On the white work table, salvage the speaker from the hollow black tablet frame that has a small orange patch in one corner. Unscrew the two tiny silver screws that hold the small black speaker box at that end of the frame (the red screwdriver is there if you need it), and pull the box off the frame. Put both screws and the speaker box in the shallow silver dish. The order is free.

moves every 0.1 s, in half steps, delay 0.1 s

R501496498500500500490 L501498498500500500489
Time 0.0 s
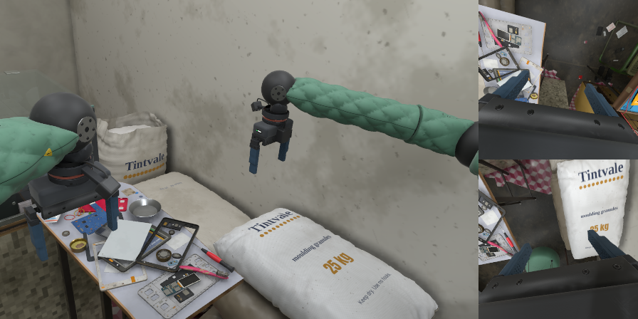C528 R531623478500600500571500570110e654582451 L441612378500600500429500430110e403573259

R496500499 L517510515
R487508501500500500480 L543530541500498500478
R483514501 L560546560
R482516503500500500490 L563550565500498500489
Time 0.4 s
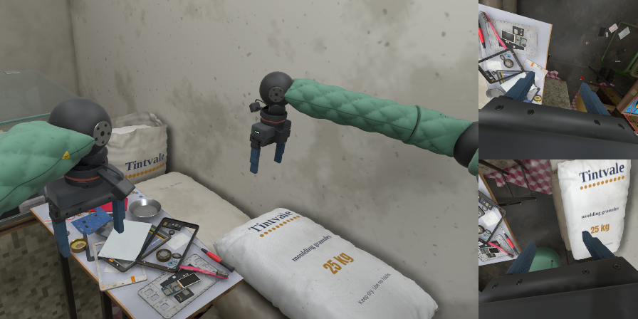C528 R529624478500600500571500570090e653583452 L447617384500600500429500429088e404574264

R481514501 L565550564
R481512501502500501490 L564548561502498501489
R481512501 L564548561
R481514501500500500490 L567548564502498501489
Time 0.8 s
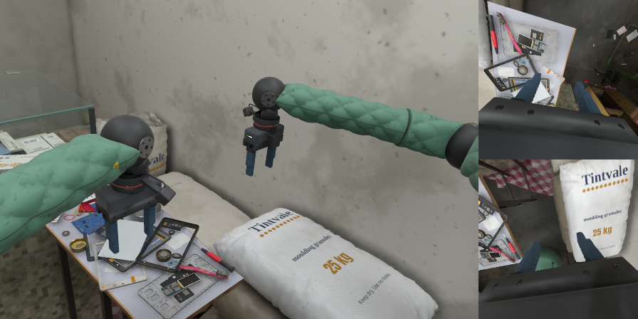C528 R525628480500600500571500570070e649584452 L460628398500600499430499428066e409580281

R483516501 L563548565
R483514501500500500490 L563548563502498501489
R482512503 L563548563
R481512503502500501490 L565548564502498499489
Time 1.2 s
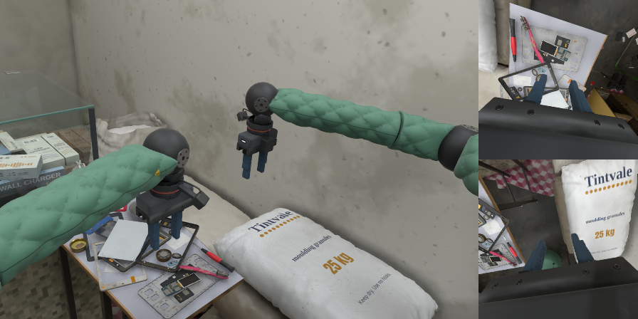C528 R522632481500600499571500570050e645586453 L474639412499600500431499427044e416585297

R481514501 L567550564
R481514501500500500490 L563548563500498500489
R481514501 L565548566500498500500
R482514503 L563548563502498501500
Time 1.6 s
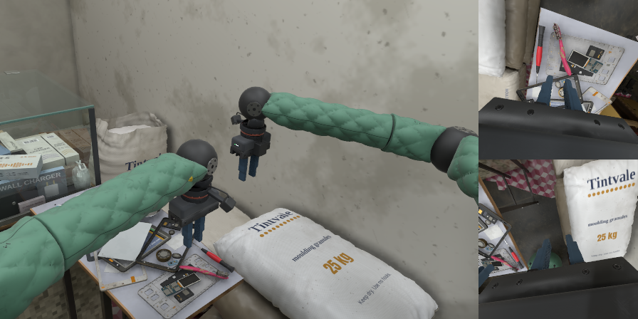C528 R518635482500600500571500570030e641588453 L488650426500600499432499426022e427591313

R485508500 L549536547
R492502498502500501500 L523514521
hold
L499494496
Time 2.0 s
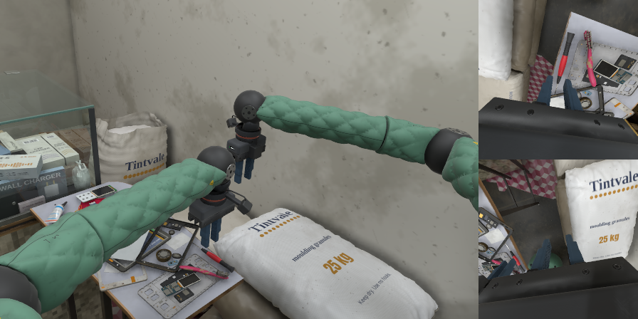C528 R515638482500600500571500570030e638589454 L496656435500600500433500426022e436595323

hold
R501496498
hold
R499492496 L499494496
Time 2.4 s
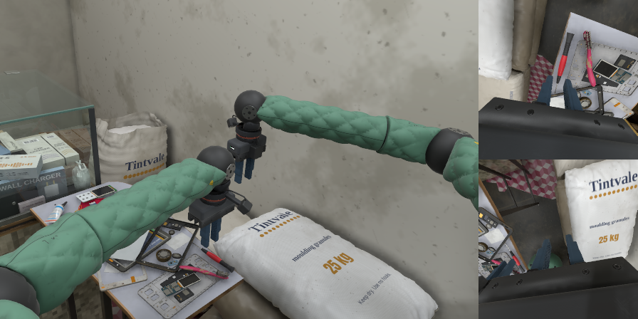C528 R515638482500600500571500570030e639589454 L496656435500600500433500426022e435595323

hold
hold
hold
L501498498
L501500498
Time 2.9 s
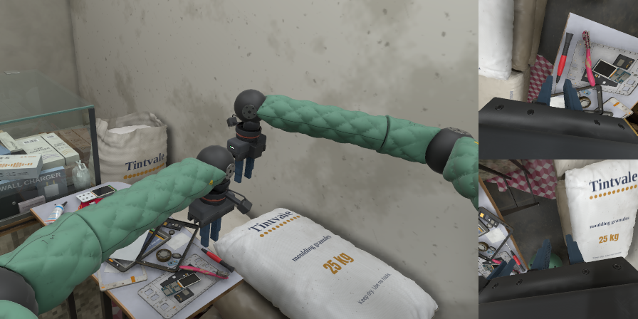C528 R515637482500600500571500570030e639589454 L495656434500600500433500426022e435595323

L501504498
L501508498
L501510498
L501508498
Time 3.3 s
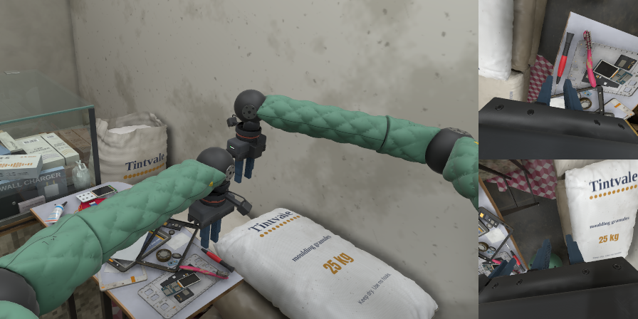C528 R515637482500600500571500570030e639589454 L496657435500600500433500426022e435596323

L500508500
L502508501500498500500
L501508498
L501508498
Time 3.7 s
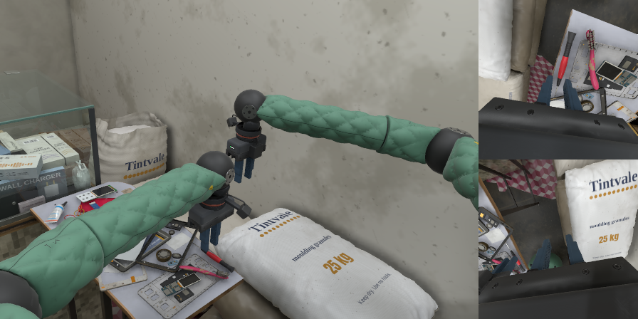C528 R515637482500600500571500570030e639589454 L496660435500600500433500426022e436597323

L501508498
L501508498
L501508496
L501508496
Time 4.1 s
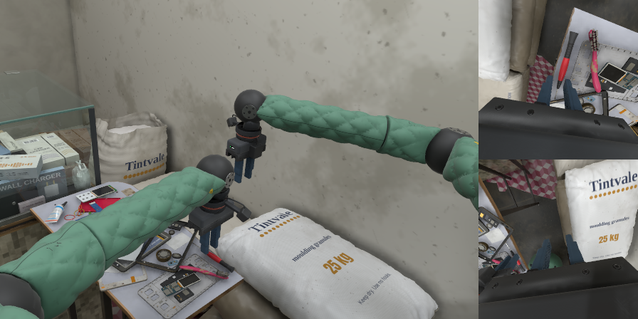C528 R515637482500600500571500570030e639589454 L496662435500600500434500425022e436598323

L501510498
L501510498
L501508496
L501508496
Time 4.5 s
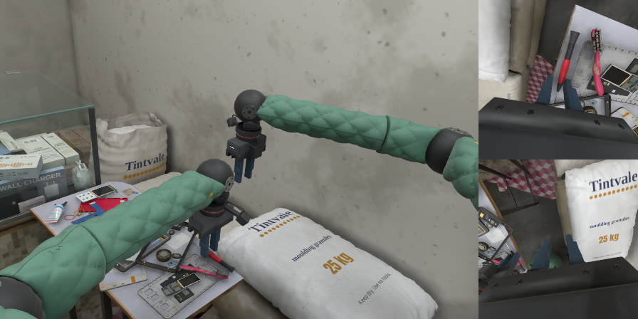C528 R515637482500600500571500570030e639589454 L496665435500600500434500425022e436599323

L501508498
L501510498
L501496498
hold
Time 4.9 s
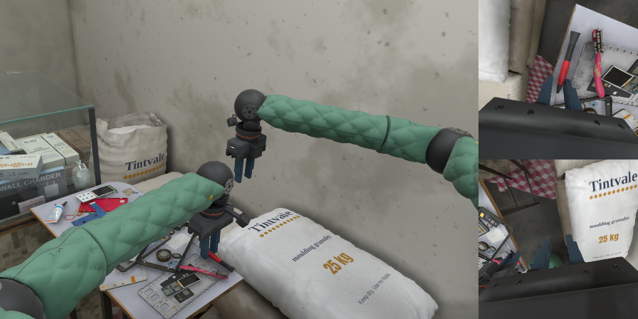C528 R515637482500600500571500570030e639589454 L496666435500600500434500425022e437600323

hold
hold
hold
hold
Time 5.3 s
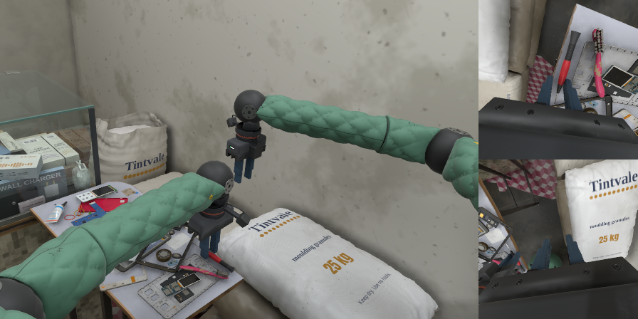C528 R515637482500600500571500570030e639589454 L496666435500600500434500425022e437600323

L501496498500500500478
hold
hold
hold
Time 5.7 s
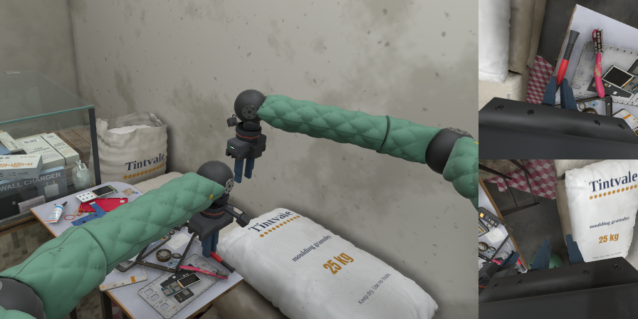C528 R515637482500600500571500570030e639589454 L496666435500600500434500425009e437600323

L504492495
L510480488
L513464485501498498500
L506442487500490494500
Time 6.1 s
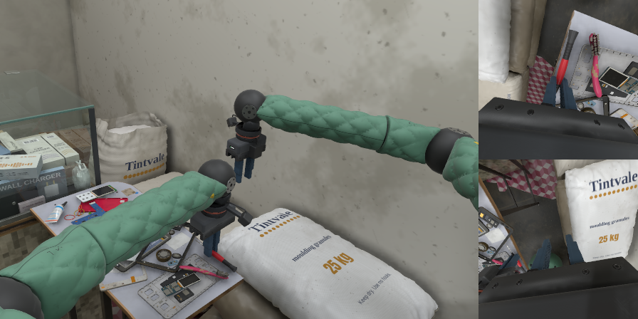C528 R515637482500600500571500570030e639589454 L497663434500600500433500425009e436599323

L498434491501480488500
L493448494500472484500
R496494491498500501500 L490466493500468479500
R490488476492500508500 L491476493500468479500
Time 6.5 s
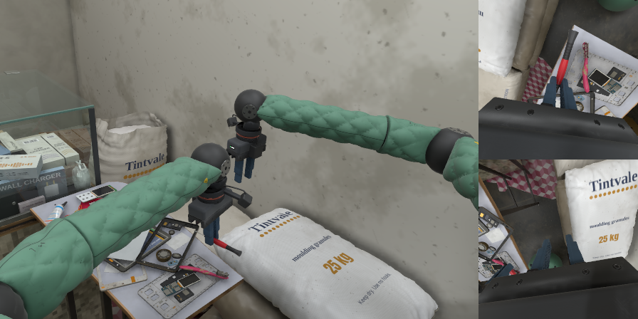C528 R515637482500600500571500570030e639589454 L497652432509600501446506416009e433597320

R485482465488500513500 L490480493502468480500
R484478460486500515500 L491482493502466480500
R482478460486500515500 L491484495502466480500
R482478460485500517500 L491484495502466480500
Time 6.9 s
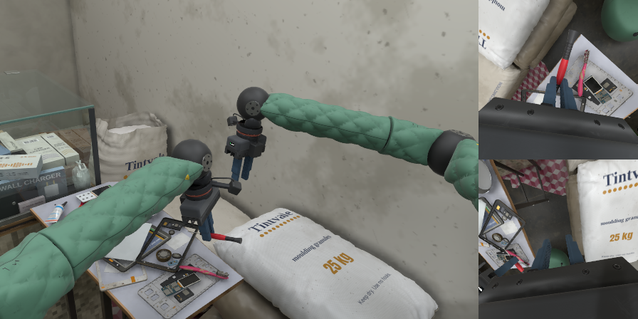C528 R512633474490599490570514570030e641590453 L494648432525597506473513405009e429602313

R482480460483500516500 L491484495502468480500
R482478460483500516500 L491484495502468480500
R482478460486500515500 L489482495500466479500
R484478460486500515500 L489484495500466479500
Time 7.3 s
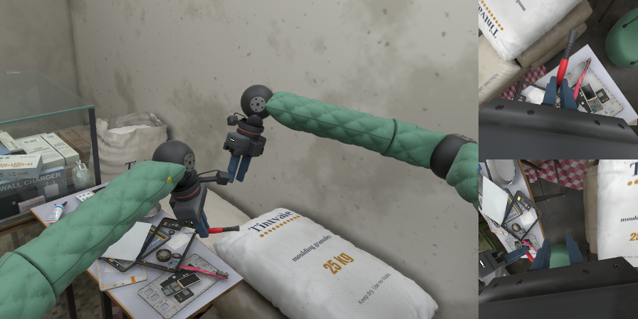C528 R508630467480596480568528567030e642592453 L493646431535593513495516401009e426606308

R484478460485500517500e496512499 L488482497502468480500
R484476462485500517500e496512499 L490484497502468480500
R482478460483500516500e496512499 L488484497502466480500
R482478460484500514500e494516498 L487484496502466480500
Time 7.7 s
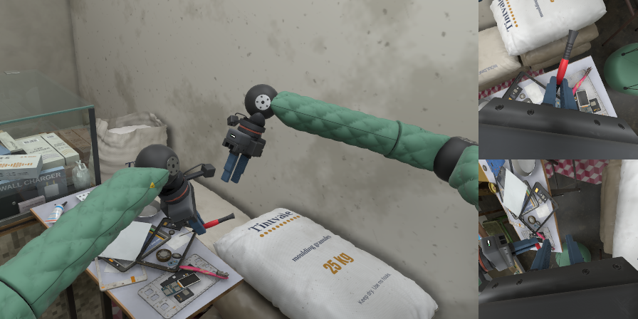C528 R505626460469590470564543564030e644594452 L490643431544587523522514404009e423611301

R482476460486500515500 L488482497502468480500
R482476460485500517500 L489484495502466480500
R484478460485500517500 L488482497502466480500
R484478460486500515500 L487482496502468480500
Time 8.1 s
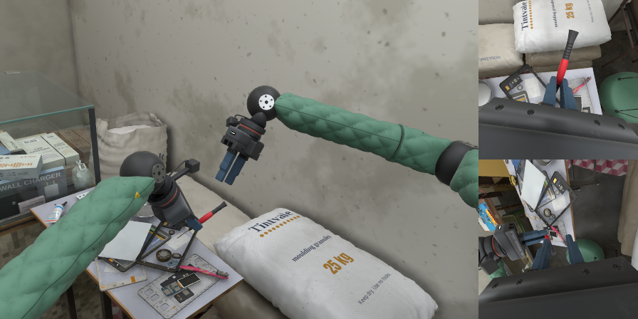C528 R500622451458581459558558557030e646597451 L487640431550579537550509414009e420616292

R482476460484500514500 L486482498502468480500
R482476462483500516500 L484482498502468480500
R486480467488500513500 L488486497501472482500
R493486479493500509500 L495490496501484490500
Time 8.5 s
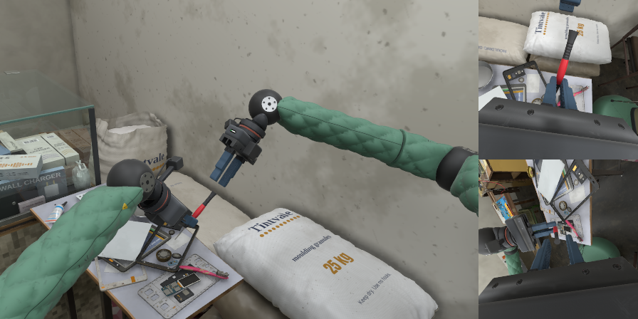C528 R497618444451573452552569551030e647600451 L484637430551572547567502426009e419620287

L499494498
hold
hold
R487510486505500497500
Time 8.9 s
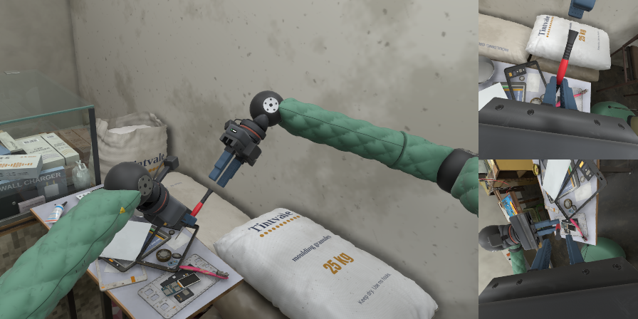C528 R497617443449571450550571550030e648601450 L484637431551571550570500429009e419621285

R475524472508502494500
R468536464e462512504
R470542467
R469544469
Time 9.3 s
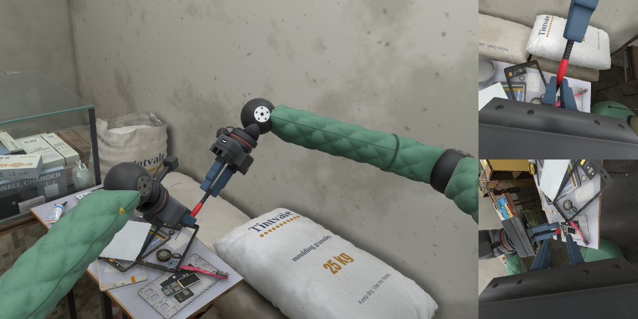C528 R491623438451574453553568552030e643602451 L484637430551571549570500429009e419621285

R471542469
R476532475502500501500
R483522479
R491510487
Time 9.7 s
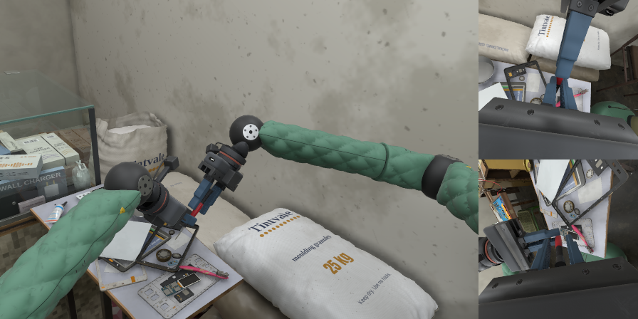C528 R485632432451574454552568552030e638606451 L484637431551571549570500429009e419621285

hold
hold
R501496498500500500470
hold
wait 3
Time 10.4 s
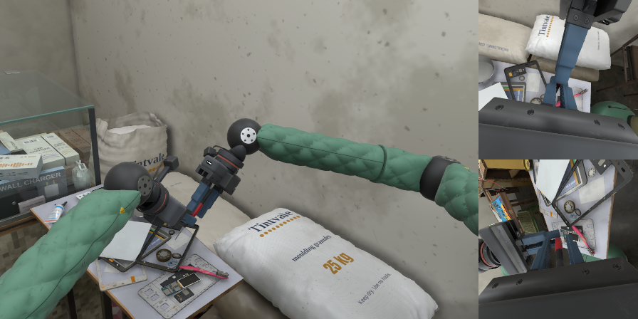C528 R485633431451574453552568552030e638607451 L484637430551571549570500429009e419621285

hold
hold
hold
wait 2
L501496498500500500517
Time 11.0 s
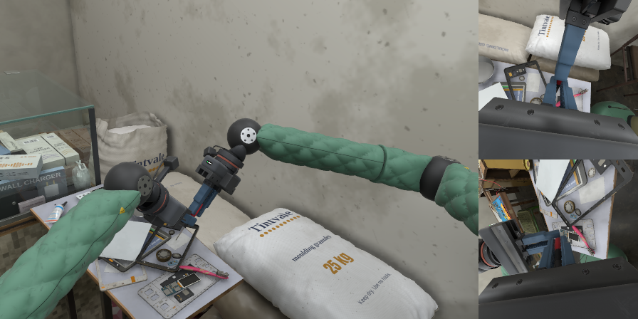C528 R485633431451574453552568552012e638607451 L484637430551571549570500429009e419621285

hold
hold
hold
L493488490
L479472480
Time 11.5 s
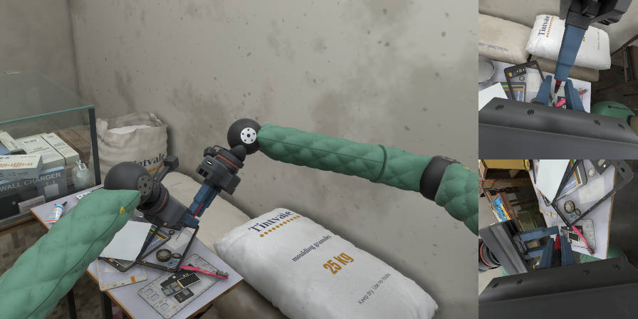C528 R485633431451574453552568552012e638607451 L484637431551571549570500429026e419621285

L456468486
L433480510
R497498503506496500500 L419500536500498500496
R492498512519486499500 L418516548502496499500
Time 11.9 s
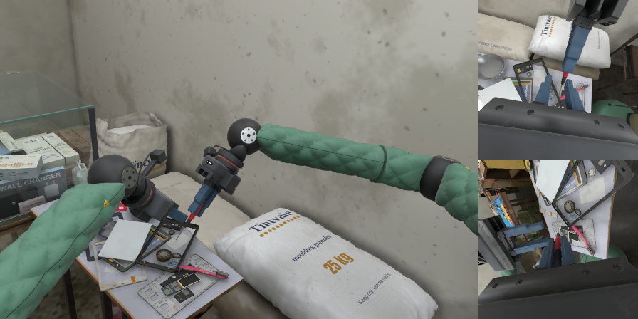C528 R485633431451574454552568552012e638607451 L475632430551571549570500429026e417618283

R489498516528478497500 L430534551505488495485
R489496518530474496500 L447556548510478493500
R489494518528474495500 L470568539513472491489
R489494518529474493500e450478507 L485574531515470492500
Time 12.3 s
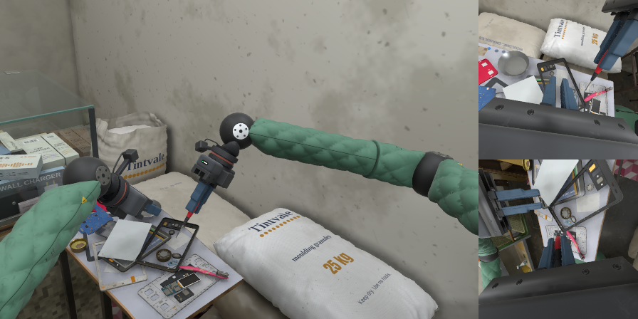C528 R483633436459582461544555571012e630603452 L460642442548566558577500436001e420625285

R489494518529474493500 L494570523512476493500
R489496518527474493500 L499560510507486498500
R489496518527470493500 L501544502
R489496518525470490500 L501518498
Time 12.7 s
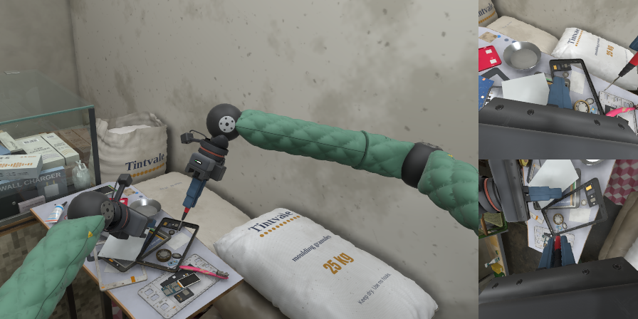C528 R481633439469590470532540586012e624599453 L458655446542561568585500447000e423632283

R491498518526472489500
R490498520526472489500
R491504518525470486500
R491506516523470484500
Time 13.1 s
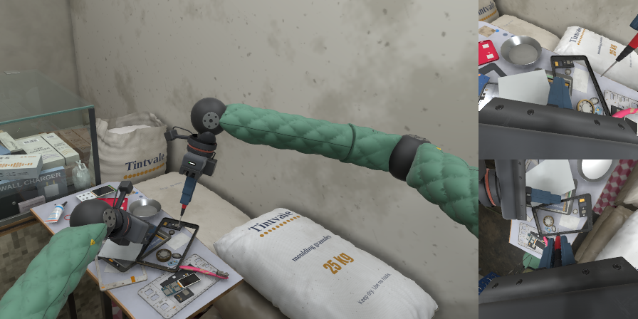C528 R479633444481596481514521597012e615595454 L458657446541560568585500448000e424634283

R497514512523470486500
R500514506520468487500e459488497
R503518503516470488500e466492497
R501518502513470489500e470498496
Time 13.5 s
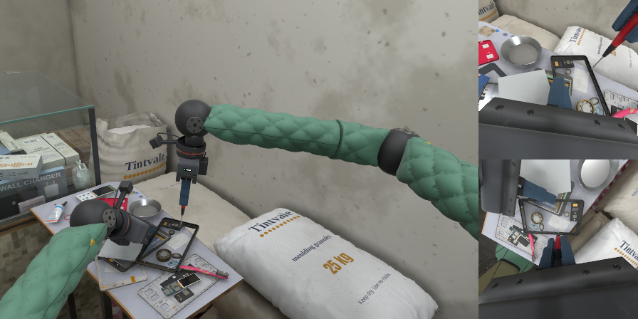C528 R478636447494600494493506600012e607591454 L458657446541560568585500448000e424634283

R502516501508476492500e472502496
hold
hold
hold
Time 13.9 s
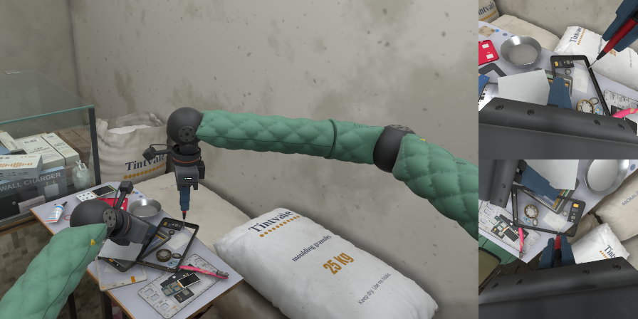C528 R478640448500600500477500597012e604590453 L458657446541560568585500448000e423634283

hold
hold
L501500498
L504514499501500498500
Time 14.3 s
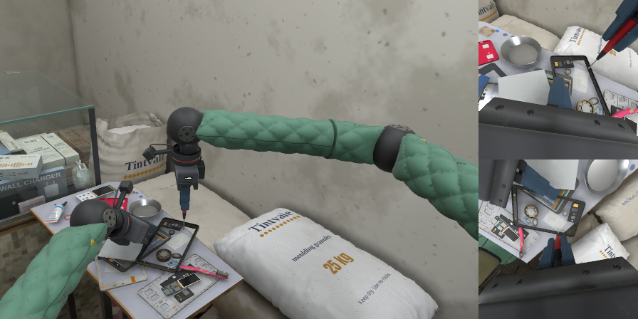C528 R478640448500600500477500597012e604590453 L458657446541560568585501448000e423634283

L508528500501502498500
L506530500
L502526499
L499520496
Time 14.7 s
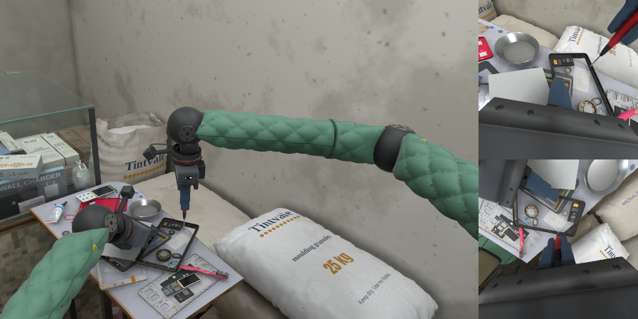C528 R478640447500600500477500597012e605590453 L460661446543559568585500447000e425636283

L499516498
L499514498
hold
hold
R496498505496542505500
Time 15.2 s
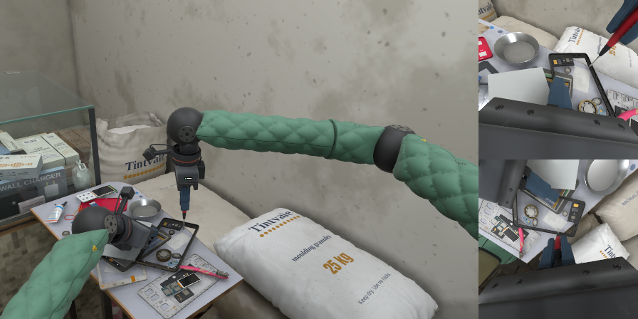C528 R478640448500600500477500597012e604590453 L460661446543559569585500447000e425637283

R491502516493588510500
R492506523493606509500e503524497
R492506523495610503500e493518496
R492504521494608498500e485512496
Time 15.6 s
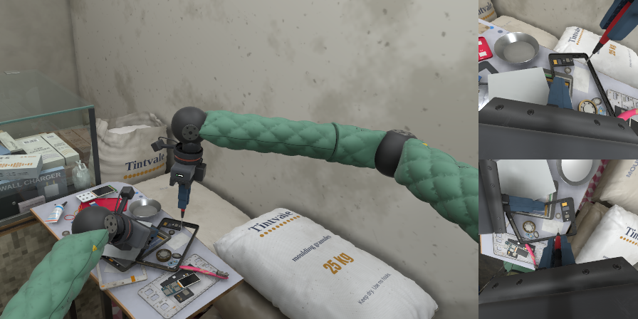C528 R477641451495600497528504596012e606593453 L460661446543559569585500447000e425637283

R492506523493608496500e483514495
R494502523494606498500e485514496
R496504522494608498500e485516496
R498500514495610496500e483516495
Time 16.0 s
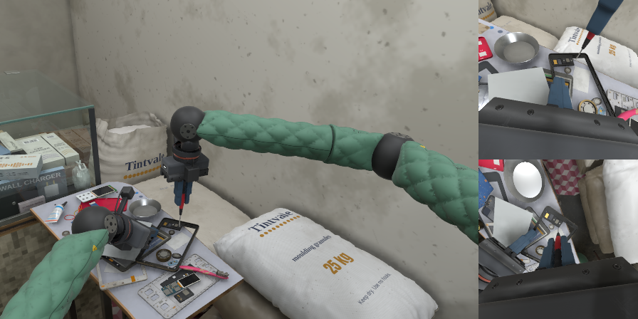C528 R475643456494600497587506548012e605595453 L460661446543559569585500447000e425637283

R499498504495600496500e485514496 L499512498
R499498498498564499500
hold
R501496498500504500500
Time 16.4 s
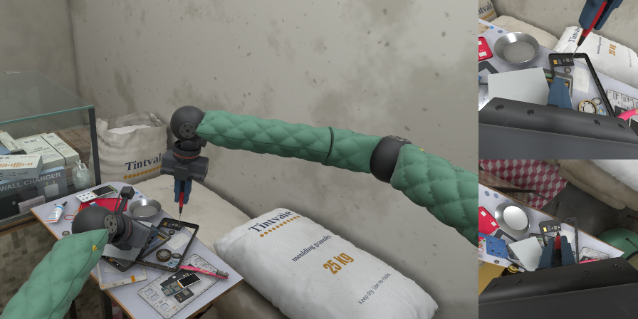C528 R475643458494600498598505483012e604597452 L460661446543559569585500447000e425637283

hold
hold
hold
R501502498
R501512498
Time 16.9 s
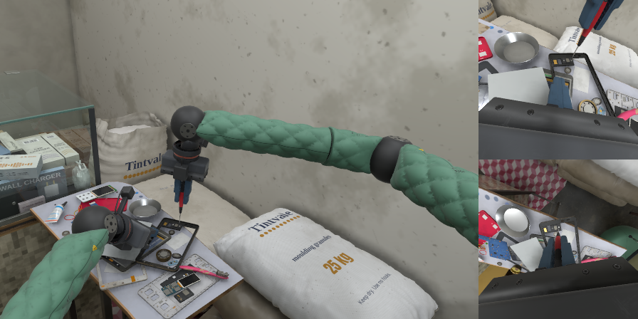C528 R475643458494600498598505481012e604597452 L460661446543559569585500447000e425636283

R501518498
R501516498
R501512498
R501510498
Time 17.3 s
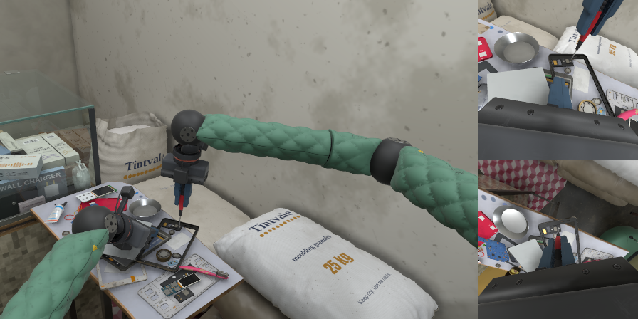C528 R475646458494600498598505482012e605598452 L460661446543559569585500447000e425636283

R501506498
L499516496
R501504498
L499514496
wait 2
R501502496500486500500
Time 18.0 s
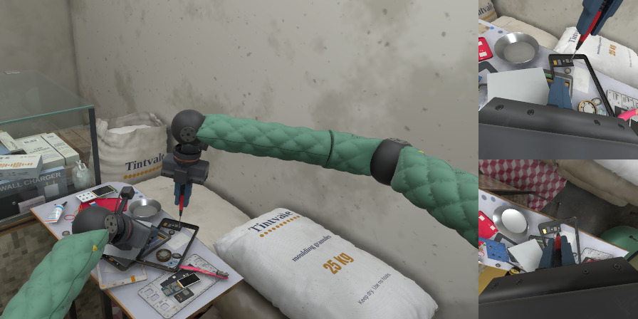C528 R475646458494600497598506482012e605598452 L460661446543559569585500447000e425637283

R501502496502478501500
R501500498500494500500
R501500498499518498500
R502500499499530498500
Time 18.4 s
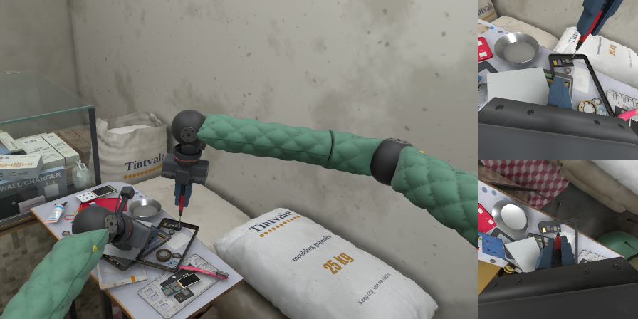C528 R475646458494600498599506489012e605598452 L460661446543559569585500447000e425637283

R502500499499528498500
R504500499500508500500
R503500497502486501500
R501500496502484501500
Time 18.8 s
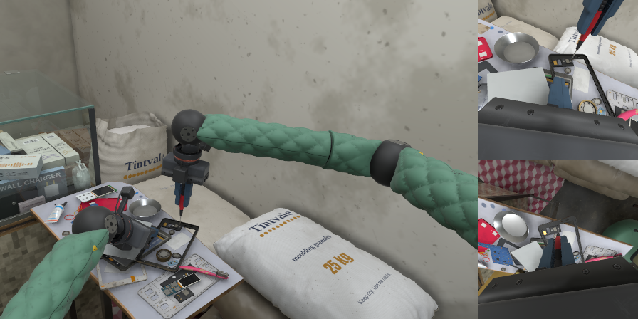C528 R475646458494600497596505474012e605599452 L460661446543559569585500447000e425637283

R499500496501492498500
R499502498
hold
hold
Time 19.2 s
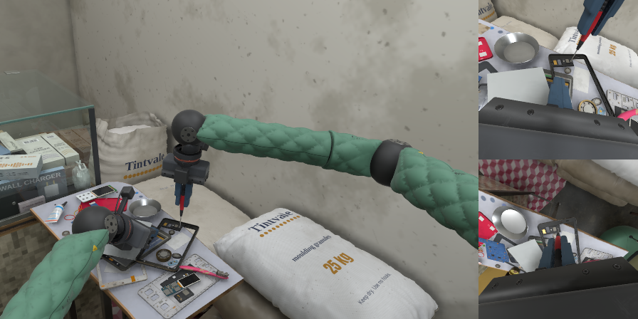C528 R475646458494600498598505481012e605599452 L460661446543559569585500447000e425637283

R499502498502486501500e488498499
R498502499502476501500
R500502500500494500500
R501502498500518500500
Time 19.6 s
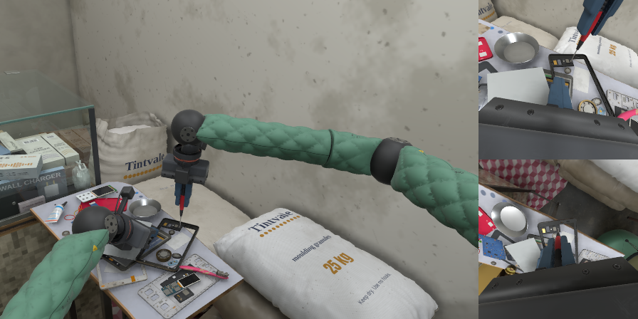C528 R475646458495600497599505491012e604598452 L460661446543559569585500447000e425637283

R501502496500530500500
R500502494500528500500
R499502496500508500500
R497502497500484500500
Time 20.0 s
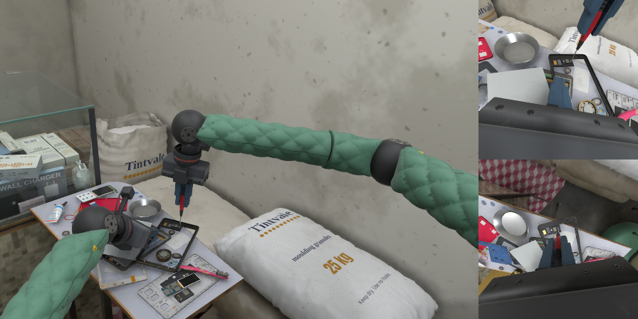C528 R475646458494600498596505474012e605599452 L460661446543559569585500447000e425637283

R498502499500482500500
hold
hold
R501504498
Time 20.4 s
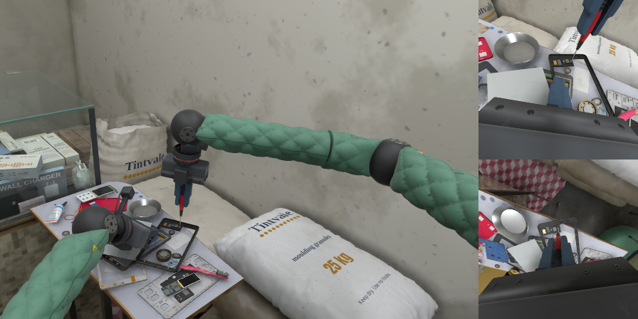C528 R475646458495600497598505481012e604599452 L460661446543559569585500447000e425637283

hold
R499504498
hold
hold
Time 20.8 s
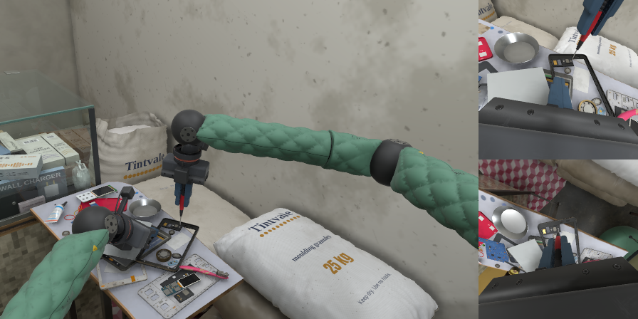C528 R475646458495600498598505481012e604599452 L460661446543559569585500447000e425637283

R501502498501486502500
R501502498501478502500
R499500498500494500500
R497500495498518499500e484502498
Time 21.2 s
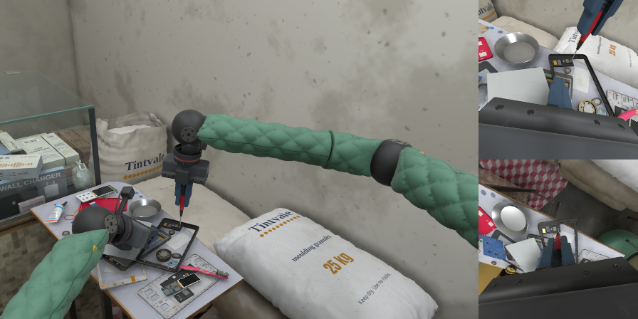C528 R475646458494600497599506490012e604599452 L460661446543559569585500447000e425637283

R497500497498530499500
R498500499500530500500
R500500500500506500500
R502500501501484502500
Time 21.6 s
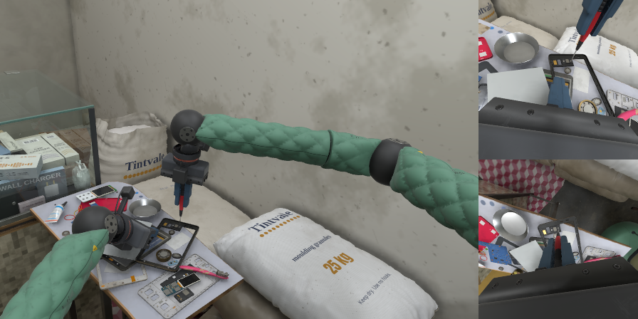C528 R475646458495600497596504473012e604599452 L460661446543559569585500447000e425637283

R502500499501484502500
R501500496502492501500
R499500496502498499500
R499502498
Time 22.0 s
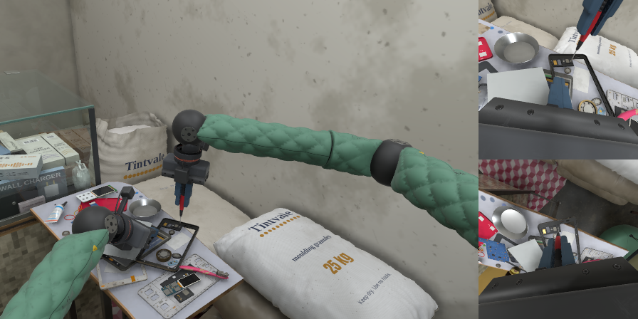C528 R475646458494600497598506481012e605599452 L460661446543559569585500447000e425637283

hold
hold
hold
R499502498504454501500
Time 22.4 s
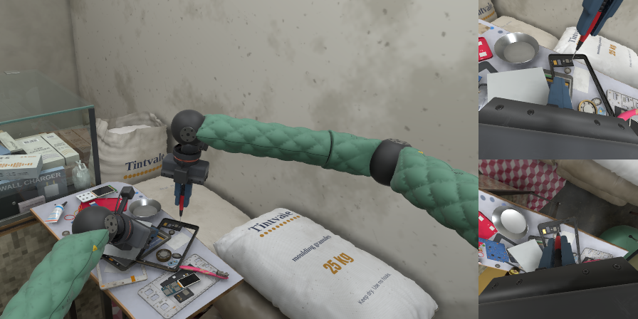C528 R475646458494600497598505481012e604599452 L460661446543559569585500447000e425637283

R499502498505408504500e490494499
R499502498507388504500
R499502498507386504500
R499502498508386502500e488498499
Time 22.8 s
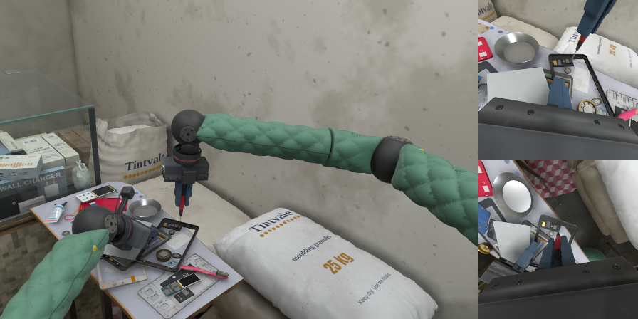C528 R475646458494600497590506543012e605597452 L460661446543559569585500447000e425636283

R499502498507386504500
R499502498507386504500e492494500
R499502496507388504500
R499502496507388504500
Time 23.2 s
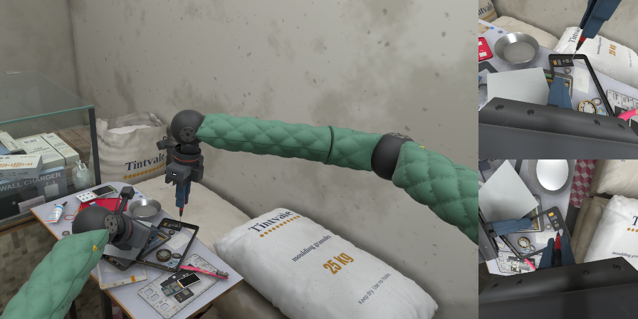C528 R475646458495600497521504598012e604594453 L460661446543559569585500447000e425637283

R499502496507384504500e490496499
R499502498507384504500
R499502496507386504500
R499502496507386504500e488500499
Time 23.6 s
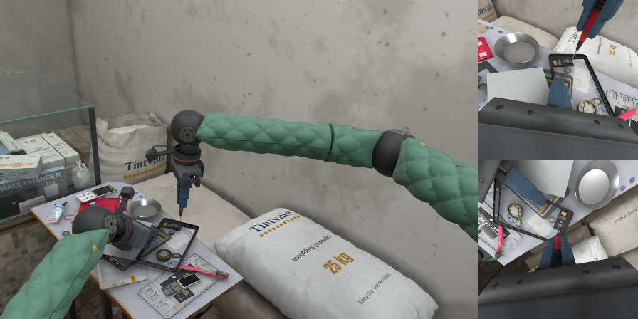C528 R475646458495600497451500587012e605593453 L460661446543559569585500447000e425637283

R499502496507386504500
R499502496505384504500
R499502496505384504500e488498499
R499502496505386504500
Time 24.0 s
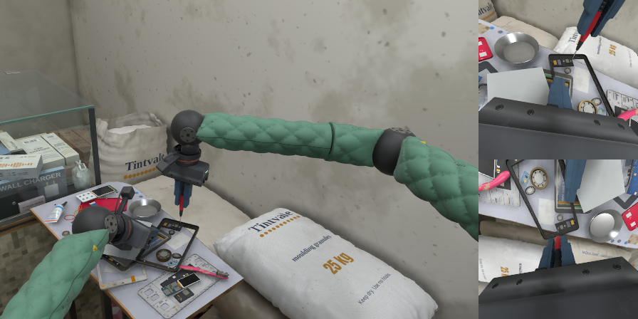C528 R475646458495600498403495522012e605592453 L460661446543559569585500447000e425637283

R501502496505386504500
R501502496505386504500e488502499
R501502496505384504500
R501502496506386502500
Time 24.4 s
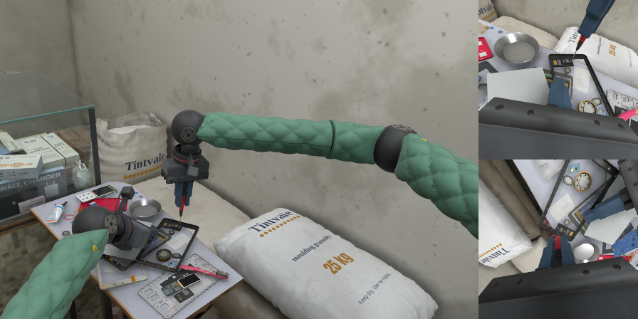C528 R475646458494600498418494443012e605590453 L460661446543559569585500447000e425637283

R501502498506394502500e486500498
R499502498504432501500
R501502496500480500500
R501494496498540499500
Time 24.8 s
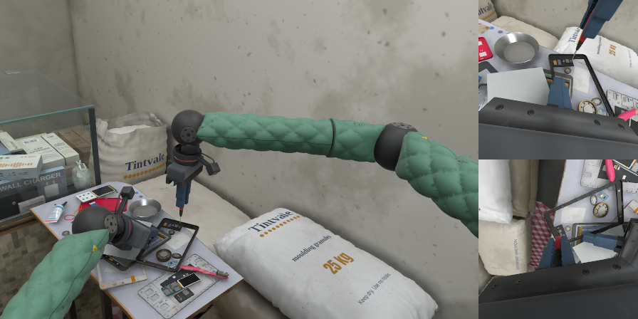C528 R475646458494600498464496407012e605589454 L460661446543559569585500447000e425637283

R501488496494584498500
R499488496493606496500e484504498
R499492496493612496500e482506497
R499494498495612496500e488510497
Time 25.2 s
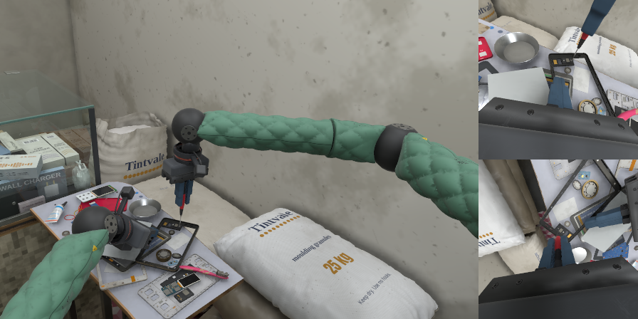C528 R475645458494600497418494444012e605589454 L460661446543559569585500447000e425637283

R501496498495612496500
R501498498493612496500e488510497
R499498498492614498500
R499496498494612498500
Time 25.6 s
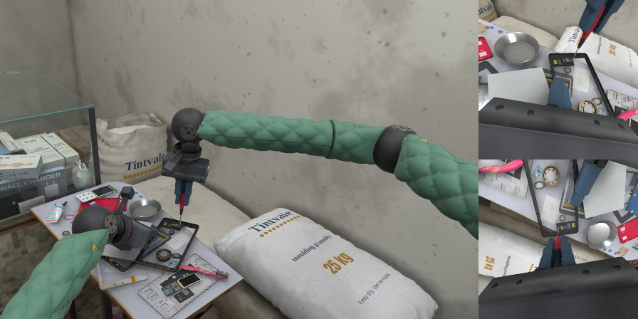C528 R475644458494600497403495522012e605590453 L460661446543559569585500447000e425637283

R499498498495610496500e487512496
R498496499495610496500
R498496499493612496500
R501498498492610498500e490512497
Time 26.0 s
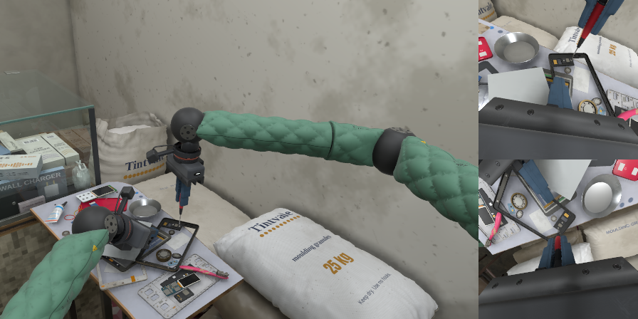C528 R475644458494600498449499586012e605592453 L460661446543559569585500447000e425636283

R501498498494612498500
R501496498495614496500
R501496498493610496500e487512496
R501498498493612496500
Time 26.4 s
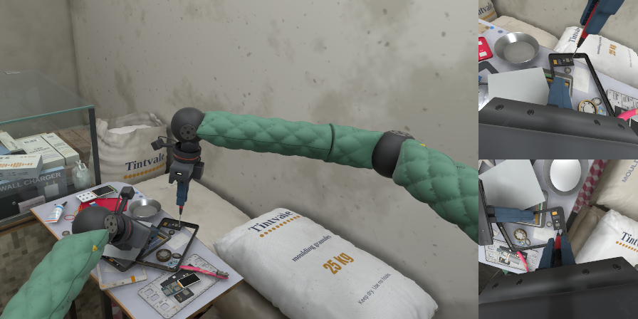C528 R475644458494600498527504596012e605593453 L460661446543559569585500447000e425637283

R501498498494612498500
R501498498494610498500e488512497
R500496500494612498500
R501496498492610498500
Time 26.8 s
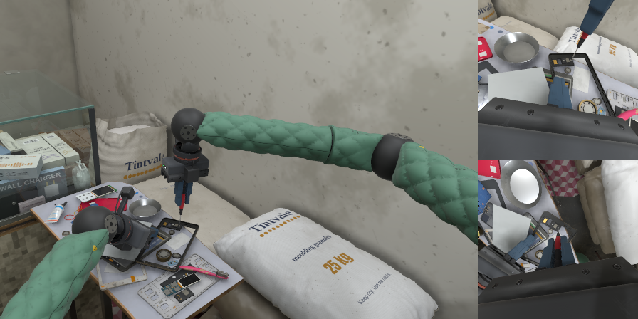C528 R475644458494600498589506546012e605595453 L460661446543559569585500447000e425637283

R501498496493612496500e485514496
R501498498493614496500
R501496498495610496500
R501498498496576499500
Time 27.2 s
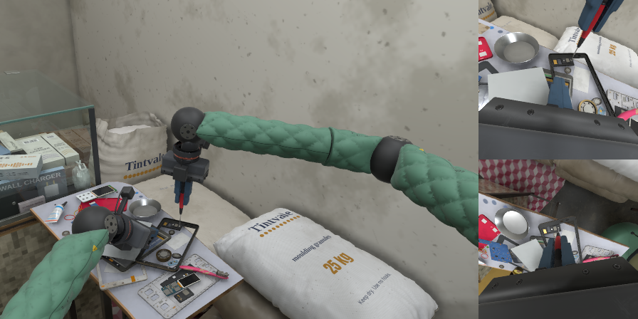C528 R475644458494600497594504467012e605597452 L460661446543559569585500447000e425636283

R501496498500534500500
hold
R501498498500500500500
R499498498500500500500
R499500498498512499500
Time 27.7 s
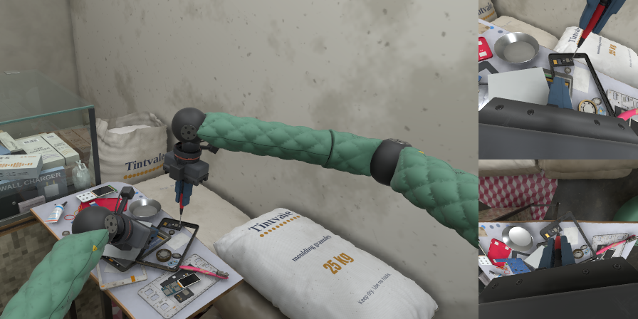C528 R475644458494600498583504445012e605599452 L460661446543559569585500447000e425636283

R499502496498526499500e486502498
R501504496498524499500
R501504496
R501502498500492500500
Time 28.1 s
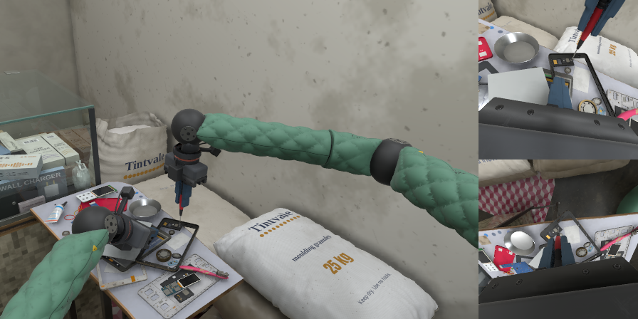C528 R475645458494600497575503434012e605599452 L460661446543559569585500447000e425637283

R501500498502480501500
R501500496501492498500
R499500496501512498500
R499500498499526498500
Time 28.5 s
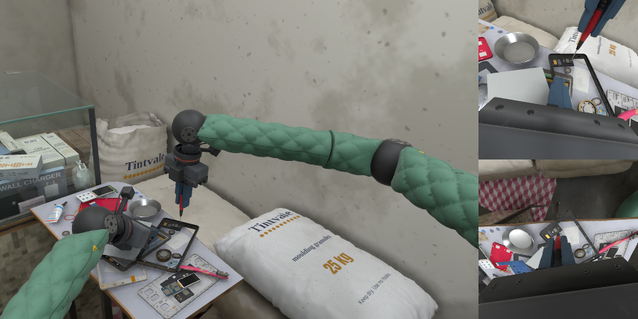C528 R475645458494600497579503439012e605599452 L460661446543559569585500447000e425637283

R498500499498526499500
R500500500498510499500
R501500498502490501500
R501500498502484501500
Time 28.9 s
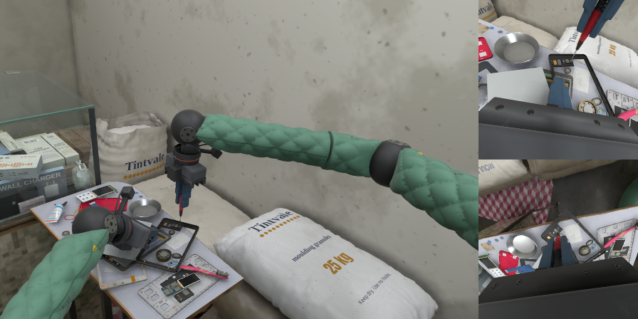C528 R475646458495600497570502429012e604599452 L460661446543559569585500447000e425637283

R501500496
hold
hold
R501502498
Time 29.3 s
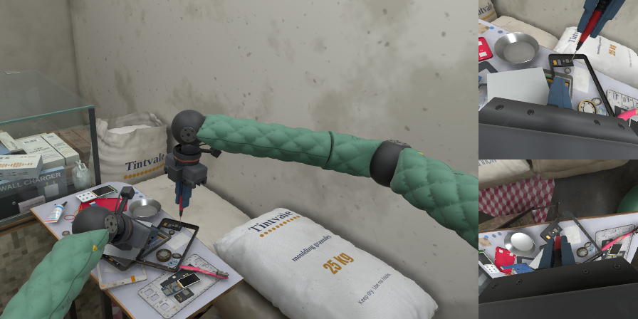C528 R475646458494600498575503434012e605599452 L460661446543559569585500447000e425637283

hold
hold
R499504498504456501500
R499504498506410502500e490494499
R499502498508390502500
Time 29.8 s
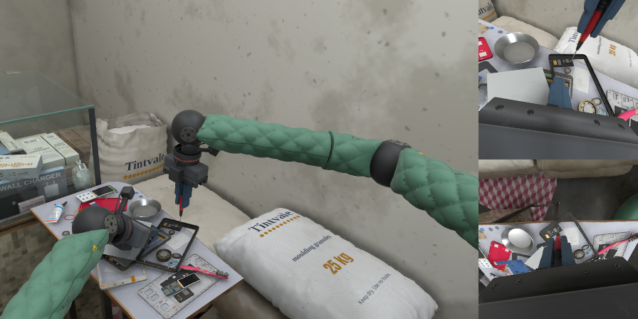C528 R475646458494600498587504451012e605599452 L460661446543559569585500447000e425637283

R499502498506388502500
R499502498505388504500e490496499
R499504498507388504500
R499504498507388504500
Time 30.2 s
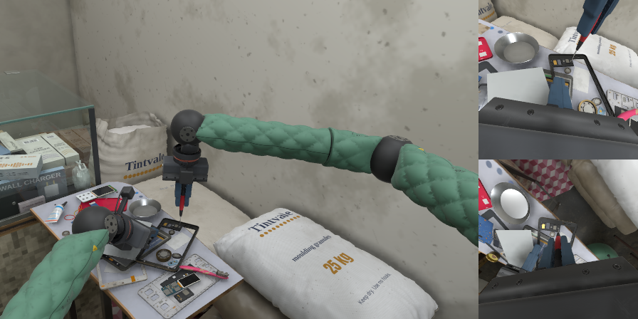C528 R475646458494600497596506528012e604597452 L460661446543559569585500447000e425637283

R499502498507388504500e490496499
R499502498507388504500
R499502496507388504500
R499502496507388504500e488498499
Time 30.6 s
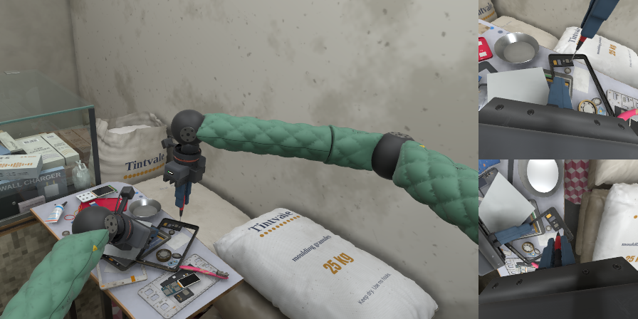C528 R475646458494600497546505589012e605595453 L460661446543559569585500447000e425637283

R499504496507388504500
R499504496507390504500
R499502496507390504500e488502499
R499504496506388502500
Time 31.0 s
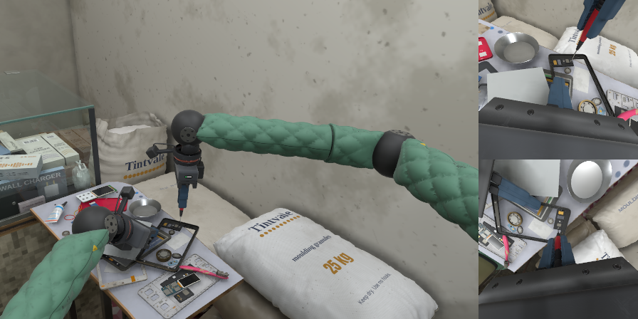C528 R475646458494600498468500595012e605593453 L460661446543559569585500447000e425636283

R499504496506386502500e488496499
R499504496505388504500
R499504496505388504500
R499504496505386504500e488500499
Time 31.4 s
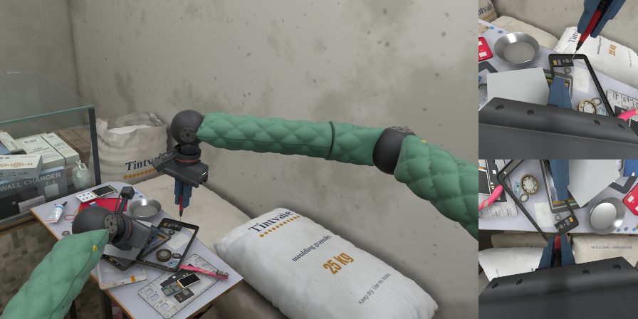C528 R475646458494600498409496542012e605591453 L460661446543559569585500447000e425637283

R499504496505388504500
R499504496505388504500
R501504496505390504500e492504498
R501504496505390504500
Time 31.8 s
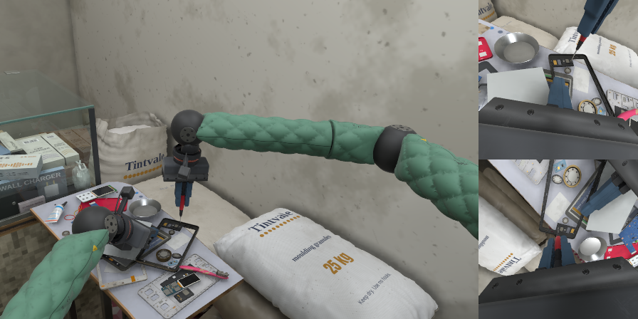C528 R475646458495600498407494464012e605590453 L460661446543559569585500447000e425637283

R501504496505388504500
R499504496508390502500e488500499
R499504496504424501500
hold
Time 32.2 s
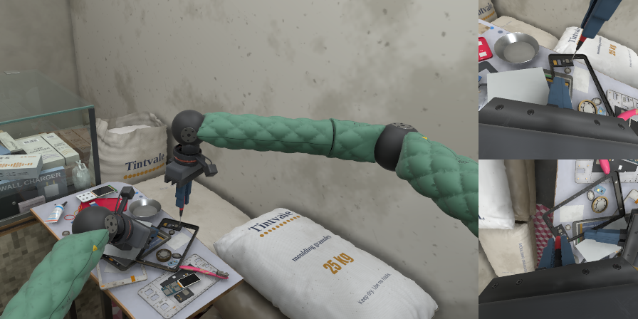C528 R475646458494600498459496409012e605589454 L460661446543559569585500447000e425637283

R501498496498528499500
R501490496496578499500
R501488496492606498500e490508497
R499492496493612496500e482504497
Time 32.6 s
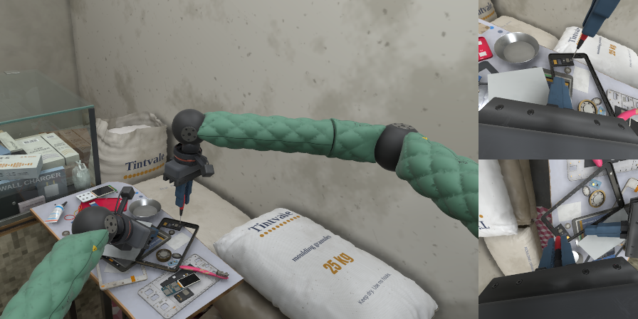C528 R475645458494600498434494425012e606589454 L460661446543559569585500447000e425637283

R499494496493614496500e482508497
R499496496495610496500
R501496498495608496500e488512497
R499498498493612496500
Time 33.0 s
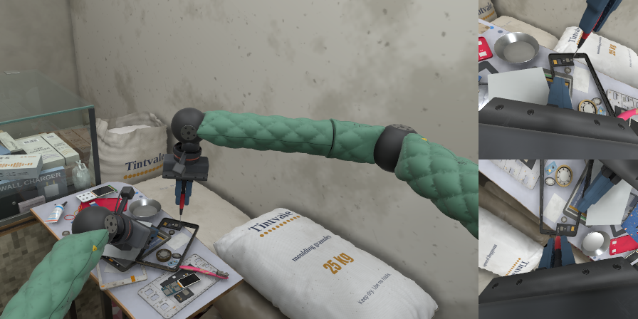C528 R475644458494600498400494497012e605590454 L460661446543559569585500447000e425637283

R499498498492612498500e488512497
R499498498494614498500
R500496500495612496500e488510497
R499496498493612496500
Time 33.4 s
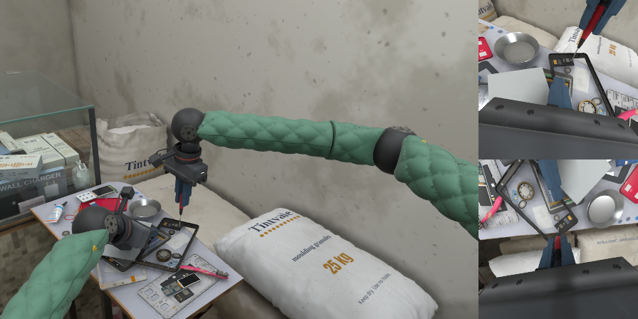C528 R475644458494600497438498578012e605591453 L460661446543559569585500447000e425636283

R499496498495610496500e487512496
R501498498495610496500
R500496500494610498500e490510497
R500498500492610498500
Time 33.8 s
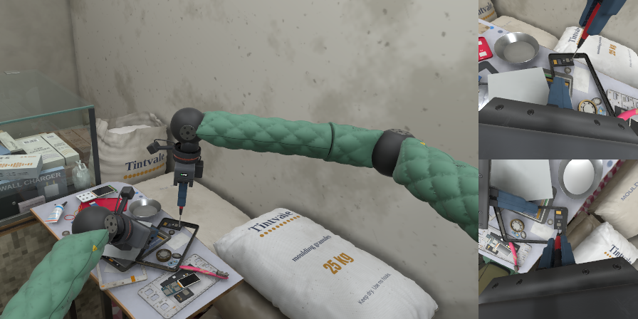C528 R475644458494600498503502600012e605593453 L460661446543559569585500447000e425636283

R501498498492612498500e488512497
R501498498493610496500
R501496498495612496500
R501498498495610496500e488510497
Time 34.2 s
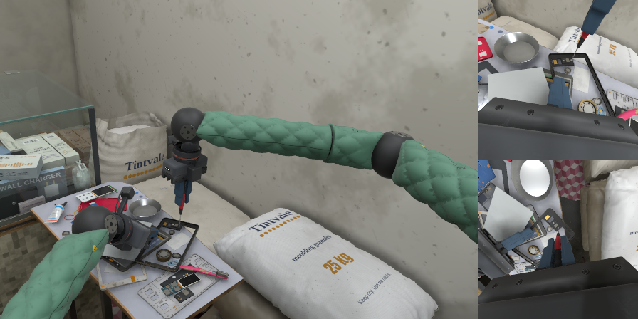C528 R475644458495600497575506566012e605594453 L460661446543559569585500447000e425636283

R501498498494614498500
R501496498494612498500
R501496498494612498500e487514496
R501498498493612496500
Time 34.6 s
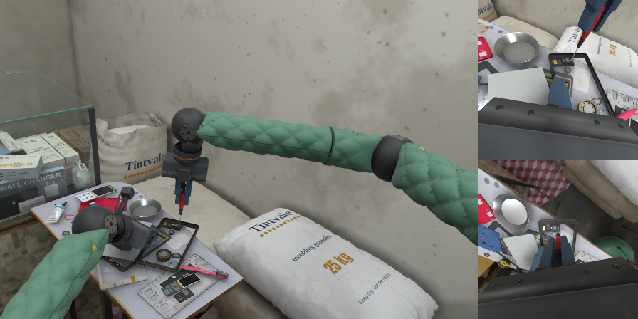C528 R475644458494600498599506490012e605596453 L460661446543559569585500447000e425637283

R501498498494582498500
R501498496498540499500
hold
R501496498
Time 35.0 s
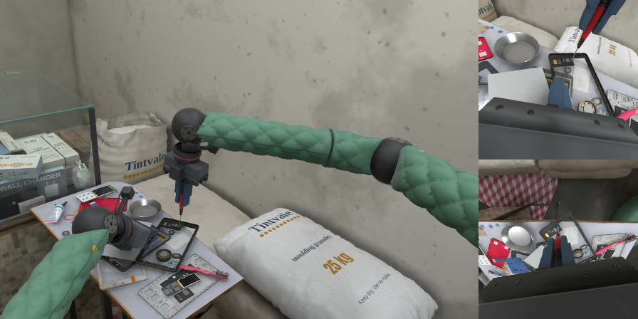C528 R475644458494600497583504445012e605598452 L460661446543559569585500447000e425636283

hold
R501498498500510500500
R501500498498524499500
R500502500498524499500
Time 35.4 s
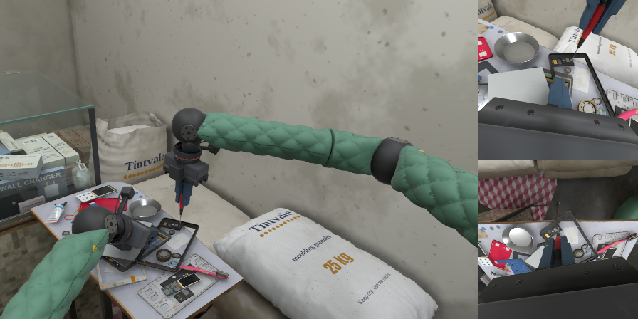C528 R476645458494600498580503441012e605598452 L460661446543559569585500447000e425636283

R498504499500512500500
R499504498502496501500e486500498
R499502496502482501500
R499500498500488500500
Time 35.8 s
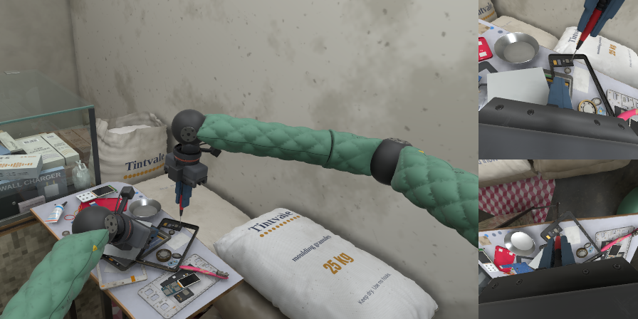C528 R475645458494600498578503437012e605598452 L460661446543559569585500447000e425636283

R498500499498508499500
R500500500498524499500
R502500499500528500500
R503500497
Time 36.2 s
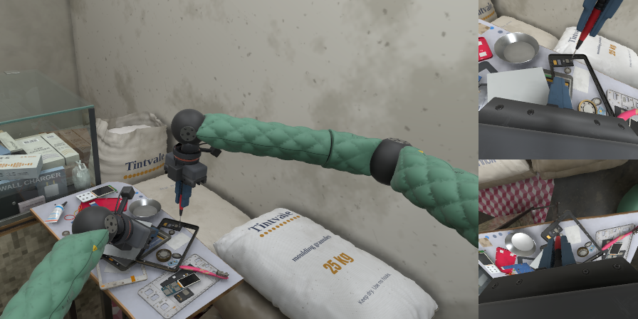C528 R475645458494600497573502432012e605598452 L460661446543559569585500447000e425636283

R502500494500492500500
R499500496501484498500
R499502498501490498500
hold
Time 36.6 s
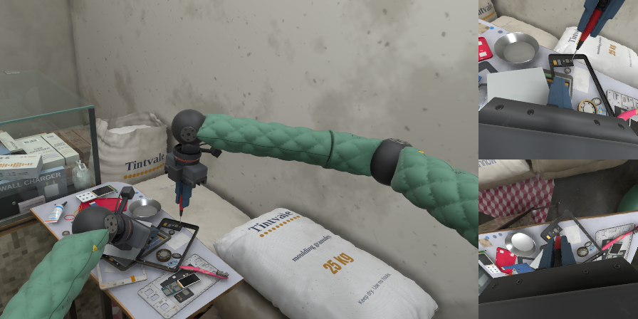C528 R475645458495600497575502433012e605598452 L460661446543559569585500447000e425636283

hold
R501502498502486501500
R501500496502478501500
R499500498502494501500
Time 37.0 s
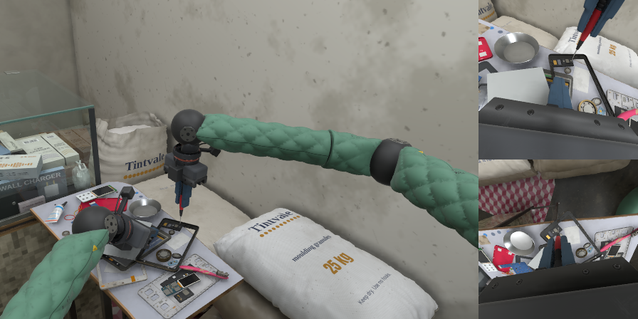C528 R475645458494600497579503439012e604598452 L460661446543559569585500447000e425636283

R499500498500518500500
R500500500498530499500e492504498
R502500501498528499500
R502500499500508500500
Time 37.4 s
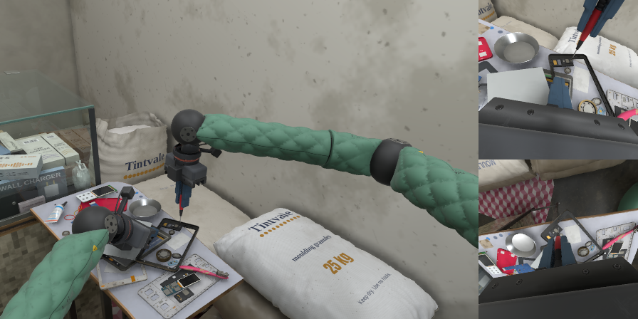C528 R475645458494600497571502430012e605598452 L460661446543559569585500447000e425636283

R502500494502486501500
R500500494502482501500
hold
R499502498
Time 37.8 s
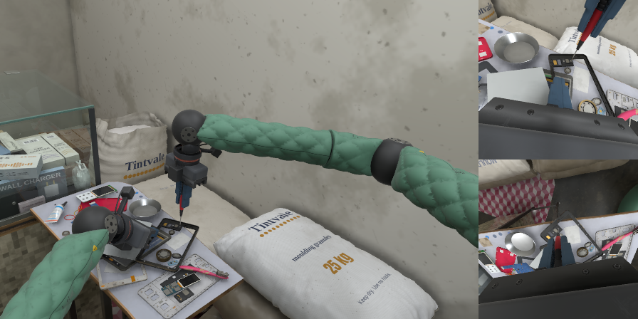C528 R475645458494600498575503434012e605598452 L460661446543559569585500447000e425636283

hold
hold
R498502499500486500500
R498502499502478501500
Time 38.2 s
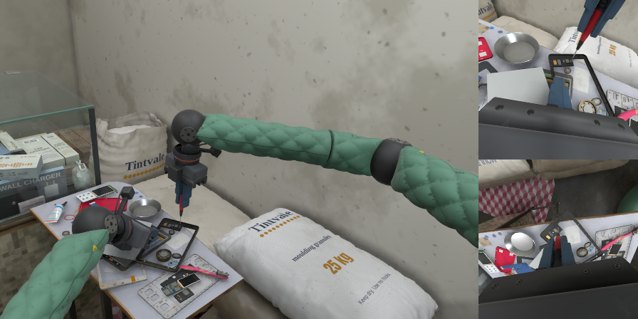C528 R475645458494600497576503435012e605598452 L460661446543559569585500447000e425636283

R500502500502494501500
R502500499500518500500
R503500497498530499500
R502500494500528500500e492506498
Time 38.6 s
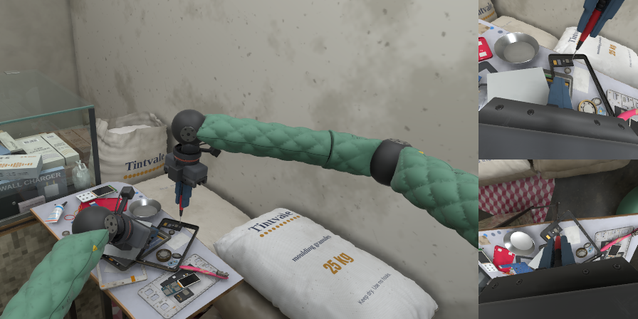C528 R475646458494600497575502434012e605599452 L460661446543559569585500447000e425636283

R499500496501508498500
R497500497501486498500
R498500499500482500500
hold
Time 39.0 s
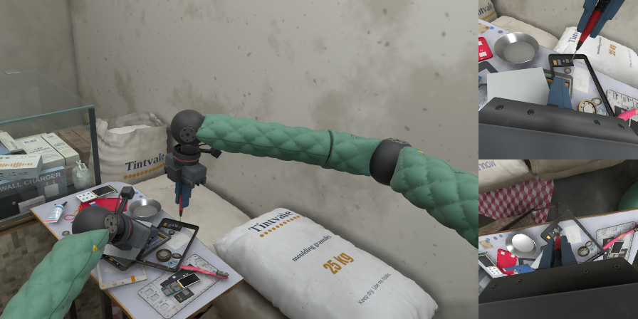C528 R475646458495600498574502433012e604598452 L460661446543559569585500447000e425637283

R501502498
hold
hold
R501504498504456501500
R501502498506412502500e490496499
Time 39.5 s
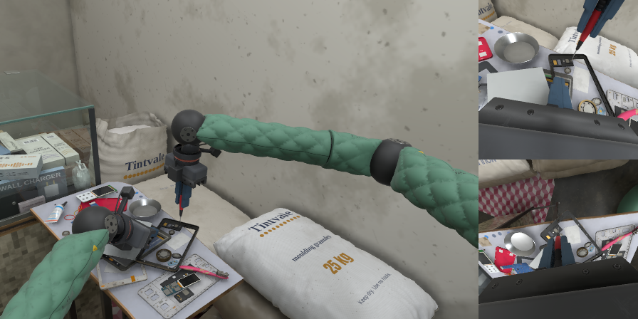C528 R475646458494600497575503434012e605598452 L460661446543559569585500447000e425637283

R499502498508392502500
R499504498508390502500e490494499
R499502498507388504500
R499502498505388504500
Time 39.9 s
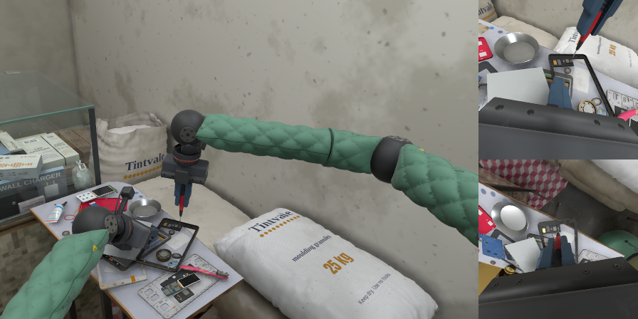C528 R475646458495600498600505498012e604596452 L460661446543559569585500447000e425637283

R499502498507388504500e490498499
R499502498507390504500
R499502498507390504500
R499502498508388502500e488496499
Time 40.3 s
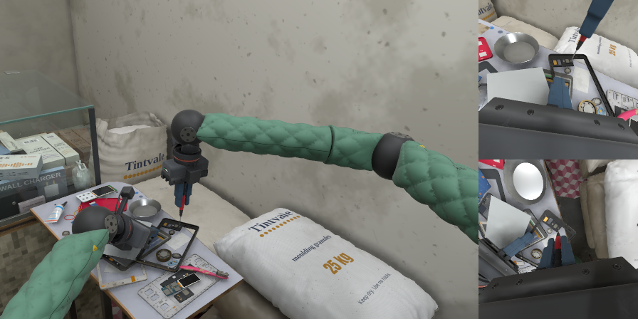C528 R475646458494600497563506578012e605595453 L460661446543559569585500447000e425637283

R499502498507388504500
R499504496507390504500
R499504496507388504500e490496499
R499502496507388504500
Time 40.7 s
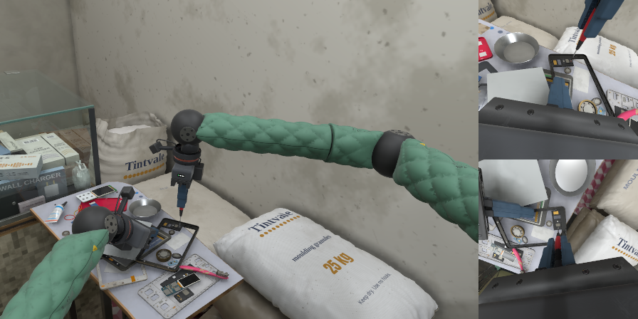C528 R475646458494600497498503600012e605593453 L460661446543559569585500447000e425637283

R499504496505388504500
R499504496507388504500
R499504496507390504500e488498499
R499504496505388504500
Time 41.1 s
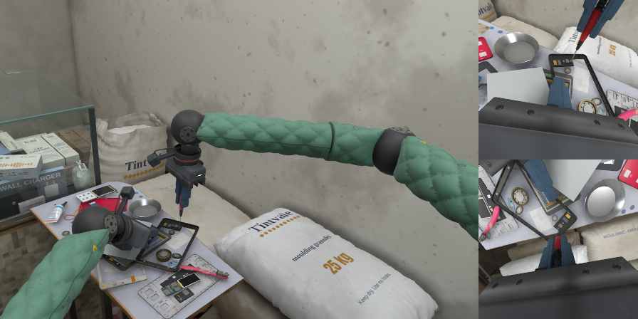C528 R475646458494600498426497567012e605592453 L460661446543559569585500447000e425637283

R499504498506386502500
R499504496505390504500e488500499
R501504496505388504500
R501504496507386504500
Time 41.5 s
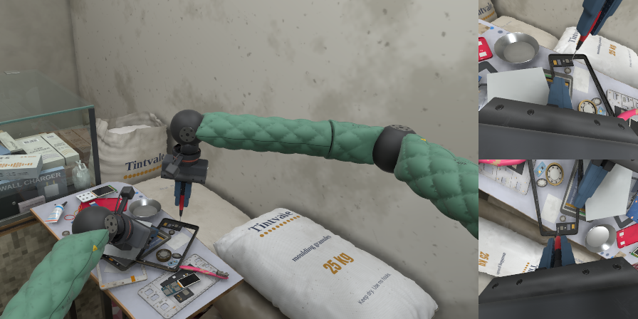C528 R475646458495600497401494484012e605589454 L460661446543559569585500447000e425637283

R501504496507388504500
R501504498506390502500e486500498
R501504498506390502500
R499504496504424501500
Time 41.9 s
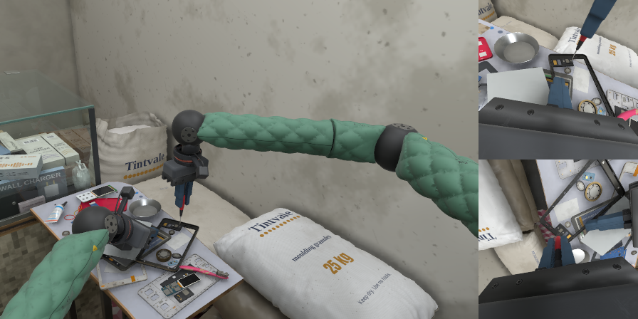C528 R475646458494600498436494423012e605589454 L460661446543559569585500447000e425637283

R501502496502470501500
R501498496498530499500
R501490496494578498500e486504498
R499488496493606496500e484502498
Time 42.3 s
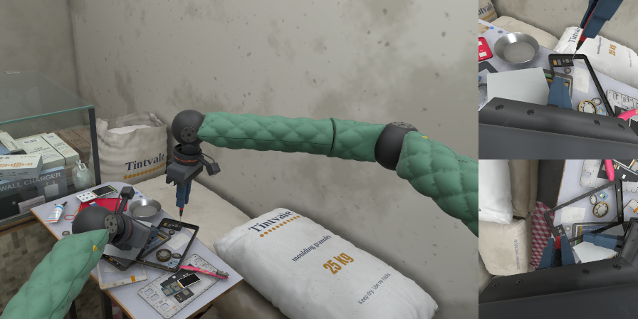C528 R475646458494600498456495410012e605589454 L460661446543559569585500447000e425637283

R499490496493610496500e482508497
R499496498495612496500e488512497
R501496498495612496500
R501496498495610496500e488512497
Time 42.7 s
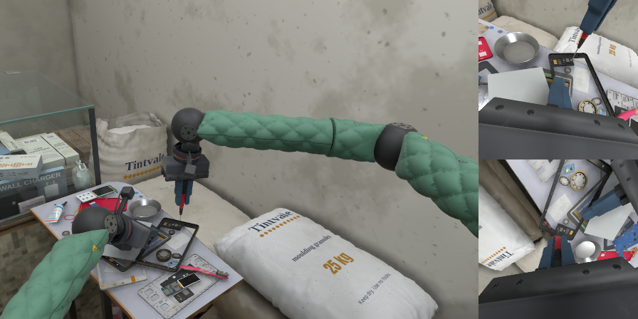C528 R475644458494600497405494468012e605589454 L460661446543559569585500447000e425637283

R499496498493610496500
R499498498492612498500e484508498
R499498498494612498500
R501496498495614496500
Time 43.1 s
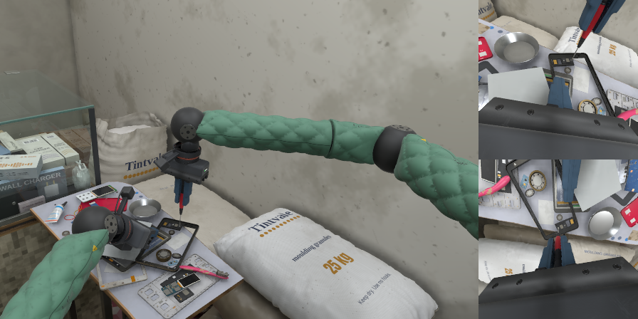C528 R475644458494600497411496546012e605590453 L460661446543559569585500447000e425637283

R501496498493612496500e487512496
R499498498492610498500
R499498498494612498500
R501500498495610496500e488512497
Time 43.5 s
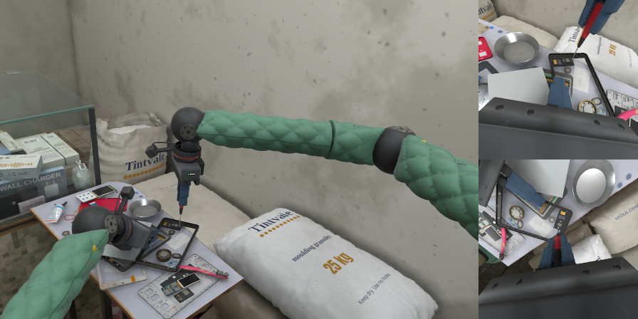C528 R475644458494600497474501597012e605591453 L460661446543559569585500447000e425636283

R500496500495612496500
R500496500493610496500
R501496498492612498500e488512497
R501498498494612498500
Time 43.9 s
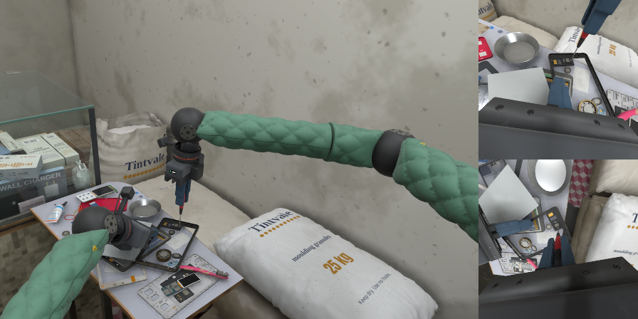C528 R475644458494600497552505585012e605593453 L460661446543559569585500447000e425637283

R501498498495612496500
R501498498493612496500e487514496
R501496498494612498500
R501496498494612498500e490510497
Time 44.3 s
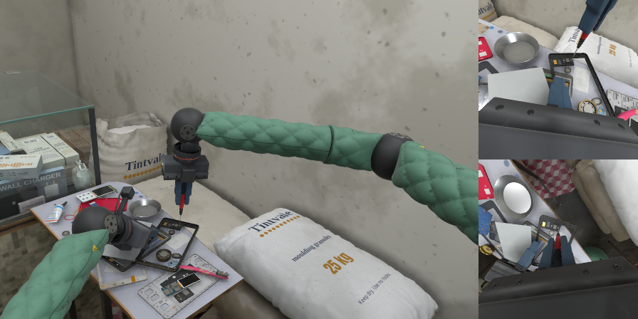C528 R475644458495600497598506520012e605595453 L460661446543559569585500447000e425637283

R501498498494610498500
R501496498494582498500
R501498496498542499500
hold
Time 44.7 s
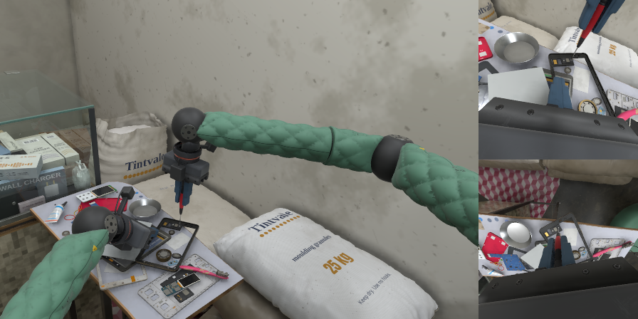C528 R475644458494600497586504449012e605596453 L460661446543559569585500447000e425637283

hold
R501498498501502498500
R501500498499516498500
R501500498498526499500
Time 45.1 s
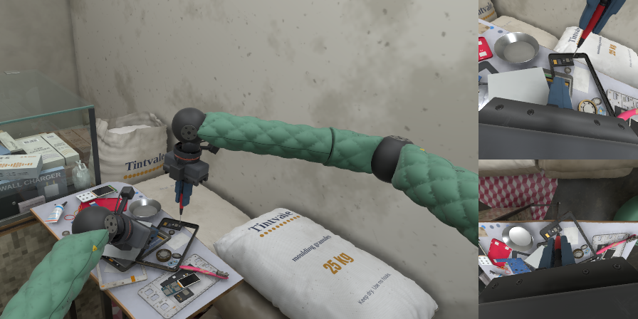C528 R475644458494600498583504444012e605597453 L460661446543559569585500447000e425637283

R501502498498520499500
R501504498500506500500
R499504498502490501500
R499502498502482501500e488498499
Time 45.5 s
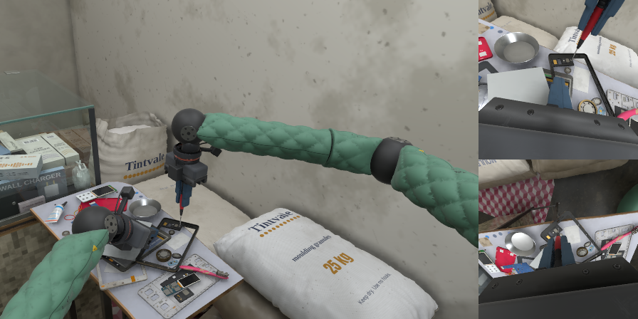C528 R475645458494600497575503434012e605598452 L460661446543559569585500447000e425637283

R498500499500496500500
R500500500498514499500
R503500497498526499500
R504500495500524500500
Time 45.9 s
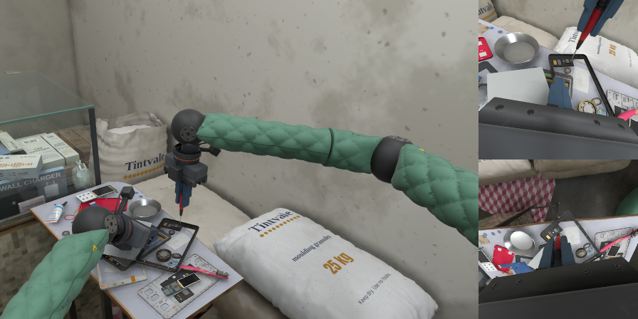C528 R475645458494600497576502435012e605597452 L460661446543559569585500447000e425637283

R501500496500504500500
R497500495500486500500
R497500497500486500500
R499502498
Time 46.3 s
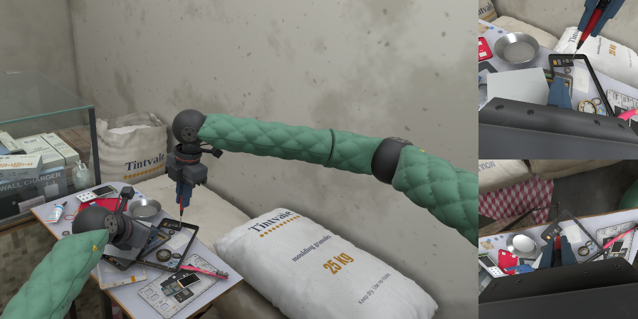C528 R476645458494600497573503431012e605597452 L460661446543559569585500447000e425637283

R501502498500498500500
hold
hold
R499500498502486501500
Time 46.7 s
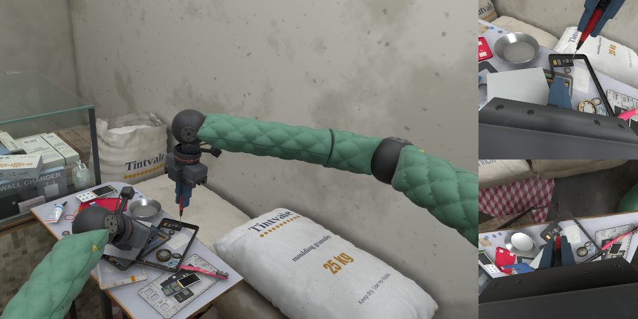C528 R475645458494600497575503434012e605598452 L460661446543559569585500447000e425637283

R498500499502476501500
R498500499500494500500
R500500500500518500500
R502498501500530500500e492504498
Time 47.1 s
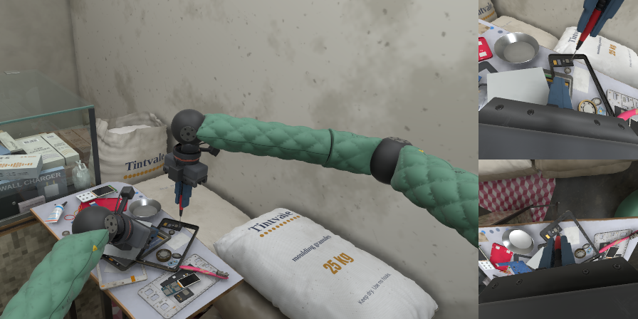C528 R475646458494600497578502438012e605598452 L460661446543559569585500447000e425637283

R502500499500528500500
R501500496502508501500
R499500496502486499500
R499498498502482499500
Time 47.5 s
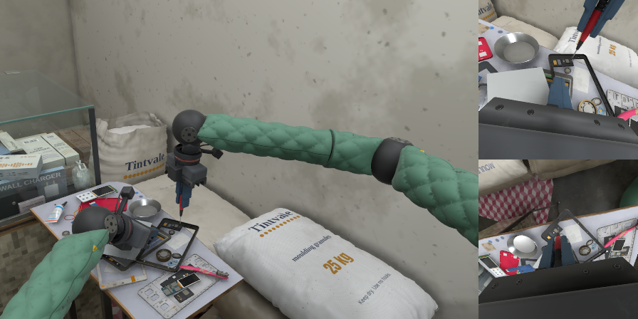C528 R475646458494600498572503431012e605598452 L460661446543559569585500447000e425637283

hold
R501500498500498500500
R501502498
hold
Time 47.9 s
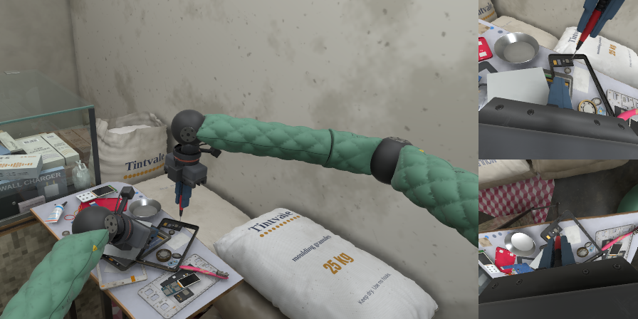C528 R475646458494600497575503434012e605598452 L460661446543559569585500447000e425637283

hold
R501500498504454501500
R500500500506408502500e490496499
R498502499508388502500
R498502499508388502500e490492499
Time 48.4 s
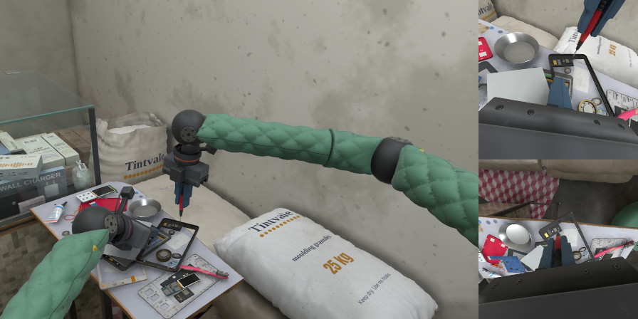C528 R475646458494600497595505470012e605596453 L460661446543559569585500447000e425637283

R499502498508386502500
R499502498507386504500
R499502498507386504500e490498499
R499502498507388504500
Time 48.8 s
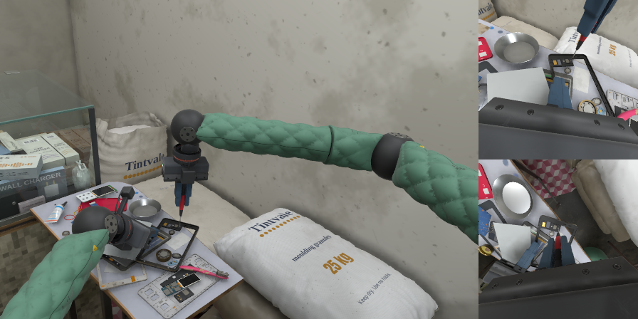C528 R475646458494600497591506540012e605595453 L460661446543559569585500447000e425636283

R499502498508384502500
R499502498507384504500e488496499
R499502498507388504500
R499502498507386504500
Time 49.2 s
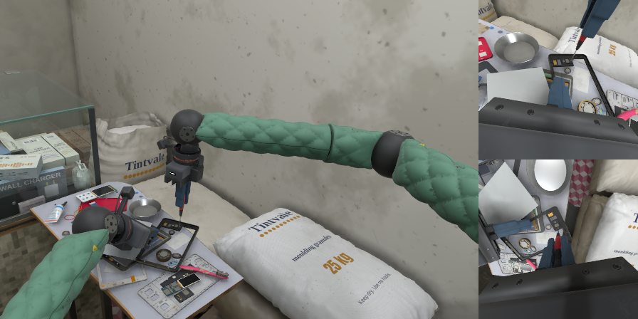C528 R475646458495600497533505594012e604593453 L460661446543559569585500447000e425637283

R499502496507388504500e488500499
R499502496507386504500
R499502496507386504500
R499502496507384504500e488498499
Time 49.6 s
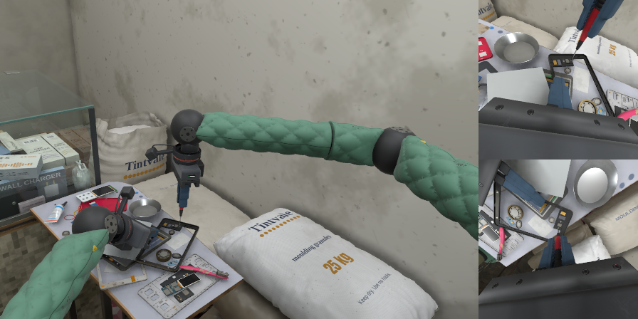C528 R475646458495600497454500589012e605591453 L460661446543559569585500447000e425637283

R499502496507384504500
R501502496507386504500
R501502496505398504500e488502499
R499502498504436501500
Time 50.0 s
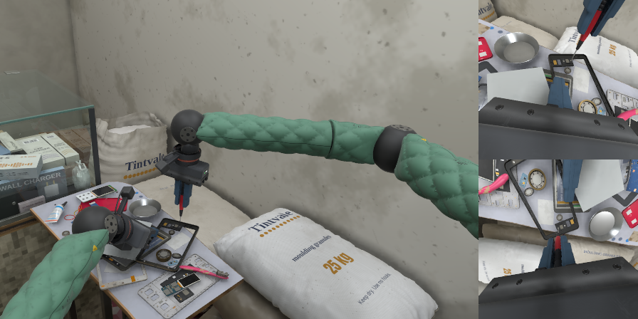C528 R475646458494600498404495526012e605590453 L460661446543559569585500447000e425637283

R499500498500486500500
R499494498498544499500
R501486498496586499500
R501486498494604498500e486504498
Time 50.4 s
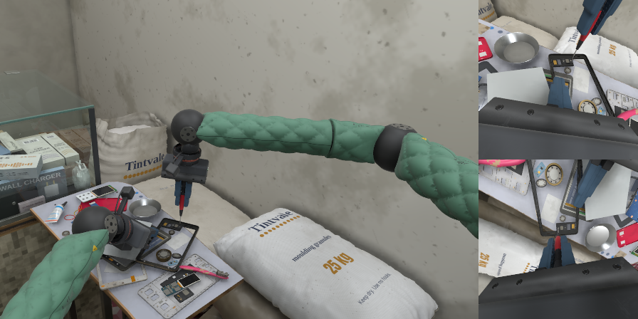C528 R475645458494600497401495513012e605590454 L460661446543559569585500447000e425637283

R499494498492608498500e484504498
R499496498493610496500
R499498496495610496500
R499496498495612496500e488512497
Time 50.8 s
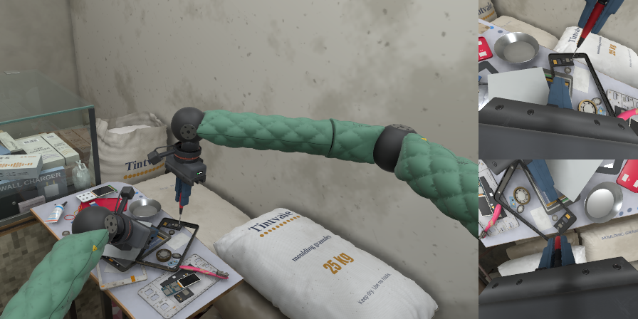C528 R475644458494600497439499579012e605590453 L460661446543559569585500447000e425636283

R501496498492612498500
R500496500492612498500
R501498498493616496500e487512496
R501496498495616496500
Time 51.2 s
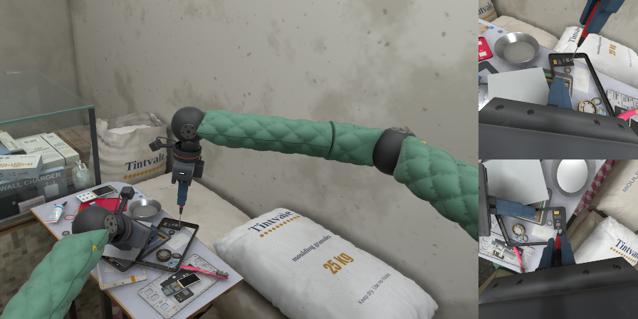C528 R475644458494600497515504599012e605592453 L460661446543559569585500447000e425637283

R501496498495614496500e488510497
R501498498494614498500
R501498498492614498500e488512497
R501498498492610498500
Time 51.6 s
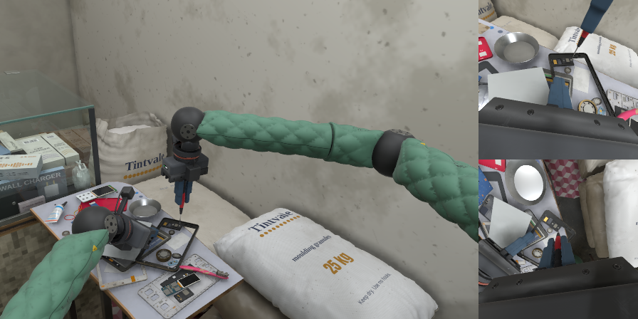C528 R475644458494600498584506554012e605593453 L460661446543559569585500447000e425637283

R501498498495608496500
R501498498497580497500
R501496498498540499500e486504498
hold
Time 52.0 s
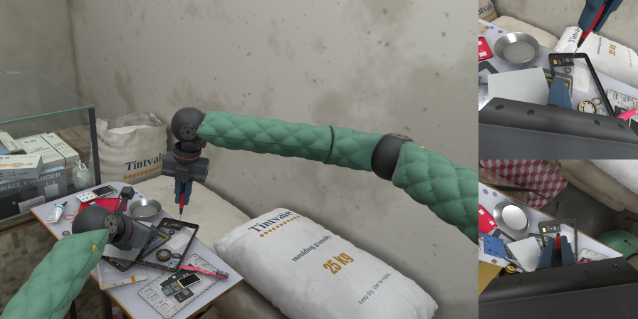C528 R475644458494600498599505484012e605595453 L460661446543559569585500447000e425636283

hold
R499498498500502500500
R499500498500516500500
R499502496498528499500
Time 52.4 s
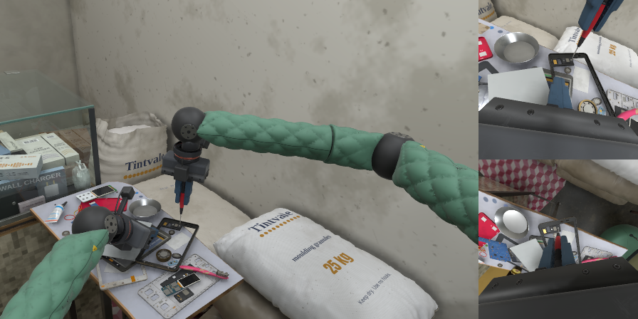C528 R475644458494600497598505479012e605595453 L460661446543559569585500447000e425637283

R499504496498522499500
R499504498500506500500
R499502498502488501500
R499502498502480501500
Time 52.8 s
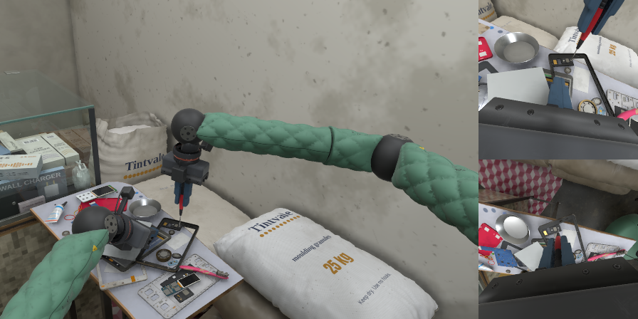C528 R475645458494600497594505466012e605596453 L460661446543559569585500447000e425637283

R499500498500496500500
R499500498500516500500
R500500500498526499500
R502500501498524499500
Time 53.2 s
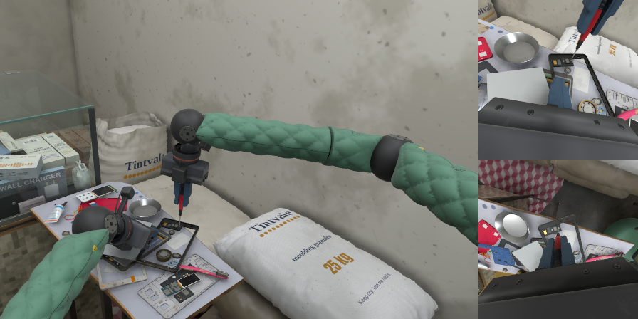C528 R475645458494600497595505468012e604596453 L460661446543559569585500447000e425637283

R502500499500506500500e494502498
R503500497502486501500e490498499
R501500496502486501500
R499502498
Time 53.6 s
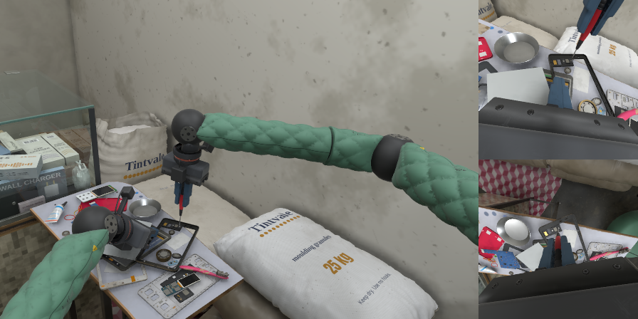C528 R475645458494600497593505464012e605596453 L460661446543559569585500447000e425637283

R499502498
hold
hold
R501500496500486500500
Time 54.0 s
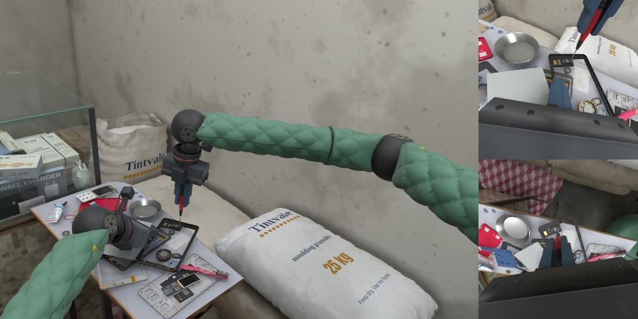C528 R475645458494600498594505466012e605595453 L460661446543559569585500447000e425637283

R501500496502476501500
R499500496500494500500
R499500496498518499500
R499500498498530499500
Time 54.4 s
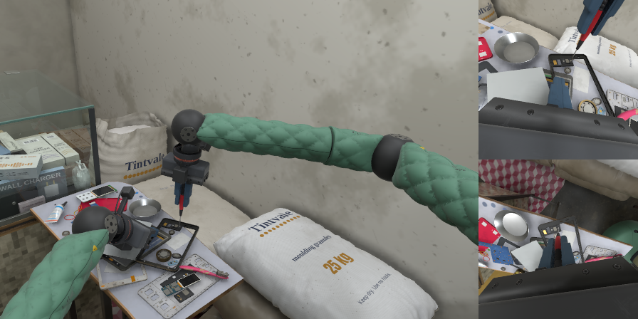C528 R475645458494600498596505471012e605596453 L460661446543559569585500447000e425637283

R498500499498528499500
R500500500500506500500
R502500499502486501500
R503500497502484501500
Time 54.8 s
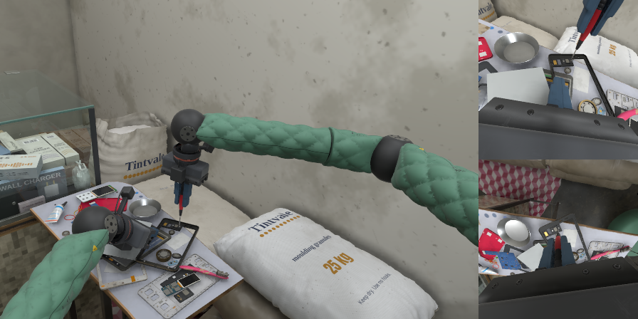C528 R475645458494600498593505463012e605596453 L460661446543559569585500447000e425637283

R501500496
R499502496
hold
hold
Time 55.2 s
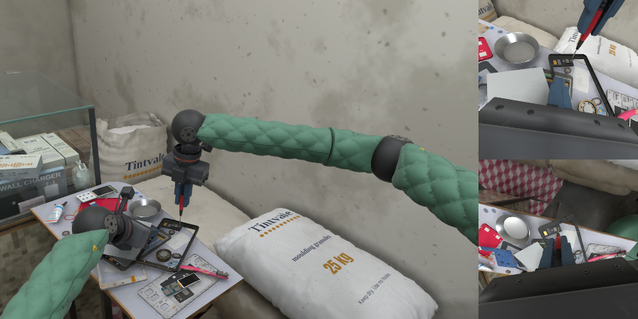C528 R475645458494600498594505466012e605596453 L460661446543559569585500447000e425637283

R499502498500486500500e486500498
R499502498500476500500
R499502498500494500500
R501502498498518499500
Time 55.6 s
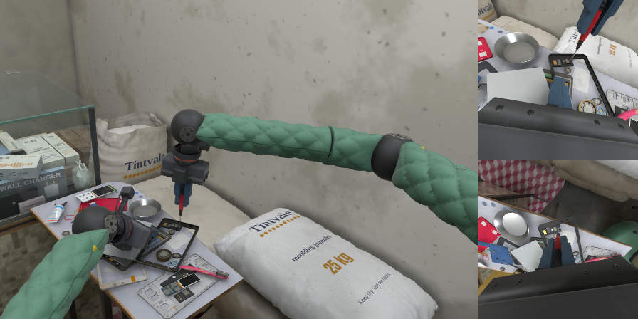C528 R475645458494600498597505475012e605595453 L460661446543559569585500447000e425637283

R503502497498530499500
R503502497498530499500
R502502494500508500500
R499502496500484500500
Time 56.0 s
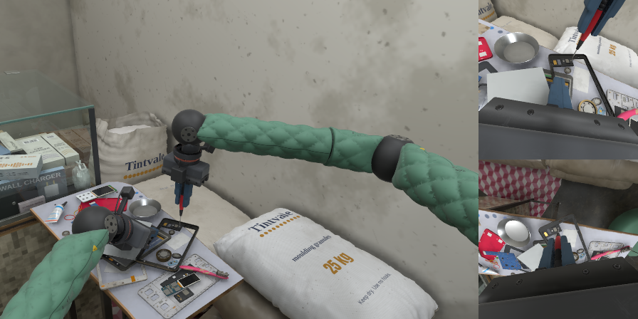C528 R475645458494600498590505458012e605596453 L460661446543559569585500447000e425637283

R497500495500482500500
R497500497
R499502498
hold
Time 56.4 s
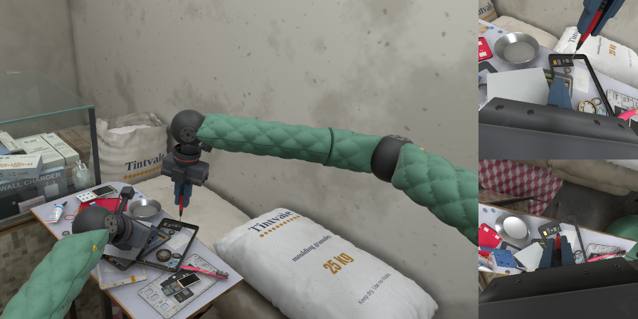C528 R475646458494600498594504466012e605596453 L460661446543559569585500447000e425637283

hold
R499504498502454501500e488496499
R499504498506410502500
R499504498505390504500
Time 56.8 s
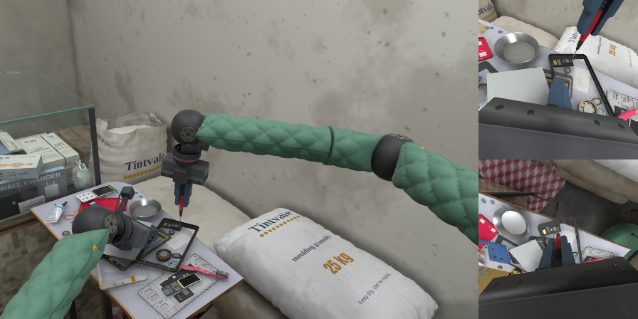C528 R475646458495600497599505487012e605595453 L460661446543559569585500447000e425637283

R499504498505388504500e488498499
R499504498507386504500
R499504496507388504500
R499504496507388504500
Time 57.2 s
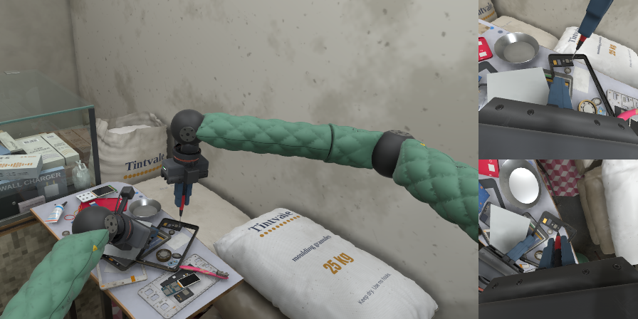C528 R475646458494600497577506563012e605593453 L460661446543559569585500447000e425637283

R499504496507388504500e490498499
R497504495505388504500
R497504495505386504500
R497504495505388504500e486500498
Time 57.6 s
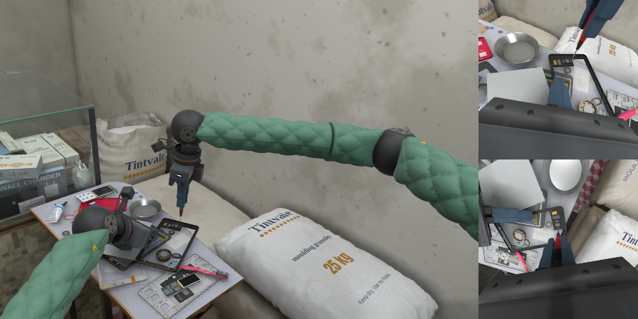C528 R475646458495600498507503600012e605592453 L460661446543559569585500447000e425637283

R499504496505388504500
R499504496505388504500
R499504496507388504500e494502498
R499504496507388504500
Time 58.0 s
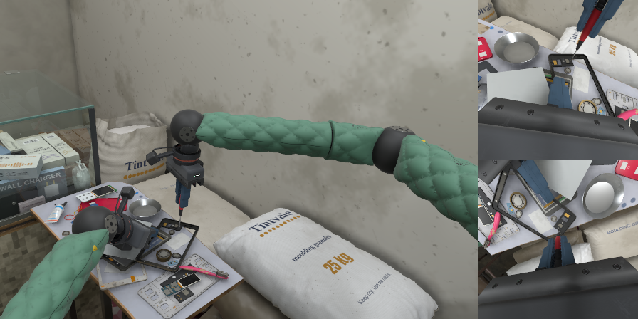C528 R475645458495600498432498574012e604591453 L460661446543559569585500447000e425637283

R499504496505388504500
R499504496505388504500e488500499
R501504496505390504500
R501504496505388504500
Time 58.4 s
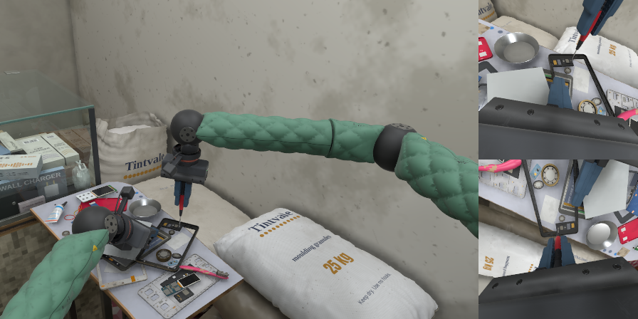C528 R475645458494600498400494502012e605589453 L460661446543559569585500447000e425637283

R501504496505388504500e486506498
R499504496506386502500
R499504496508386502500e486500498
R499504496506390502500
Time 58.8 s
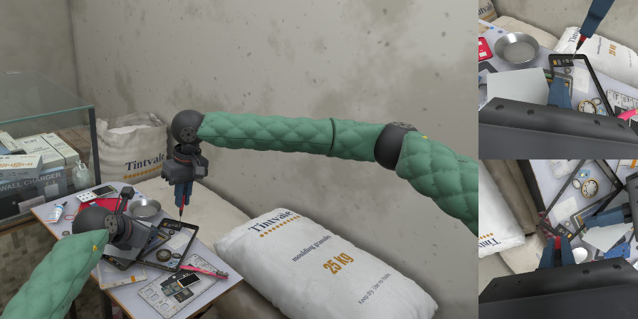C528 R475645458494600498430495428012e605588454 L460661446543559569585500447000e425637283

R501504496503428503500
hold
R501504496500494500500
hold
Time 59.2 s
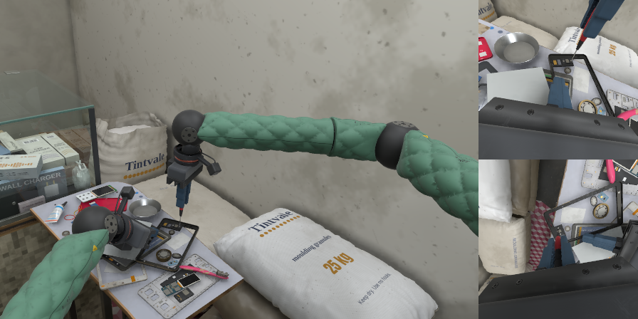C528 R475645458493600498465496406012e606588454 L460661446543559569585500447000e425637283

hold
R501492498
R501480498498508499500
R499480498495546496500e484498498
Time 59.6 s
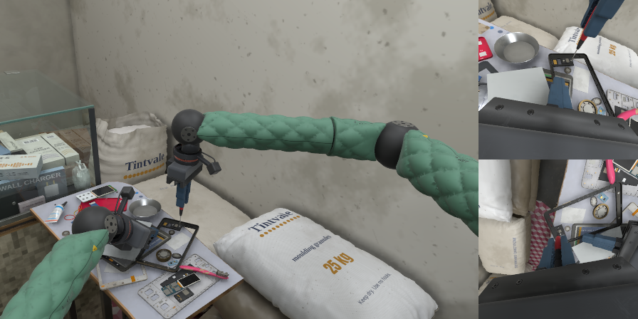C528 R475645458494600498465496406012e605587454 L460661446543559569585500447000e425637283

R497488497493586496500e482502497
R495496496493608496500e480508497
R496498499493612496500
R496496499495612496500e482508497
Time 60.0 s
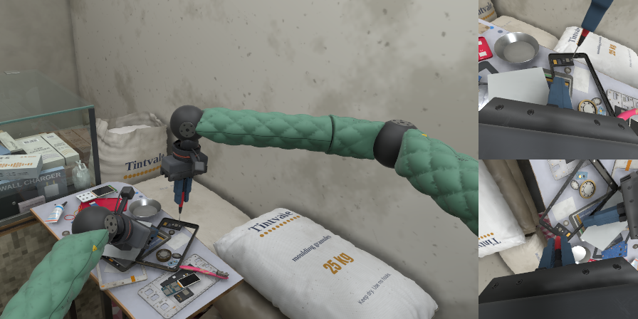C528 R475643458495600496417493444012e604587454 L460661446543559569585500447000e425636283

R496496499495612495500
R494496498495614495500
R494498498493614496500e480508497
R496498501495612496500
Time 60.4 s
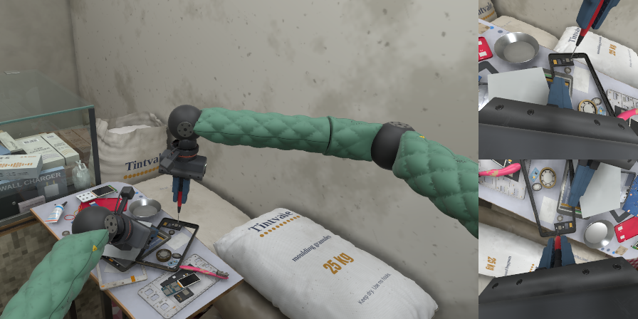C528 R474643458495600496403496524012e603588453 L460661446543559569585500447000e425637283

R496496501495612496500
R494498498495612496500e485512496
R494496498493616496500
R496496499493612496500e480508497
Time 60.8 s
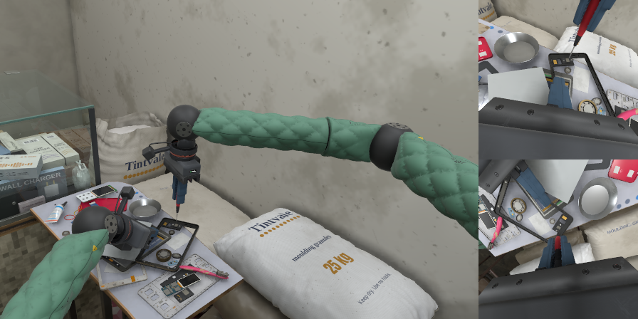C528 R473643458495600496451500587012e602589453 L460661446543559569585500447000e425637283

R496498499495612495500
R494496500495614495500
R494496498495612496500e483512495
R494496498495614496500
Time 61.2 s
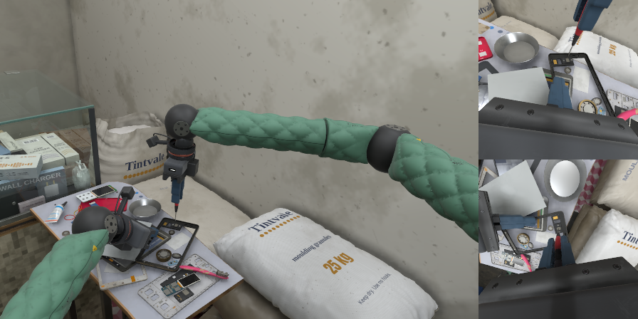C528 R472643459495600496531505595012e601590453 L460661446543559569585500447000e425637283

R496496499495614496500e485510496
R496500499493612496500
R496498499493614496500e487508496
R496498499495612496500
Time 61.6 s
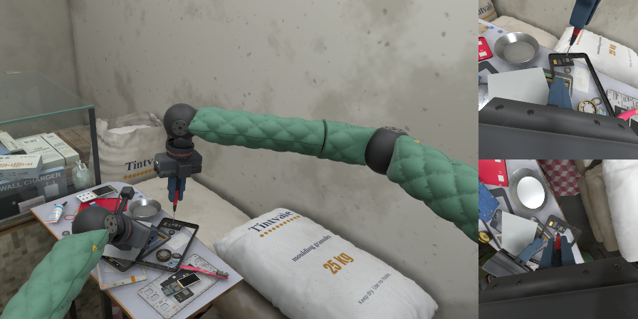C528 R471643459495600496591506540012e600591453 L460661446543559569585500447000e425636283

R498494499495604496500
R501498498497566497500
R501496498500526500500
hold
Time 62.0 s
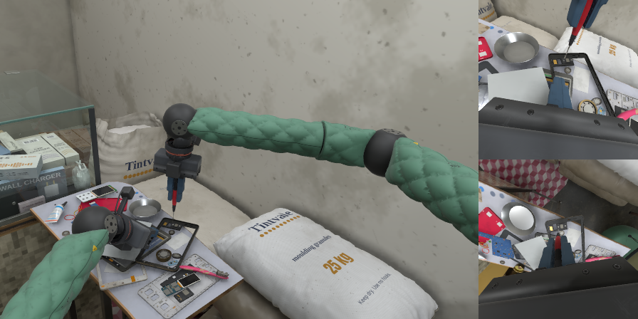C528 R470643459495600496598504482012e600592452 L460661446543559569585500447000e425636283

R501496498500500500500
hold
hold
R499502498
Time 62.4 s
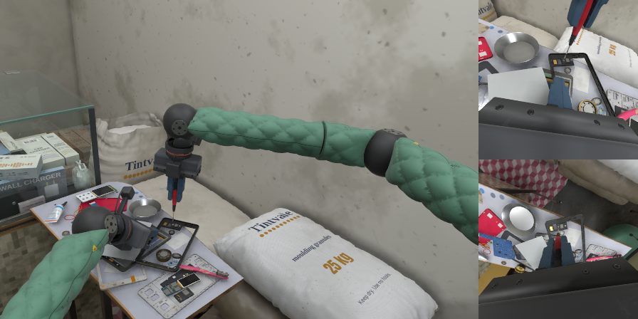C528 R470643459495600496598505481012e600593452 L460661446543559569585500447000e425636283

R499512498
R499518498
R499516498
R499512498
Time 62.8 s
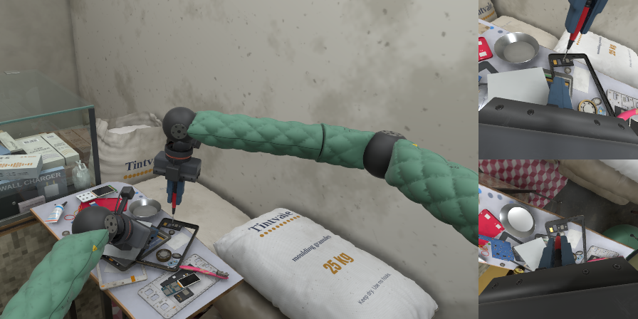C528 R470645459495600496598504481012e600594452 L460661446543559569585500447000e425636283

hold
R499508498 L499514498
R501506498
hold
hold
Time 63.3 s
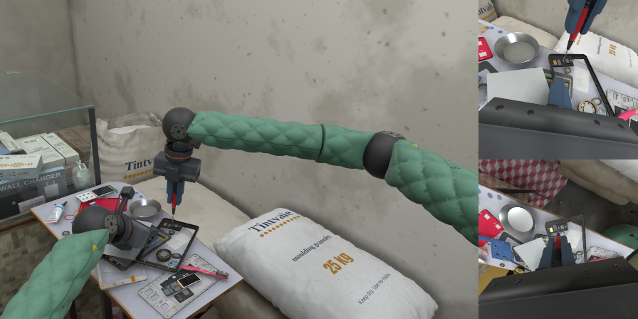C528 R470645459495600496598504481012e599594452 L460661446543559569585500447000e425637283

R501504498502488501500
R502502499502478501500
R503502497502494501500
R503502497501518498500
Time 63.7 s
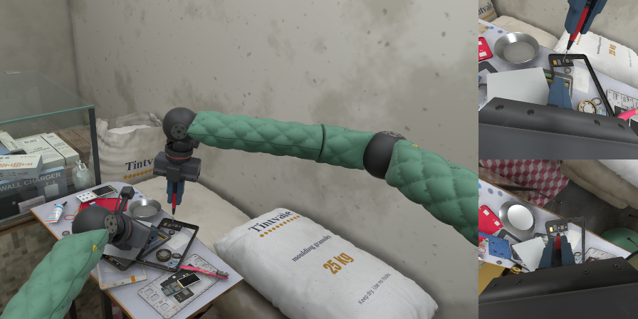C528 R470645459495600496599505489012e599594452 L460661446543559569585500447000e425637283

R501502496499530498500
R499502496499528498500
R499502498501506498500
R498502499500484500500
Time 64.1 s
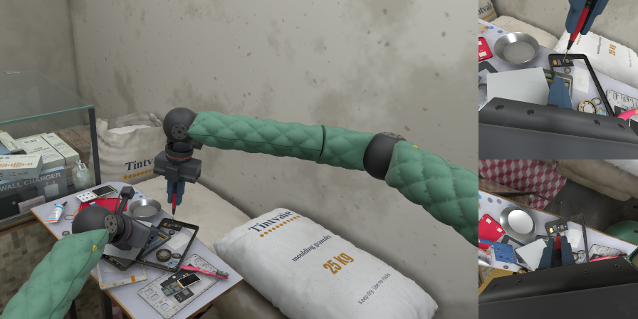C528 R470645459495600497596504473012e600595452 L460661446543559569585500447000e425636283

R500502500
R502502499502494501500
R503504497502498501500
hold
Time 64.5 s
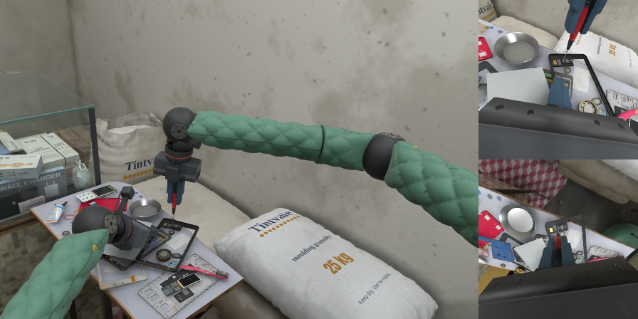C528 R470645459495600496598504480012e599595452 L460661446543559569585500447000e425636283

R501504498
hold
hold
hold
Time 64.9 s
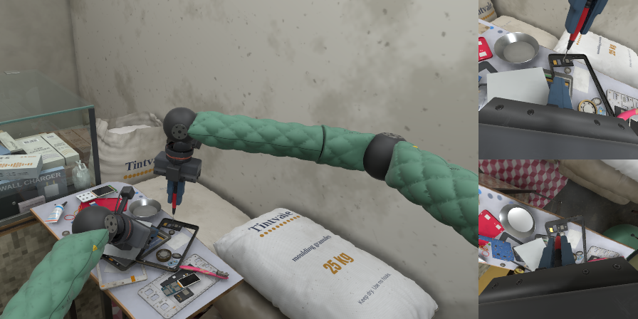C528 R470645459494600496598505481012e600595452 L460661446543559569585500447000e425636283

R501504496502486501500e488498499
R501502496502478501500
R501502496501494498500
R499502498499518498500
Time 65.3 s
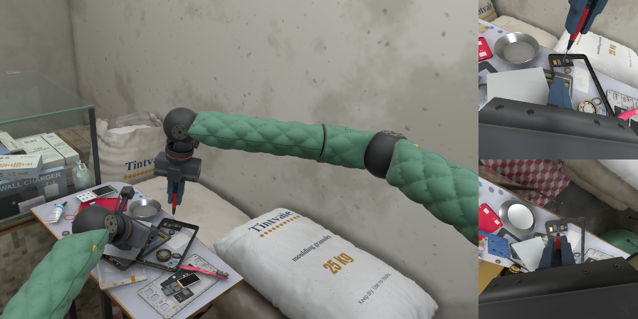C528 R470645459494600497599505490012e600594452 L460661446543559569585500447000e425637283

R501502498499530498500
R502502499498528499500
R504502499500506500500
R503502497502484501500
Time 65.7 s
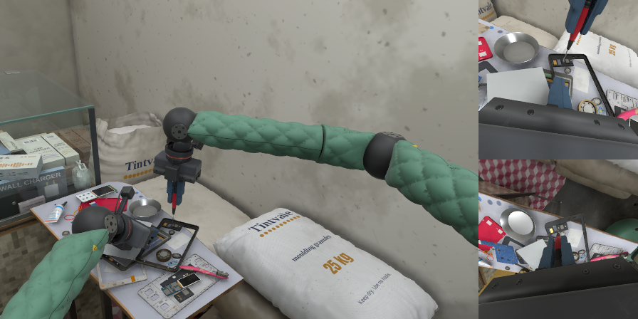C528 R470645459494600496596505474012e600595452 L460661446543559569585500447000e425637283

R501502496502484499500
R499502496
R499504496498498499500
R501504498
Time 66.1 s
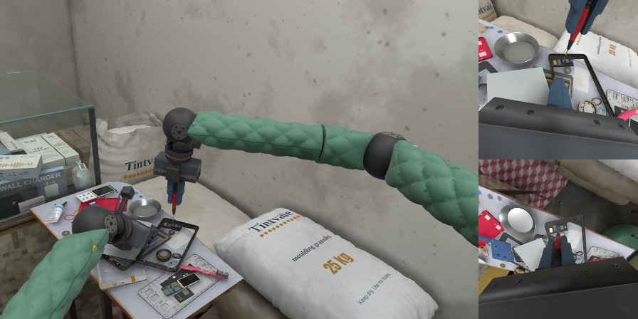C528 R470645459495600497598504480012e600594452 L460661446543559569585500447000e425637283

hold
hold
hold
R499504496502486501500
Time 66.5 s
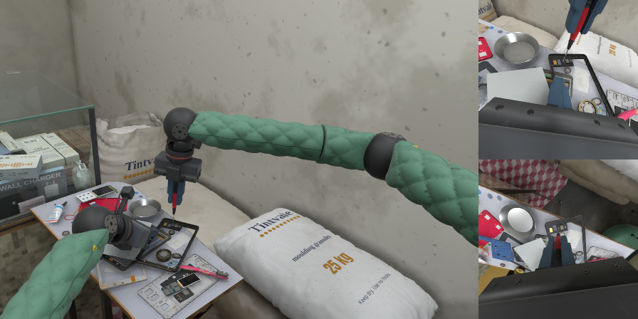C528 R470645459494600496598505481012e600595452 L460661446543559569585500447000e425637283

R499502496502478501500
R501502496500494500500
R503502497498518499500e492504498
R503502497499530498500
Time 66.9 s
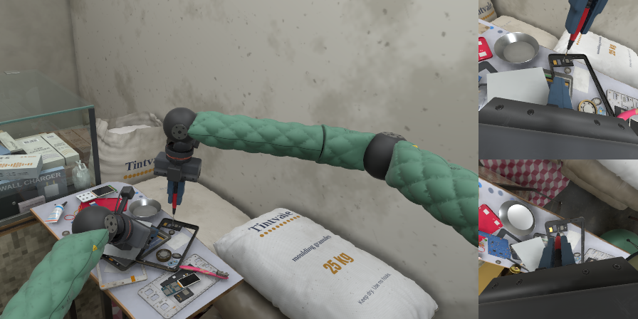C528 R470645459494600497599505486012e600595452 L460661446543559569585500447000e425637283

R502502494499528498500
R500502494499506498500
R497502495500484500500
R499500498500482500500
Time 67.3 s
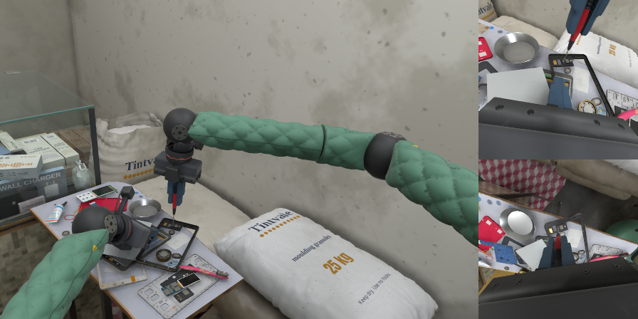C528 R470646459495600497597504475012e600594452 L460661446543559569585500447000e425637283

hold
R501502498
hold
R501504496
hold
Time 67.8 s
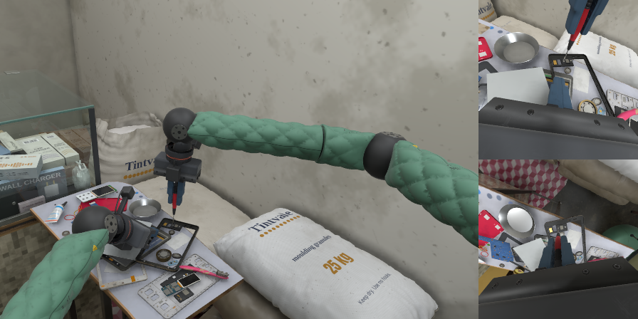C528 R470646459495600496598504481012e600594452 L460661446543559569585500447000e425636283

hold
hold
R499502498502454501500
R499502498503408503500e486496498
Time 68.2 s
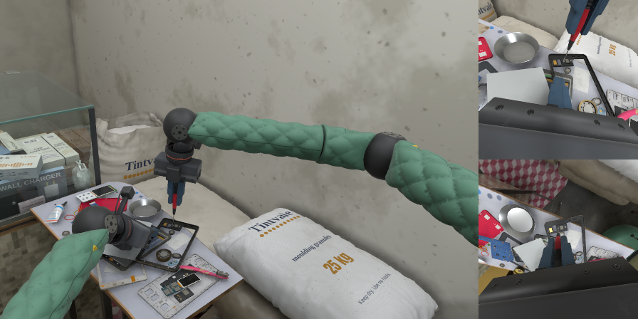C528 R471646459495600497599505484012e600594452 L460661446543559569585500447000e425637283

R499502496505390504500
R499502496507386504500
R499502496505386504500e490500497
R499502498505384504500
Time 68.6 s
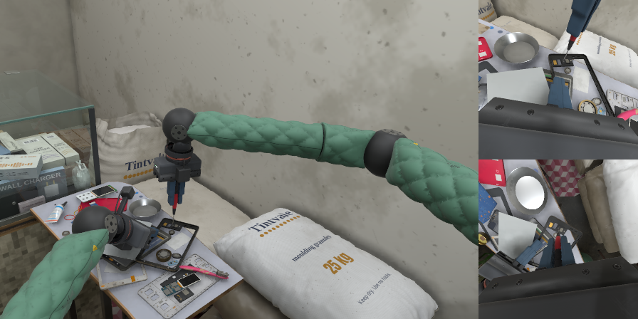C528 R470646459495600497581506559012e600593452 L460661446543559569585500447000e425637283

R499502496505384505500
R499502496505384505500e492502498
R499502496505384505500
R499502496505384504500
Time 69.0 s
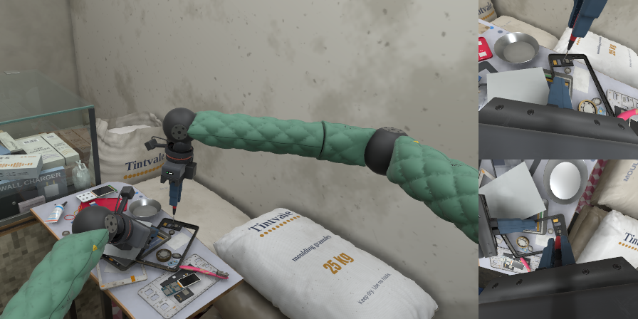C528 R470646459495600496501504600012e600591452 L460661446543559569585500447000e425636283

R499502496505384504500e490500497
R499502496505386505500
R500502494505384505500
R500502494505386505500e488500499
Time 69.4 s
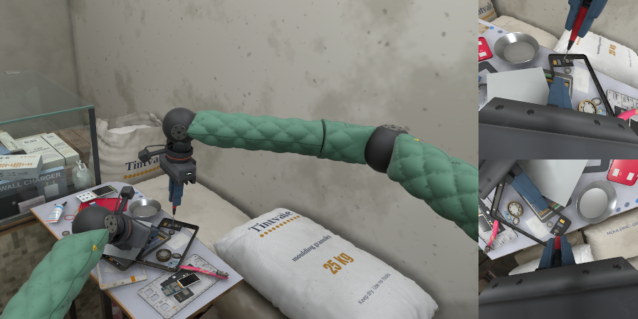C528 R470646459495600496435499576012e600590453 L460661446543559569585500447000e425636283

R500502494505386505500
R499502496505384505500
R501502496505384504500e490504497
R501502496505386504500
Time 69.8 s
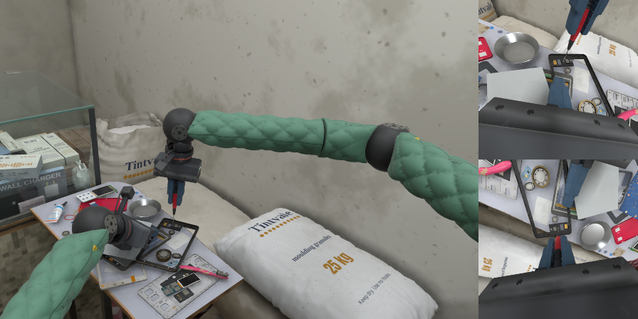C528 R470646459495600497400495503012e600589453 L460661446543559569585500447000e425637283

R501502496505386504500
R501502496505388504500e490504497
R501502496503386503500
R499504496503394503500e490502497
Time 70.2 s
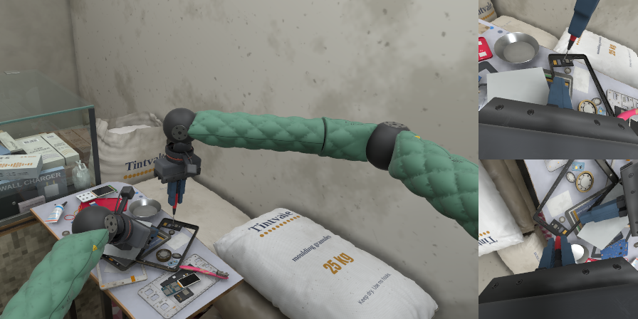C528 R471645459495600497430494429012e600588453 L460661446543559569585500447000e425636283

R499504496501432502500
R499502496500480500500
R501496496496540499500
R501488496495586496500
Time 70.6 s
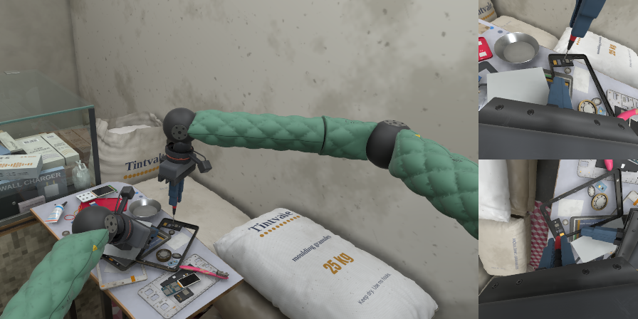C528 R471645459495600497459495409012e600587453 L460661446543559569585500447000e425637283

R501488496493606496500e490504497
R499492496495610496500e484500498
R499494496495612496500e488508497
R499498496493612494500 L499514498
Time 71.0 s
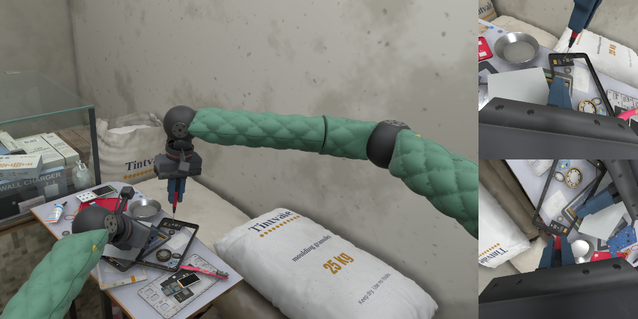C528 R471644459494600497407494463012e600587453 L460661446543559569585500447000e425636283

R501498498493610494500e487508496
R499498498495610496500
R498494499495610496500
R501498498495612495500e487510496
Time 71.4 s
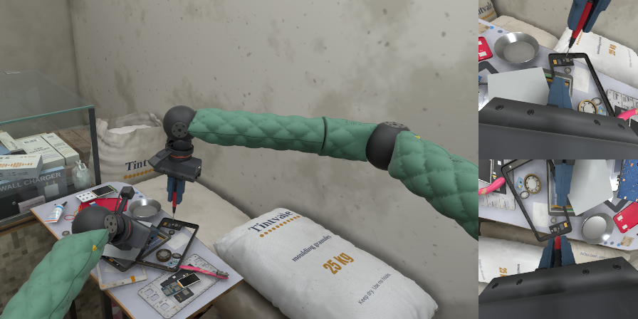C528 R470644459494600496410497543012e600588453 L460661446543559569585500447000e425636283

R500496500495612495500
R499496498495612496500
R499498498495610496500e487512496
R501498498495610496500
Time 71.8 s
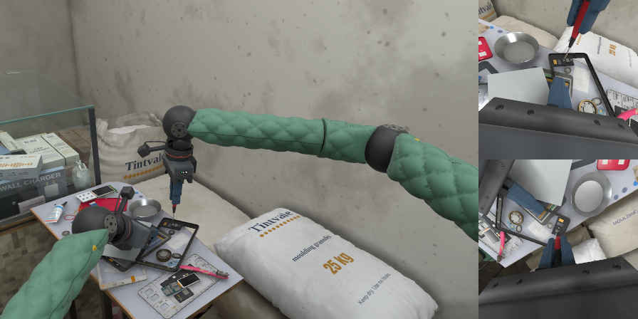C528 R470644459495600496469502595012e600590453 L460661446543559569585500447000e425636283

R500496500493610496500e488508497
R501498498493610496500
R501498498495614496500
R501498498495612496500e488510497
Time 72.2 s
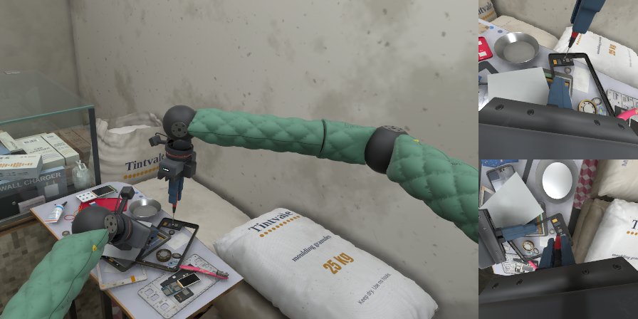C528 R470644459495600496556506582012e600591453 L460661446543559569585500447000e425637283

R501498498493612496500
R501496498493612496500
R501498498495610495500e485512496
R501496498495610495500
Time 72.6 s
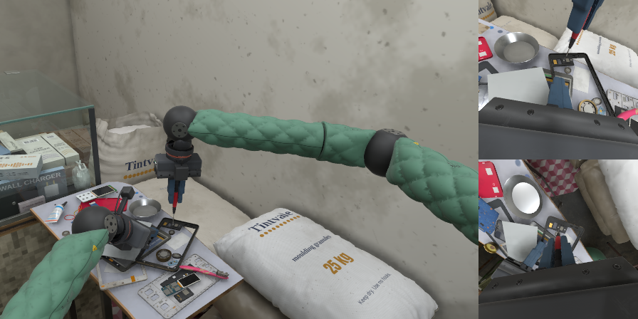C528 R471644459495600496597506524012e600593452 L460661446543559569585500447000e425637283

R501496498495610496500e488508497
R501498498495608496500
R501496498497574497500
R501498498498532499500
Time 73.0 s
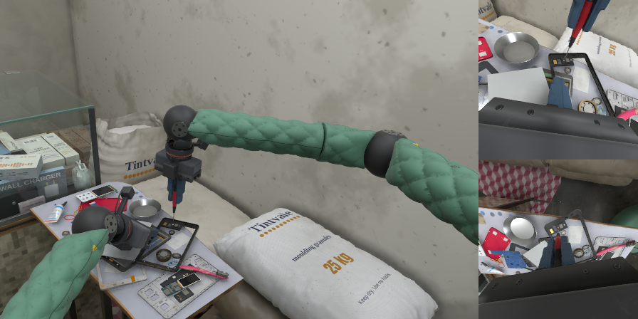C528 R471644459495600496586502450012e600593452 L460661446543559569585500447000e425636283

hold
hold
R499500496501516498500
R499502496499530498500
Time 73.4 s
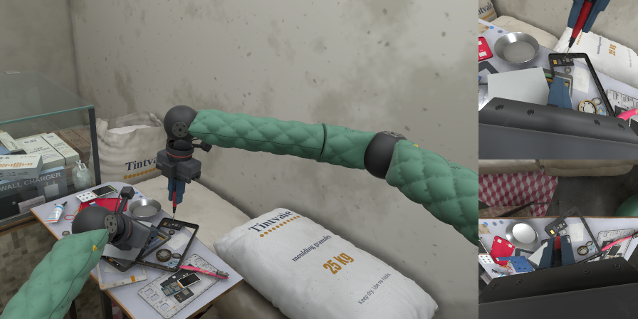C528 R471644459495600496581502441012e600594452 L460661446543559569585500447000e425636283

R499504498498522499500
R500504500500506500500
R499502498502490501500
R499502498502482501500e486498498
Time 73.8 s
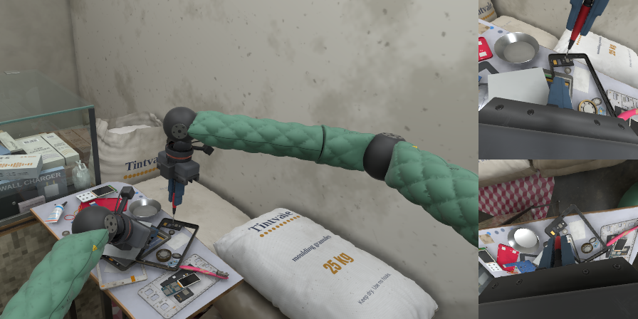C528 R471645459495600496575501434012e600595452 L460661446543559569585500447000e425636283

R500500500502496501500
R502500501500514500500
R503502497498526499500
R502502494498524499500
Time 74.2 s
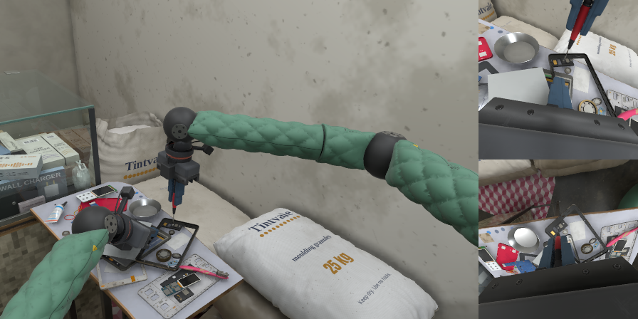C528 R471645459495600496574501433012e600594452 L460661446543559569585500447000e425637283

R499500496501506498500
R497500495501486498500
R499500498500484500500
R501502498
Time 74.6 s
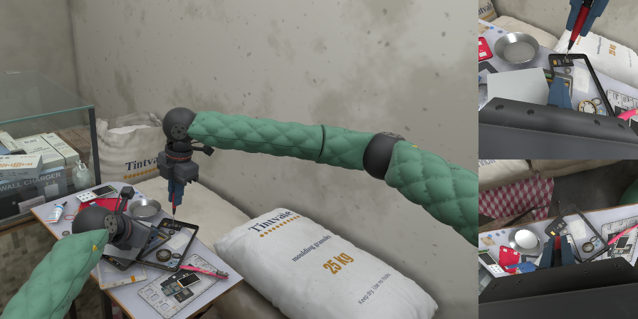C528 R470645459495600496573501432012e599595452 L460661446543559569585500447000e425637283

R501502498
hold
hold
R499502498502486501500
R498500499502478501500
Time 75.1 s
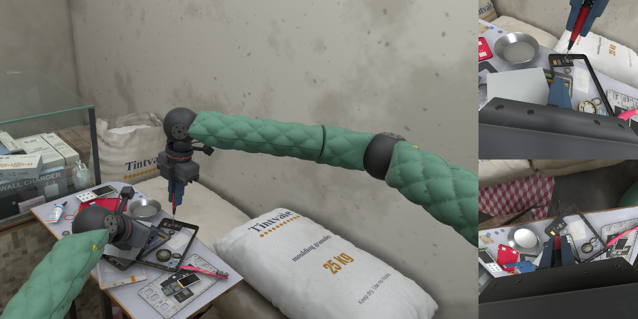C528 R471645459495600496574501433012e600595452 L460661446543559569585500447000e425637283

R500500500502494501500
R500502500500518500500
R502502499498530499500e492504498
R502500499498528499500
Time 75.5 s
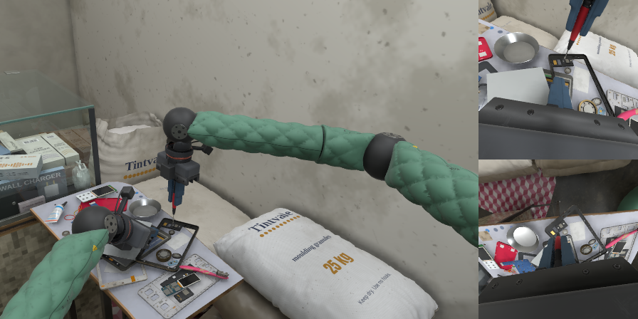C528 R470645459495600496576501435012e600595452 L460661446543559569585500447000e425637283

R501500496501506498500
R499502496502484499500
R499500496502482501500
R499500498
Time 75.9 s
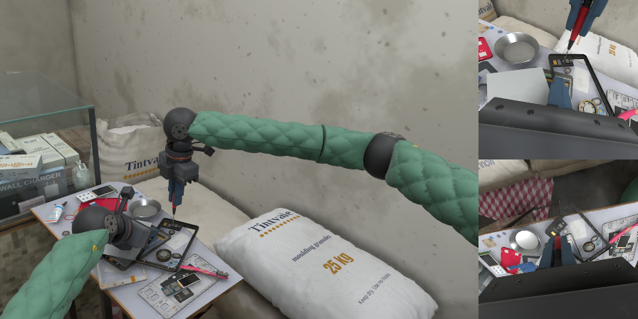C528 R470645459495600496572501430012e600594452 L460661446543559569585500447000e425637283

R498502499
R501504498
hold
hold
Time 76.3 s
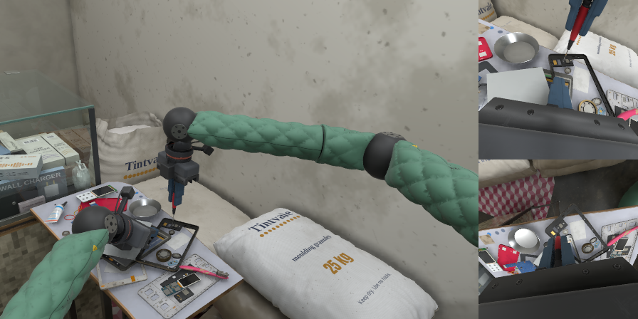C528 R470645459495600496574501433012e600595452 L460661446543559569585500447000e425637283

hold
R501502498501486498500
R501502498502478501500
R501502496500494500500
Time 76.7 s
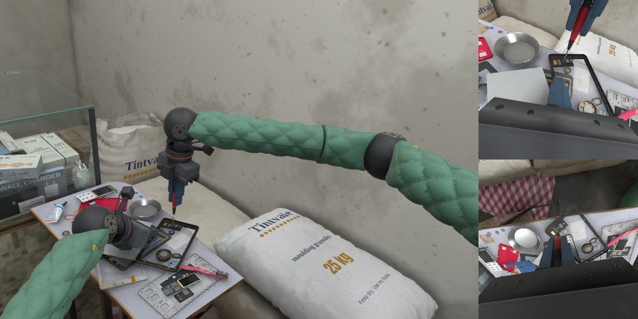C528 R470645459495600496576502435012e600595452 L460661446543559569585500447000e425637283

R503502497501518498500
R501502496499530498500
R499502496499528498500
R499502498499506498500
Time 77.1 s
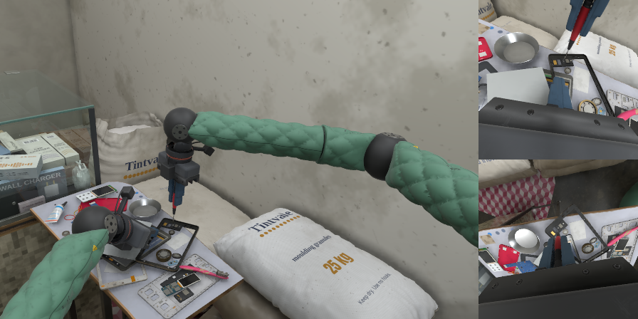C528 R471645459494600497572502430012e600595452 L460661446543559569585500447000e425637283

R498502499500484500500e484498498
R500502500500482500500
R502502499
R501502496502498501500
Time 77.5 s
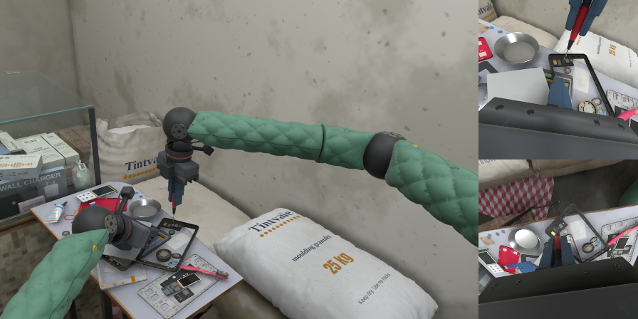C528 R470645459495600496574501432012e599594452 L460661446543559569585500447000e425637283

R501502496
hold
hold
R501504498
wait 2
R499504498502456501500
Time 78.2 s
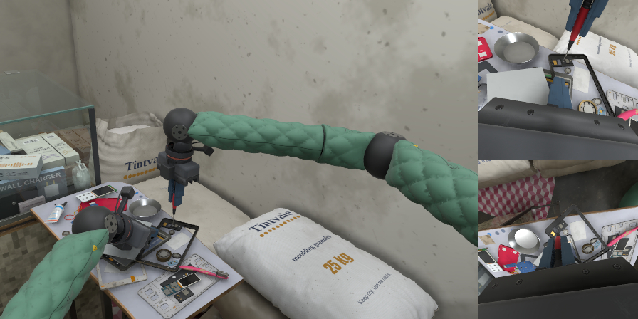C528 R471646459495600496574502433012e600594452 L460661446543559569585500447000e425637283

R499504498505410504500
R499504496507388504500e486498498
R499504496505388504500
R499504498505388504500
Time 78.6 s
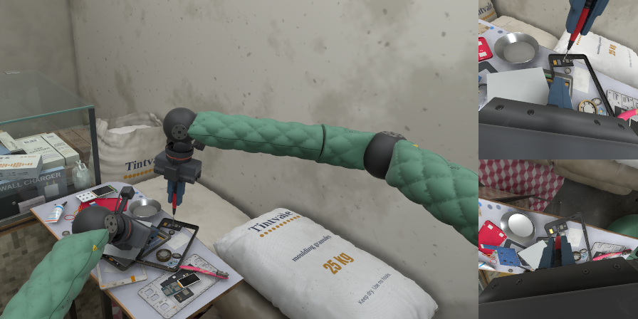C528 R470645459495600497597504477012e600594452 L460661446543559569585500447000e425637283

R499504498505386504500e490502497
R499504496505390505500
R499504496505388505500e488498499
R499504496505388504500
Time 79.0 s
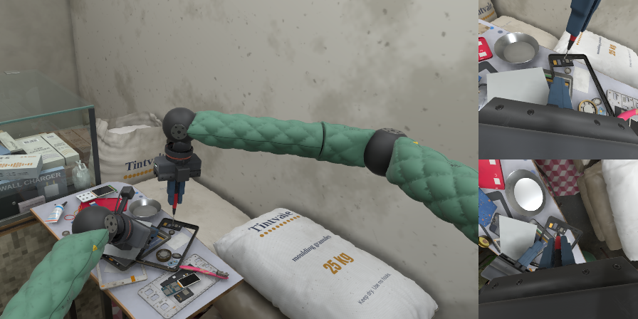C528 R470645459495600496584506555012e600592452 L460661446543559569585500447000e425637283

R499504496507388504500
R499504496505390505500e492502498
R499504496505388505500
R499504496505388504500
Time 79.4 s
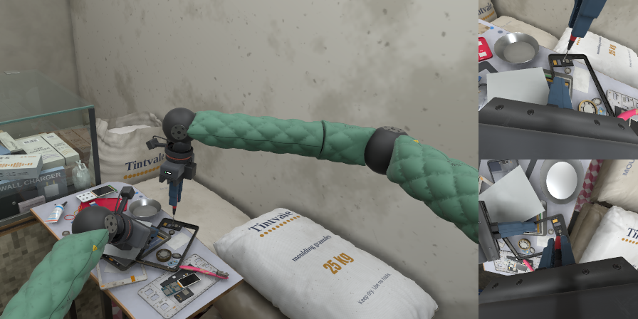C528 R470645459495600496519504598012e600591453 L460661446543559569585500447000e425637283

R499504496507388504500e490504497
R499504496505388505500
R499504496505388505500e492504498
R499504496505386504500
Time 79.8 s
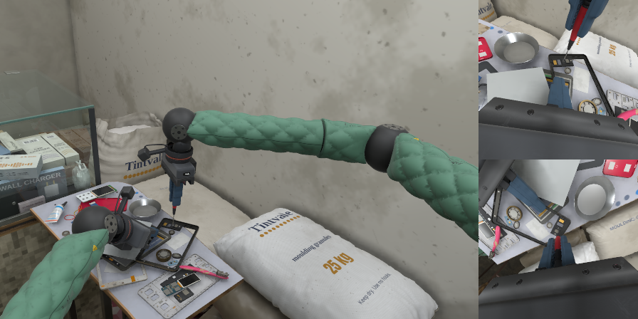C528 R470645459495600497442500582012e600590453 L460661446543559569585500447000e425637283

R499504496505388504500e490502497
R501504496505386505500
R501504496505388505500e494502498
R501504496505388505500
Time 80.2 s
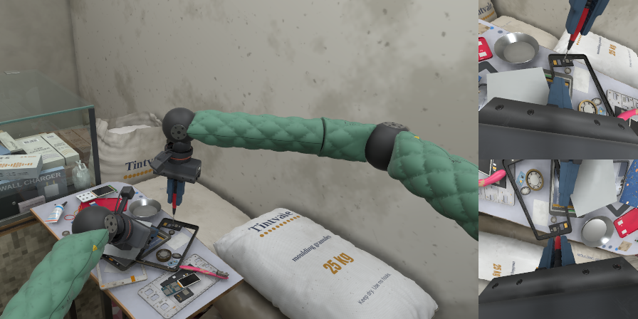C528 R470645459495600497401496515012e600589453 L460661446543559569585500447000e425637283

R499504496505388504500
R499504496505388504500e490504497
R501504496505388504500
R501504496505390504500
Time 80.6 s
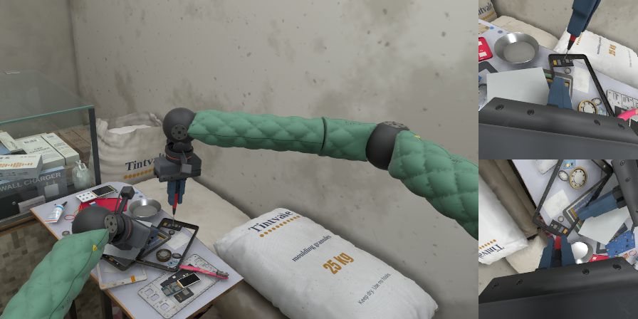C528 R470645459495600497421494439012e600588453 L460661446543559569585500447000e425637283

R501504496503424503500
hold
R501498496496528499500e484504498
R501492496495578496500
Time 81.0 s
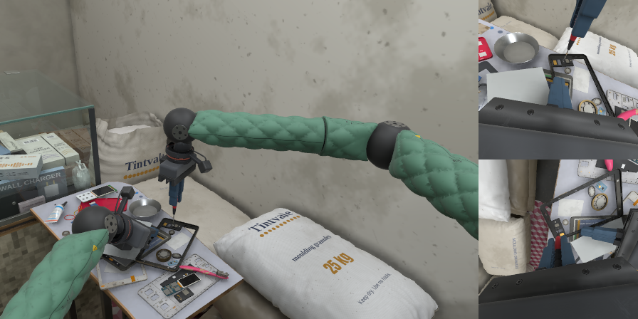C528 R471645459494600497463495407012e600588453 L460661446543559569585500447000e425637283

R499490496493606496500e484500498
R499492496493610496500
R499494498495608495500
R501496498495612495500e487510496
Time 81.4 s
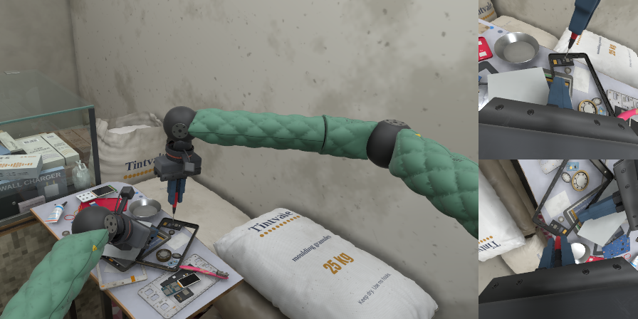C528 R470644459494600496413493450012e600587453 L460661446543559569585500447000e425637283

R501498498495612495500
R501496498495612496500e490506497
R499498498495612496500
R498496499493612496500
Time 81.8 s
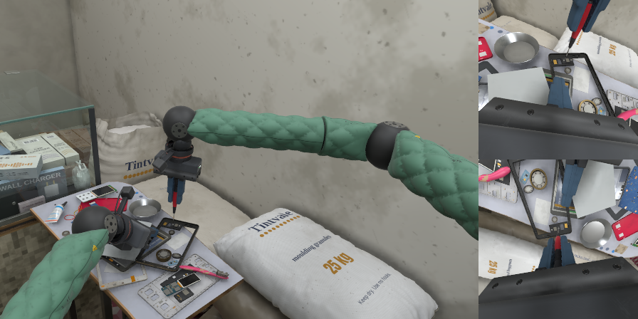C528 R471644459495600497404496529012e600588453 L460661446543559569585500447000e425636283

R499498498493612496500e487510496
R501498498495612496500
R501496498495610495500
R501498498493612494500e485514496
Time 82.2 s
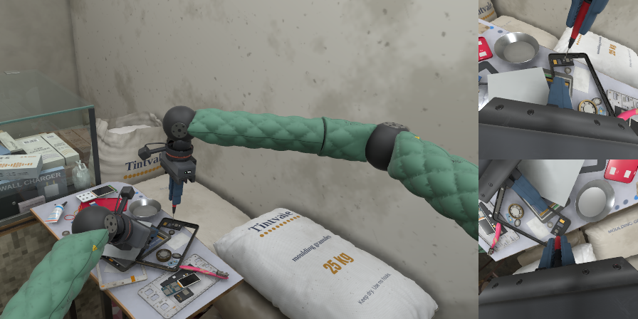C528 R470644459495600496455501589012e600589453 L460661446543559569585500447000e425636283

R498496499495612496500
R500496500495610496500e488510497
R501498498495610496500
R501498498495612496500e488508497
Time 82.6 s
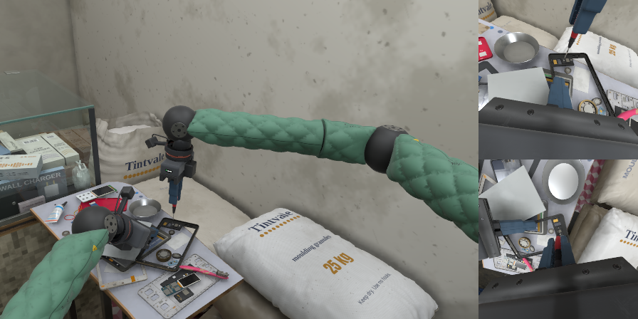C528 R470644459495600496543506590012e600591453 L460661446543559569585500447000e425636283

R501498498495614496500
R501496498493612496500
R501498498493610496500e487512496
R501498498495612496500
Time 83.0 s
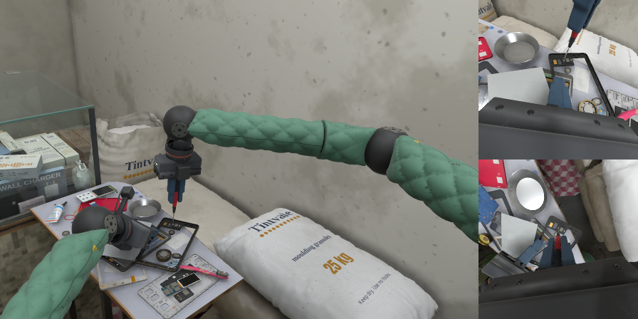C528 R470644459495600496592506539012e600592452 L460661446543559569585500447000e425636283

R501496498495612496500e490508497
R501498496495610496500
R501496498497584497500
R501496498499540498500
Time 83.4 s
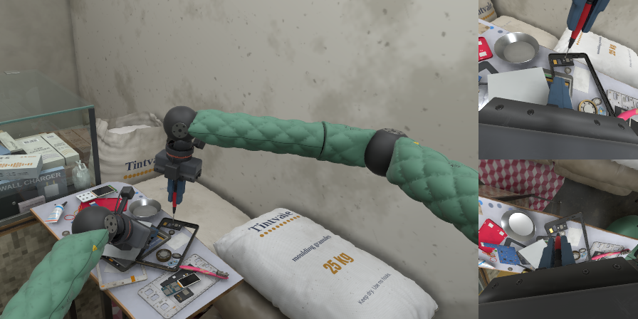C528 R471644459494600496591504460012e600593452 L460661446543559569585500447000e425637283

hold
hold
R501498498500502500500
R501500498498516499500
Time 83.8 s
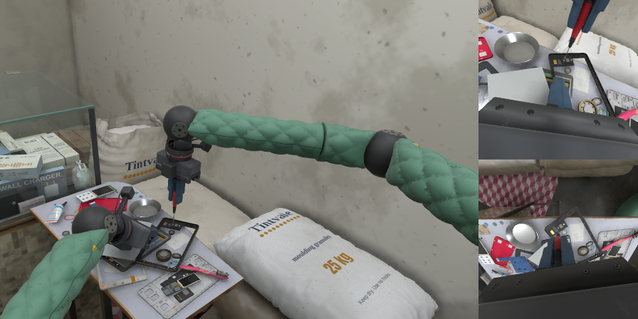C528 R471644459495600496583502444012e600593452 L460661446543559569585500447000e425637283

R499502498498528499500
R499504498500522500500
R499504498500506500500
R501502498500490500500e484500498
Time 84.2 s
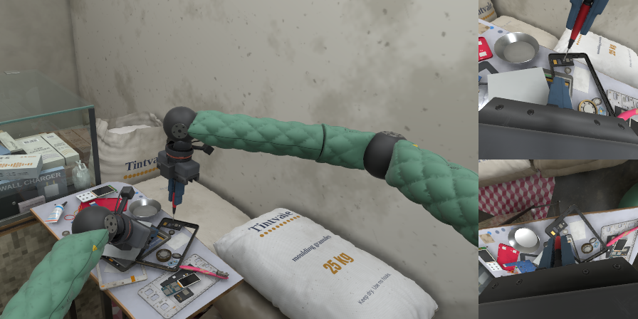C528 R470645459495600496574502433012e600594452 L460661446543559569585500447000e425637283

R501502498502482501500
R501500498500494500500 L499514496
R503500497500514500500
R501500496499526498500
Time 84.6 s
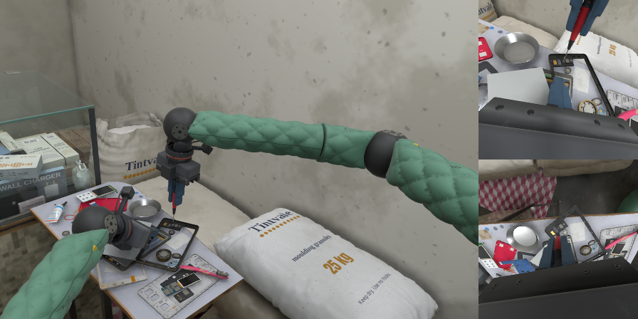C528 R471645459495600496579502438012e600593452 L460661446543559569585500447000e425637283

R500500494499526498500
R499500496501506498500
R499500498500486500500
R499502498500484500500
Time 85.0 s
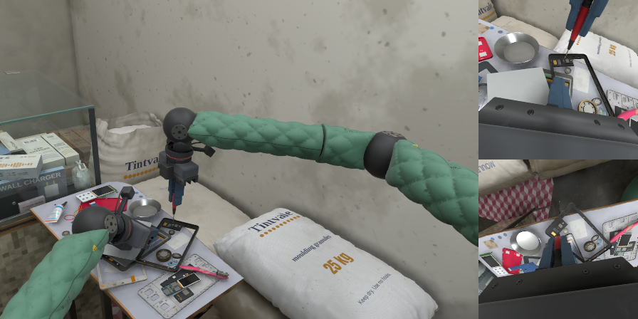C528 R471645459495600497569501428012e600594452 L460661446543559569585500447000e425637283

R501502498
hold
hold
R501504498500500500500
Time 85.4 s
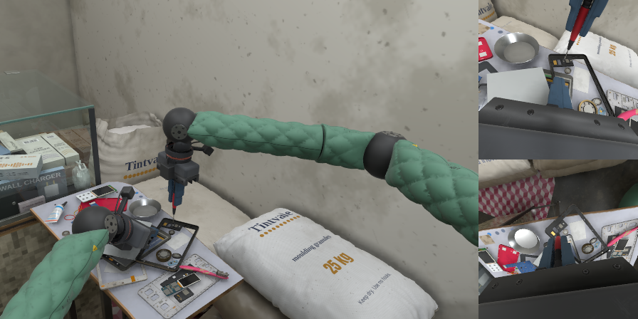C528 R470645459495600497574501433012e600594452 L460661446543559569585500447000e425637283

hold
hold
hold
hold
R499504498502456501500e490500497
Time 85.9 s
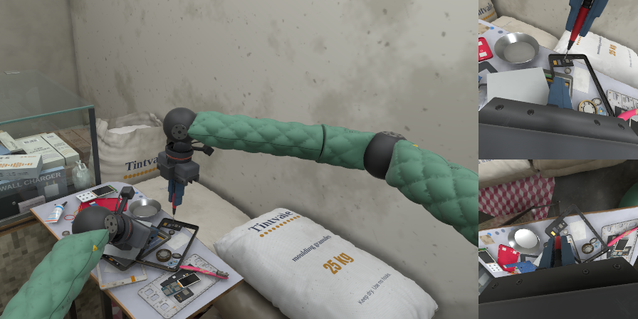C528 R471645459495600496574501433012e600594452 L460661446543559569585500447000e425637283

R499502498505410504500
R499504498507392504500
R499504498507388504500e486498498
R499504498505388504500
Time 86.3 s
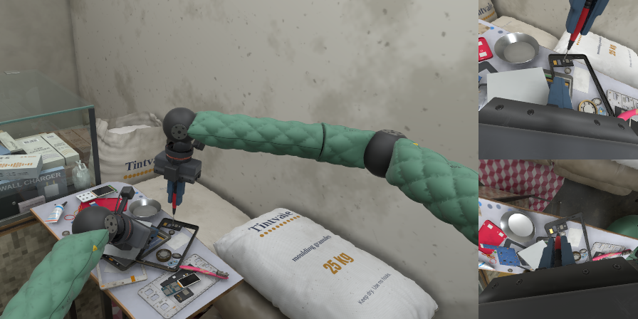C528 R470645459495600497597504478012e600593452 L460661446543559569585500447000e425637283

R499504498505390504500
R499504498505388505500e490504497
R499504496507388506500
R499504496507388506500e492502498
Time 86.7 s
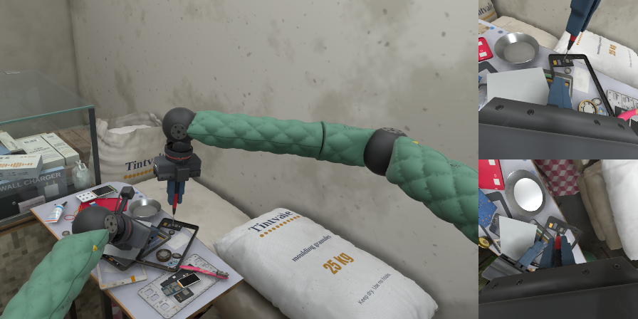C528 R470645459495600496584506554012e599592452 L460661446543559569585500447000e425637283

R499502496507388504500
R499504498505390504500e484500498
R499504496505388504500
R499502496505390505500
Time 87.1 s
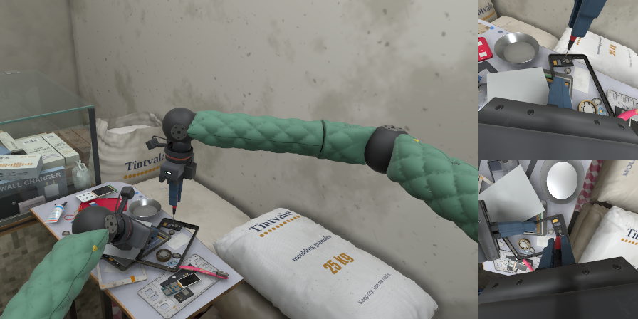C528 R470645459495600497518504598012e599590453 L460661446543559569585500447000e425637283

R499504496505388505500e492504498
R499504496505388505500
R499502496505388505500
R499502496505388504500e490502497
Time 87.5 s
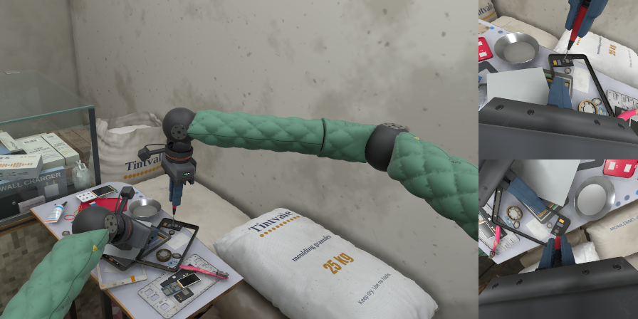C528 R470645459495600496442500582012e600589453 L460661446543559569585500447000e425637283

R499502496505386504500
R499504496505386505500e492500498
R501504496505390505500
R501504496505388505500
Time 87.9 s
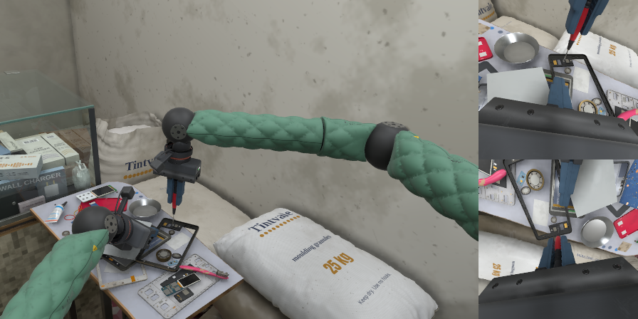C528 R470645459495600496401496514012e599588453 L460661446543559569585500447000e425637283

R501504496505386504500e490506497
R499504496505388504500
R499504496505390504500
R501504496505394504500e490506497
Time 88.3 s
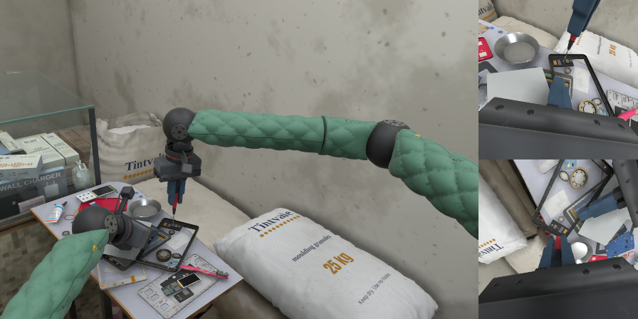C528 R470645459495600497422494438012e600587453 L460661446543559569585500447000e425637283

R501504496503426503500
hold
R499498498496528499500
R501490498494578498500e486504498
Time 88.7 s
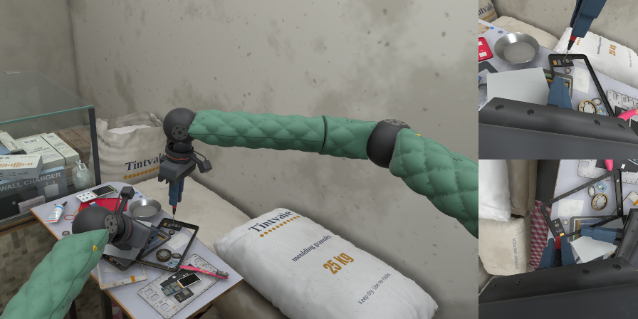C528 R471645459495600497463495407012e600587453 L460661446543559569585500447000e425637283

R501488496495606496500e486500498
R499490496495612496500e484504498
R499494496493612496500e487512496
R499496498493612496500
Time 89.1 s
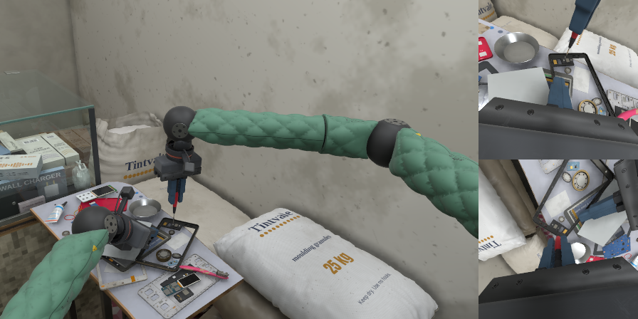C528 R471644459495600497413494450012e600586453 L460661446543559569585500447000e425637283

R501496498495612495500e487508496
R499498498495608495500
R499496498495612496500e488510497
R501498498495612496500
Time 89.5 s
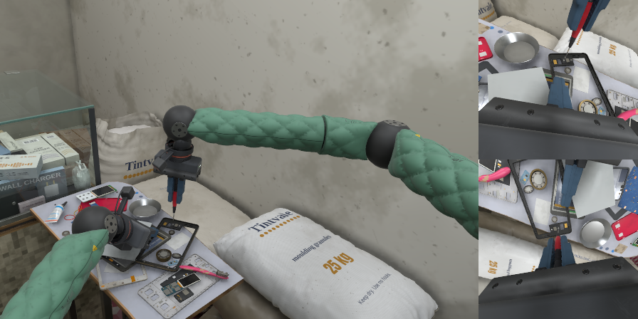C528 R470644459495600496404496529012e600587453 L460661446543559569585500447000e425636283

R501498498493612496500e488510497
R499498498493612496500
R498496499495610495500e487504496
R501498498495612495500
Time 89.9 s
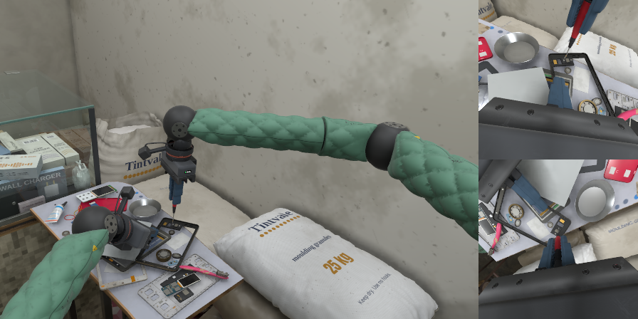C528 R470644459494600496456501590012e600589453 L460661446543559569585500447000e425636283

R501496498495612496500
R501498498493612496500e487514496
R500496500493610496500
R500496500495612496500e488510497
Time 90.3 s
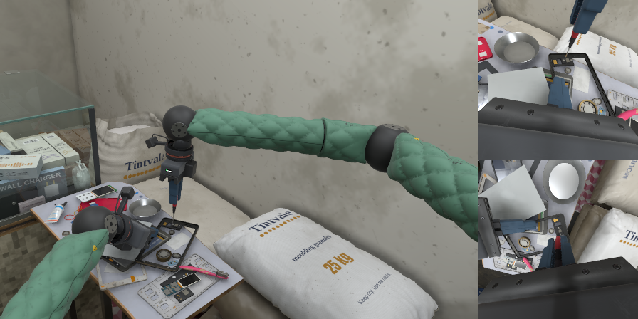C528 R470644459495600496534505594012e600590453 L460661446543559569585500447000e425637283

R501498498495612496500
R501498498495610496500e488510497
R501498498495610496500
R501496498495612496500e488508497
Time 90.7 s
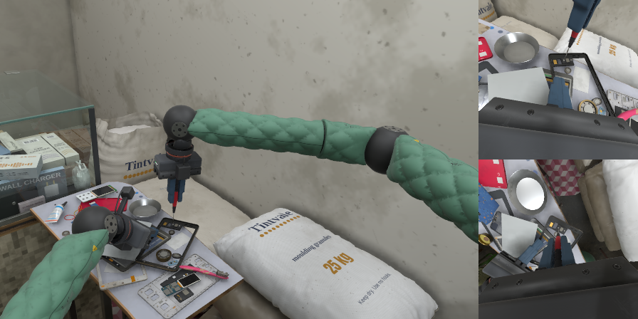C528 R470644459495600496592506539012e600591453 L460661446543559569585500447000e425637283

R501498496493610496500
R501498496493610496500
R501498498495582496500e488508497
R501496498499540498500
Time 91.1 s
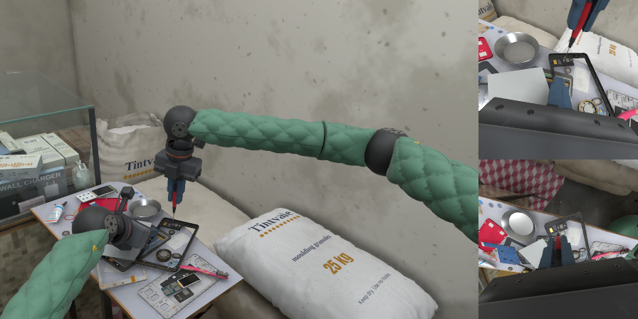C528 R471644459495600496591503459012e600592452 L460661446543559569585500447000e425636283

hold
hold
R501496498500502500500
R500498500500516500500
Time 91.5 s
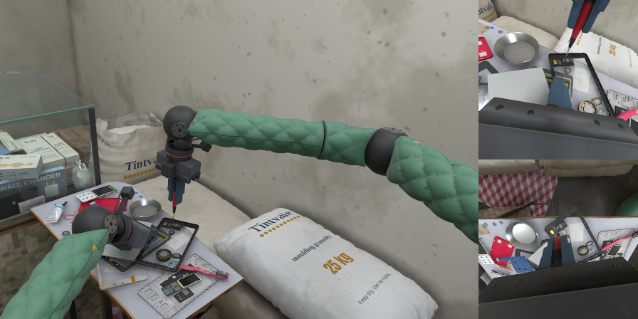C528 R471644459495600496583502444012e600592453 L460661446543559569585500447000e425637283

R500500500500528500500
R499504498500522500500
R499504498500506500500
R499502498500490500500
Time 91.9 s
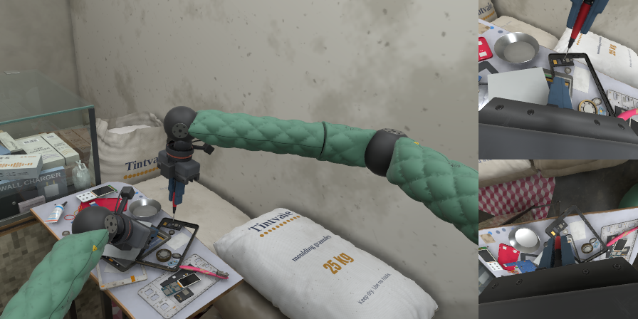C528 R471645459494600497574502433012e600592452 L460661446543559569585500447000e425637283

R501500498500482500500
R499500496500494500500
R499500496500514500500
R499500498498526499500
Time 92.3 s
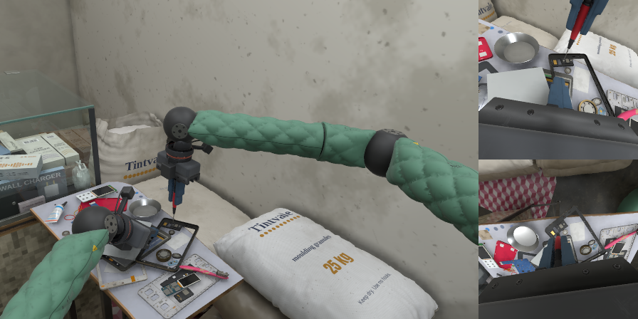C528 R471645459495600496578502438012e600593452 L460661446543559569585500447000e425637283

R498498499498524499500
R500500500500506500500
R502500499502486501500
R501502498502484501500
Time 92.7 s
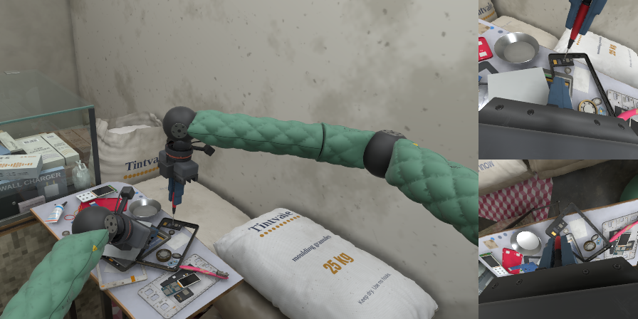C528 R470645459495600496569500428012e600593452 L460661446543559569585500447000e425637283

hold
hold
hold
hold
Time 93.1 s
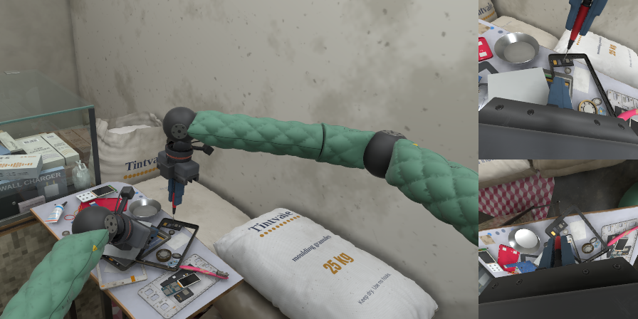C528 R470645459495600496574501433012e600593452 L460661446543559569585500447000e425637283

hold
R501502498
R501504498
hold
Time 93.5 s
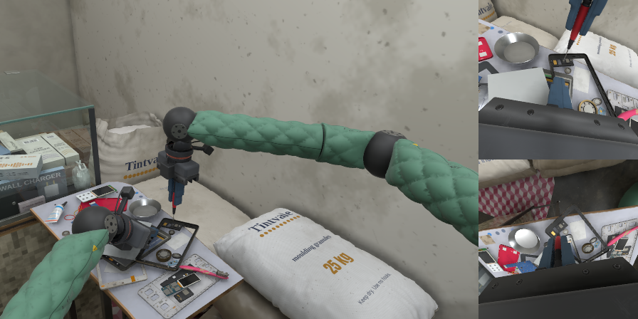C528 R470645459495600496574501433012e600593452 L460661446543559569585500447000e425637283

hold
R499502498503454503500e488496499
R499504498505408504500
R499504498507388504500
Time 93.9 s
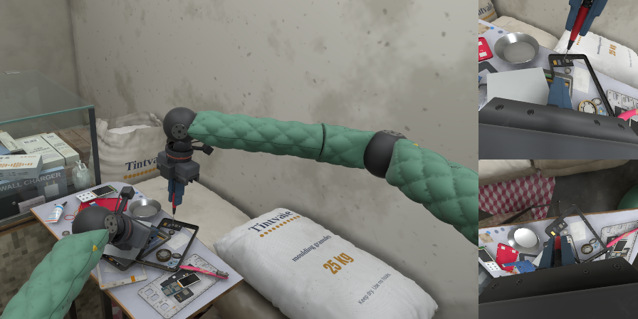C528 R470645459495600496581502442012e600593452 L460661446543559569585500447000e425637283

R499502498507386504500e490502497
R499502498507384504500
R499504498505386504500e490500497
R499504498505388505500
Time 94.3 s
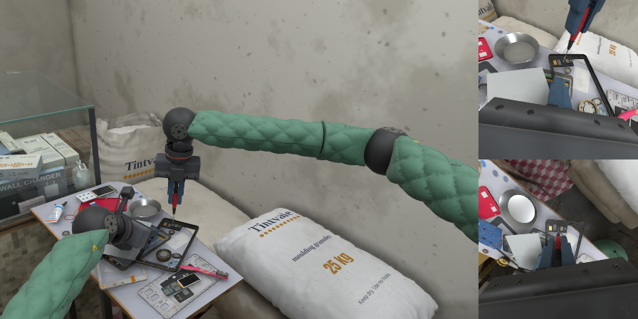C528 R470645459495600496598506520012e599591452 L460661446543559569585500447000e425637283

R499504498507388506500e492502498
R499504498507384506500
R499504498507386504500
R499504496507386504500e486498498
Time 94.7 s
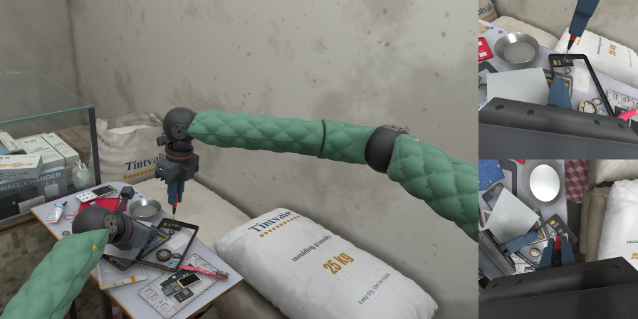C528 R470645459495600496552506585012e599590453 L460661446543559569585500447000e425636283

R499504496507386506500
R499504496507386506500
R499504498507386504500e488506497
R499504496507386504500
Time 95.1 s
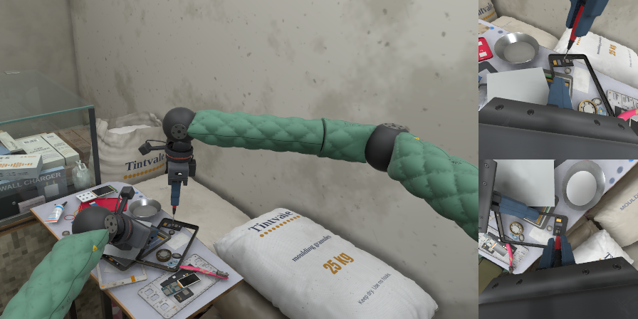C528 R470645459495600496473502596012e600589453 L460661446543559569585500447000e425637283

R499504496507384506500e488500499
R501504496505386505500
R501504498505384505500
R501504498505394504500e490504497
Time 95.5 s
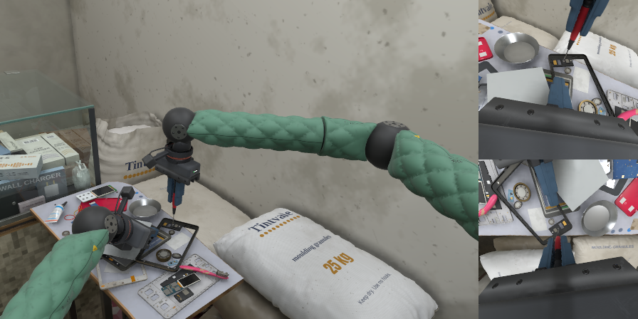C528 R470645459495600496407497537012e600588453 L460661446543559569585500447000e425637283

R499504496503436503500
R499502496502488501500
R499494498498544499500
R501488498494586498500e492504498
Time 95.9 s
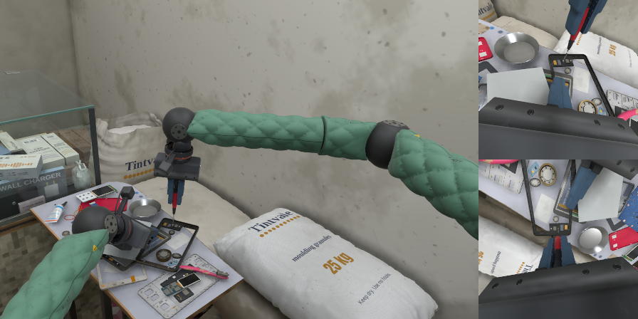C528 R470645459495600497400495506012e600588453 L460661446543559569585500447000e425637283

R501490498495604496500e490504497
R501492498495608496500e484506498
R499496496495610496500e487512496
R499496498495608496500
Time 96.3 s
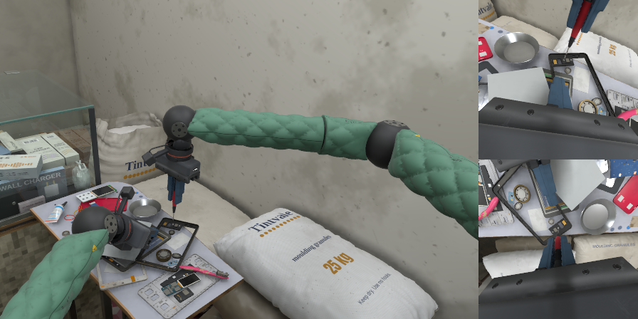C528 R470644459495600496425498566012e600587453 L460661446543559569585500447000e425637283

R501498498493608496500e487512496
R500498500493608496500
R500496500495608495500e488506497
R501496498495610495500
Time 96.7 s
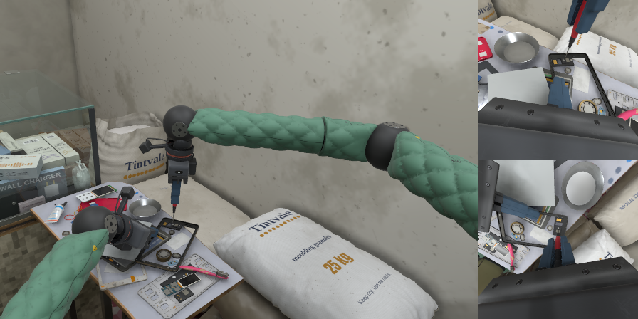C528 R470644459494600496494504600012e600589453 L460661446543559569585500447000e425636283

R501496498495612496500
R501498498495610496500e488508497
R501498498495610496500
R499496498495610496500
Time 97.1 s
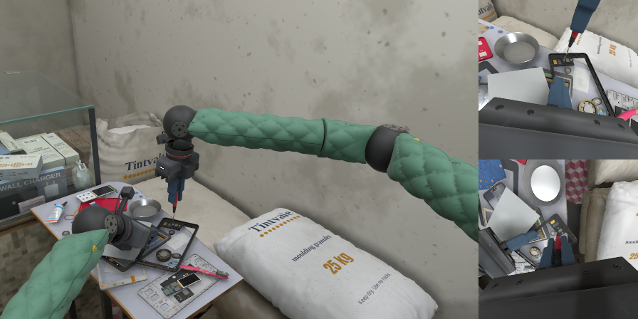C528 R470644459495600496567506574012e600589453 L460661446543559569585500447000e425637283

R501498498493608496500e487514496
R501498498493608496500
R501496498495594496500
R501498498499554498500
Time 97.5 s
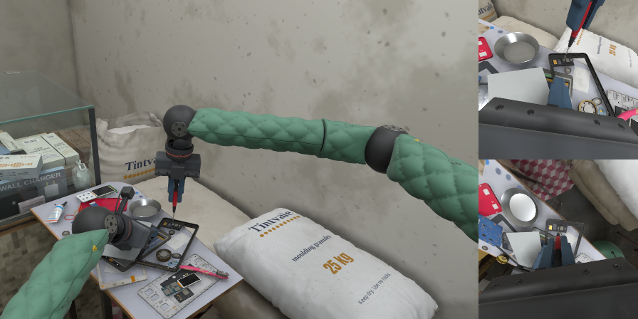C528 R470644460495600496600505503012e600591453 L460661446543559569585500447000e425637283

hold
hold
hold
R501498496500516500500e490504497
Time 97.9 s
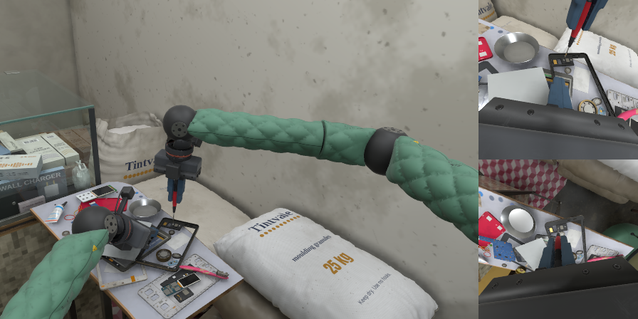C528 R470644460495600496598504479012e600592452 L460661446543559569585500447000e425637283

R499500496498528499500
R499502496498522499500
R499506498500508500500
R499502498502490501500
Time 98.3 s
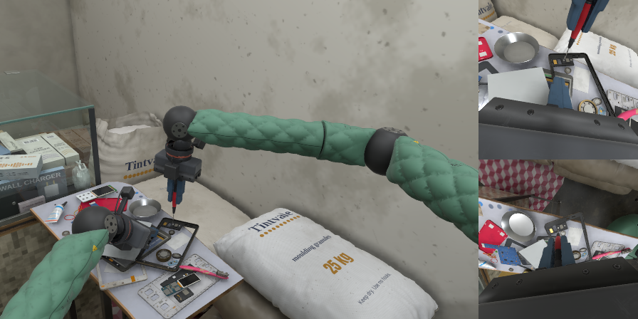C528 R470645459495600496594504466012e600592452 L460661446543559569585500447000e425636283

R499500498502480501500
R498500499500494500500
R500500500498516499500e490504497
R502500501500526500500
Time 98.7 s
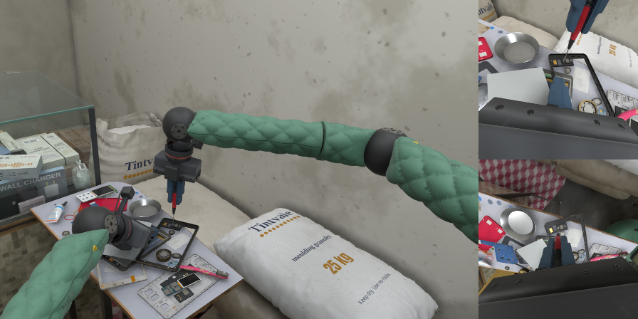C528 R470645459495600496596504472012e599592452 L460661446543559569585500447000e425636283

R502498499500524500500
R501500496500506500500
R499500496502486501500
R499500496502484501500
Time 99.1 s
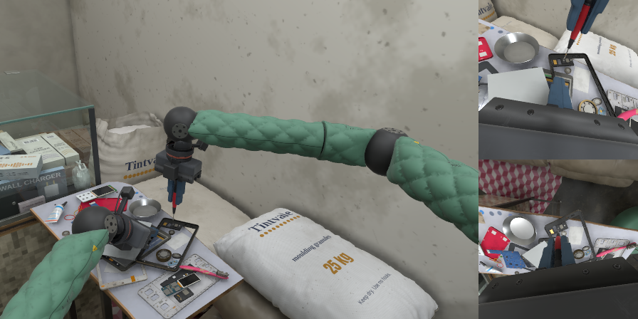C528 R471645459494600496591504459012e600592452 L460661446543559569585500447000e425637283

R499502498
hold
hold
hold
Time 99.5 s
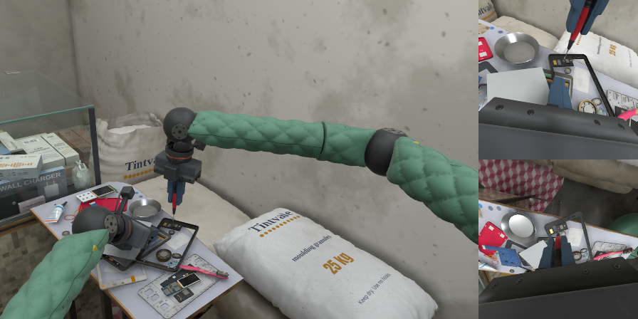C528 R470645459495600496594504466012e600592452 L460661446543559569585500447000e425637283

hold
R499502498
hold
R499502498500500500500
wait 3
R501502496501454502500
R499502496505410504500e486498498
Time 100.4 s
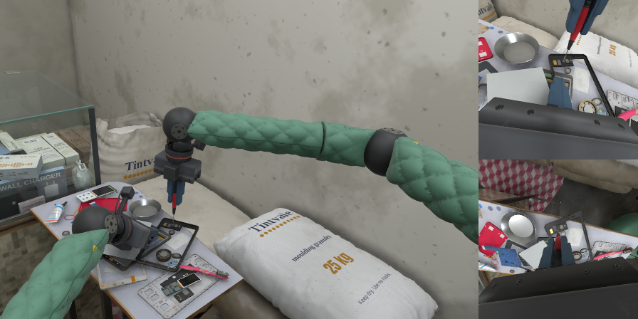C528 R470645459495600496595504468012e600592452 L460661446543559569585500447000e425637283

R499504498505390504500
R499504498505388504500
R499502498505384505500e490504497
R499502496507388506500
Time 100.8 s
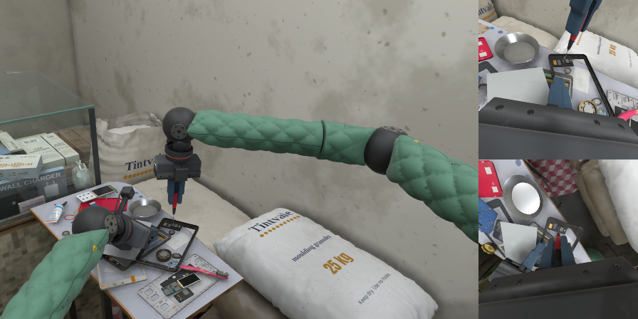C528 R470645459495600496584506554012e600591453 L460661446543559569585500447000e425637283

R499504496507388504500e486498498
R499504496507388504500
R499502498505386504500
R499502498505386505500e490504497
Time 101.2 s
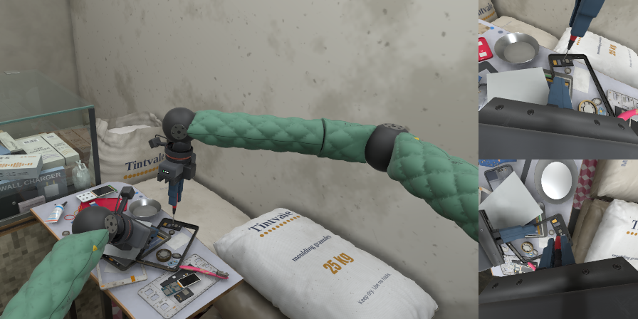C528 R470645459495600497528504596012e599589453 L460661446543559569585500447000e425637283

R499504496505388505500
R499504496507386504500
R499504496507388504500e484502498
R499504496505388504500
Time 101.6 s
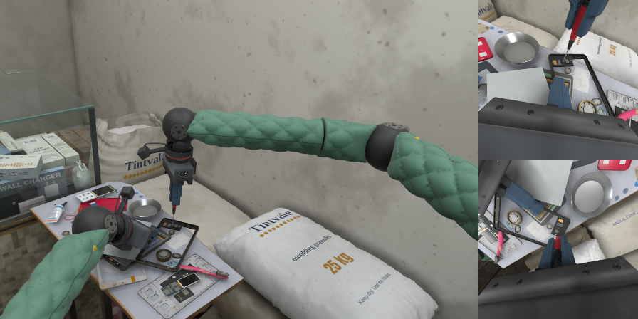C528 R470645459495600497450500586012e599589453 L460661446543559569585500447000e425636283

R501504496505388505500
R501504496505386505500e492504498
R501504496505386504500
R501504496505386504500
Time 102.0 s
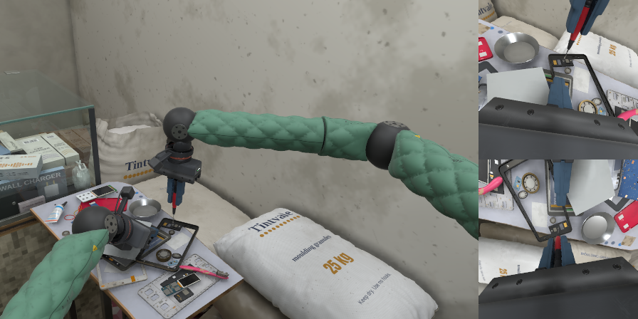C528 R470645459495600496401495514012e600587453 L460661446543559569585500447000e425636283

R501504496505386504500e490504497
R501504496505388504500
R501504496505386504500
R501504498505386504500e490504497
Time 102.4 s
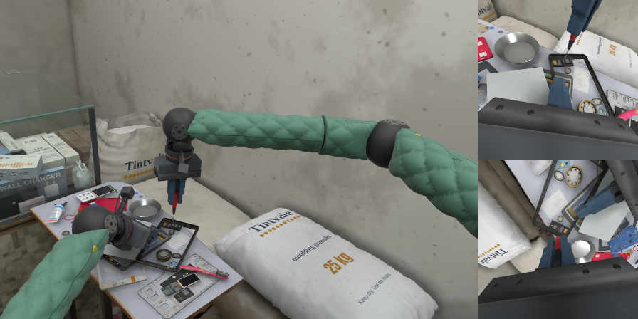C528 R470645459495600497422494437012e600587453 L460661446543559569585500447000e425636283

R501504498505392504500
R501504498503430503500
hold
R499504496500494500500
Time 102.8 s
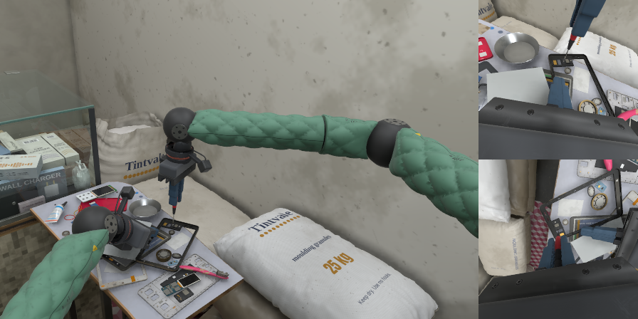C528 R471645459495600496463495407012e600586453 L460661446543559569585500447000e425636283

hold
hold
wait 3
R501502498 L499510496
R501492498 L499494496
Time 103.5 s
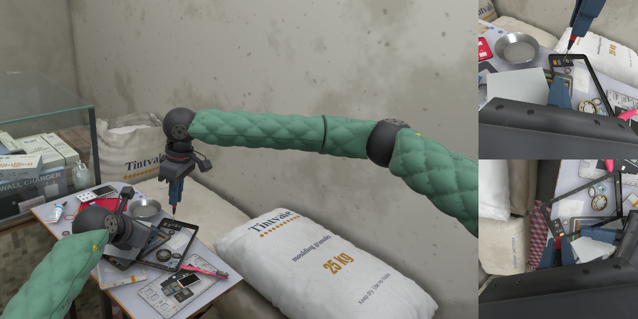C528 R471645459495600497464495407012e600586453 L460661446543559569585500447000e425636283

R501480498 L499472496496500501510
R501468496 L499440489498500501509
R506462493499500502500 L502410480500500500522
R517466478489508509500e518502503 L507398467500502500500
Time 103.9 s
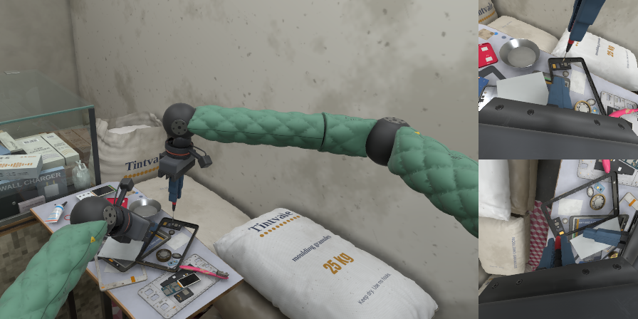C528 R470642459495600496464494407012e600585453 L459653445542560568585500447007e424633283

R525474461479516517500e540516505 L518400459498504501512
R530478452471518521500e555528505 L541414449492514506500
R530478450469518522500 L569436440487524509500
R530478452469518522500 L585460434485530510500
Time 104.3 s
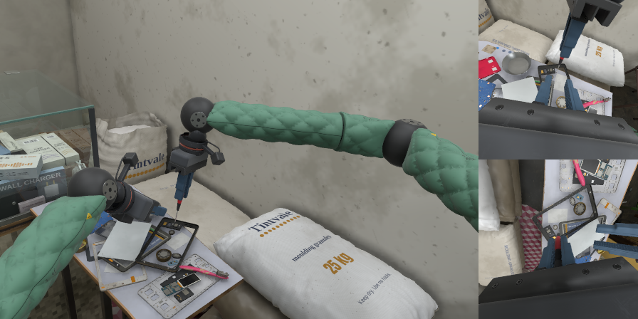C528 R477636451480596480456473415012e615588455 L468633435546565561580500440026e417622280

R530476452469518521500 L584472438483530510500
R530476452468518518500 L555488459488520507500
R530474452468518518500 L521494483495510503500
R528478452466516518500e556530493
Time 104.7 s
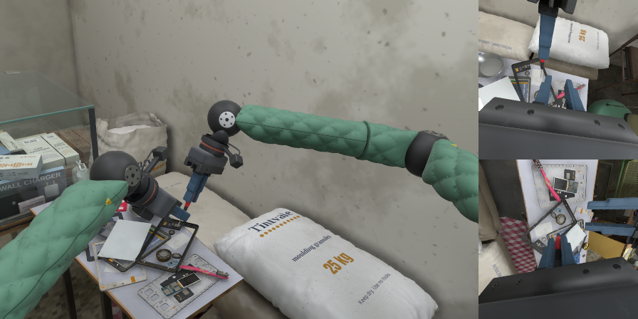C528 R482632442465587466451452427012e626592454 L479630426550572549571499429026e416617281

R526484451466516518500e552528492
R512504456474516511500
R498526462482514505500
R492524475489508501500
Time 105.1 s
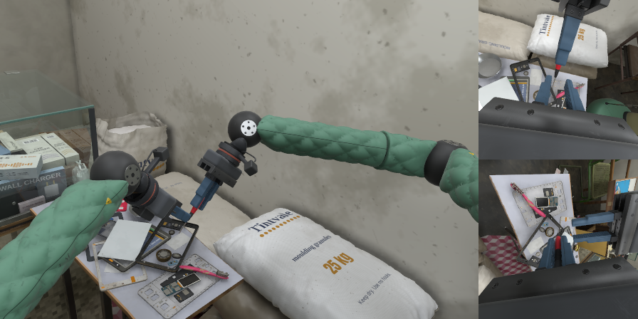C528 R486631433452575454449434445012e638597453 L479630426550572548570499429026e416617282

hold
R501498498 L501498496
hold
hold
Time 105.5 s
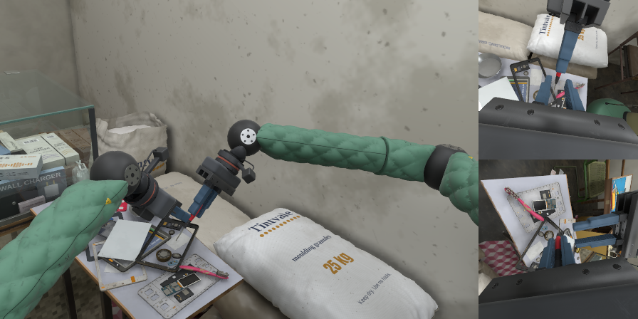C528 R485634432451573453448432449012e639599452 L479630426550572548570499429026e416617282

L501496498
hold
R499498496
hold
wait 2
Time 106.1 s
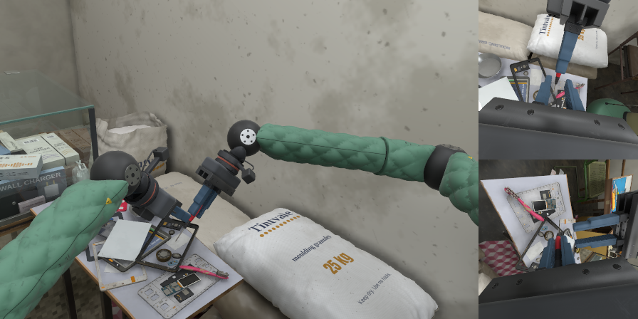C528 R485634431451573453448432449012e639599452 L479630426550572548570499429026e416617282

L509512505
L517526513502500501500
L522534517502500499500
L521530514502500499500
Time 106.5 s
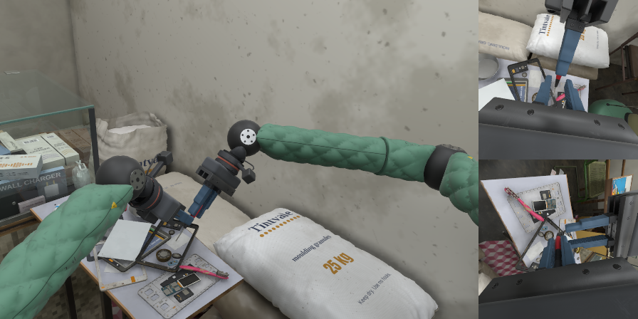C528 R485634431451573453448432449012e639599452 L482635429551571549570499429026e418620284

L514518508502500501500
hold
L501496496
R499496498 L501496496500500500474
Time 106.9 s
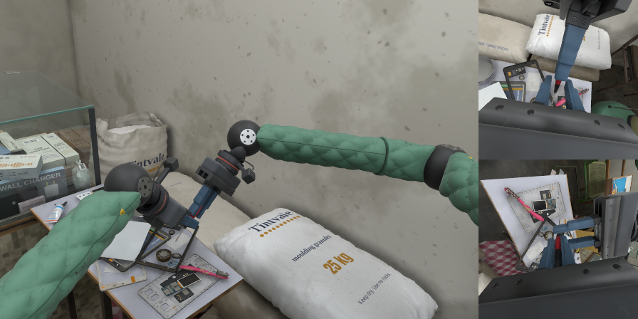C528 R485634431451573453448432449012e639599452 L484637430551571549570500429026e419622285

hold
hold
hold
hold
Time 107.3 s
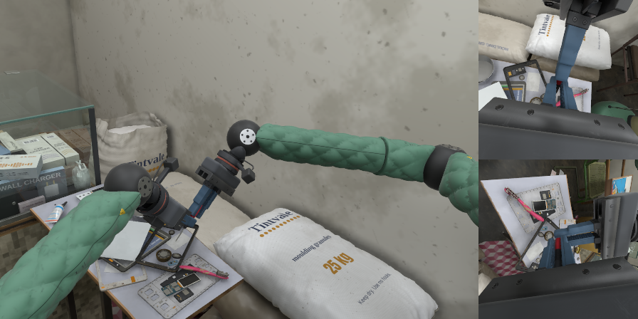C528 R485634431451573453448432449012e638599452 L484637430550571549570500429009e419621285

hold
hold
hold
R501498498502500501514
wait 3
R499496498500500500500
hold
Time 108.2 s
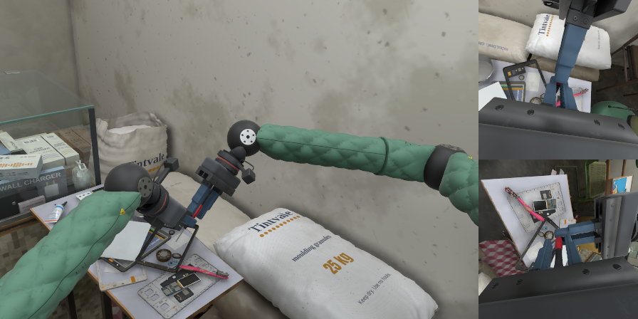C528 R485634431451573453448432448026e638600452 L484637430551571549570500429009e419621285

R509482507
R527456522
R542436537
R545432540e525474501
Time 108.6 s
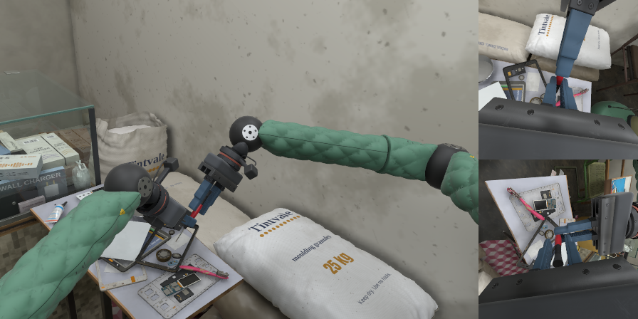C528 R487630434451573453448432448026e641598452 L484638430551571549570499429009e419621285

R534458555502514484500
R519510582507538454500
R506546599512558435500 L502504499500512506500
R503556609519568431500e420460513 L513514499501532519500
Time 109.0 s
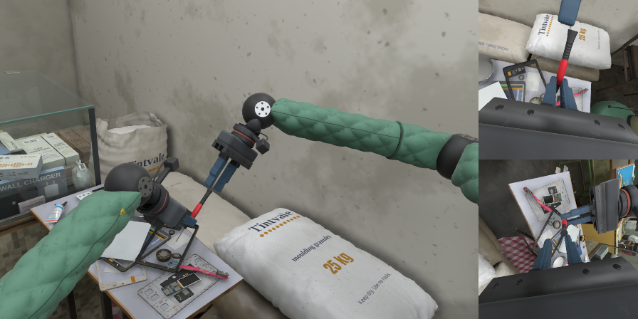C528 R495623447457581460433441454026e643591453 L484637430550571549570500429009e419622285

R506554614525574434500e418460510 L523520498500548529500
R509550610531576442500e413468507 L525518499499552533500
R509538586527578456500e424482504 L523520498499552533500
R505516543513580475500e448492502 L521518500499554533500
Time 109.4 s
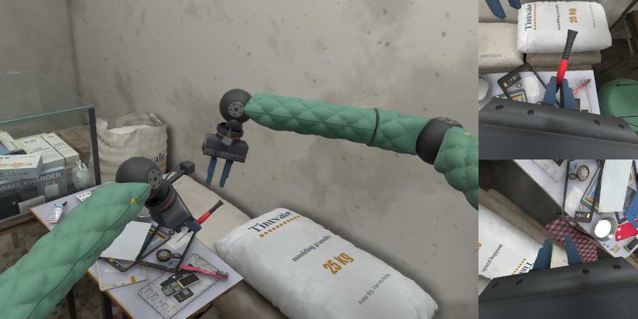C528 R496635470486598488401485494026e630583455 L488642430550580534546510412009e421617293

R502504509503578490500e473502501 L519522497499554533500
R499496498499578498500 L519518499499554533500
R499496498497578497500 L517518499499552533500
R501498498497578497500 L516520500499552533500
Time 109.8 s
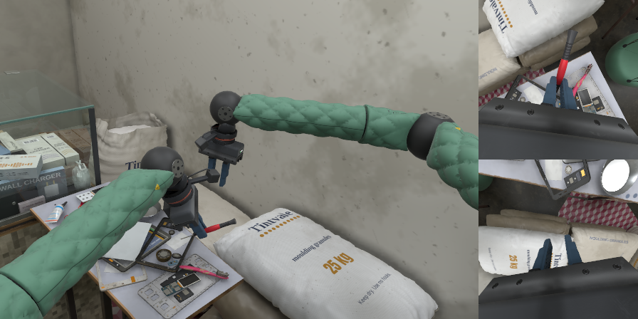C528 R497638476494600498412496548026e625581455 L492647431539591516505516401009e425610304

R499498496496578499500e485504500 L518520501499552533500
R501496496496576499500 L518520503499552533500
R501494498494576498500 L516520502499552533500
R499496498494576498500 L516524502500552531500
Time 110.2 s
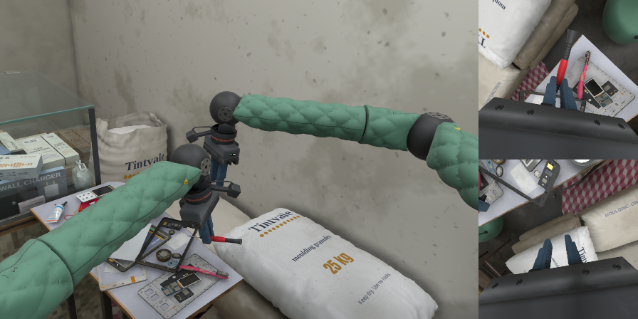C528 R497638476494600498452499588026e625581455 L496652432520598504464511408009e430602315

R499498498497576497500e484504500 L512534503501544527500
R499496496497576497500 L508548502501530519500
R499494496496560499500 L504548501499516510500
R501498496498530499500 L501536498
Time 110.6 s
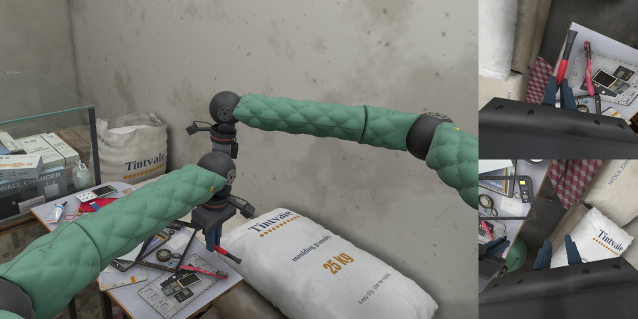C528 R496638476494600498506503600026e625581455 L498660433502600501435502424009e435598322

L501518498502502501500
L503506497
hold
hold
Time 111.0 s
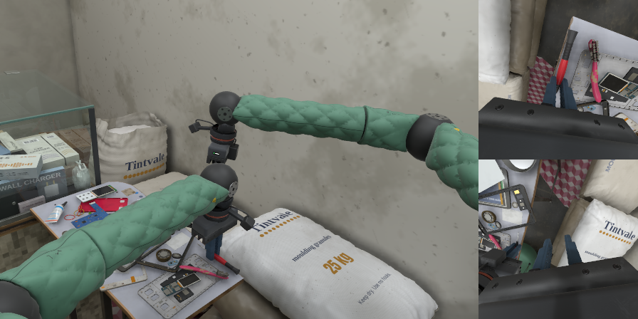C528 R497638476494600498519504598026e625581455 L498666433500600501433501426009e436600322

R501496498
hold
hold
L499496498500500500511
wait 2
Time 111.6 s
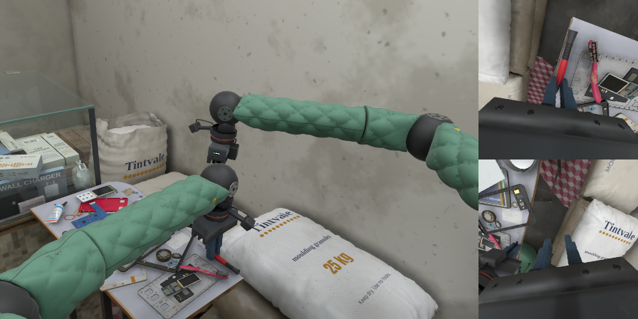C528 R497638476494600498519504598026e625581455 L498666433500600501433501426009e436600322

hold
L501480498
L501446498
L482428497
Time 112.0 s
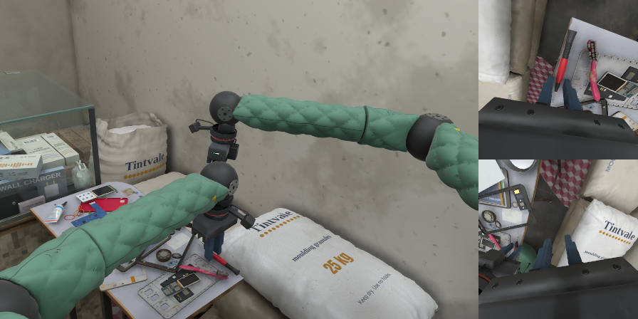C528 R497638476494600497519504598026e625581455 L498663433500600501433501426020e436600322

L450436492
L420454490
L401468489
L398480492500490494497
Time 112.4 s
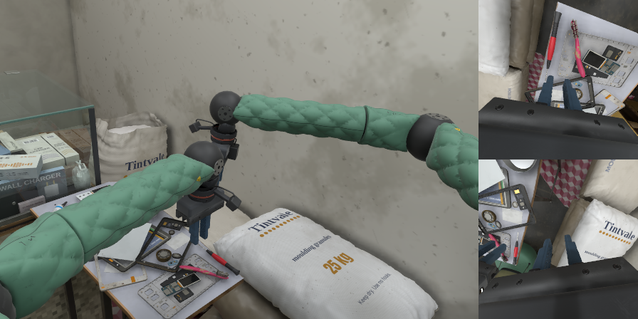C528 R497638476494600498519503598026e625581455 L486651432500600501433501426020e431593319

L407486499502476484497
L426492506503460474500
L454498514505448468500
L478502521506440462495
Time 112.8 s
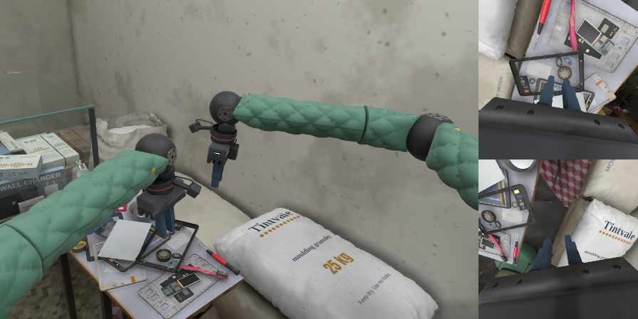C528 R497638476494600498519503598026e625581455 L469649433514599503451510413017e425594310

L483504522507438460500
L487504523507436460500
L491502525507436460500
L492502527507438460496
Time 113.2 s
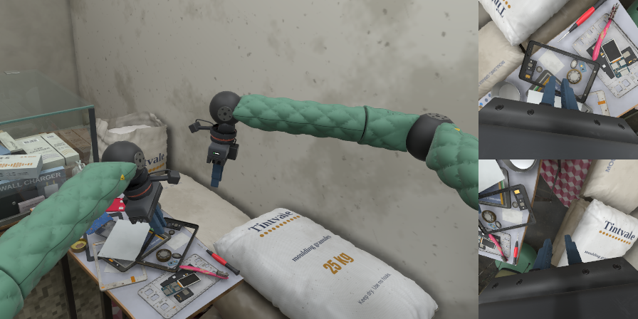C528 R497638476494600498519504598026e625581455 L465651438536591519499521402012e423605304

L492502527507440460500
R485506487500500500497 L492502527507438460500
R455526467 L491502526509438461500
R433540450e420526496 L488502528509438461494
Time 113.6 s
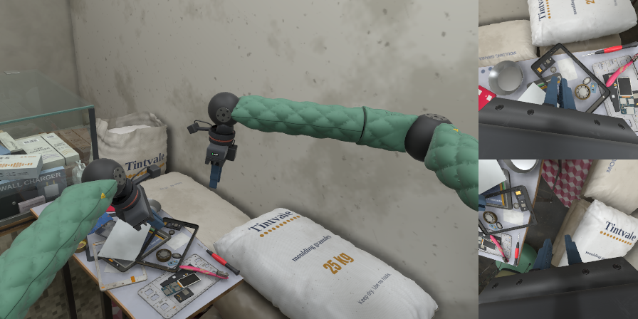C528 R494639474494600497519504598026e624582455 L464651444547578542547518414006e423616297

R424544444500500500500e419522494 L486506527507438460500
R430544447500500500496 L489512524506444464500
R433546448 L493530517506456472500
R444546455 L495528509505474483500
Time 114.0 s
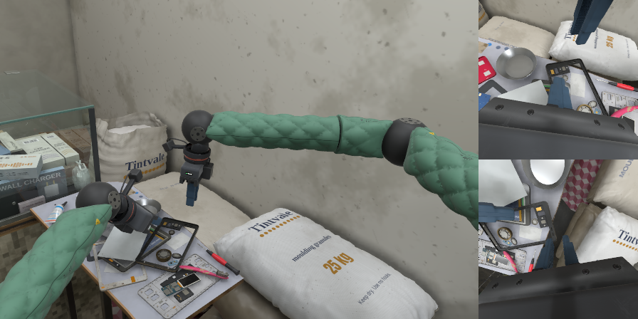C528 R479649464495600497519504598019e610585454 L461654450544563564581503442000e423626290

R462548466
R482538483 L500498500
R493518490
hold
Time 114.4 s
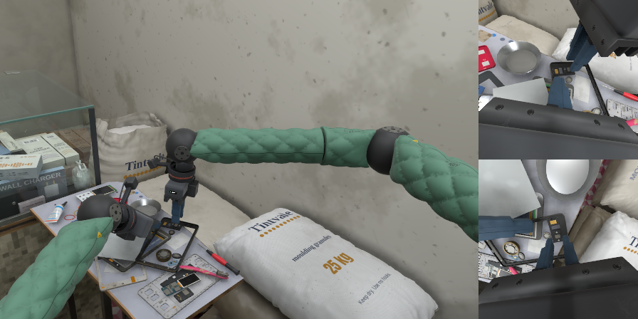C528 R472659458495600497519504598019e602591453 L461658451542560568585499448000e424631288

hold
L501496496500498500500
hold
hold
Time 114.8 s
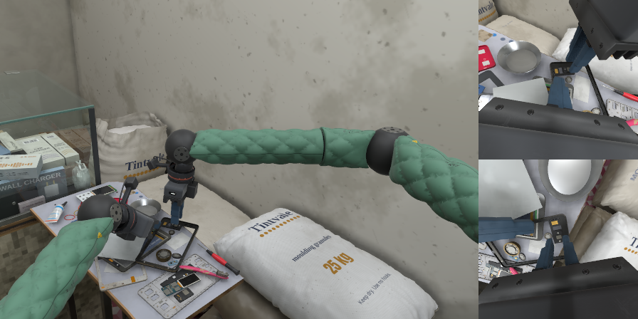C528 R472659458494600497519504598019e601591453 L460658451541560568586499449000e424631288

L501496498
hold
hold
R501496498
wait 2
L501506498
L500520500502502501500
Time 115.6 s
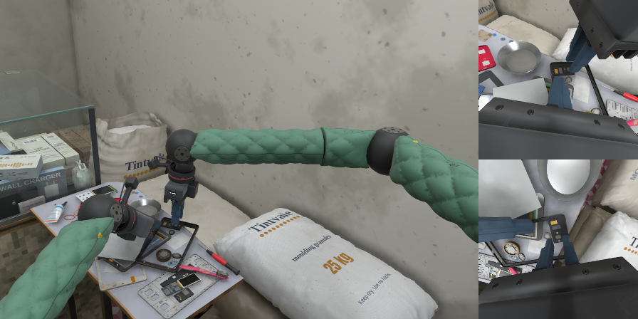C528 R472659458494600497519504598019e602591453 L460658451541560568586499449000e424631288

R501496498 L500528500
L500526500
L501526498499500502500
L501524498
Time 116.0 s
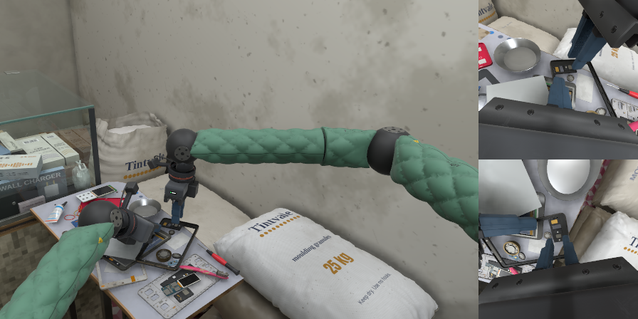C528 R472658458494600497519504598019e602591453 L461661451542559569585501448000e426633288

L499520498
hold
hold
L501520498
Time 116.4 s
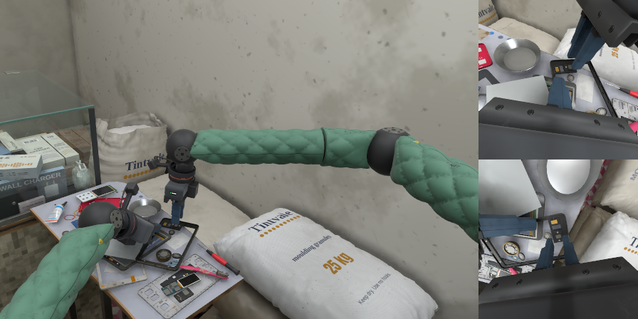C528 R472659458494600497519504598019e601592453 L461661451542559569585501448000e426633288

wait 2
R501500498
R499514498500502500500
R496528499500504500500
R496528499 L499518498
R498520499
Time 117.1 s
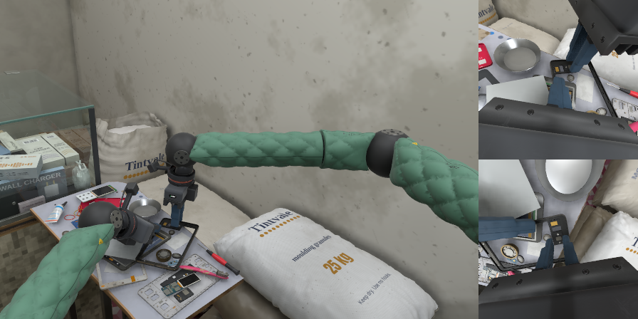C528 R472662458494600497520504598019e601593452 L461661451542559569585501448000e426634288

R501510498
hold
R501504498
R501502498
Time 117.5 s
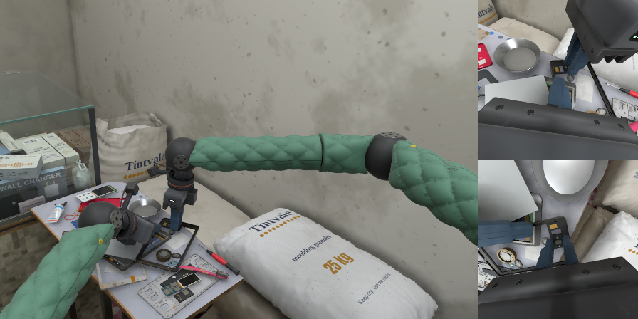C528 R472664458494600497521504598019e600595452 L461661451542559569585501448000e426634288

hold
hold
R501502498500500500481
hold
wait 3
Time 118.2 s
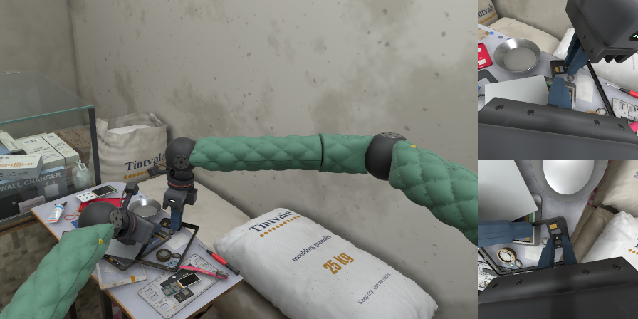C528 R472664458494600497521504598015e600595452 L461661451542559569585501448000e426634288

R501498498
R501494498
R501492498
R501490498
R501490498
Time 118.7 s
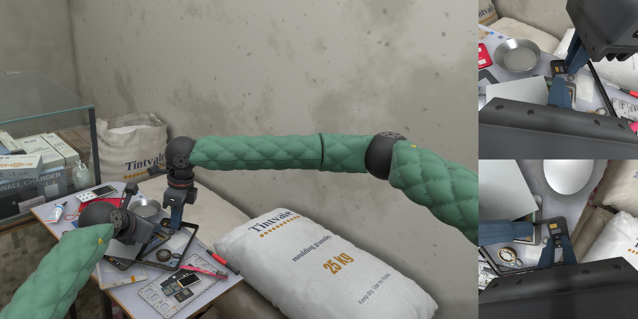C528 R472663458494600497521504598015e601594452 L461661451542559569585501448000e426634288

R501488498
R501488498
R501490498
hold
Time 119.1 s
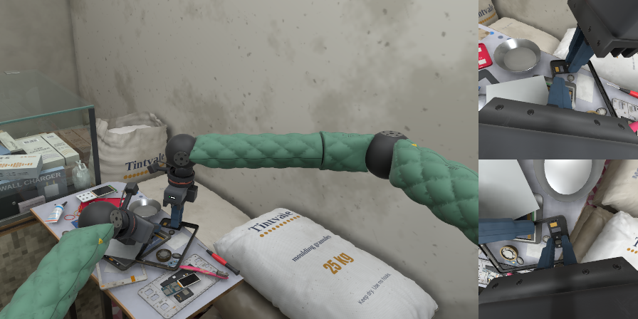C528 R472662458494600497521504598015e601594452 L461661451542559569585501448000e426633288

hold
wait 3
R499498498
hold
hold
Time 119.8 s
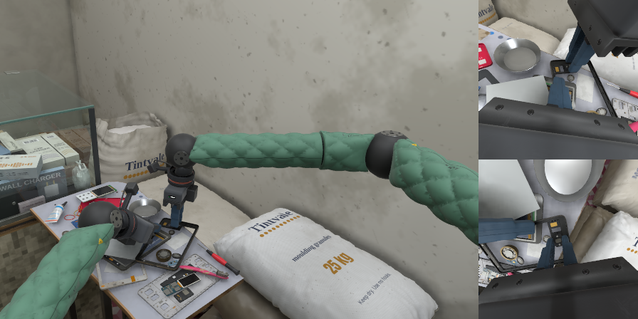C528 R472662458494600497521504598016e601594452 L461661452542559569585501448000e426633288

hold
hold
R501496498500500500519
hold
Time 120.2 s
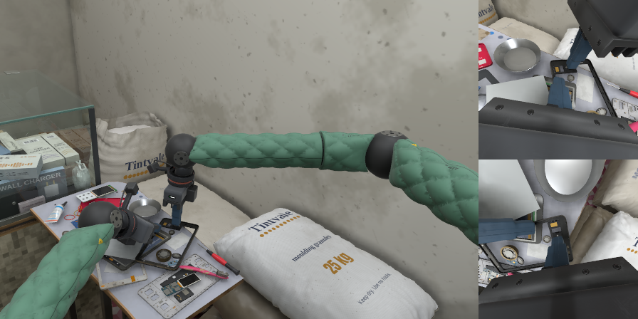C528 R472662458494600497521504598000e601594452 L461661452542559569585501448000e426633288

hold
hold
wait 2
R499502498
R499506498
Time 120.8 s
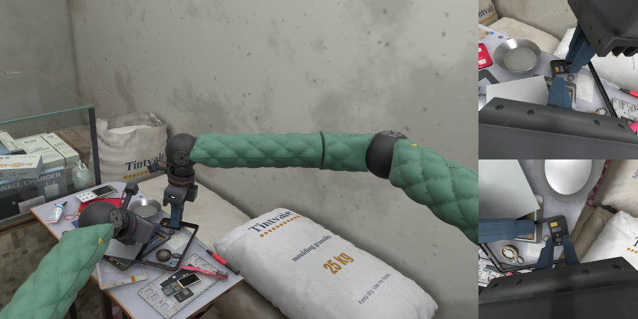C528 R472662458494600497521504598019e601594452 L461661452542559569585501448000e426633288

R499510498
R501510498
R501508498
R501506498
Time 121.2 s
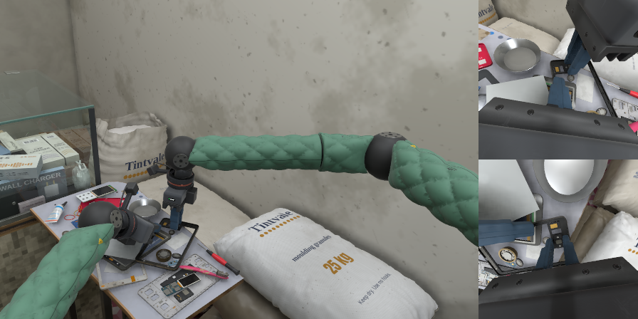C528 R472664458494600497521504598019e601595452 L461661452542559569585501448000e426633288

hold
hold
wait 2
R501502498500500500481
hold
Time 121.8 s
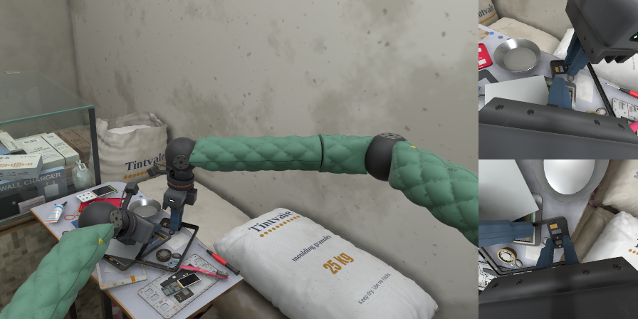C528 R472664458494600497521504598019e600595452 L461661451542559569585501448000e426634288

hold
R499502498
hold
R501498498
R501496498
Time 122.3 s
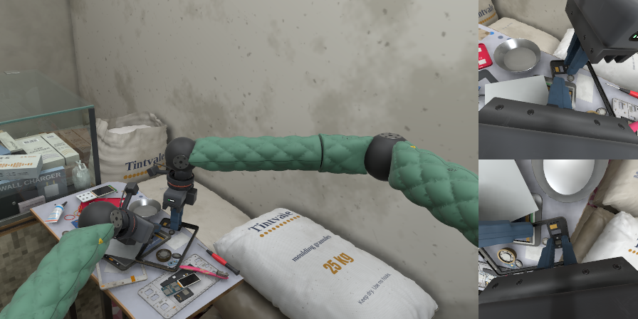C528 R471664458494600497521504598015e600595452 L461661452542559569585501448000e426634288

R501492498
R501490498
R501488498
R501486498
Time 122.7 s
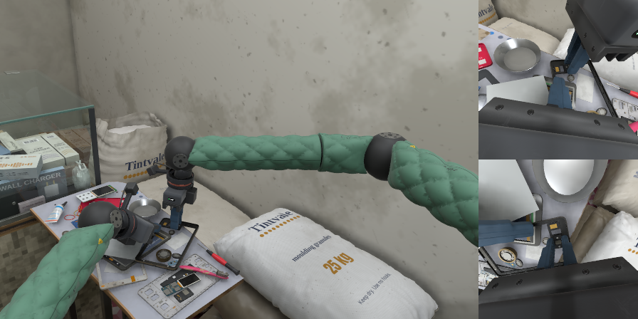C528 R471663458494600497521504598015e600595452 L461661452542559569585501448000e426634288

R501488498
R502490499
hold
hold
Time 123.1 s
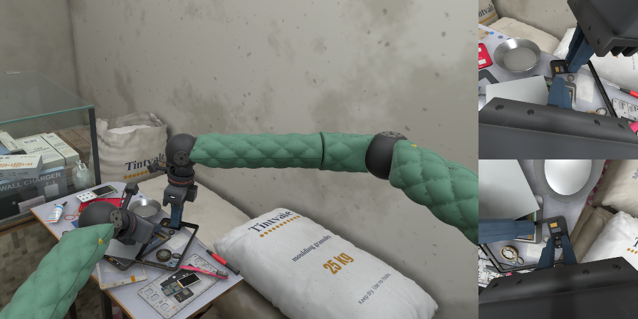C528 R472662458494600497521504598015e601594452 L461661452542559569585501448000e426633288

hold
L501520498
hold
R496484499 L501512498
R491462504e480484498 L501500498
R475456514502500499500 L499484496
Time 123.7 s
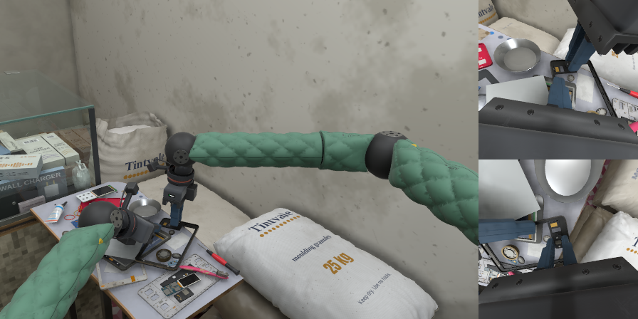C528 R471660458494600497521504598015e601594452 L461661452542559569585501448000e426633288

R453470526503500497500 L499468489
R439490533504500495500 L499454475
R434494538504500495500 L499450452
R436498536504500495500 L497452437
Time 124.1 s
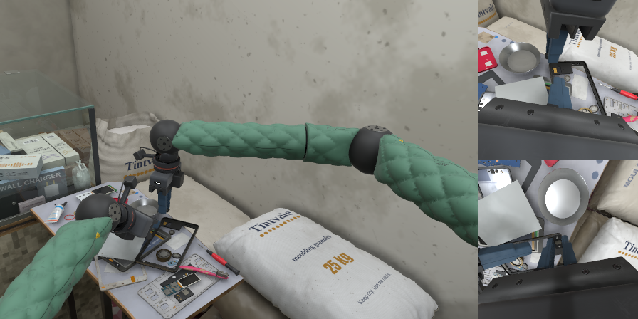C528 R461656465497600498521503598015e591590451 L460655448541560568585501448000e423630286

R439506533505500497500e405506467 L496456431
R449520525505500497500e414508468 L497456429
R469534516 L497456429
R484538506 L496456431
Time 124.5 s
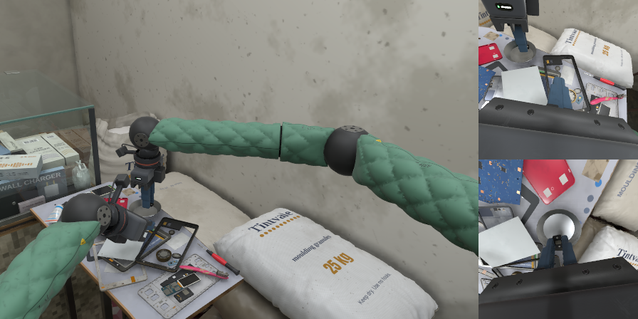C528 R449660472500600500521500598015e573591445 L459645432541560569585501448000e416626271

R496532501 L498456431
R499516498 L500466446
R502504499 L502480471
hold
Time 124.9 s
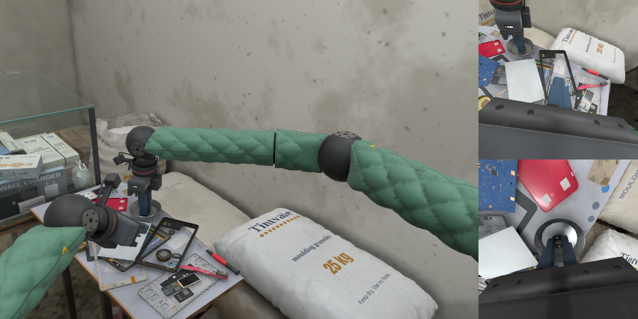C528 R448664472500600500521500598015e572593444 L459638422541560569585501448000e412623262

R502500501 L502498501
hold
hold
hold
R504496499
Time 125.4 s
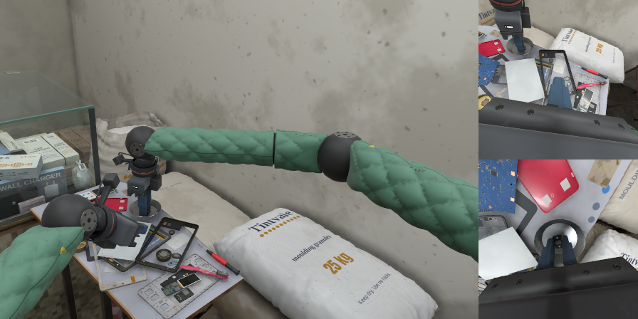C528 R448665472500600500521500598015e571593444 L458638422541560568585501448000e412623261

hold
R504498499 L504498499
R502498499
hold
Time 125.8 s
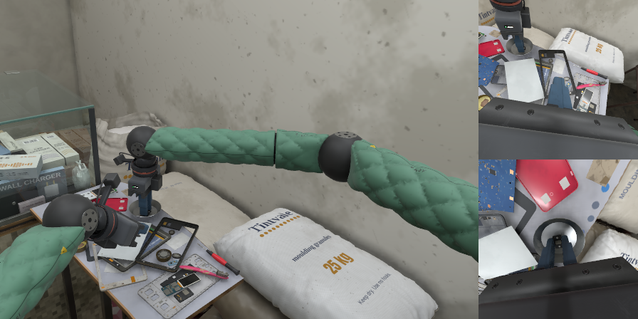C528 R448665472500600500521500598015e572593444 L459638422541560568585501448000e412623262

R501496498500500500510
R501496498500500500509
hold
R502498499
R502494499
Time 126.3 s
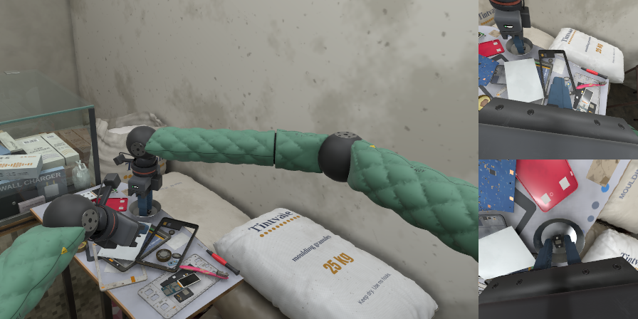C528 R448665473500600500521500598024e572593444 L459638422541560568585501448000e412623262

R502474499
R502450499
R511434497
R524430494e509474507
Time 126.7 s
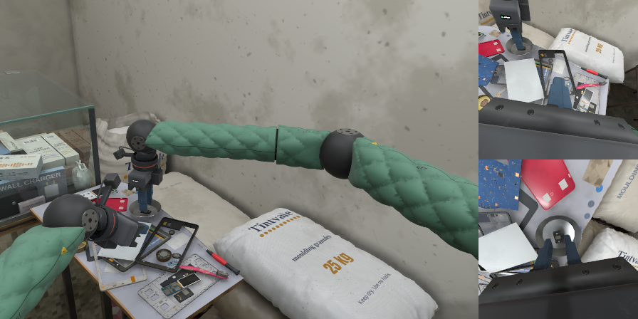C528 R448658473500600500521500598024e573591445 L459638422541560568585501448000e412623262

R549438489e533476515 L502496501
R570446486e554480521
R585450484
R590452483
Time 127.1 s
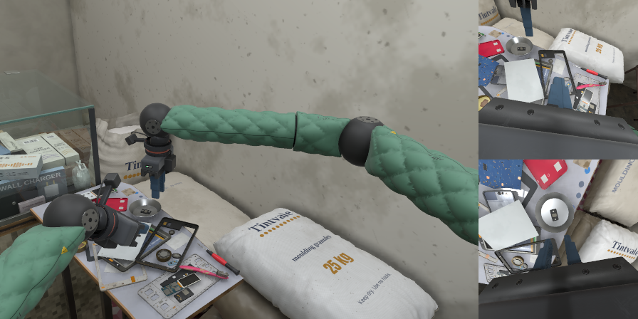C528 R459646470500600501521499598024e583585449 L459638422541560568585501448000e412623262

R592452482
R590452483
R588452483
R581456483e566488508
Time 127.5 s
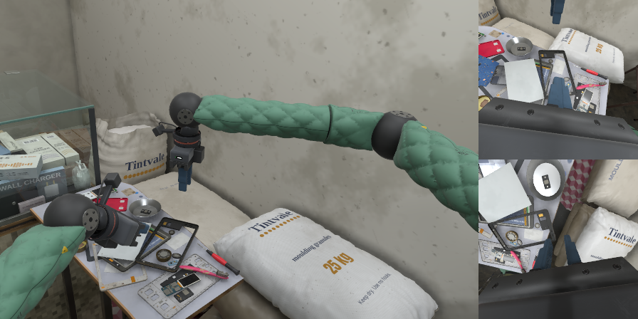C528 R478636467499600501521499598024e603581454 L459638422541560568585501448000e412623262

R551472487e534492503
R519486493 L499498496
hold
hold
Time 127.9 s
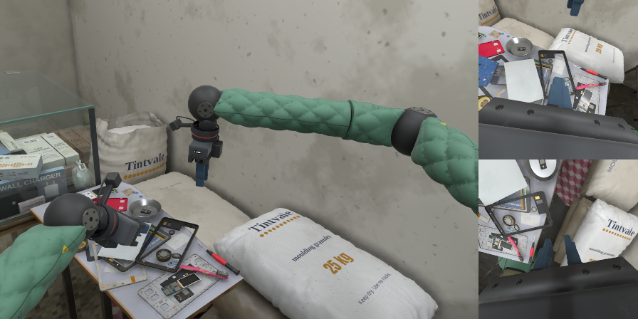C528 R487632465500600500521500598024e614579455 L459638422541560568585501448000e412623262

hold
R502496499
hold
R499496498 L501496498
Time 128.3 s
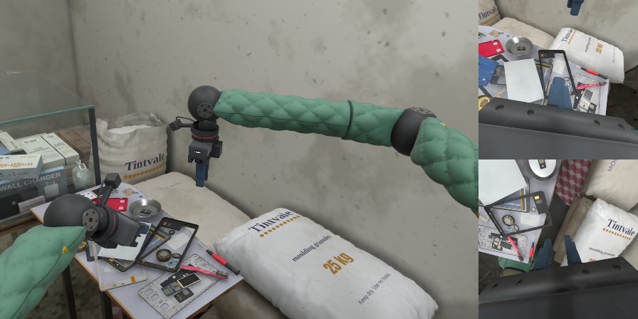C528 R487632465500600500521500598024e614579455 L459638422541560568585501448000e412623262

hold
hold
R501496496
hold
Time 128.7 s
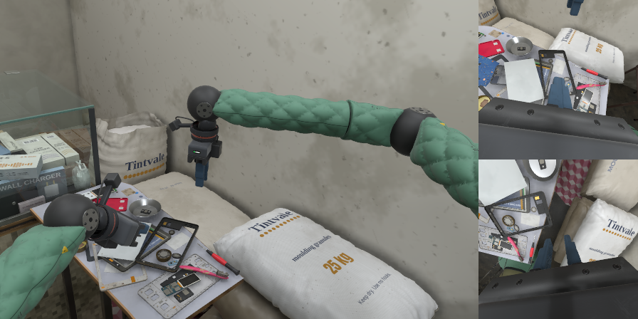C528 R487632465500600500521500598024e614579455 L459638422541560568585501448000e412623262

hold
hold
hold
hold
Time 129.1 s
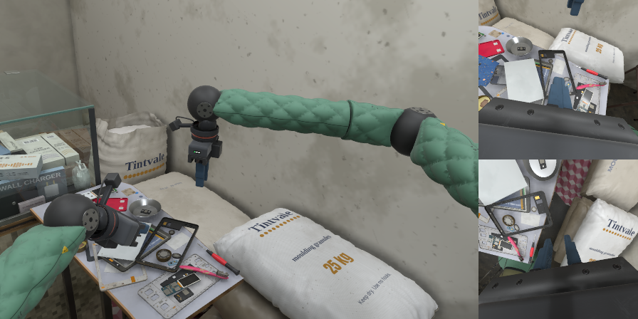C528 R487632465500600500521500598024e614579455 L459638422541560568585501448000e412623262

hold
hold
hold
hold
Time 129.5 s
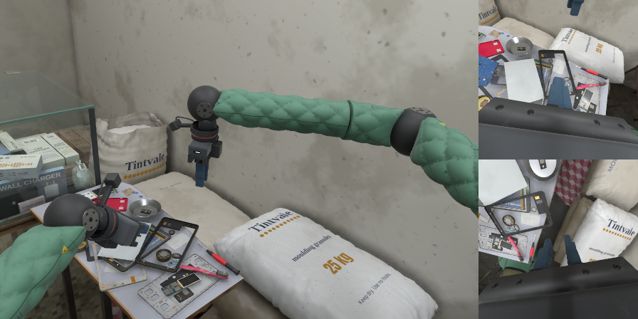C528 R487632465500600500521500598024e614579455 L459638422541560568585501448000e412623262

done
